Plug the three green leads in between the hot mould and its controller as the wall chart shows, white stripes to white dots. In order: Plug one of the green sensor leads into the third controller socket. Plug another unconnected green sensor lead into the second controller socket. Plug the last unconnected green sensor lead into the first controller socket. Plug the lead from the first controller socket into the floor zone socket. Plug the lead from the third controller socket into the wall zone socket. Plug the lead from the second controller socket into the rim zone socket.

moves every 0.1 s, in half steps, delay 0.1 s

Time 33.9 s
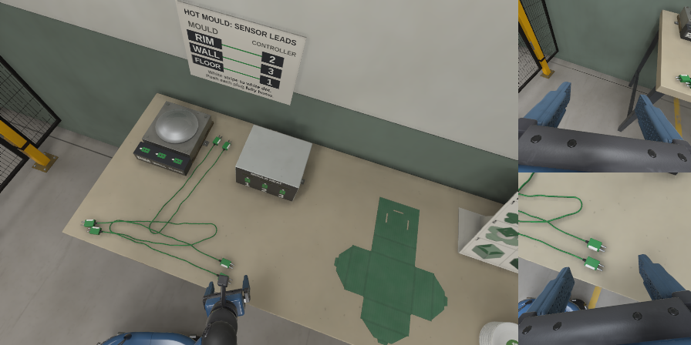C563 R488725270505582557598485514094e433693177 L284723287509551585599504487094e339693184

hold
B502498498
B506493494
B512486489
B518480483
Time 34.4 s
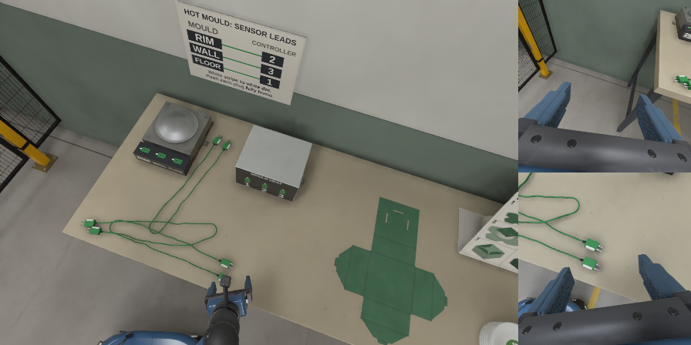C563 R492724269506582557598484512094e437693179 L289723290511551585599504485094e343693187

B523473478
B528468473
B531463469
B534460466
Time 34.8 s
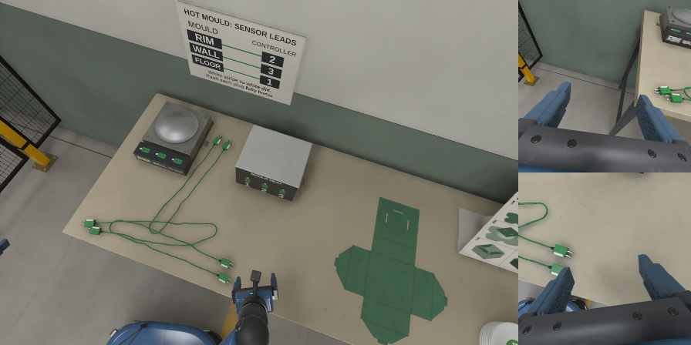C563 R515725272510582556599484504094e452693186 L314723310518551584597504477094e359693202

B536457465
B537456463
B537455462
B537456463
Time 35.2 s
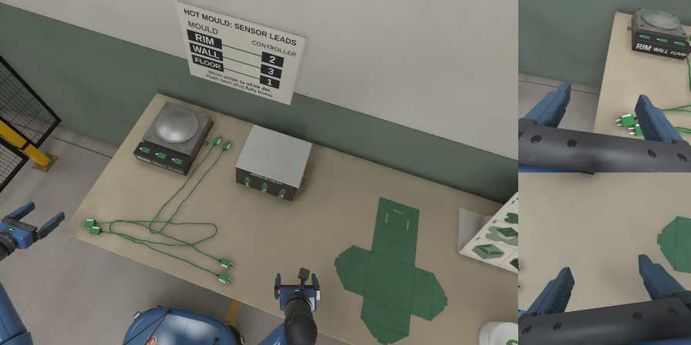C563 R547725272517582554599484493094e474693193 L352723332527551581594504466094e383693219

B536458465
B533461468
B530465471
B526470474
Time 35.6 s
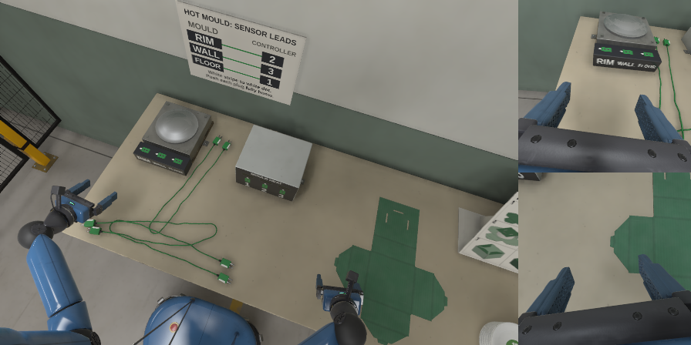C563 R578725268522582552597485482094e495693198 L391723349536551578590504456094e407693233

B521475479
B516482485
B510489490
B505495495
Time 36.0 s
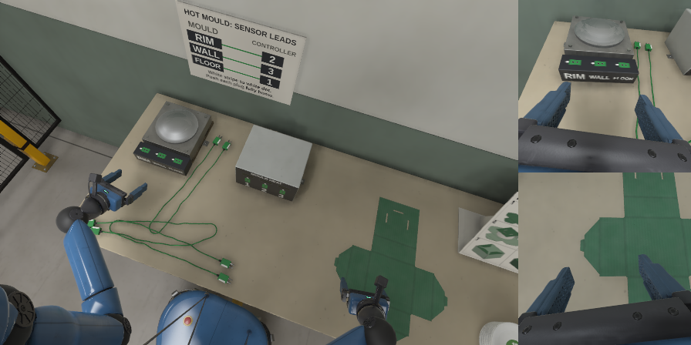C563 R590725266524582551597485479094e505693199 L406722355539551576588504453094e419693239

hold
hold
hold
hold
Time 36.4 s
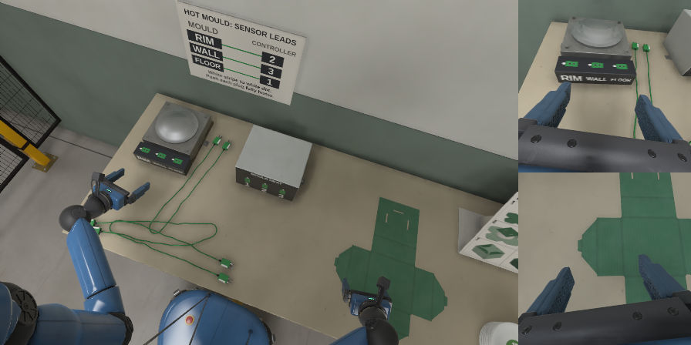C563 R589724266525582551596484478094e506693199 L405723355539551576588504452094e420693239

hold
hold
hold
hold
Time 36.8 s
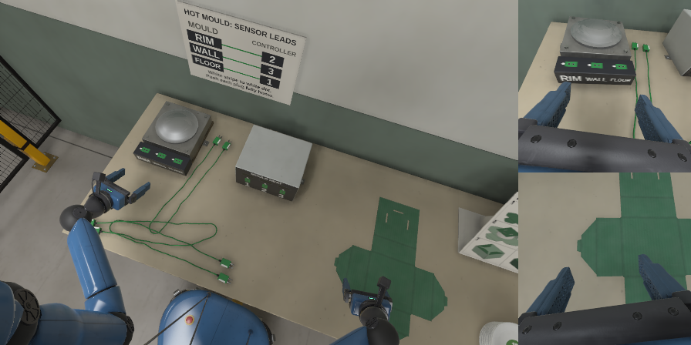C563 R590725266525582551596485478094e506693199 L406722355539551576588504452094e420693239

R502490501 L506496499505508503500
R507482505501498498500 L517494500513520509494
R510478507 L533490498524534514500
R511474505499498497500 L546486493532548520489
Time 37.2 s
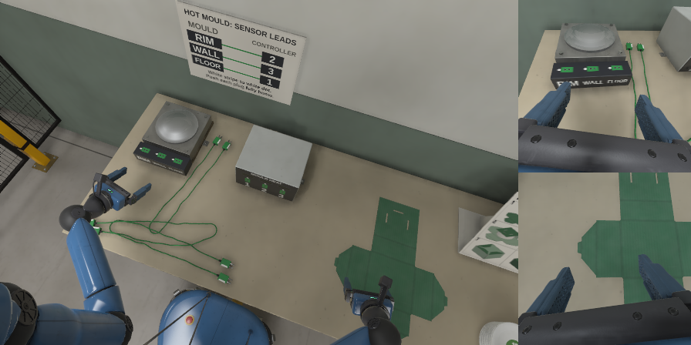C563 R591721267525582552596484479094e507693200 L409721355547546575579515441094e419693240

R506474502499498497500 L557484484542556524500
R503478502502498497500 L563484476549560527494
R502486501 L566484465554562528500
L568486457555560526494
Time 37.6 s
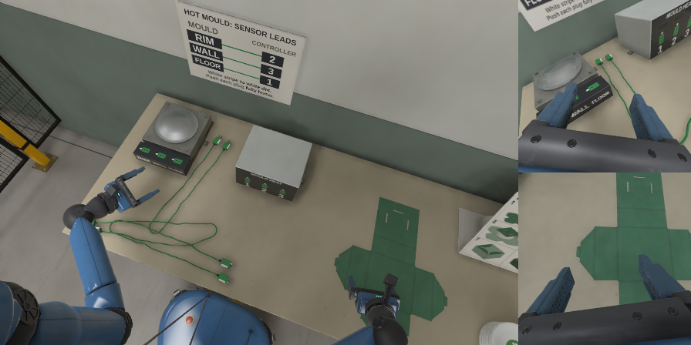C563 R592717267526581553596482480094e509693201 L423718349570533563541553426077e418693242

L569488453558560526500
L570492449558558526495
L570492444559558524500
L568494440560558522494
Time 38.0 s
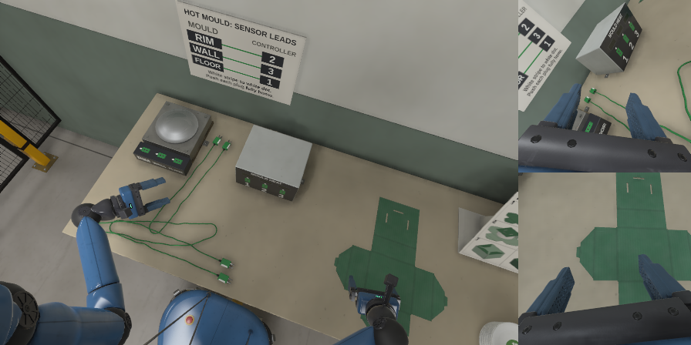C563 R592717267526581553596482480094e509693201 L441716336590525536494589454060e418693241

L564498440560558522500
L563498437563558522494
L561500437562558519500
L559504436561558521494
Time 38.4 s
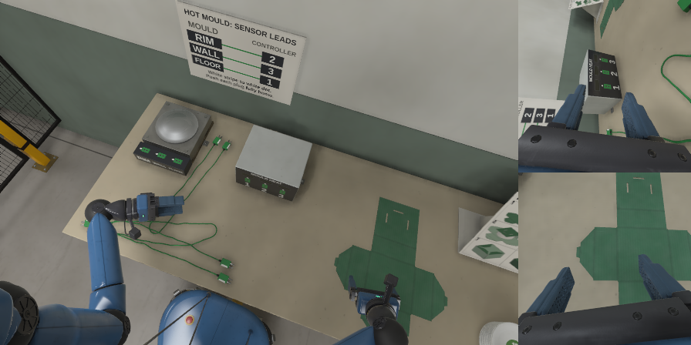C563 R592717267526581553596482480094e509693201 L454716323595529508470595508048e417693240

L556504437562558519500
L553506437561560518495
L551508438561560518500
L548508438562558516494
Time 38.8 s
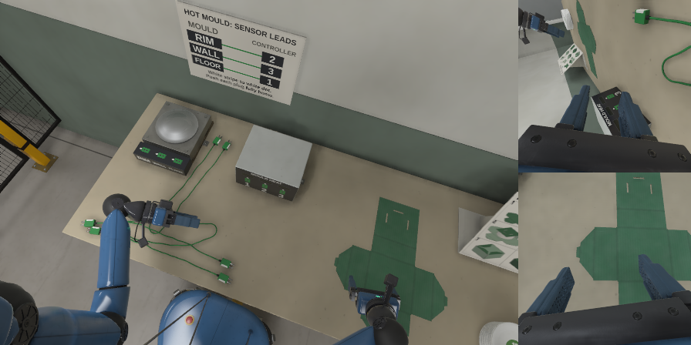C563 R592717267526581553596482480094e509693201 L466717309588544483475573563037e416693239

L544508440563560515500
L542510444563560515500
L539510444561560513500
L537508447560560512500
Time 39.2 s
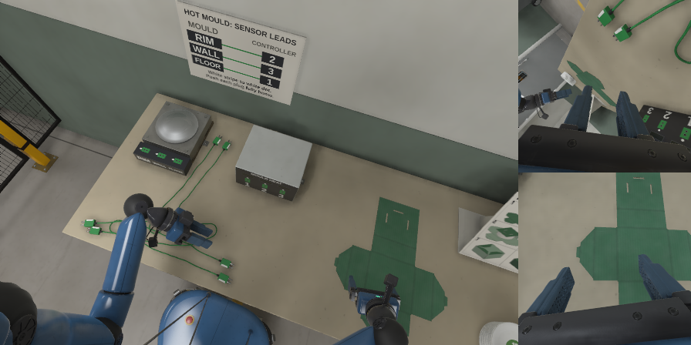C563 R592717267526581553596482480094e509693201 L474719297574562473502538592037e413693236

L532506454556556510500
L527506461549550510500
L519504472536536508500
L513502482524524504500
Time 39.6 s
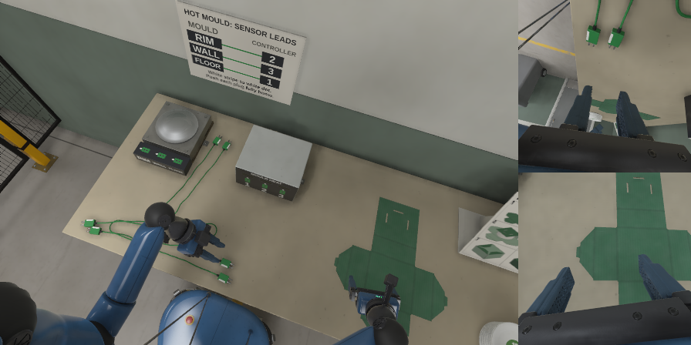C563 R592717267526581553596482480094e509693201 L481720289558577474536505593037e409693235

L506502492512512501500
hold
hold
hold
R500504500 L498504499
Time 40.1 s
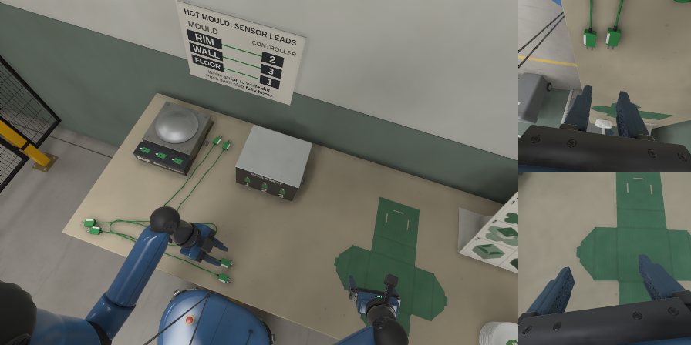C563 R592717267526581553596482480094e509693201 L481721288556579475541500591037e409693235

R500518500e500518500 L498516499e500518500
R498534499e500536500 L500532500e500536500
R500544500e498544499 L502544501e500544500
R502548501e498542499 L502548501e498542499
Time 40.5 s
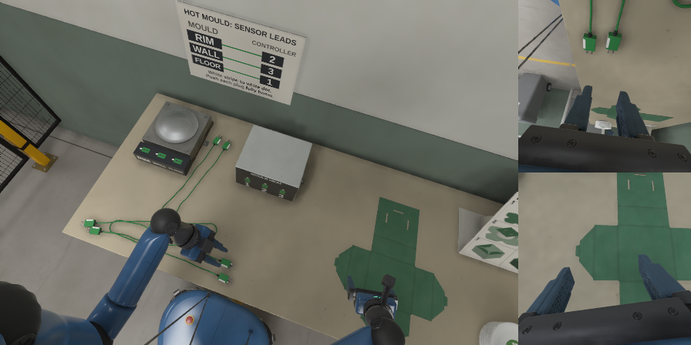C563 R592723267526581553596482480094e509700201 L481726288557579475540500591037e409699235

R500548500e498540499 L500548500e498540499
R498540499e498540499 L498540499e498540499
R500524500e503540502 L498526499e501540503
R500508500
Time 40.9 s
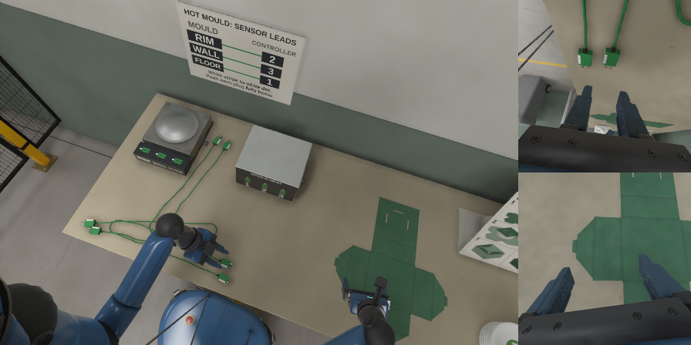C563 R592732267526581553596482480094e509709201 L481736288556579475540500591037e409708235

hold
R500500500
hold
L500500500
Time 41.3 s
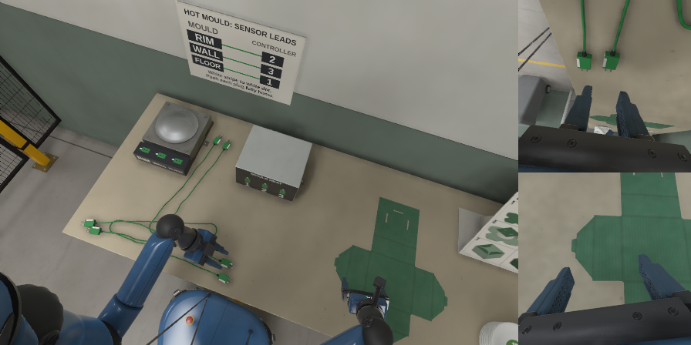C563 R592733267526581553596482480094e509709201 L481736288557579475540500591037e409708235

L500504500
L502516501
L503532502
L504552501502498501500
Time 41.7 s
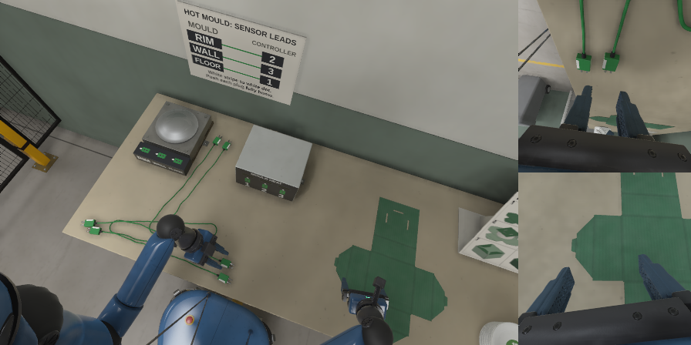C563 R592733267526581553596482480094e509709201 L482740288556579475541500591037e409708235

L504560501
L503552502
L501540503
L500526500
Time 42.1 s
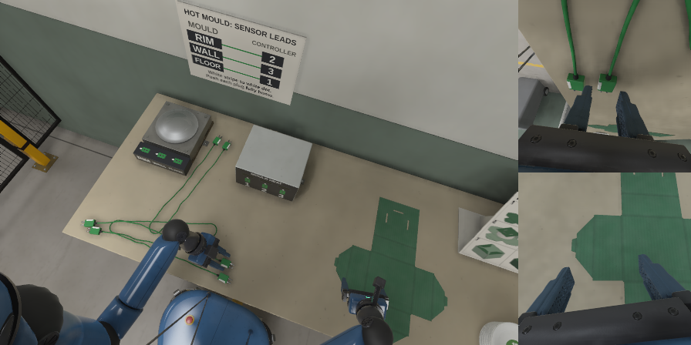C563 R592733267526581553596482480094e509709201 L482752288556579476540500592037e408708234

L500514500
hold
hold
L500500500500500500475
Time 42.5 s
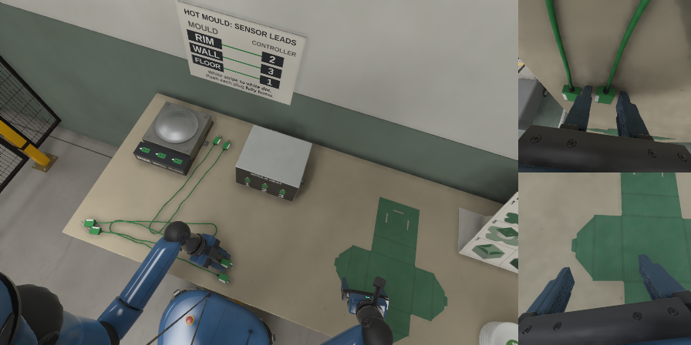C563 R592733267526581553596482480094e509709201 L482754288556579476540500592037e408708234

L500500500
hold
hold
hold
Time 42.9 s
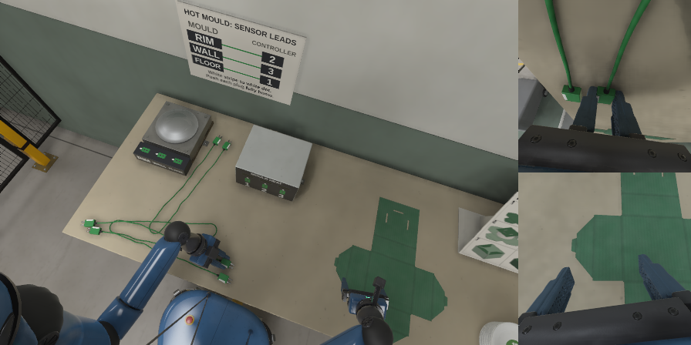C563 R592733267526581553596482480094e509709201 L482754288556579476540500592024e408708234

hold
L500498500
L500490500
L502482501498498499500
L507472507492494497500
L514462515486488493500
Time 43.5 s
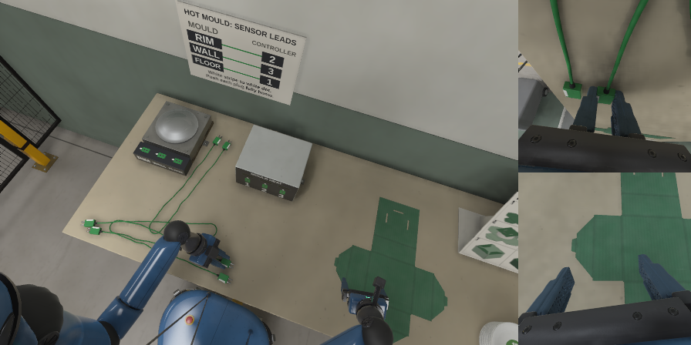C563 R592733267526581553596482480094e509709201 L483750289558578475538502593024e408708235

L528460527473476486500
L540462537463466479500
L546466549454460475500
L546472556448456473500
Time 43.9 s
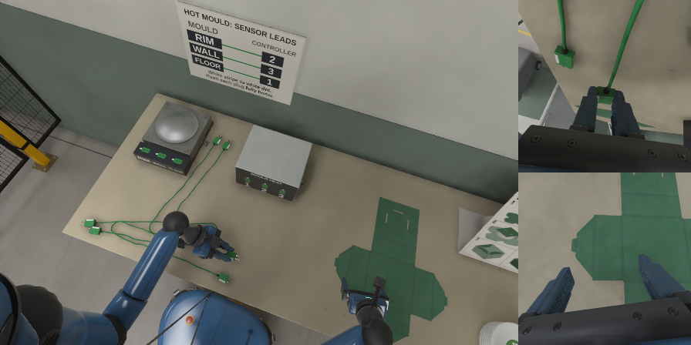C563 R592733267526581553596482480094e509709201 L491742297574561472517524596024e413709241

L545478561446454472500
L545482561446454472500
L543486564445456474500
L541488567445456474500
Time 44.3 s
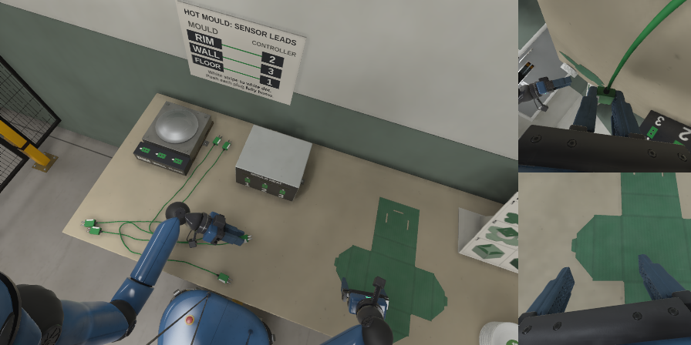C563 R592733267526581553596482480094e509709201 L500738309590537479497556583024e416709249

L540490569443456473500
L537494569442456474500
L534502570442456474500
L531508571442458474500
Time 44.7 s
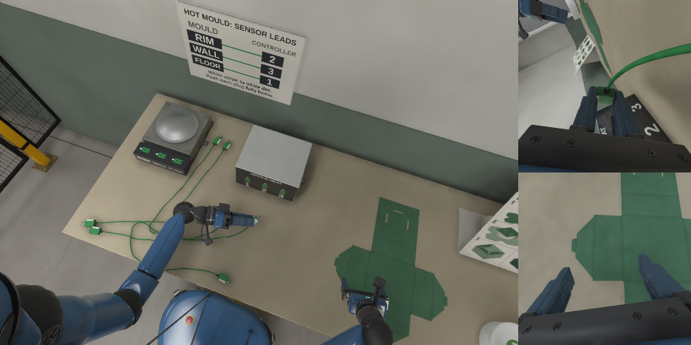C563 R592733267526581553596482480094e509709201 L509736324599512499489588547024e419709255

L528512565446460477500
L523516558452466481500
L518514541465474488500
L510512524479484492500
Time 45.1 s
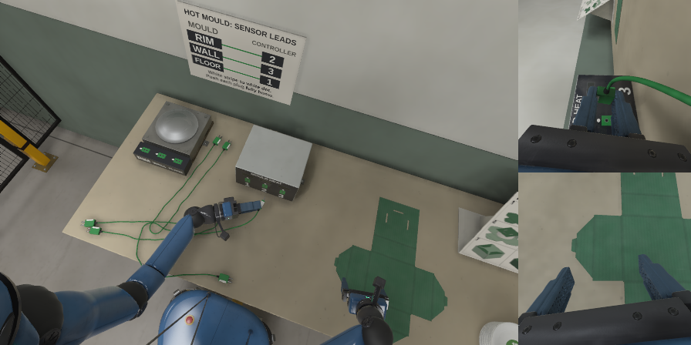C563 R592733267526581553596482480094e509709201 L515739339597501526498600505024e422708259

L505506511491492496500
hold
hold
hold
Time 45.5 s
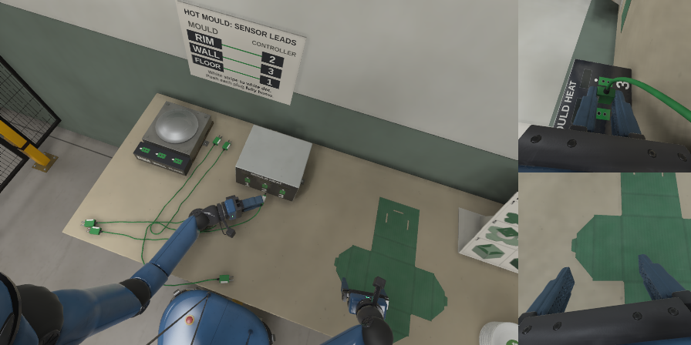C563 R592733267526581553596482480094e509709201 L515740341596500530500600501024e423708259

hold
L512500496
L525502493
L538502490499500502500
L548504490
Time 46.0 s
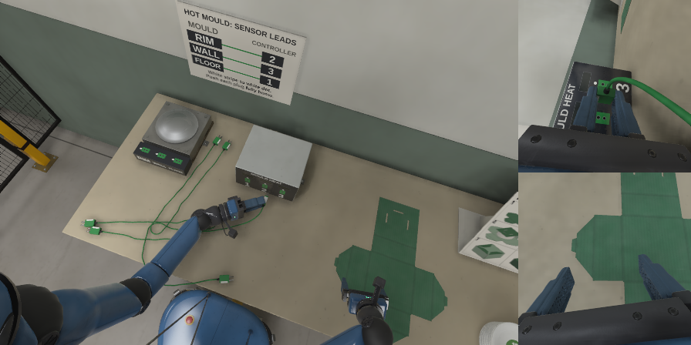C563 R592733267526581553596482480094e509709201 L519740340596500530500600501024e424708260

L549504495500498500500
L543502501
L530502506
L518500513
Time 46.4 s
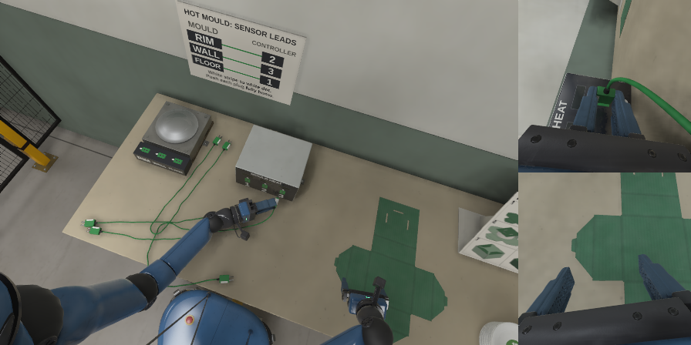C563 R592733267526581553596482480094e509709201 L529741339595500530500600500024e429707264

L510500514
L505500513
L504498515
L506498519
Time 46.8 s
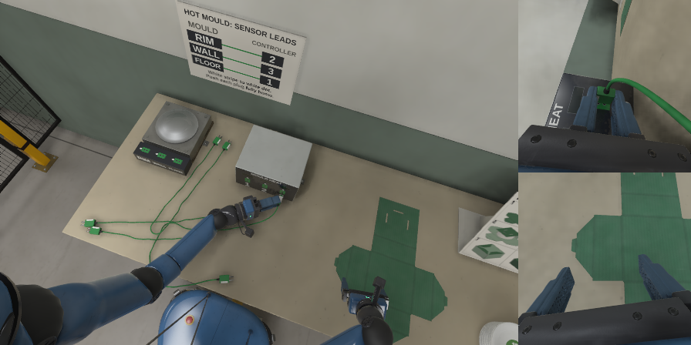C563 R592733267526581553596482480094e509709201 L531741342595500530499600500024e432706268

L508500520
L510498524
L510498524
L510498524
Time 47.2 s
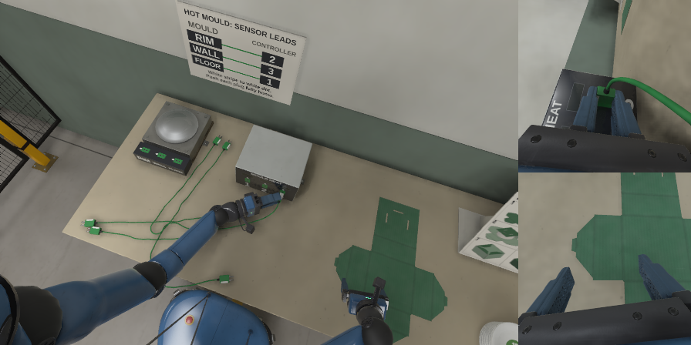C563 R591733267526581553596482480094e509709201 L532741345596500529500600500024e434704272

hold
hold
hold
L505500511
L502500501
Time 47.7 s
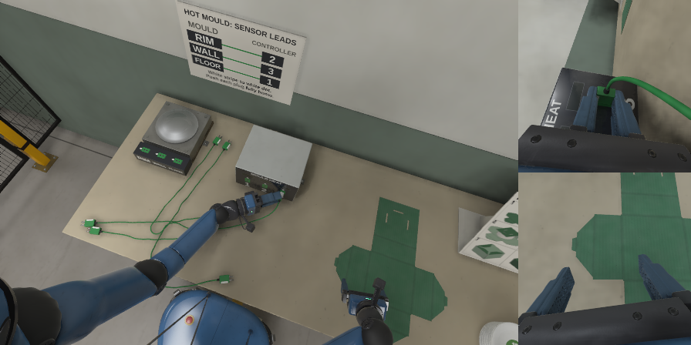C563 R591733266526581553596482480094e509709201 L532741345596500529500600500024e434704272

L499500497
L499500494
hold
hold
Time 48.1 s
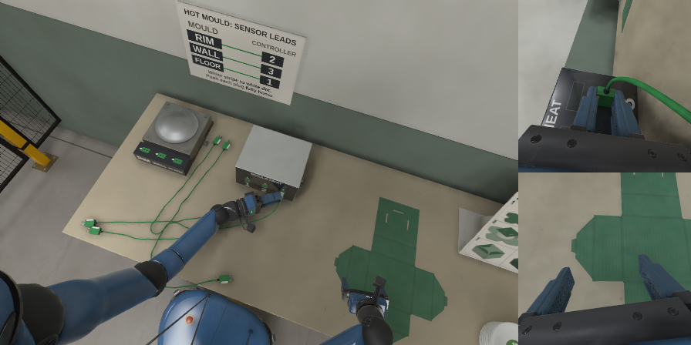C563 R592733267526581553596482480094e509709201 L532741345595500531500600500024e433705270

L498500496500500500514
L498500496500500500513
hold
hold
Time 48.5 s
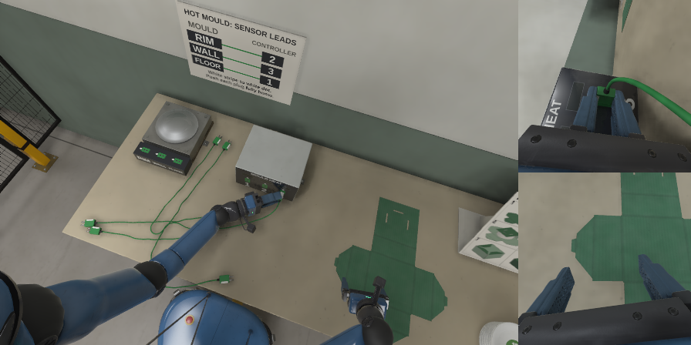C563 R592733267526581553596482480094e509709201 L533741345595500531500600500024e433705270

hold
hold
hold
hold
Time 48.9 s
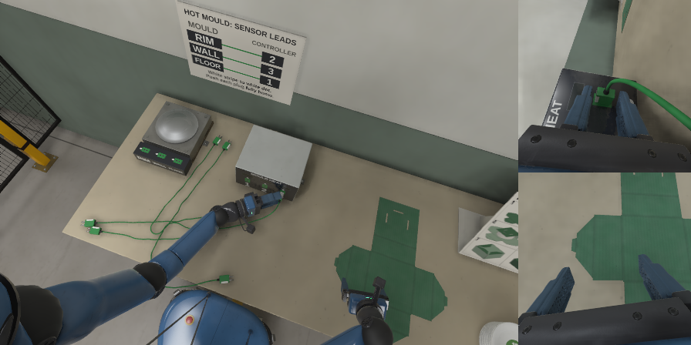C563 R592733267526581553596482480094e509709201 L532741345595500531500600500037e433705270

L492498497
L479496492
L456494494498500503500
L435490496495498507500
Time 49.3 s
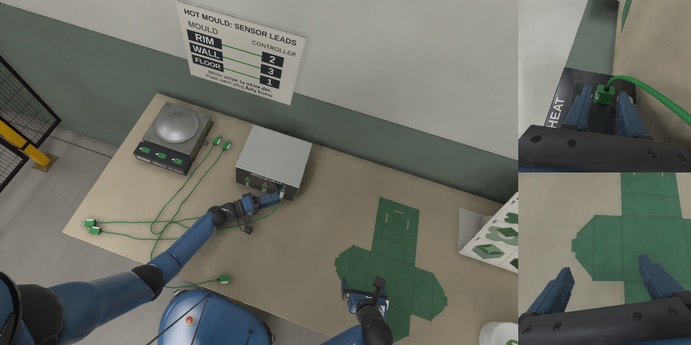C563 R592733267526581553596482480094e509709201 L527740344595502531498600499037e429706266

L412486500495492511500
L396486506491488516500
L386490511488486521500
L380494512486482527500
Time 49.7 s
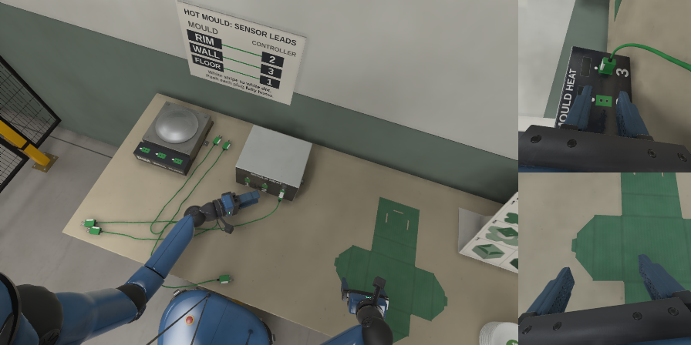C563 R592733267526581553596482480094e509709201 L501738345590519539484598490037e418709253

L377498512483478532500
L374502510480476532500
L371504508478474536500
L370506505478472538500
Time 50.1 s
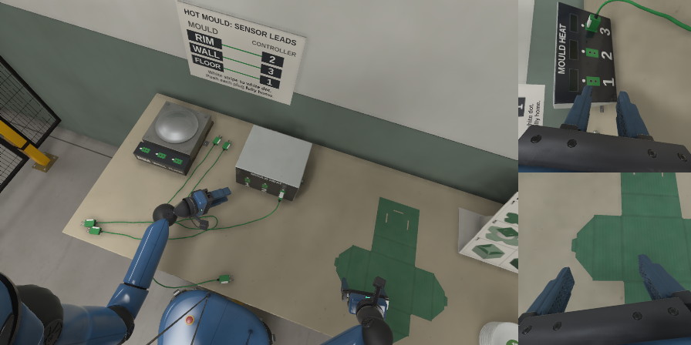C563 R592733267526581553596482480094e509709201 L477738347576543548465590474037e414709241

L370508502477470540500
L369508496476468542500
L368508494476466542500
L367506488475464543500
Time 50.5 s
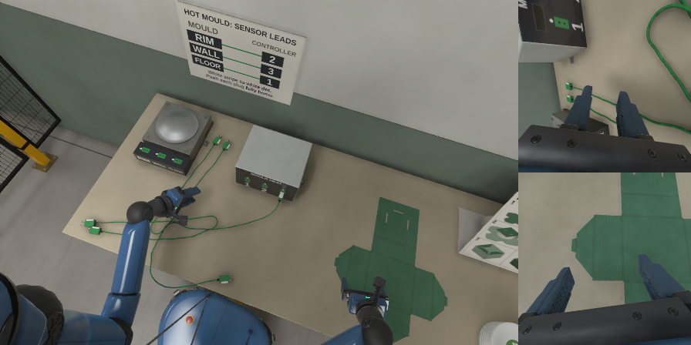C563 R592733267526581553596482480094e509709201 L443740346541574553449567446037e415709236

L366504482476462544500
L366502475476462544500
L368500469476462544500
L369498465478460543500
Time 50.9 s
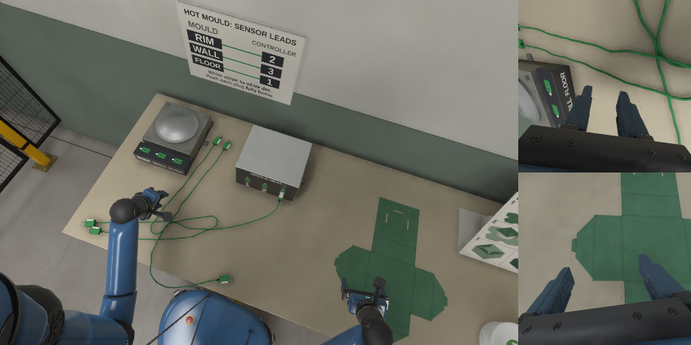C563 R592733267526581553596482480094e509709201 L414740340499590545452539421037e416709237

L370496459478460543500
L372494453479460544500
L374492447482460543500
L380490441482462543500
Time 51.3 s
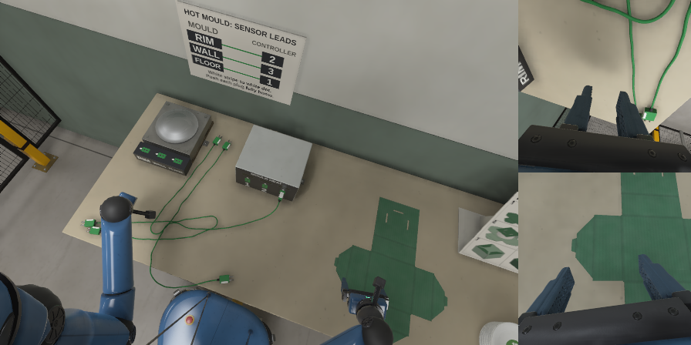C563 R592733267526581553596482480094e509709201 L385738329459588525471514405037e416709237

L392490442483466539500
L408490446486470534500
L435492457490478525500
L459496471494488515500
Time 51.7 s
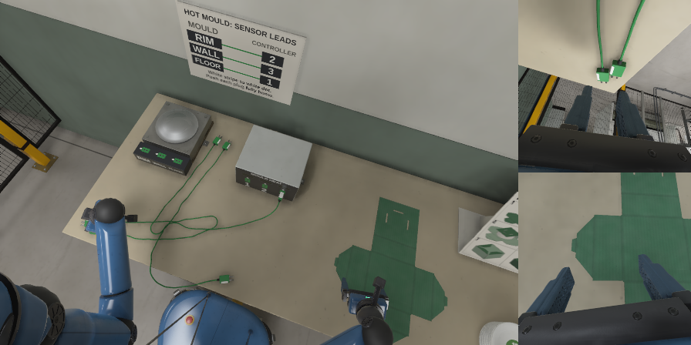C563 R592733267526581553596482480094e509709201 L368736318438578508489501401037e417709237

L480500486496496509500
L495500497498498503500
hold
hold
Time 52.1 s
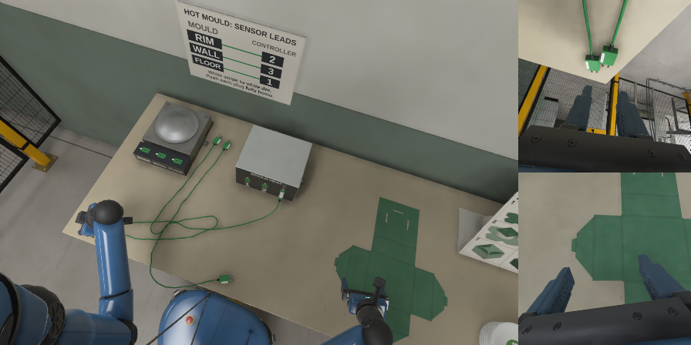C563 R592733267526581553596482480094e509709201 L366736317436577506490500400037e417709237

hold
hold
L500514500500502500500
L500532500
L501550498500504500500
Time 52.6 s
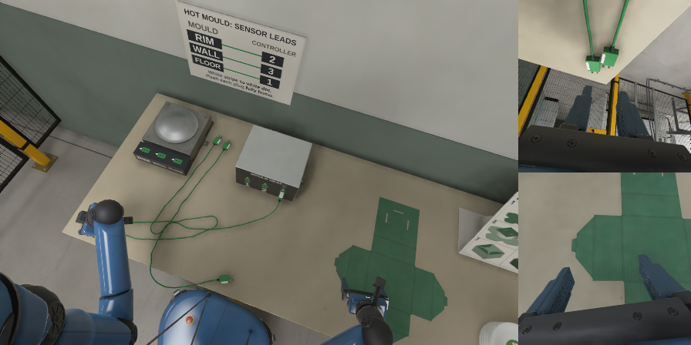C563 R592733267526581553596482480094e509709201 L366738317436577507489500401037e418709236

L503562499
L503556499502504501500
L501544498
L501528498
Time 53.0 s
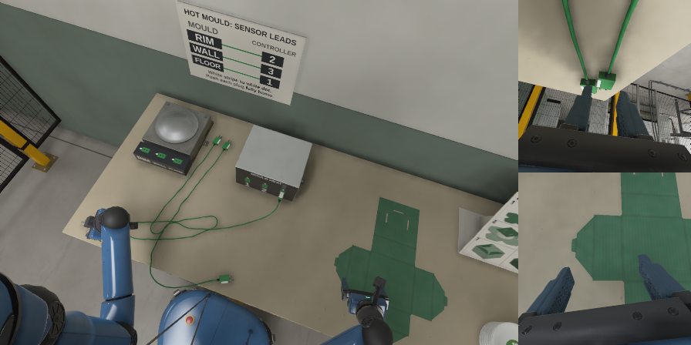C563 R592733267526581553596482480094e509709201 L367751317436576509487500401037e418708233

L500516500
hold
hold
L500500500501500498475
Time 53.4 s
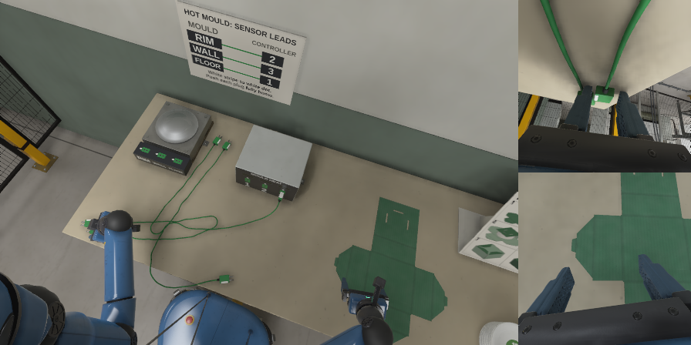C563 R592733267526581553596482480094e509709201 L367753317436576509487500401037e418708233

hold
hold
hold
hold
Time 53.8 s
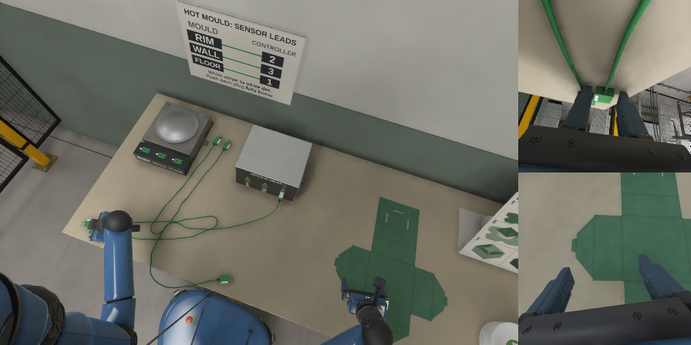C563 R592733267526581553596482480094e509709201 L367753317436576509487501401024e418708233

hold
hold
hold
L500490500
L503480502498502499500
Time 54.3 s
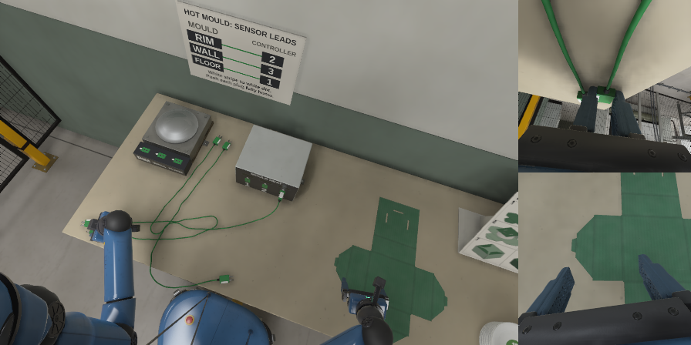C563 R592733267526581553596482480094e509709201 L367752317436577509486501401024e418708233

L514470512501504496500
L528462527502508490500
L551458543506518480500
L572462557509526472500
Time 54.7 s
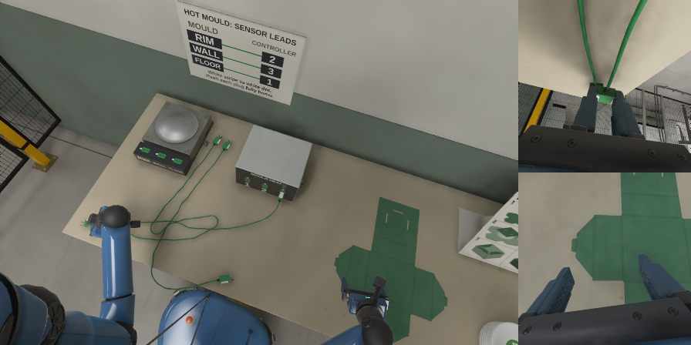C563 R592733267526581553596482480094e509709201 L375744324447583518477506403024e417709235

L591470566514532466500
L605478566517536461500
L613486559517538458500
L616492554518540457500
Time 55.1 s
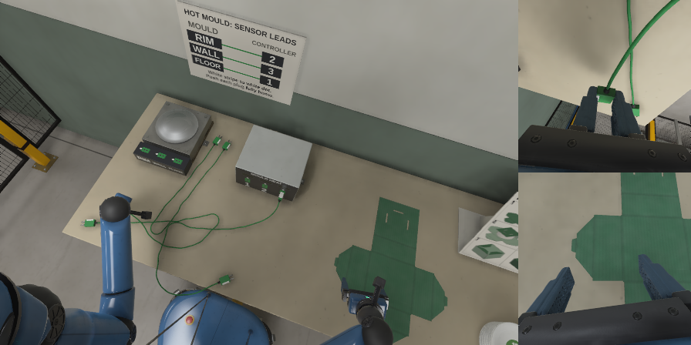C563 R592733267526581553596482480094e509709201 L395740336475590536459523412024e416709238

L618496548522542454500
L620496542522542454500
L620498534522540454500
L622498528524538456500
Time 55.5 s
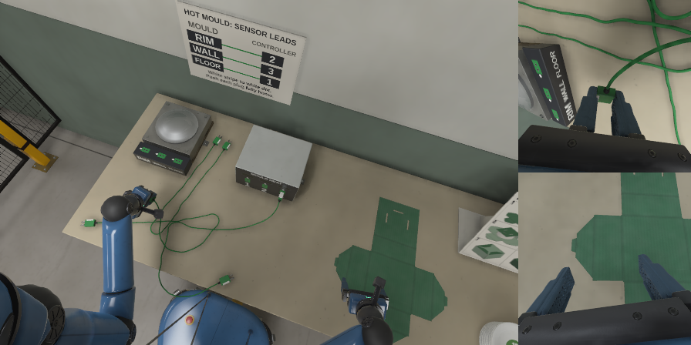C563 R592733267526581553596482480094e509709201 L422739345518584551447552433024e416709238

L622498521524538456500
L622498514525538454500
L624496508526536452500
L624496503525534454500
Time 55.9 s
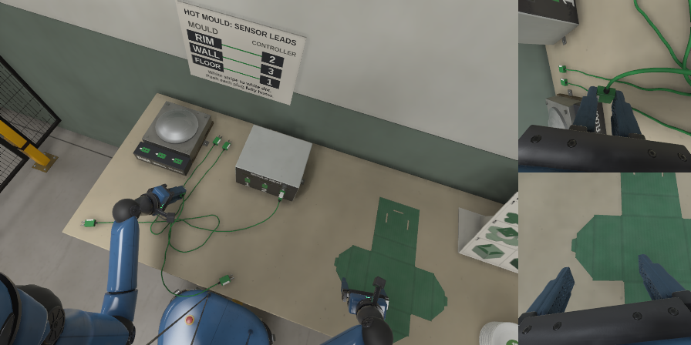C563 R592733267526581553596482480094e509709201 L452738349562558553456582463024e416709238

L625494499526532455500
L625496495526530455500
L625500492524528456500
L621502491521526459500
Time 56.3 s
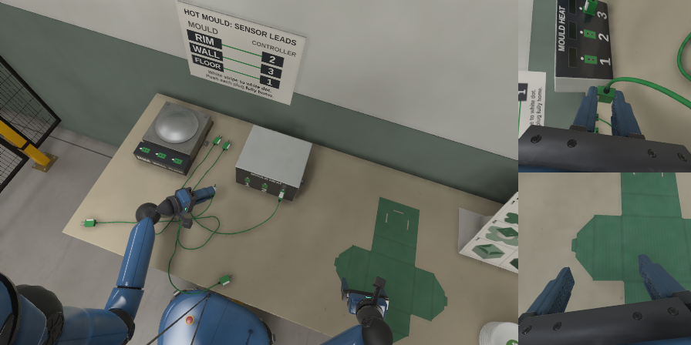C563 R592733267526581553596482480094e509709201 L480738348587523543480597488024e415709243

L611508492520522465500
L595512493515518471500
L568512496511512481500
L544510496505506489500
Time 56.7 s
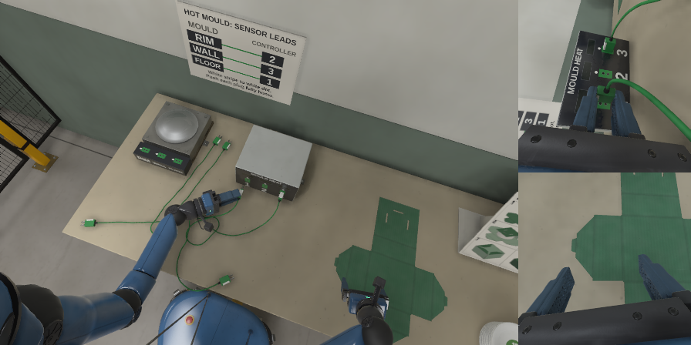C563 R592733267526581553596482480094e509709201 L498739347594503535497600499024e418709255

L519506496503502495500
L504502498
hold
hold
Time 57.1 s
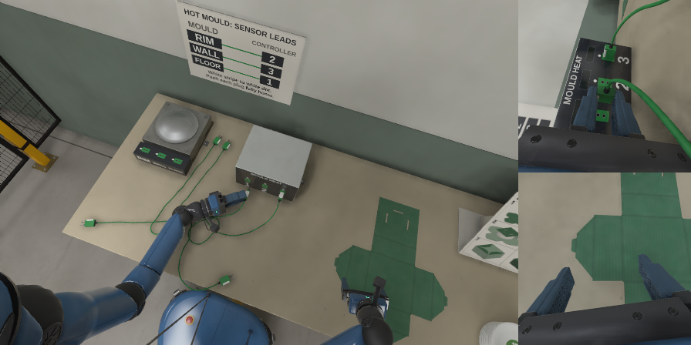C563 R592733267526581553596482480094e509709201 L500740346594500534500600501024e419709257

L511500498
L525502495
L539502493498500499500
L547504491
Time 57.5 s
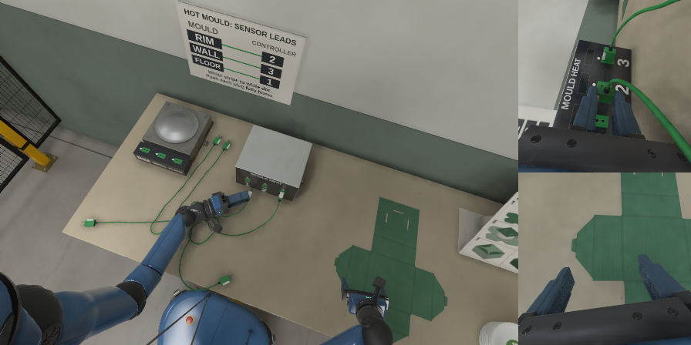C563 R592733267526581553596482480094e509709201 L507740345594500534500600500024e421709258

L547504496
L538500505
L526500511500498500500
L515500513
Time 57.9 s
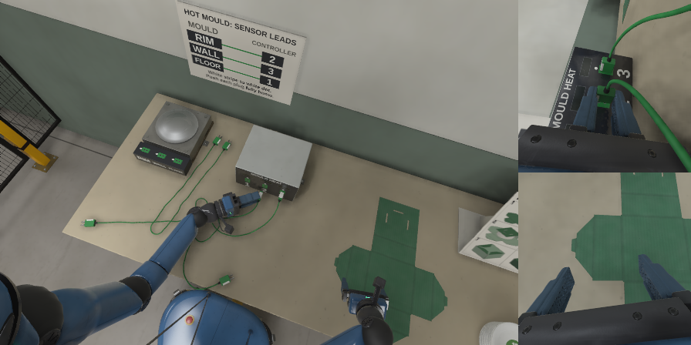C563 R592733267526581553596482480094e509709201 L514741346594500534500600500024e424708262

L508500513
L505500513
L504500515
L506498519
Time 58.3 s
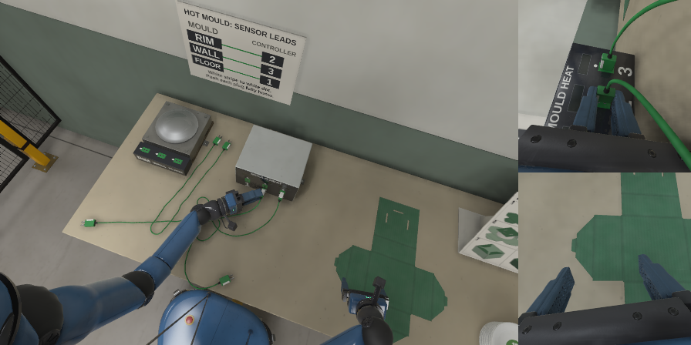C563 R592733267526581553596482480094e509709201 L515741349594500534500600500024e425707265

L508500523
L511500527
L509500526
L508500523499498502500
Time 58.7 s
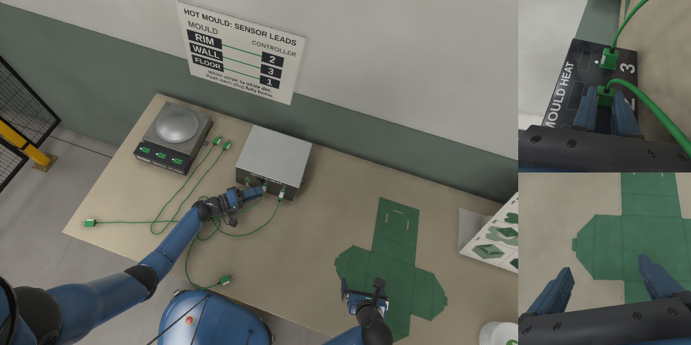C563 R591733266526581553596482480094e509709201 L516741352594499533501600500024e427706269

L508500520
hold
hold
L505500511
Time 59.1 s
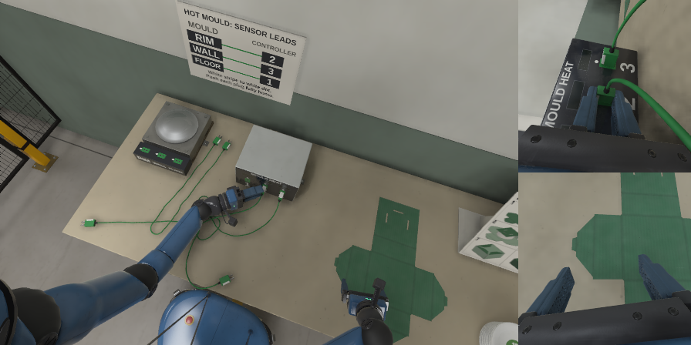C563 R591732266526581553596482480094e509709201 L516741352594499533501600500024e428706270

L502500504
L501500498
L501500496
hold
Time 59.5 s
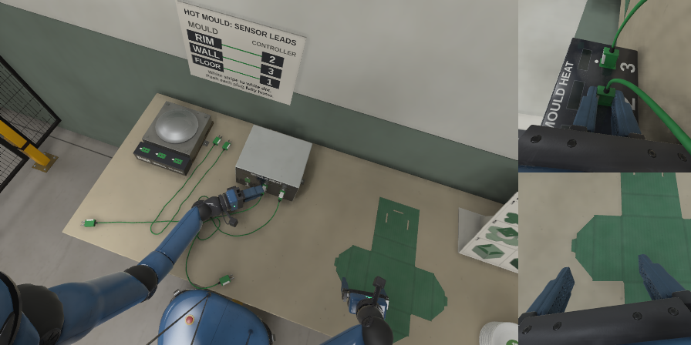C563 R592733267526581553596482480094e509709201 L516741352594500534500600500024e427706268

L499500497
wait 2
L499500497500500500515
L498500496500500500513
hold
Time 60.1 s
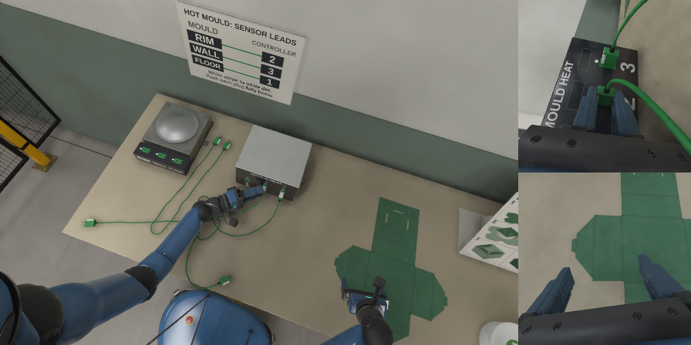C563 R592733267526581553596482480094e509709201 L516741352594500535501600500024e427706267

L499500497
hold
hold
hold
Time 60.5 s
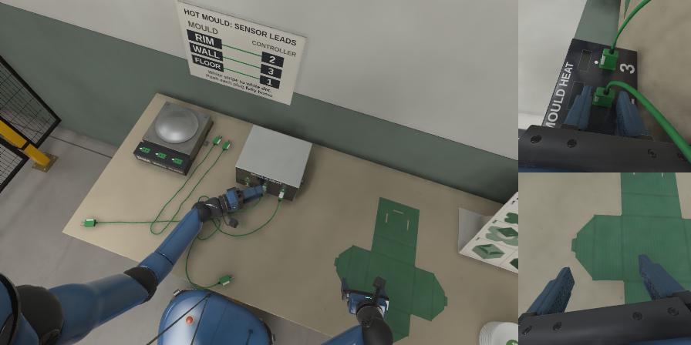C563 R592733267526581553596482480094e509709201 L516741351594500535500600500037e427706267

hold
hold
L491498496
L479498492
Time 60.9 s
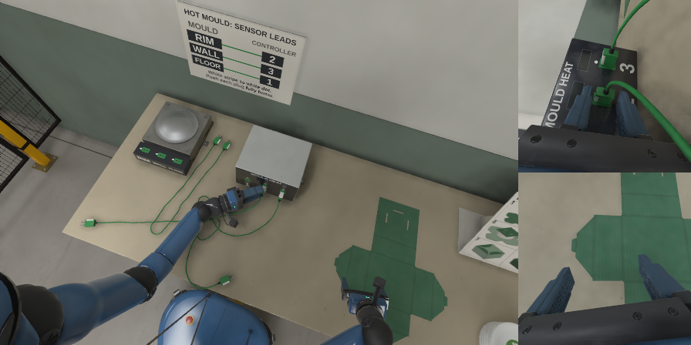C563 R592733267526581553596482480094e509709201 L515741351594500535500600500037e426707267

L460496491504502505500
L440492495511502512500
L420490503520502521500
L405488514527504531500
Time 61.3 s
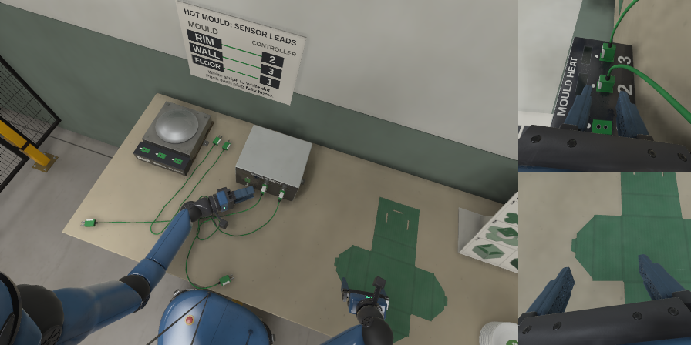C563 R592733267526581553596482480094e509709201 L500739350594508533488599511037e421708260

L399490530531506543500
L401494548535504551500
L418498569536504557500
L438500589533504562500
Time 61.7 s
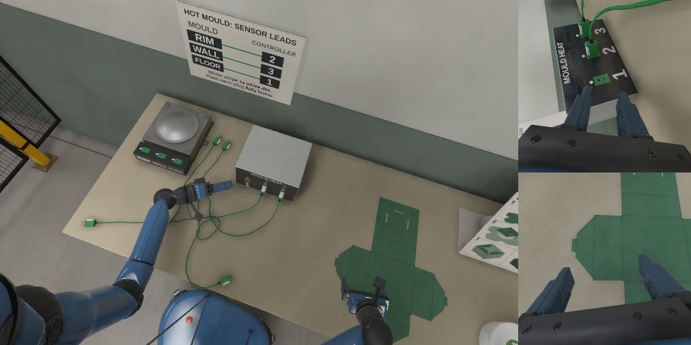C563 R592733267526581553596482480094e509709201 L481738360588531535457584533037e418708261

L461500605532502563500
L483500615532502563500
L500498619530502565500
L510494619529502564500
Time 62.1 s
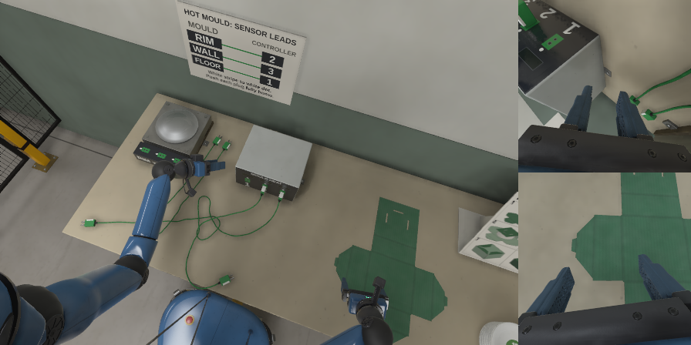C563 R592733267526581553596482480094e509709201 L476739385567560545426545550037e422703280

L515490608526500557500
L515490594523500550500
L512492567517500539500
L510492541512500525500
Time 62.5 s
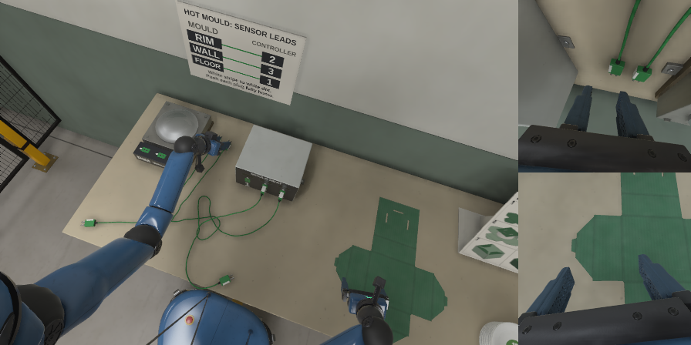C563 R592733267526581553596482480094e509709201 L479737406540572556417504555037e431694296

L506496519506500512500
hold
L500498500
hold
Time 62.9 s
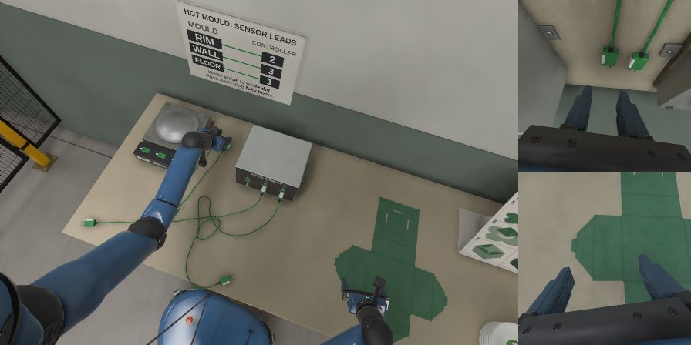C563 R592733267526581553596482480094e509709201 L479736407538572558417500555037e432692298

L500502500
L500514500500498500500
L500528500500496500500
L503546499500494500500
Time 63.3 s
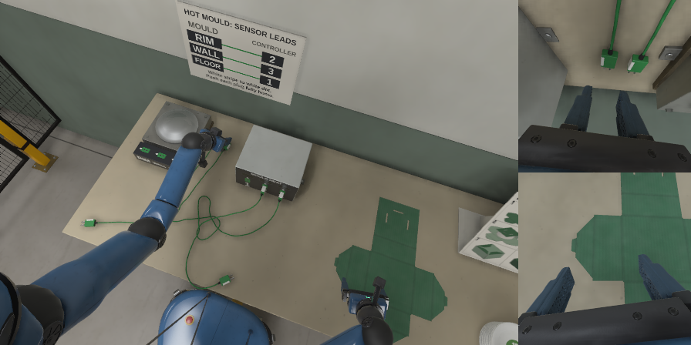C563 R592733267526581553596482480094e509709201 L480741408537572558415500553037e432692298

L503558499500492500500
L500554500502494501500
L500540500
L500526500500498500500
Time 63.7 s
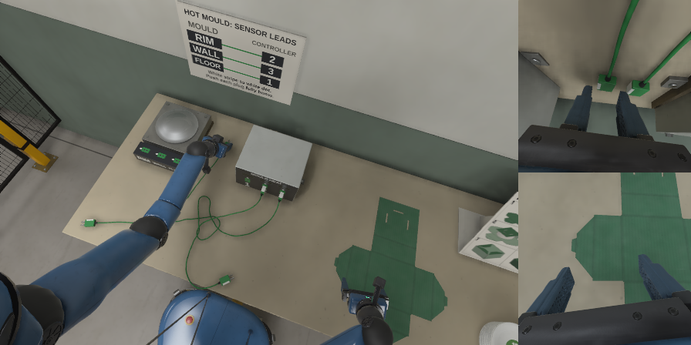C563 R592733267526581553596482480094e509709201 L480752408535572560414500550037e434691299

L500514500
L498506499
hold
hold
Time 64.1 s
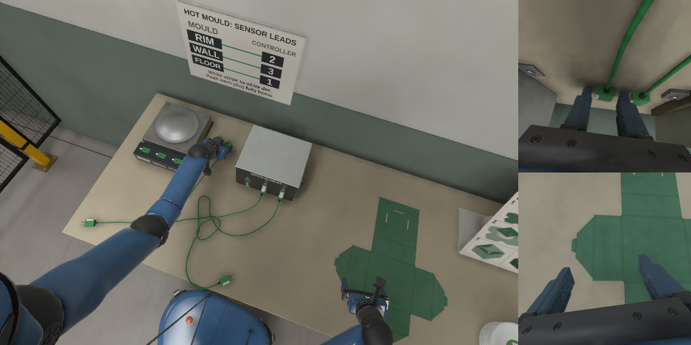C563 R592733267526581553596482480094e509709201 L480753408534572560413500550037e434691299

L500500500500500500475
hold
hold
L501498498
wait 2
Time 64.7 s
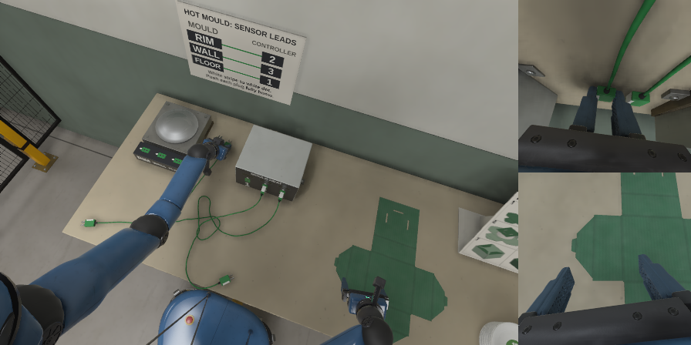C563 R592733267526581553596482480094e509709201 L480753408534572560413500550024e434691299

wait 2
L500492500
L500482500
L498472492497500493500
L499464480493498483500
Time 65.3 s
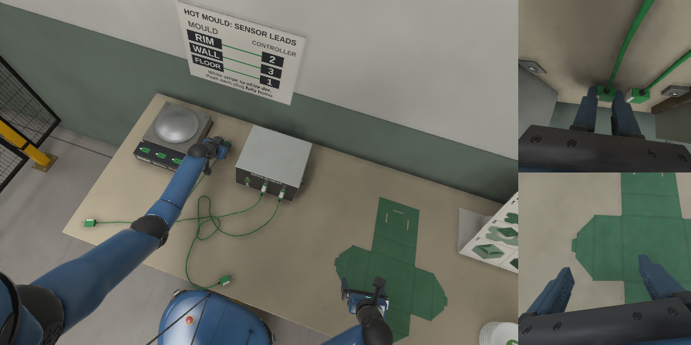C563 R592733267526581553596482480094e509709201 L480750407535572560413501550024e433692298

L496460463489498470500
L494460449485496458500
L492468434480496445500
L490474423476496437500
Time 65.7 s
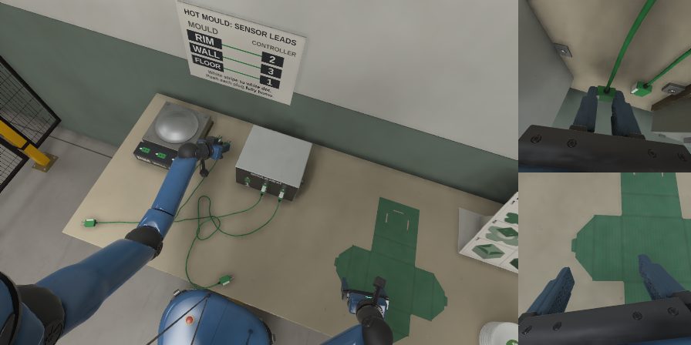C563 R592733267526581553596482480094e509709201 L479741396555565553417534545024e426699288

L491480415474496436500
L488486412474496436500
L487490410472494435500
L491492411472494435500
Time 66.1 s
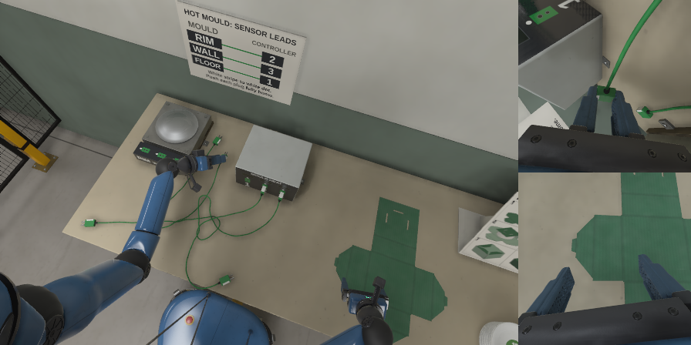C563 R592733267526581553596482480094e509709201 L476738379577545546439572533024e419706272

L501498411471496436500
L512502416470498438500
L524508427473498445500
L533512438476500454500
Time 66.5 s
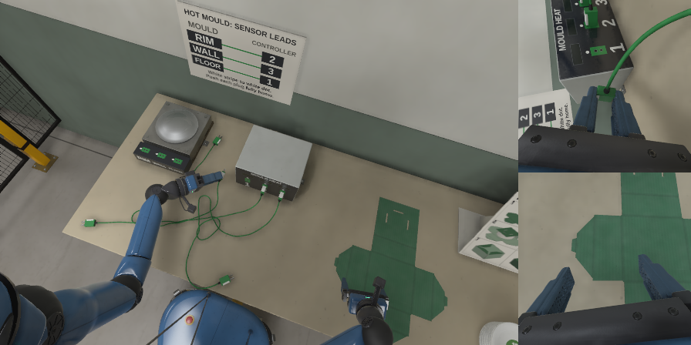C563 R592733267526581553596482480094e509709201 L479738359590511541483598510024e417709258

L531512458481500467500
L524510475488500482500
L512506489494500491500
hold
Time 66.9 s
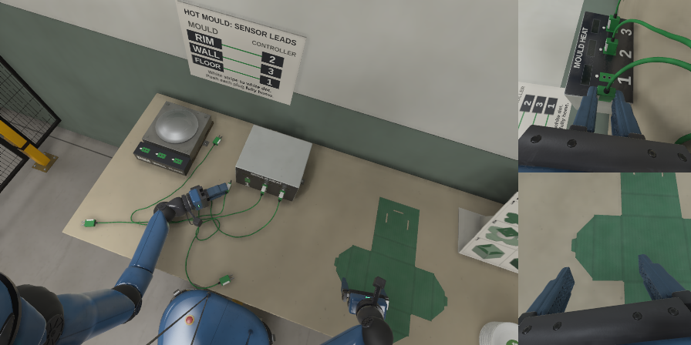C563 R592733267526581553596482480094e509709201 L484740352591500541499600500024e417709256

hold
L515500496
L530502492
L545502492
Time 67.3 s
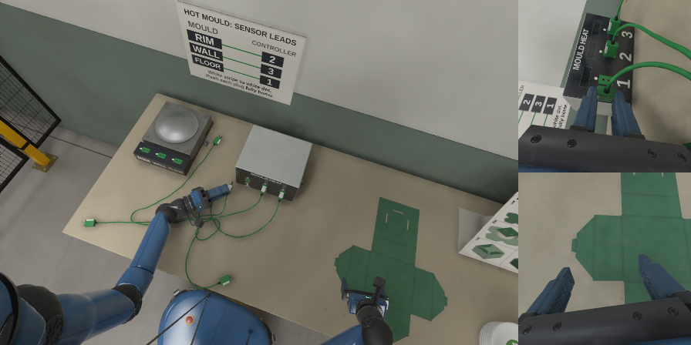C563 R592733267526581553596482480094e509709201 L487740352591500541500600500024e418709256

L551504494
L545504502
L533502508
L520498514
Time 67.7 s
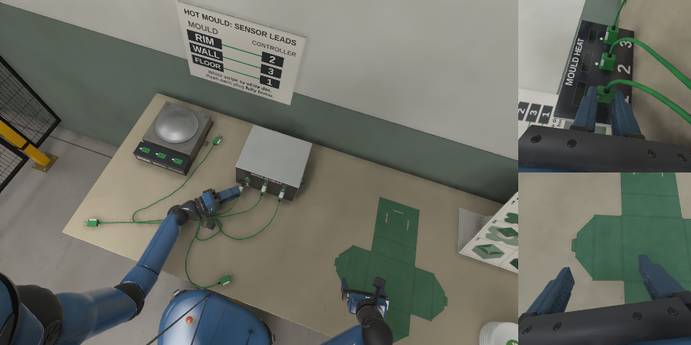C563 R592733267526581553596482480094e509709201 L497741352591500541500600500024e420709259

L509500516
L506500516
L506498519
L507498522
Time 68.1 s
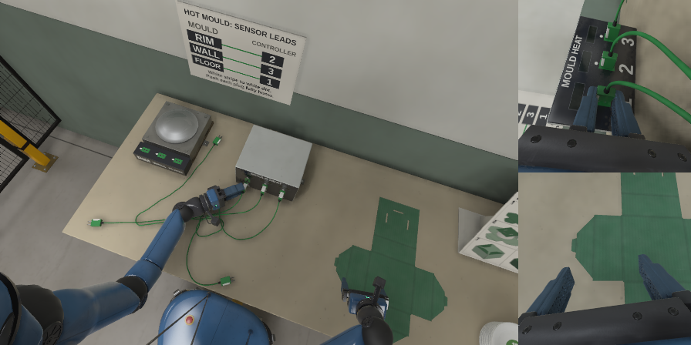C563 R592733267526581553596482480094e509709201 L498741355591500541500600500024e421708263

L509498526
L508498523
L508498523
L506498519
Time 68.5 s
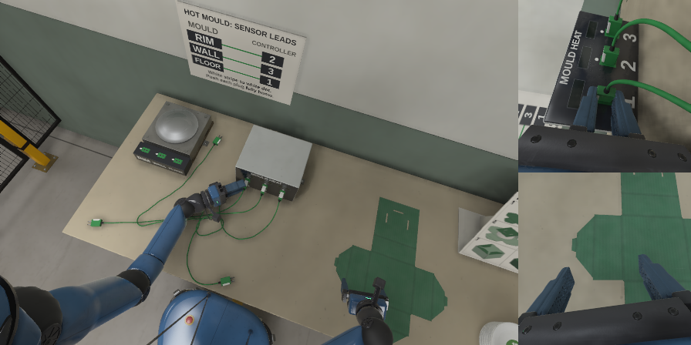C563 R591733267526581553596482480094e509709201 L499741358592500540500600500024e422707267

hold
hold
L503498509
L501498503
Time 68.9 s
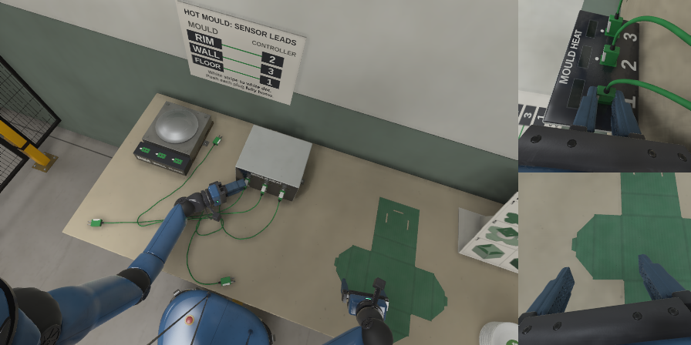C563 R591733266526581553596482480094e509709201 L499741358592500540500600500024e422707267

L499498497
L499500494
hold
hold
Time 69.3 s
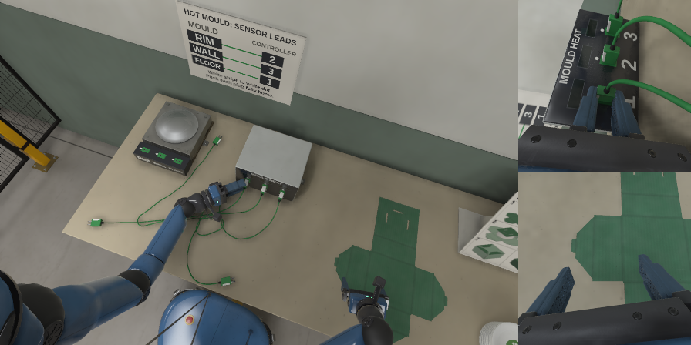C563 R592733267526581553596482480094e509709201 L499741358591500541500600500024e422707265

L498500496500500500515
L498500496500500500513
hold
hold
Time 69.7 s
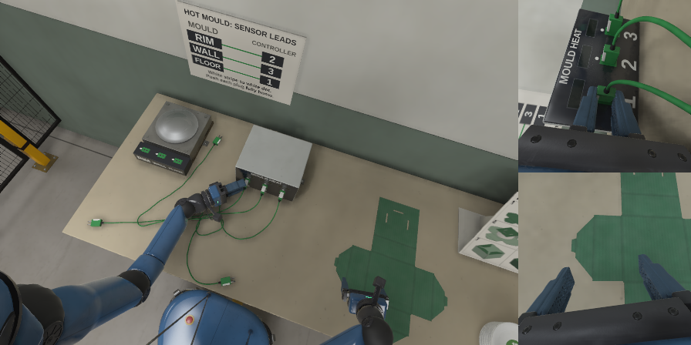C563 R592733267526581553596482480094e509709201 L499741358591500541500600500039e422707265

hold
hold
hold
hold
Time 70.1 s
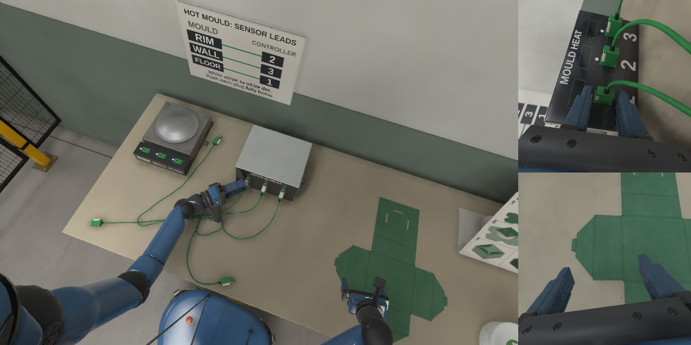C563 R592733267526581553596482480094e509709201 L499741357591500541500600500037e422708265

L492498494
L481496492502500501500
L463494497505500506500
L449492503510502514500
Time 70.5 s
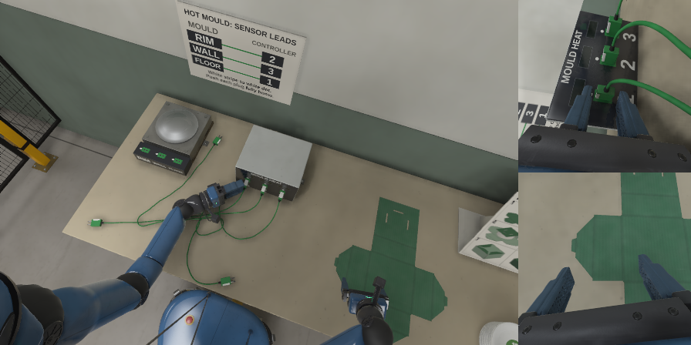C563 R592733267526581553596482480094e509709201 L496741356591501541499600501037e420708262

L436490522515502527500
L432490543520504541500
L439490563525506552500
L451494578527506560500
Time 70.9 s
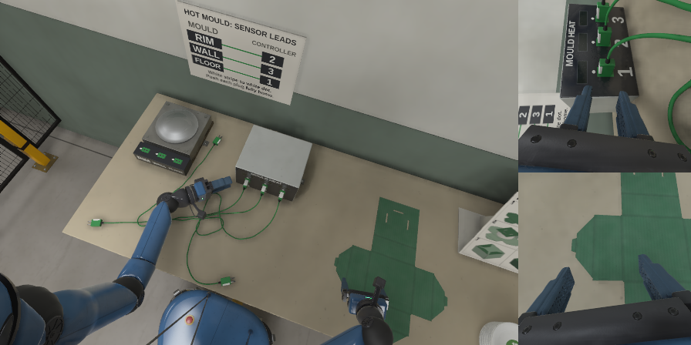C563 R592733267526581553596482480094e509709201 L482738363590518540475596514037e418708264

L466496588526508564500
L477496593525508566500
L484498593523508565500
L487498593522508566500
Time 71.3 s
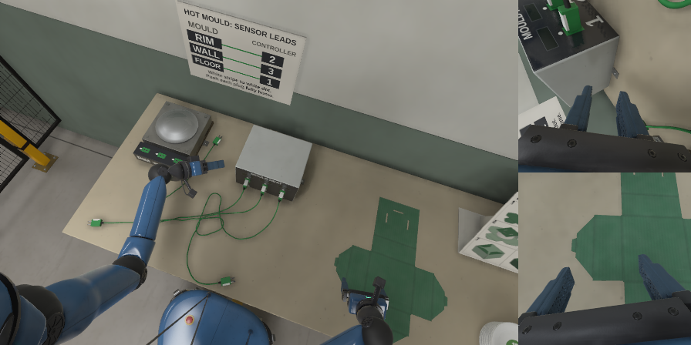C563 R592733267526581553596482480094e509709201 L475738385573554542432564536037e421703281

L485496595520508565500
L485496592519508564500
L483494583517508560500
L484494572512506552500
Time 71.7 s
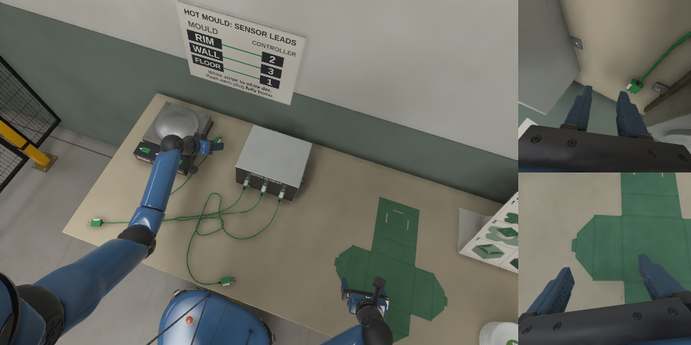C563 R592733267526581553596482480094e509709201 L471737405544576548415520548037e428692299

L487496550510504538500
L491496530507504525500
L496498512504502512500
L498498503
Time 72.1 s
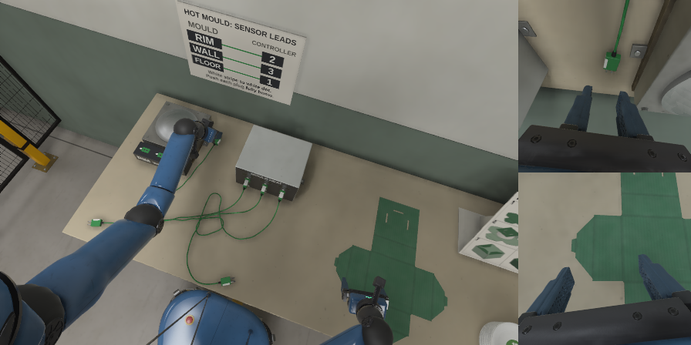C563 R592733267526581553596482480094e509709201 L470736414530581551414500551037e432686306

hold
hold
L500516500
L500532500498498499500
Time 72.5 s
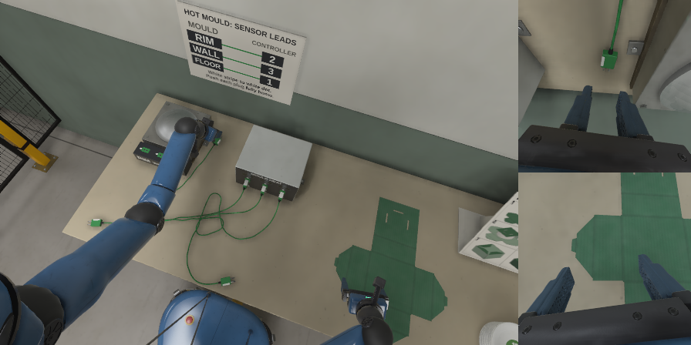C563 R592733267526581553596482480094e509709201 L469737414529581551414499551037e432686306

L498550499
L498560499500498500500
L498556499
L499542497
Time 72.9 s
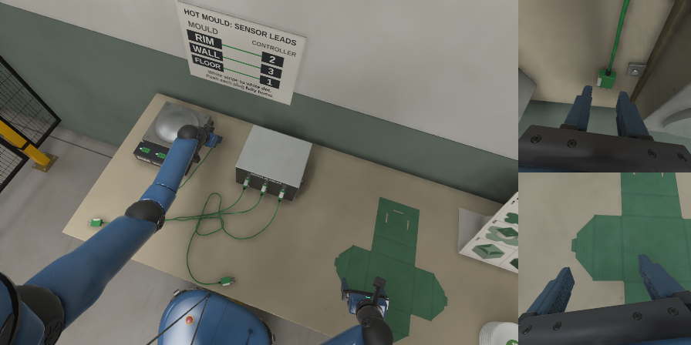C563 R592733267526581553596482480094e509709201 L469751413529581551413500550037e432684308

L499528497
L500514500
L500504500
hold
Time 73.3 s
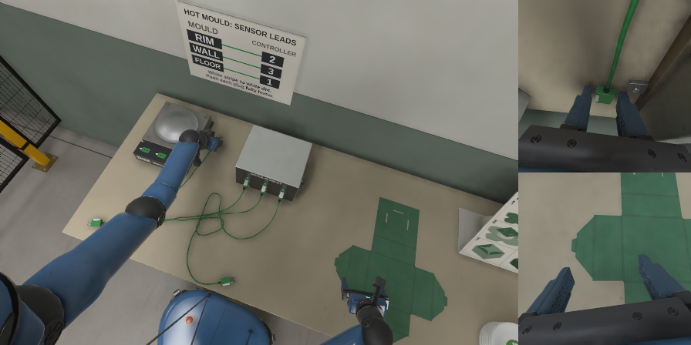C563 R592733267526581553596482480094e509709201 L469754413529581551413500550037e432682309

L498500499500498500475
hold
L500500500
hold
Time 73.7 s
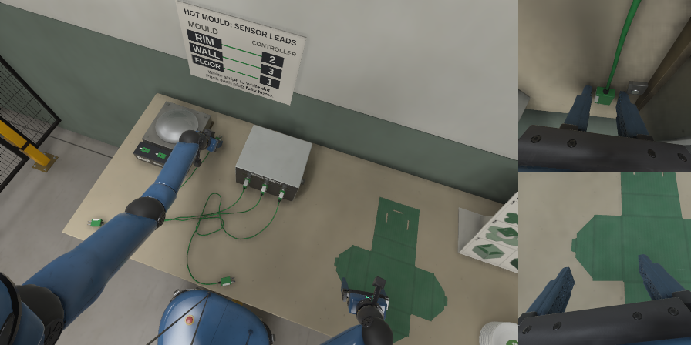C563 R592733267526581553596482480094e509709201 L469754413529581551413500549034e432683309

hold
hold
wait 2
L500490500
L501480498499500497500
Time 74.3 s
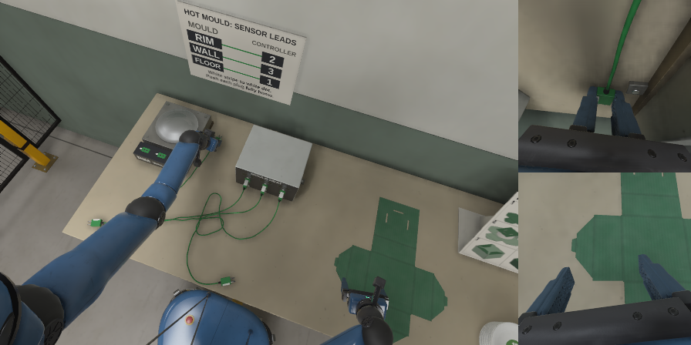C563 R592733267526581553596482480094e509709201 L469753413529581551413500549024e432683309

L502470494497492491500
L502462487493482483500
L504458473487468469500
L505454465482456456500
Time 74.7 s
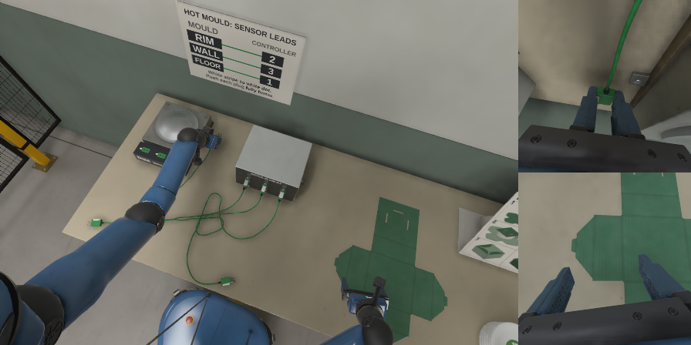C563 R592733267526581553596482480094e509709201 L470746411532580551409511540024e430688303

L502456458478446448500
L496458453475440441500
L487460452475438438500
L478460455475436438500
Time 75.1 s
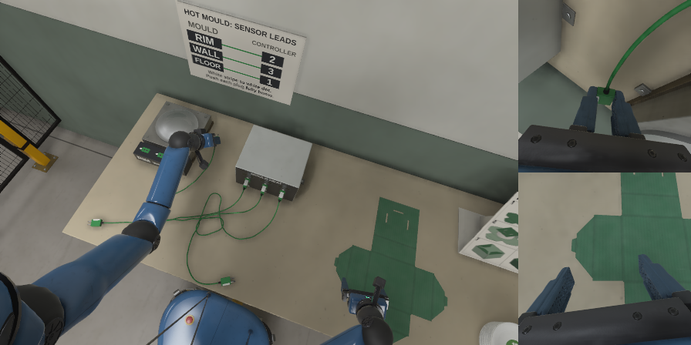C563 R592733267526581553596482480094e509709201 L469737402541574553414551495024e426698291

L468460456473436437500
L462462457473436437500
L456464458472436439500
L452466457472436439500
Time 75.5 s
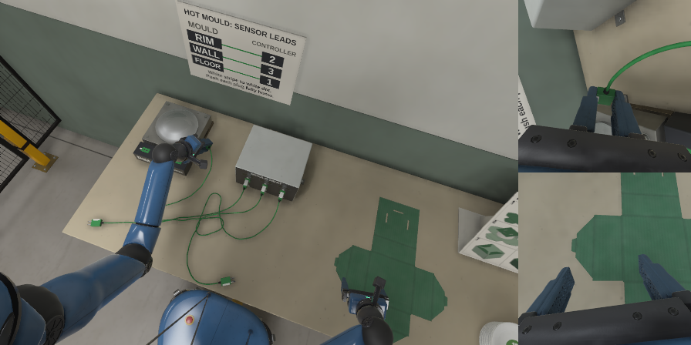C563 R592733267526581553596482480094e509709201 L460727390546564562467577445024e421704277

L446474458473436437500
L444480458473436440500
L441488459472436439500
L438498459472436439500
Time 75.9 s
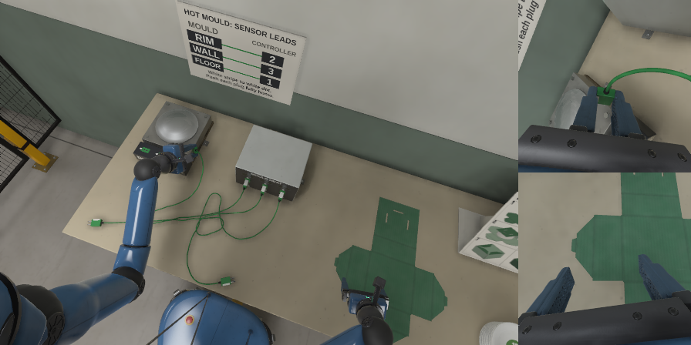C563 R592733267526581553596482480094e509709201 L448722381542557570534562429024e417708262

L438508459471438441500
L438514459471438441500
L442520464473442445500
L451524469476450454500
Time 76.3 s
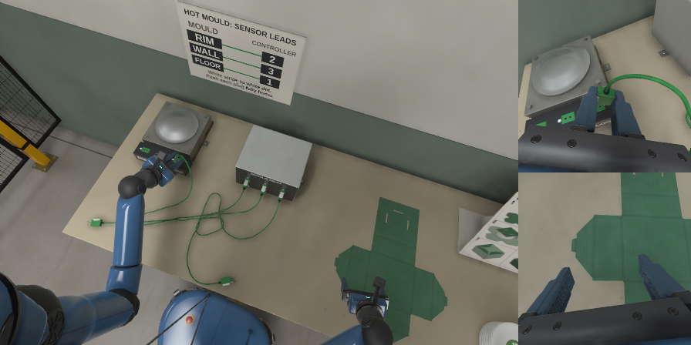C563 R592733267526581553596482480094e509709201 L436724373534556575579526445024e416709250

L464522478481462467500
L478514487488476479500
L490508493495488489500
hold
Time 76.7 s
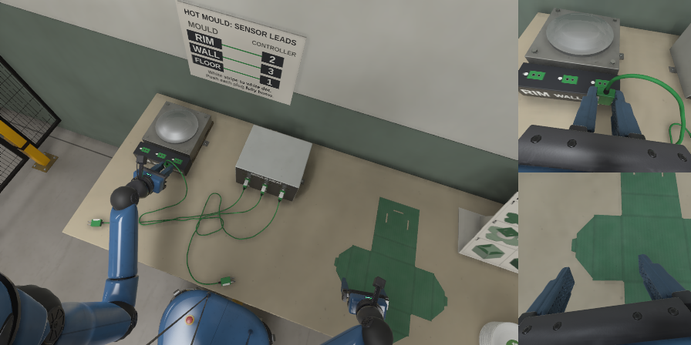C563 R592733267526581553596482480094e509709201 L429728369528559576594500465024e416709246

hold
hold
L504500512
L509500526
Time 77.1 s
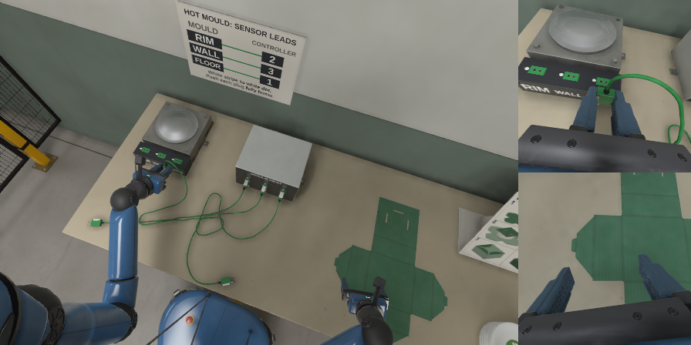C563 R592733267526581553596482480094e509709201 L429729370528558576594500465024e416709247

L514504539
L519508547
L517510546
L515512537
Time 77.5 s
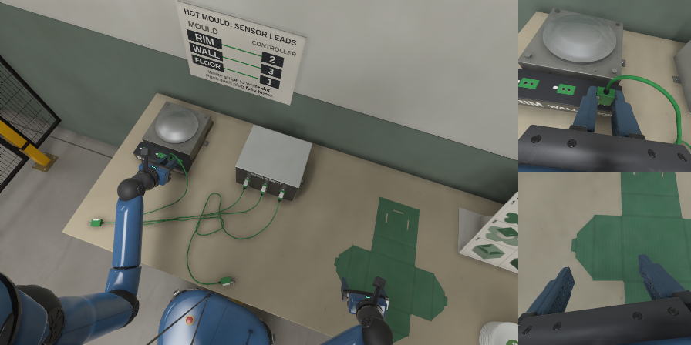C563 R592733267526581553596482480094e509709201 L432730379528559576594500465024e416709256

L510514524
L505516511
L501514503
L500514500
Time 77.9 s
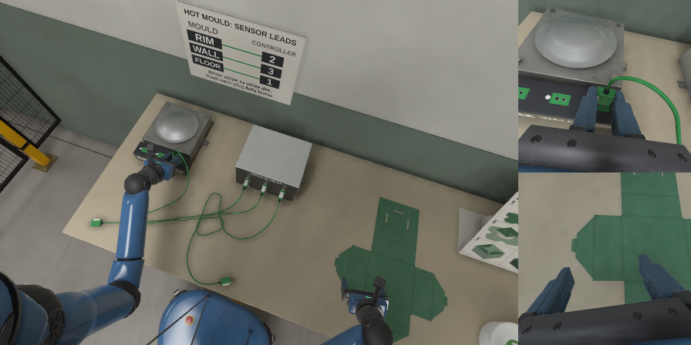C563 R592733267526581553596482480094e509709201 L434734383528558576594500465024e416709259

L500516500
L500520500
L500528500
L499528502
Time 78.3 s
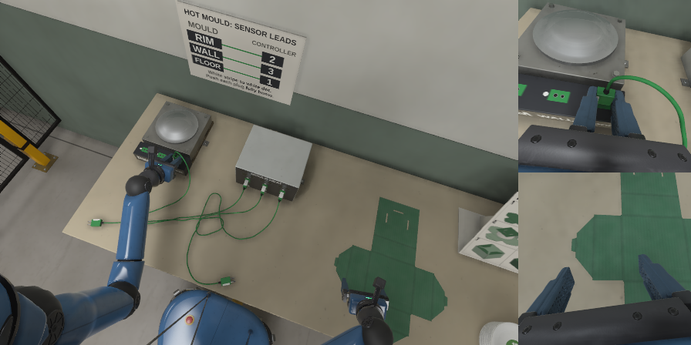C563 R592733267526581553596482480094e509709201 L434737383528558577594500465024e416709258

L499526502
L501528503
hold
hold
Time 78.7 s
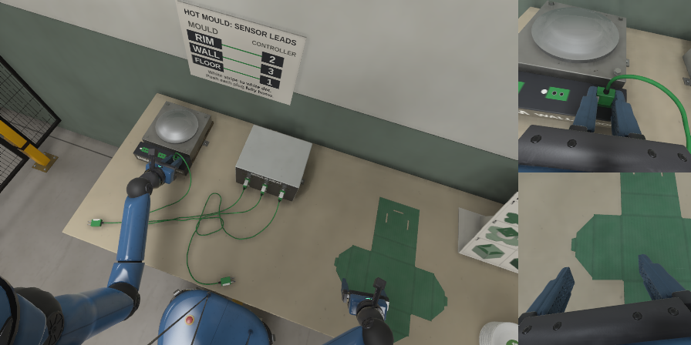C563 R592733266526581553596482480094e509709201 L434738383528556578594500466024e416709258

L502522501494502501500
hold
hold
L502512501
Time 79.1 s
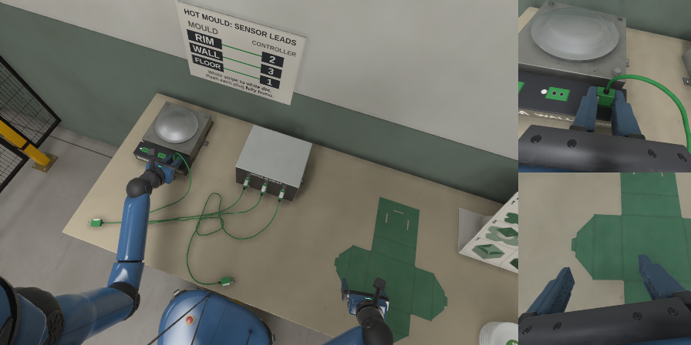C563 R592733267526581553596482480094e509709201 L434738383529557577594500465024e416709258

L502504501
L502498501
L502496501
L502494501
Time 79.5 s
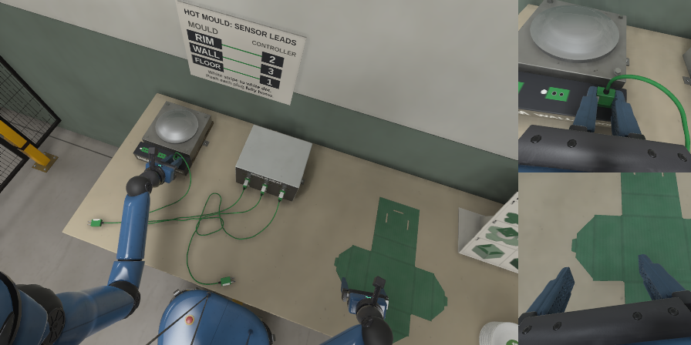C563 R592733267526581553596482480094e509709201 L434738383529559576594500465024e416709258

hold
hold
L500494500503500499515
L500494500503500499513
hold
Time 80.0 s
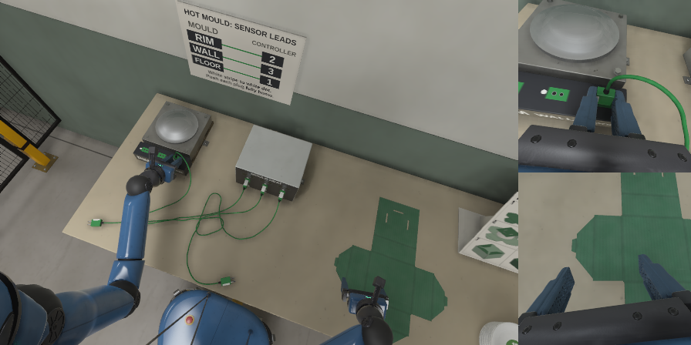C563 R592733267526581553596482480094e509709201 L434738383528559576594500465025e416709258

hold
hold
hold
L500502500
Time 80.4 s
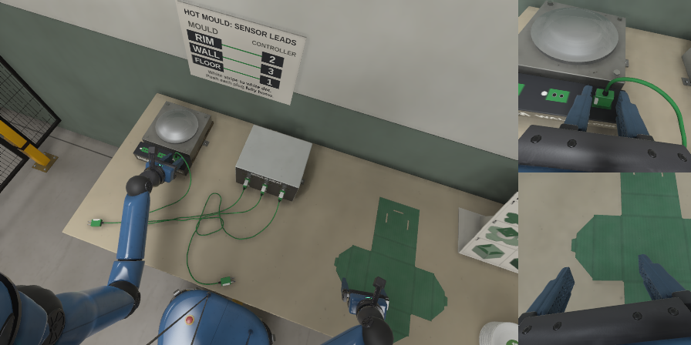C563 R592733267526581553596482480094e509709201 L434737383529558576594500465037e416709258

hold
hold
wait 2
L497494493
L495486482499502502500
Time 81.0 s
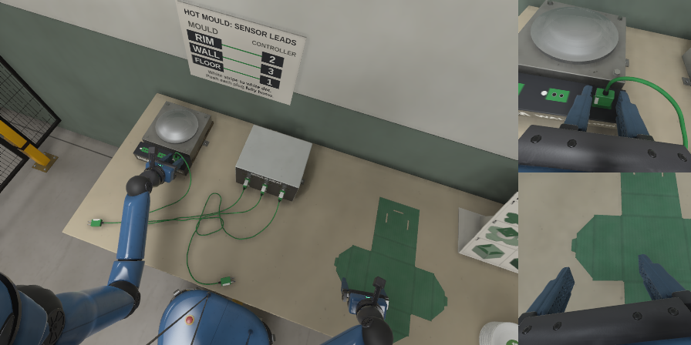C563 R592733267526581553596482480094e509709201 L434737383529558576594500465037e416709258

L500478466503508507500
L510476451509516516500
L529478437518530527500
L549482427524544539500
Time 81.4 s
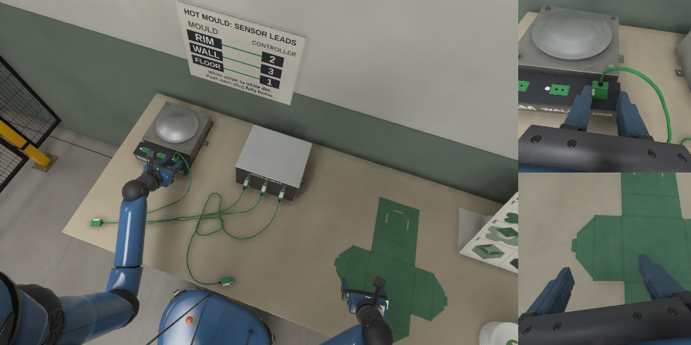C563 R592733267526581553596482480094e509709201 L435733374530557576589510457037e416709248

L566488422527556548500
L575492423533564554500
L577494424536566554500
L575496423537566552500
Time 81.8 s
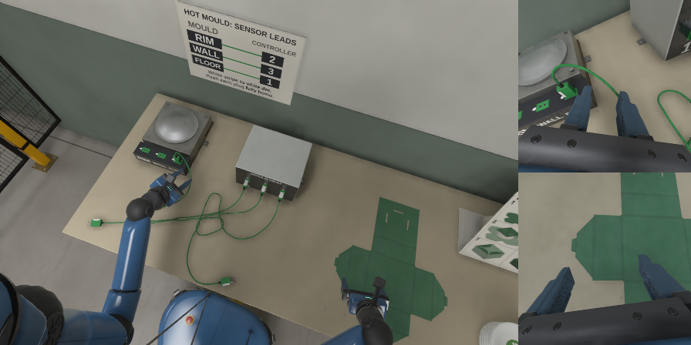C563 R592733267526581553596482480094e509709201 L450730357542554573552551432037e414708234

L569498421540568552500
L563498420541568550500
L558498416540568547500
L552500414540568547500
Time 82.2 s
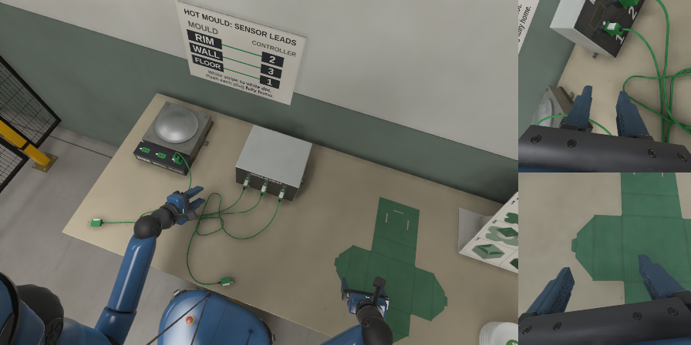C563 R592733267526581553596482480094e509709201 L466730337558553562484582445037e409706224

L548502414541568546500
L542504412541570543500
L537506411542570541500
L533508411543570540500
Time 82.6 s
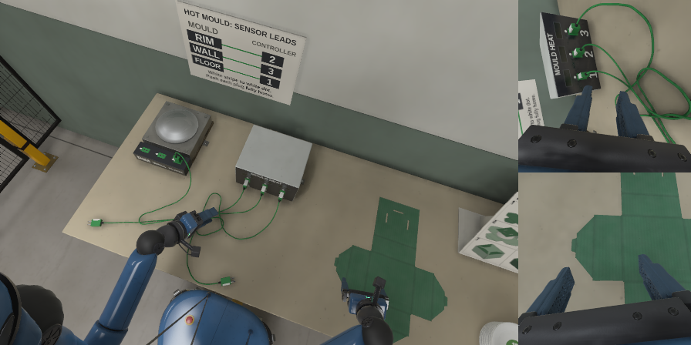C563 R592733267526581553596482480094e509709201 L475730317568557547438579494037e402703217

L527508412541572539500
L523508414543574537500
L519510416542574534500
L517512417542574534500
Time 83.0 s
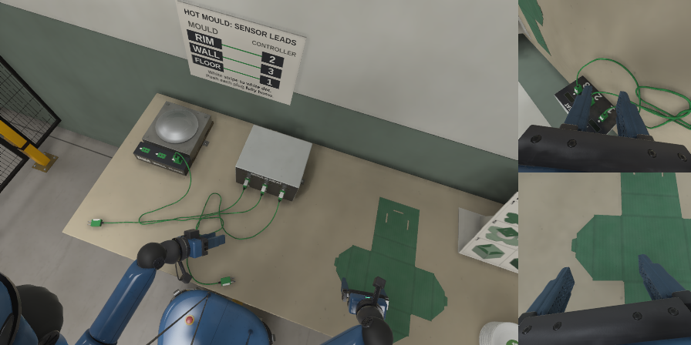C563 R592733267526581553596482480094e509709201 L480732300571563531431555547037e394701215

L512512420540574533500
L508514422540574530500
L502512431538568526500
L499510441533560523500
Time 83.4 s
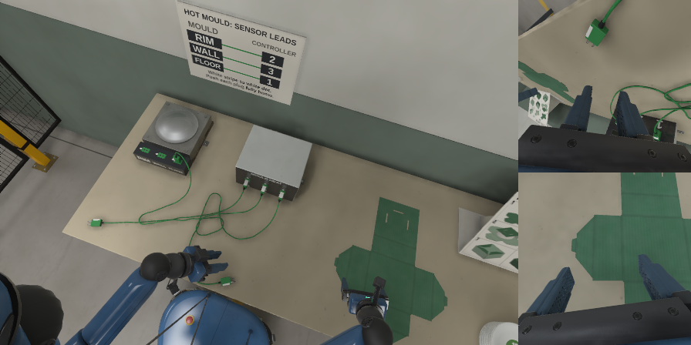C563 R592733267526581553596482480094e509709201 L482735283567573514461519590037e386700218

L500508458523544516500
L501506474515528510500
L499502487505514506500
L499500497
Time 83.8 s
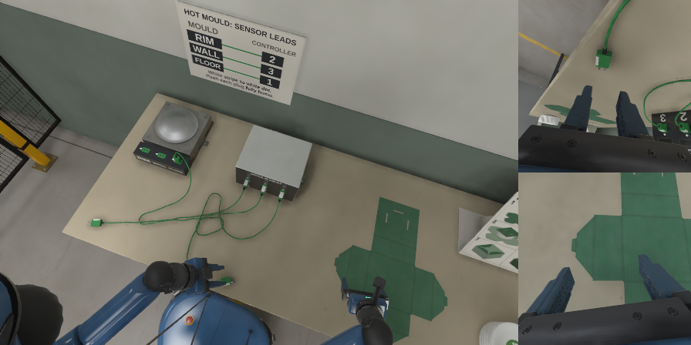C563 R592733267526581553596482480094e509709201 L481736275561579507489500599037e383700221

L500500500500500500500
hold
hold
L502514497500498500500
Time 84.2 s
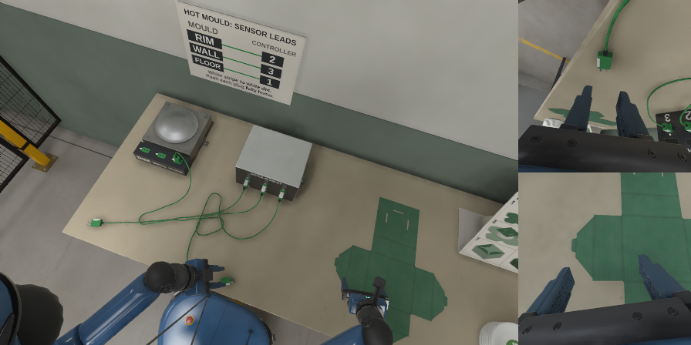C563 R592733267526581553596482480094e509709201 L481737275561579507489500599037e383700221

L503530495500494500500
L506546495500490500500
L507558493500490500500
L505556493500492500500
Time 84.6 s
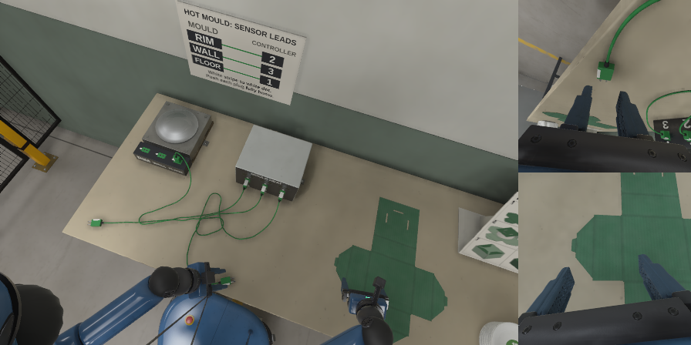C563 R592733267526581553596482480094e509709201 L483746273561579510483500599037e380699224

L501544496
L500528500500498500500
L500514500
hold
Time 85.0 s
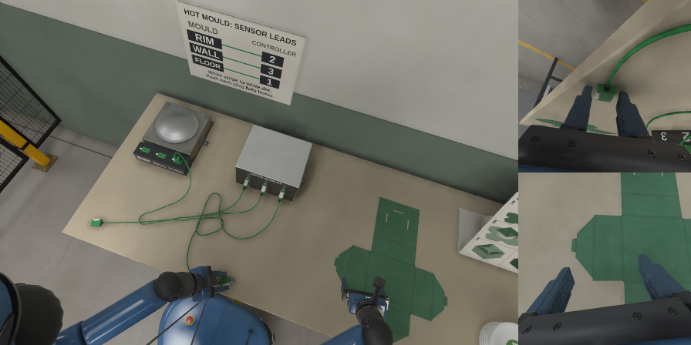C563 R592733267526581553596482480094e509709201 L483753273560579511481500598037e379699225

L500500500
L500500500500500500475
hold
hold
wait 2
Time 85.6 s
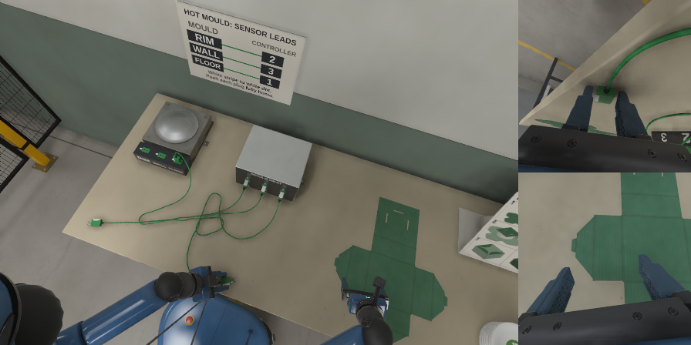C563 R592733267526581553596482480094e509709201 L483753273560579511481500598024e379699225

hold
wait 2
L500492500
L499482502500498500500
L499470512495490497500
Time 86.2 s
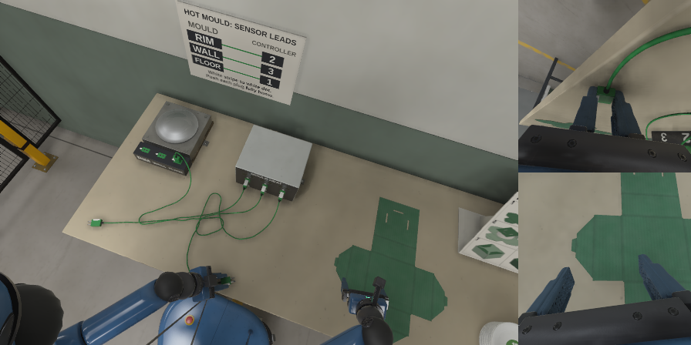C563 R592733267526581553596482480094e509709201 L483751273560579512481500598024e379699225

L497462525489478492500
L494458547481460489500
L489460565473444483500
L486466580466434479500
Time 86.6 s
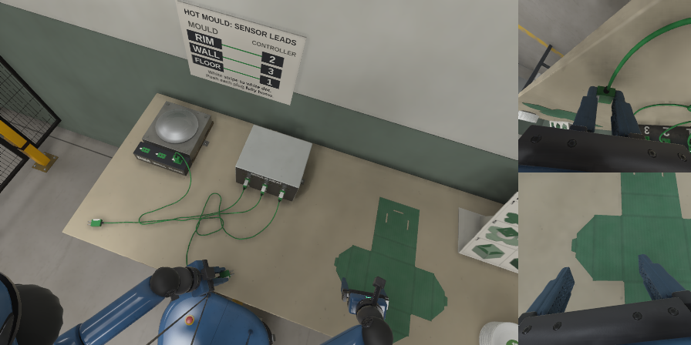C563 R592733267526581553596482480094e509709201 L482744281562576517459513590024e384699220

L482470592463426477500
L477474596462424474500
L473478598461424473500
L466482601460424470500
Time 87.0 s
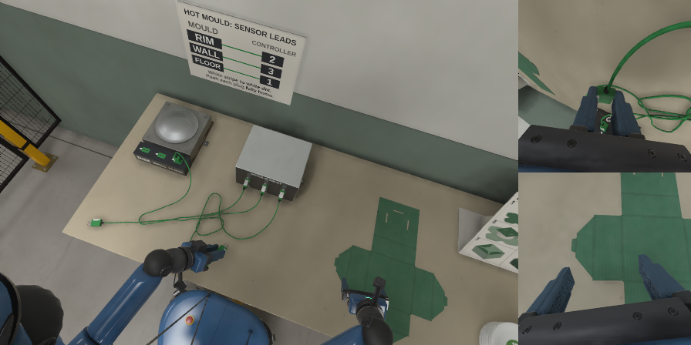C563 R592733267526581553596482480094e509709201 L477737304563571532423550540024e397703218

L462482600460426470500
L458482600460426467500
L453484599459426464500
L444486595459426464500
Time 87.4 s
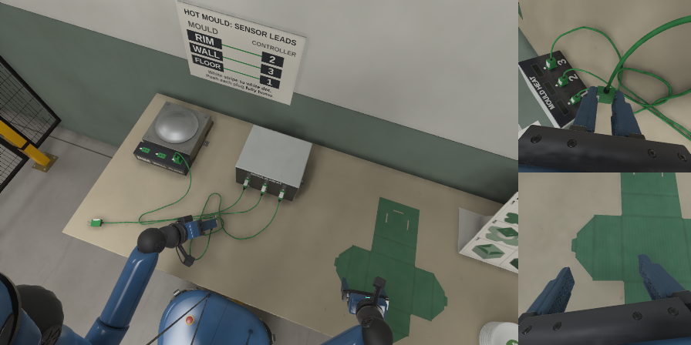C563 R592733267526581553596482480094e509709201 L469733323559568544431571485024e408706225

L437486590460428463500
L430488583464428460500
L425490577465428459500
L418492569466428454500
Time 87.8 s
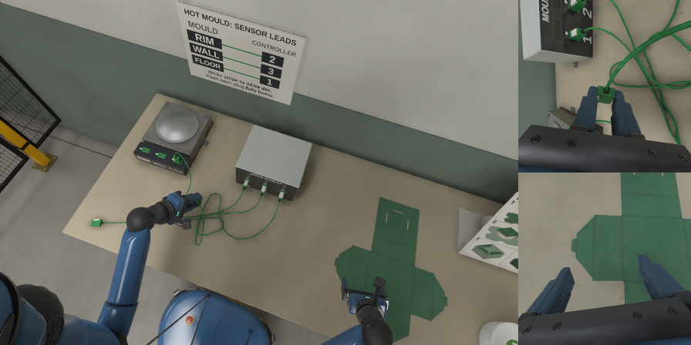C563 R592733267526581553596482480094e509709201 L452730345551565556484571432024e414709234

L411492562469428454500
L408494558471428453500
L408496555473428452500
L410496557472430449500
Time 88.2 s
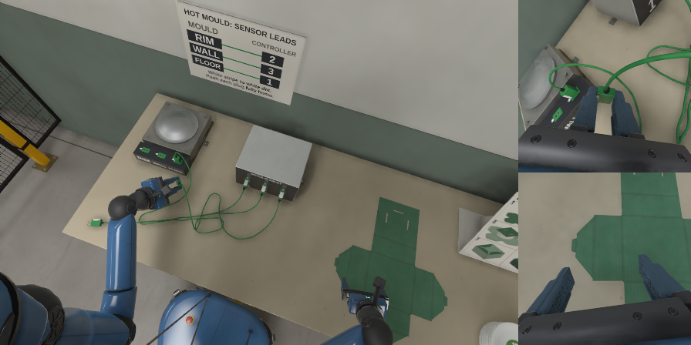C563 R592733267526581553596482480094e509709201 L434729357543563565540552424024e416709242

L416498561474432450500
L428498562477436452500
L441498557481444457500
L460498543487460469500
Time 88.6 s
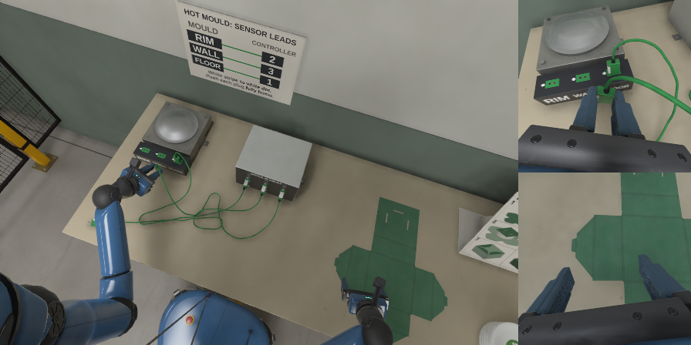C563 R592733267526581553596482480094e509709201 L415729372531562573588510454024e414709253

L478498528492474480500
L491498513
L499498502499496497500
L501500498
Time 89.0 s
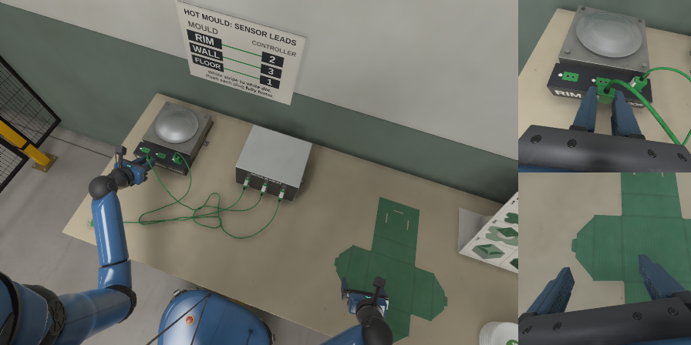C563 R592733267526581553596482480094e509709201 L412728376528562574594500465024e414709256

hold
hold
L505500511
L510502524
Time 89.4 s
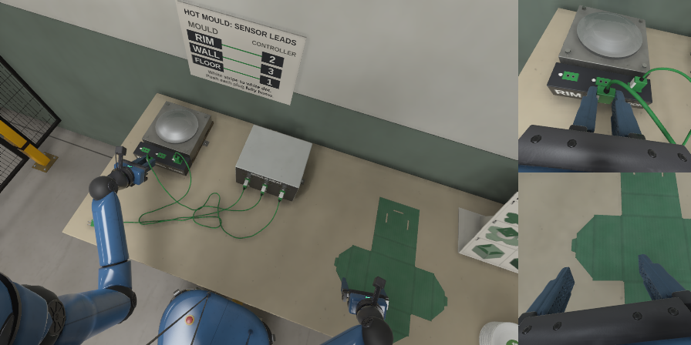C563 R592733267526581553596482480094e509709201 L413729376528561574594500465024e414709257

L514506536
L515508545499502502500
L516512543
L512516535
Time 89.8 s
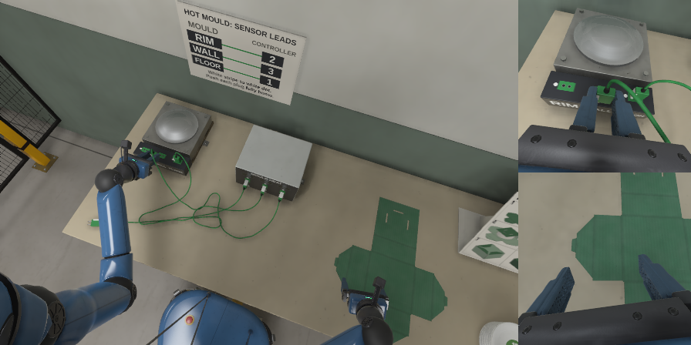C563 R592733267526581553596482480094e509709201 L416730384528562573593500464024e413708265

L507516522
L503514509
L502514501
L500514500
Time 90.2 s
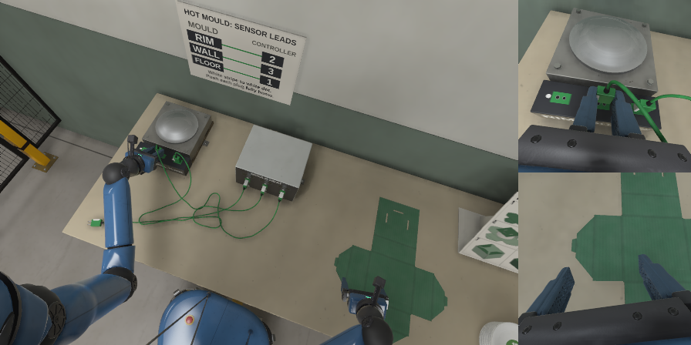C563 R592733267526581553596482480094e509709201 L417734389528562573593500464024e413707267

L500518500
L500520500
L500530500
L500530500
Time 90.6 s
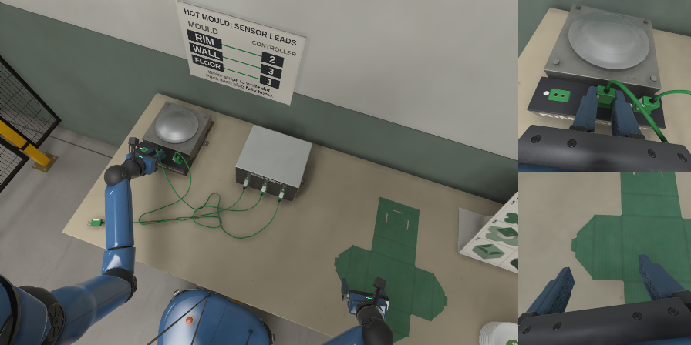C563 R592733267526581553596482480094e509709201 L417737388528561574593501465024e413707266

L500528500
L501526503
L502524501
hold
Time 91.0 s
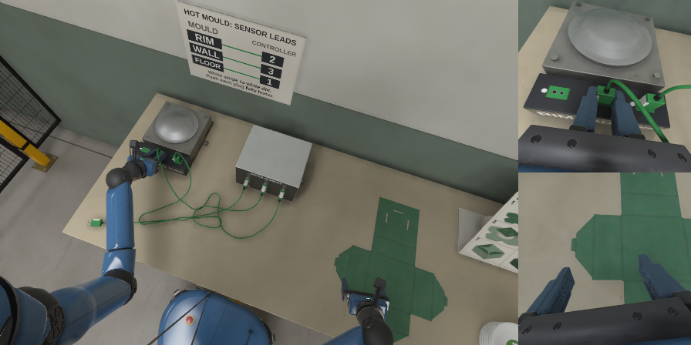C563 R592733266526581553596482480094e509709201 L417739388528560575594501465024e413707266

hold
L502514501
L502506501
L502500501
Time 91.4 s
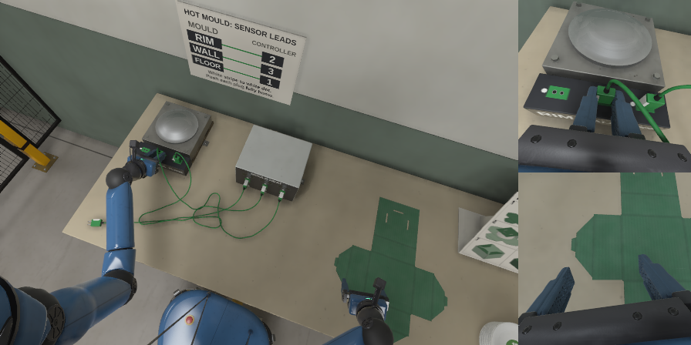C563 R592733267526581553596482480094e509709201 L417739388528561574594501465024e413707266

L502496501
hold
hold
L502496501500500500515
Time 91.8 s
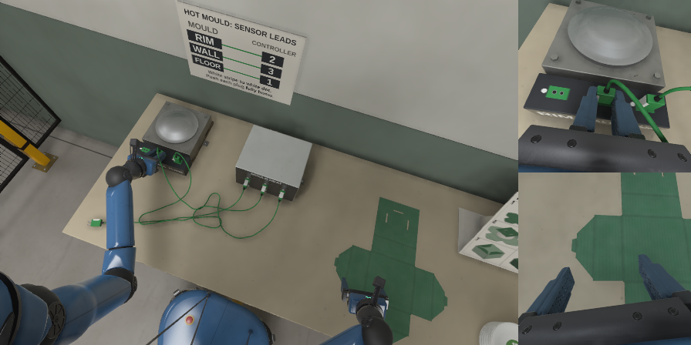C563 R592733267526581553596482480094e509709201 L417738389528562573594500465024e413707267

L502496501500500500513
hold
hold
hold
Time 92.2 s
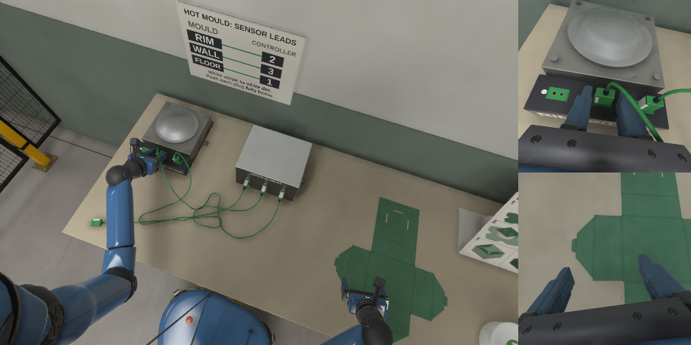C563 R592733267526581553596482480094e509709201 L418738389527562573594500465037e413707267

L498500499
hold
hold
hold
L498494492
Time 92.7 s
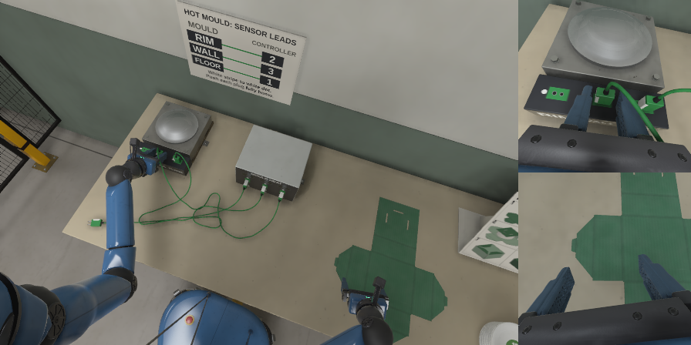C563 R592733267526581553596482480094e509709201 L417738389528562573594500465037e413707267

L494486484
L486482471497504505500
L478482458494508513500
L467490446486514524500
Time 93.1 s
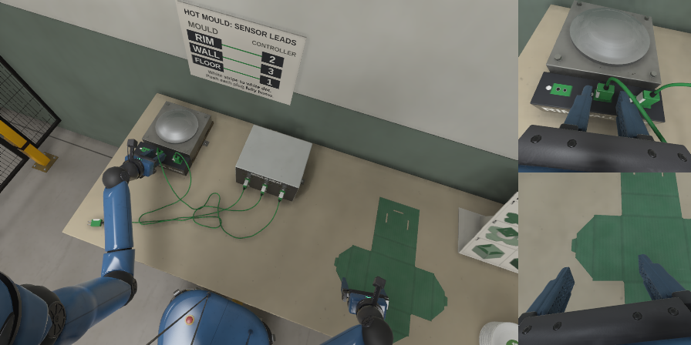C563 R592733267526581553596482480094e509709201 L414735382527565571592504462037e413708263

L456500438478518536500
L449512430471524545500
L442518426465528551500
L436516424463530553500
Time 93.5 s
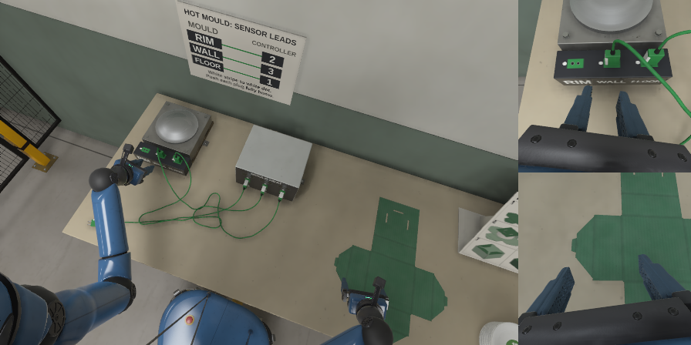C563 R592733267526581553596482480094e509709201 L405736369516582555582520447037e412708262

L434514423463530553500
L435512421462530551500
L438506421460530550500
L435502421459528549500
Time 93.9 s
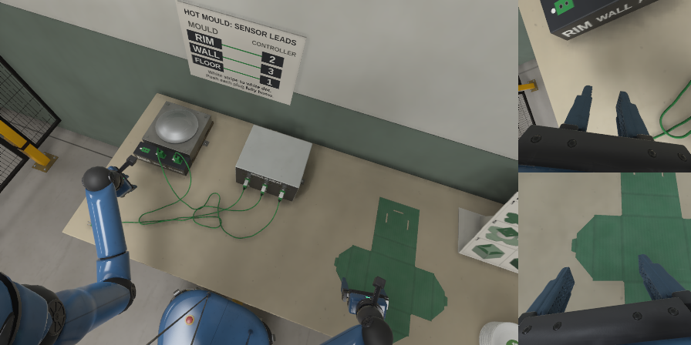C563 R592733267526581553596482480094e509709201 L389739350487595527553530421037e413708260

L434500423457528551500
L436496424457530551500
L439494423457528548500
L443490431460524543500
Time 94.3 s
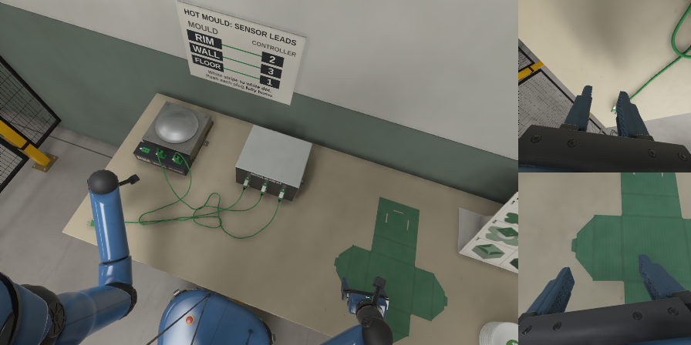C563 R592733267526581553596482480094e509709201 L375738333455589504525517405037e414709256

L449490440464522538500
L464490458473516528500
L478494472483510517500
L489496488490506510500
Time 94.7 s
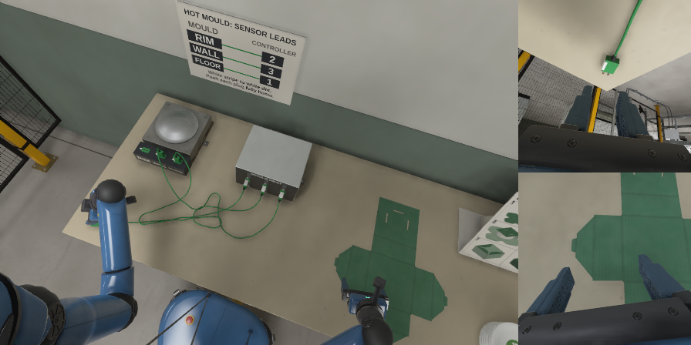C563 R592733267526581553596482480094e509709201 L367736323437578494511501401037e415709250

L495500497
hold
L500500500
L500502500
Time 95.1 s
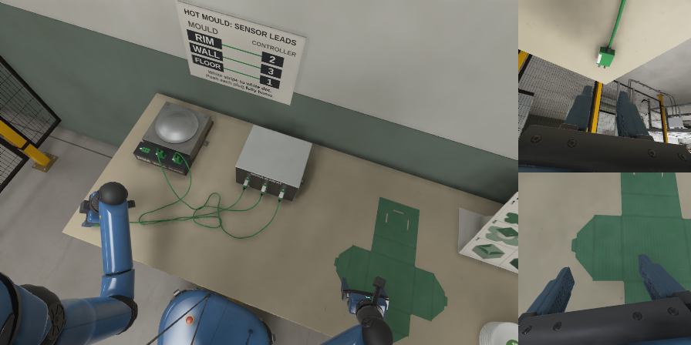C563 R592733267526581553596482480094e509709201 L366736323436576493510499401037e415709250

L499512502501502498500
L501528503501506498500
L499548504502510501500
L498560506502512501500
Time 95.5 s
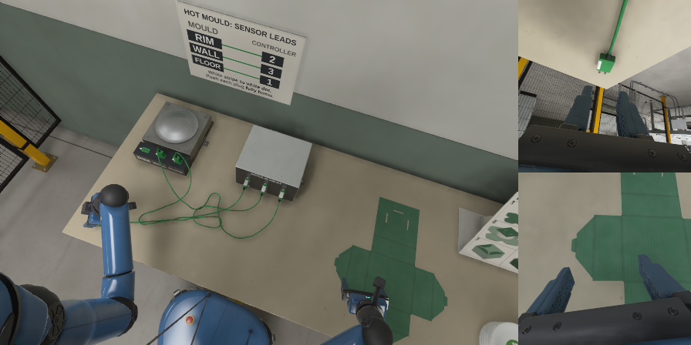C563 R592733267526581553596482480094e509709201 L366742324436576496506500400037e416709248

L499556504501510498500
L501544503
L501528503
L500516500500502500500
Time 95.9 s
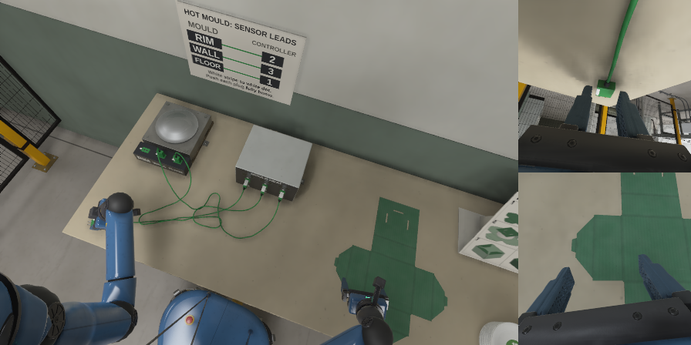C563 R592733267526581553596482480094e509709201 L366753325436577499502500400037e416709246

L500506500
hold
hold
L500500500500500500475
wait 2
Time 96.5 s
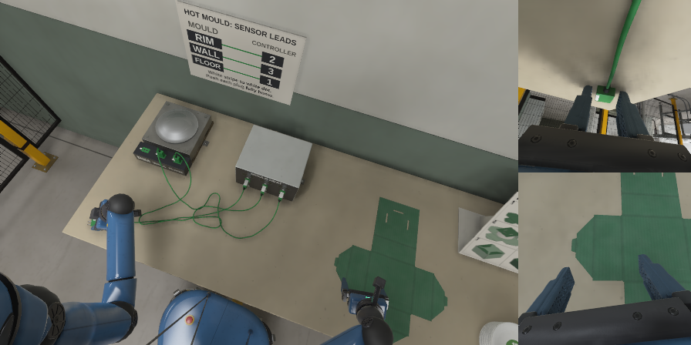C563 R592733267526581553596482480094e509709201 L366753324436577500501500400037e416709246

hold
hold
hold
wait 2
L500490500
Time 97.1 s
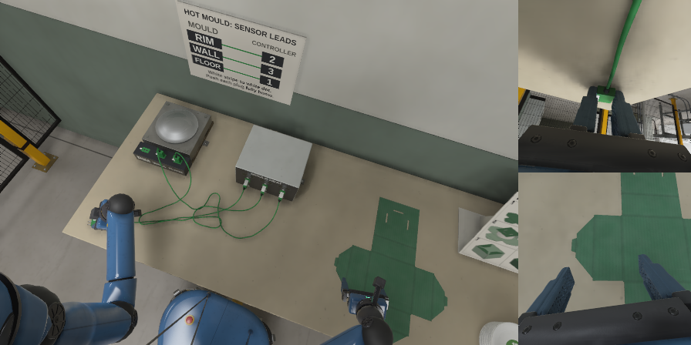C563 R592733267526581553596482480094e509709201 L366753324436577500501500400024e416709246

L502482501501498498500
L506472509506496495500
L511462520512492489500
L518458537520484478500
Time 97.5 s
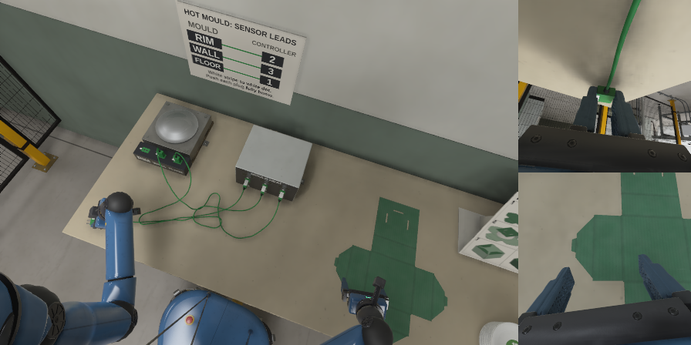C563 R592733267526581553596482480094e509709201 L367749326438579501503504400024e416709247

L525458552529478469500
L532464563535472461500
L537472572536470455500
L539476573538470453500
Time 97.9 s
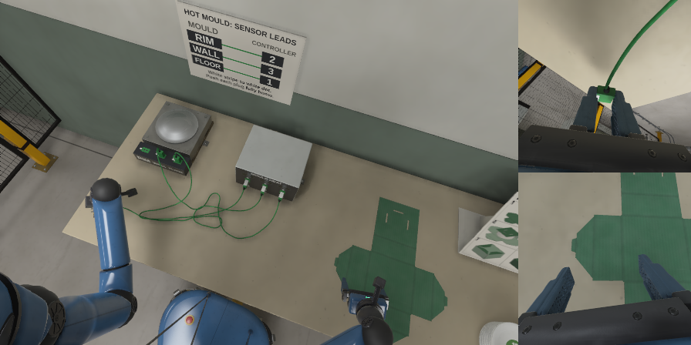C563 R592733267526581553596482480094e509709201 L374739340463592513529525407024e413709258

L539482573539468451500
L539484573537468450500
L539486573535470449500
L539486573535470449500
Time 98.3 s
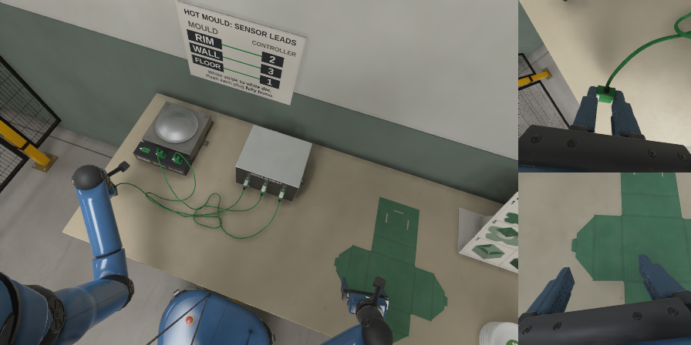C563 R592733267526581553596482480094e509709201 L383736357493594534560531426024e410707265

L537484572535468449500
L537480572535468446500
L535478568534470448500
L533480562530472453500
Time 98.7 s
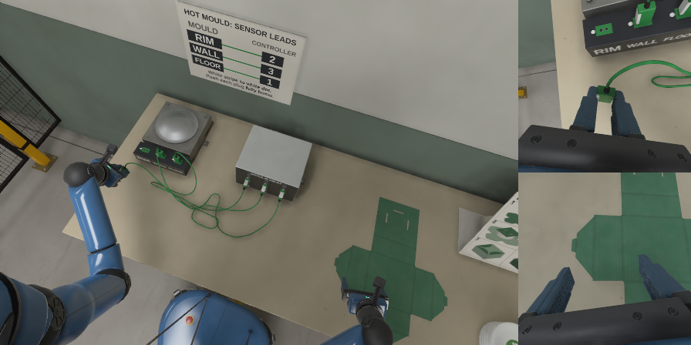C563 R592733267526581553596482480094e509709201 L390732371515582555583520448024e408707267

L526482554525476457500
L517486539519482469500
L510492524514488480500
L506498512507494490500
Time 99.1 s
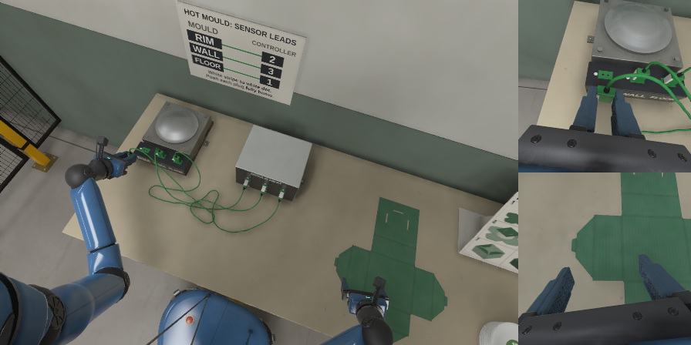C563 R592733267526581553596482480094e509709201 L396728382526565571593501464024e408707267

hold
hold
hold
L505502513
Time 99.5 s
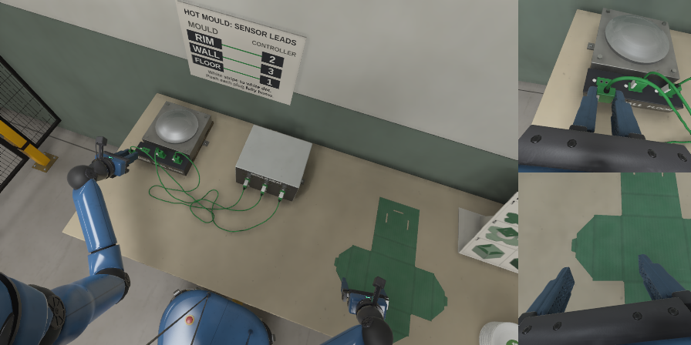C563 R592733267526581553596482480094e509709201 L396728382526564572594500465024e408707267

L512504528
L516508540
L517512549
L516516540
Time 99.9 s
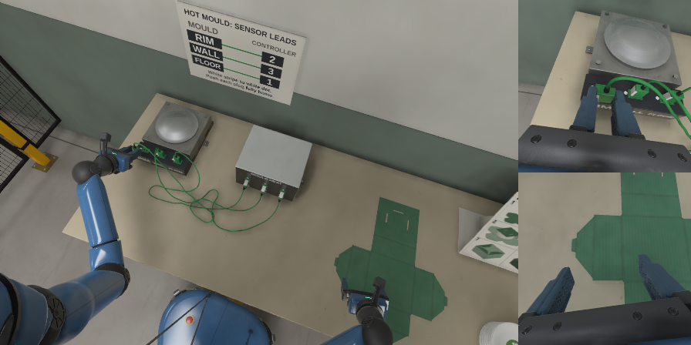C563 R592733267526581553596482480094e509709201 L399730391527564572594500465024e407705273

L511520527498502499500
L504520512
L502516501500500500500
L501516498
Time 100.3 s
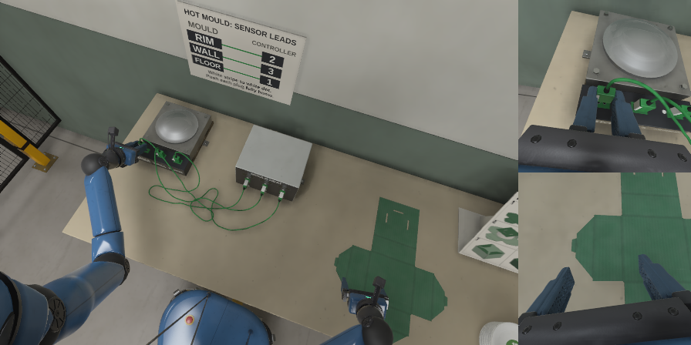C563 R592733267526581553596482480094e509709201 L401734394527565571593500464024e407704276

L500520500
L500524500
L499528497
L501528498
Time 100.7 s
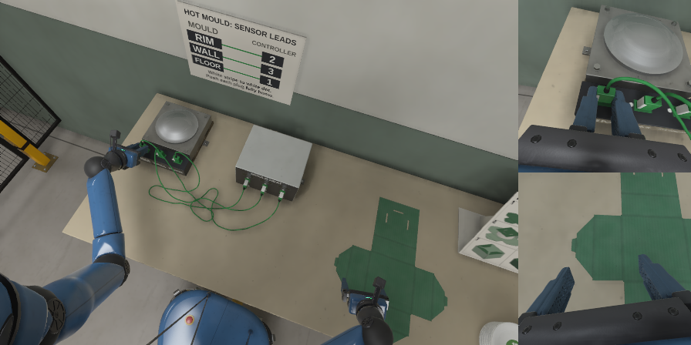C563 R592733267526581553596482480094e509709201 L401737394527564572594500465024e407704275

L500530500
L500524500
hold
hold
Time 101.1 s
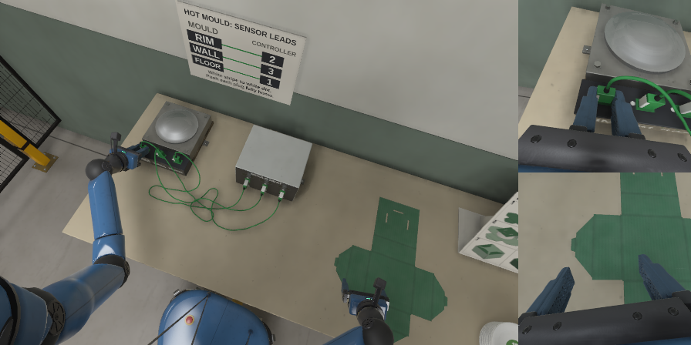C563 R592733266526581553596482480094e509709201 L401739394527563573594500465024e407704275

L500514500
L500504500
L501500498
L501496498
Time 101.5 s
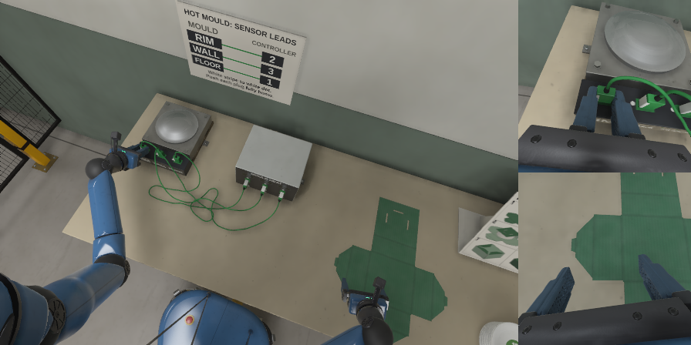C563 R592733267526581553596482480094e509709201 L401739394527564572594500465024e407705275

hold
hold
L501496498500500500515
L501496498500500500513
hold
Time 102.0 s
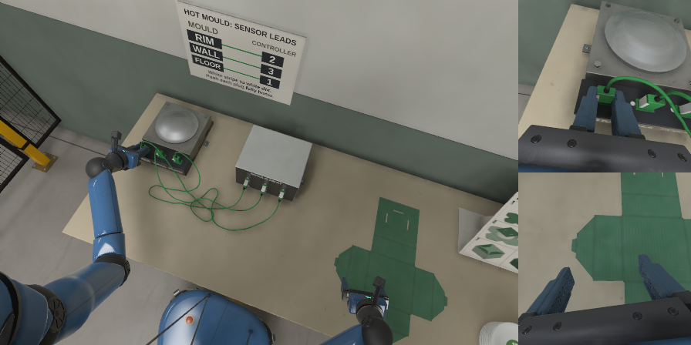C563 R592733267526581553596482480094e509709201 L401739394527564572594500465024e407704275

hold
hold
L498500499
hold
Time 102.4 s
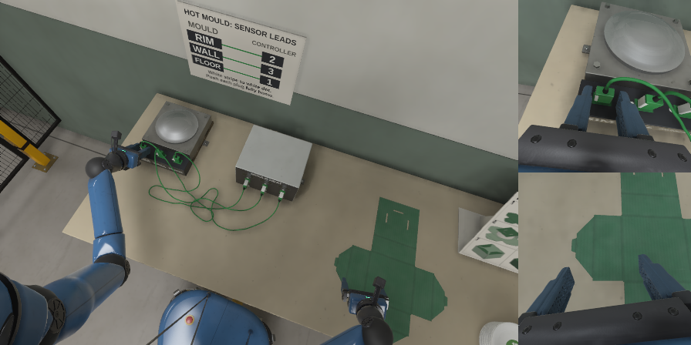C563 R592733267526581553596482480094e509709201 L401738394527564572594500465037e407704275

hold
hold
hold
L497492493
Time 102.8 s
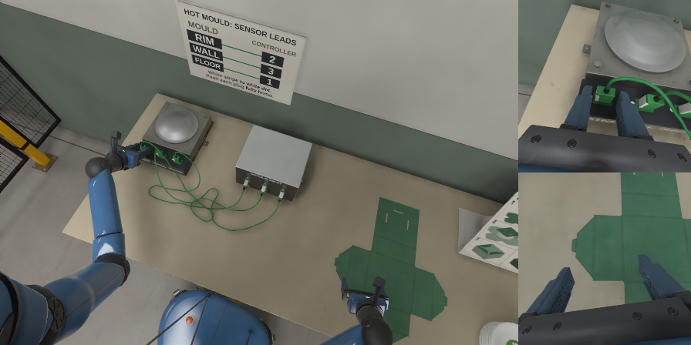C563 R592733267526581553596482480094e509709201 L401738394527564572594500465037e407704276

L496484485
L489474473
L486464461500500500527
L480452447
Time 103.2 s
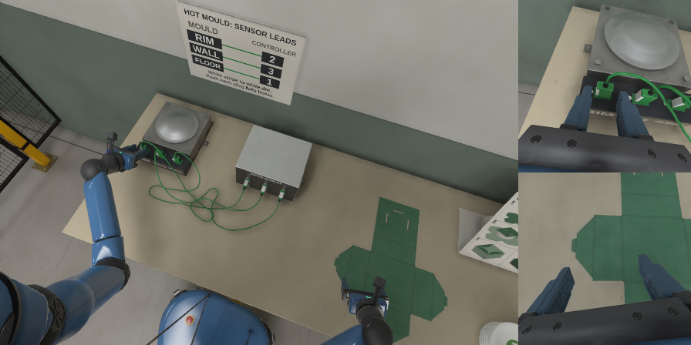C563 R592733267526581553596482480094e509709201 L398731387527564572594500465037e408706271

L477446438500500500540
L477446438500500500540
L480452445500502500540
L485466458500502500534
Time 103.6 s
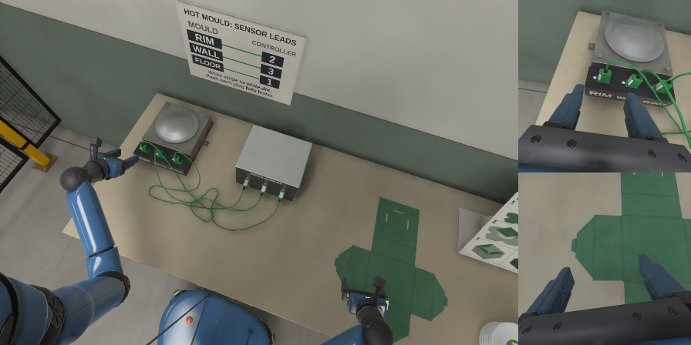C563 R592733267526581553596482480094e509709201 L394721375527564572594500465074e408708263

L491480474
L495490489
hold
hold
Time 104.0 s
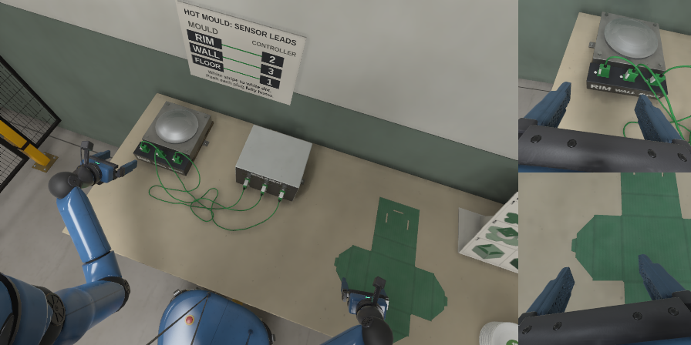C563 R592733267526581553596482480094e509709201 L392718372527564572594500465093e409708262

hold
hold
hold
hold
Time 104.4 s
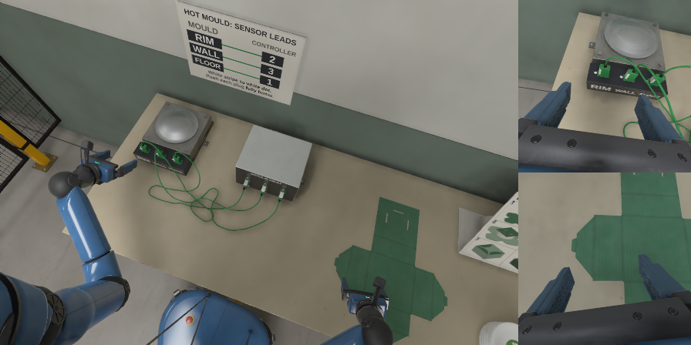C563 R592733267526581553596482480094e509709201 L392718372527564572593500464093e409708262

hold
hold
hold
hold
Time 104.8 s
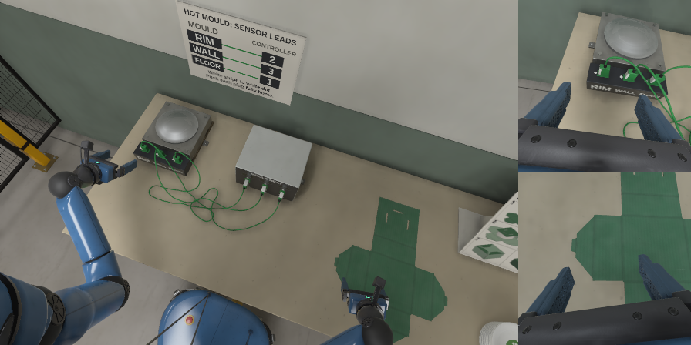C563 R592733267526581553596482480094e509709201 L392718372527564572593500464093e409708262

done
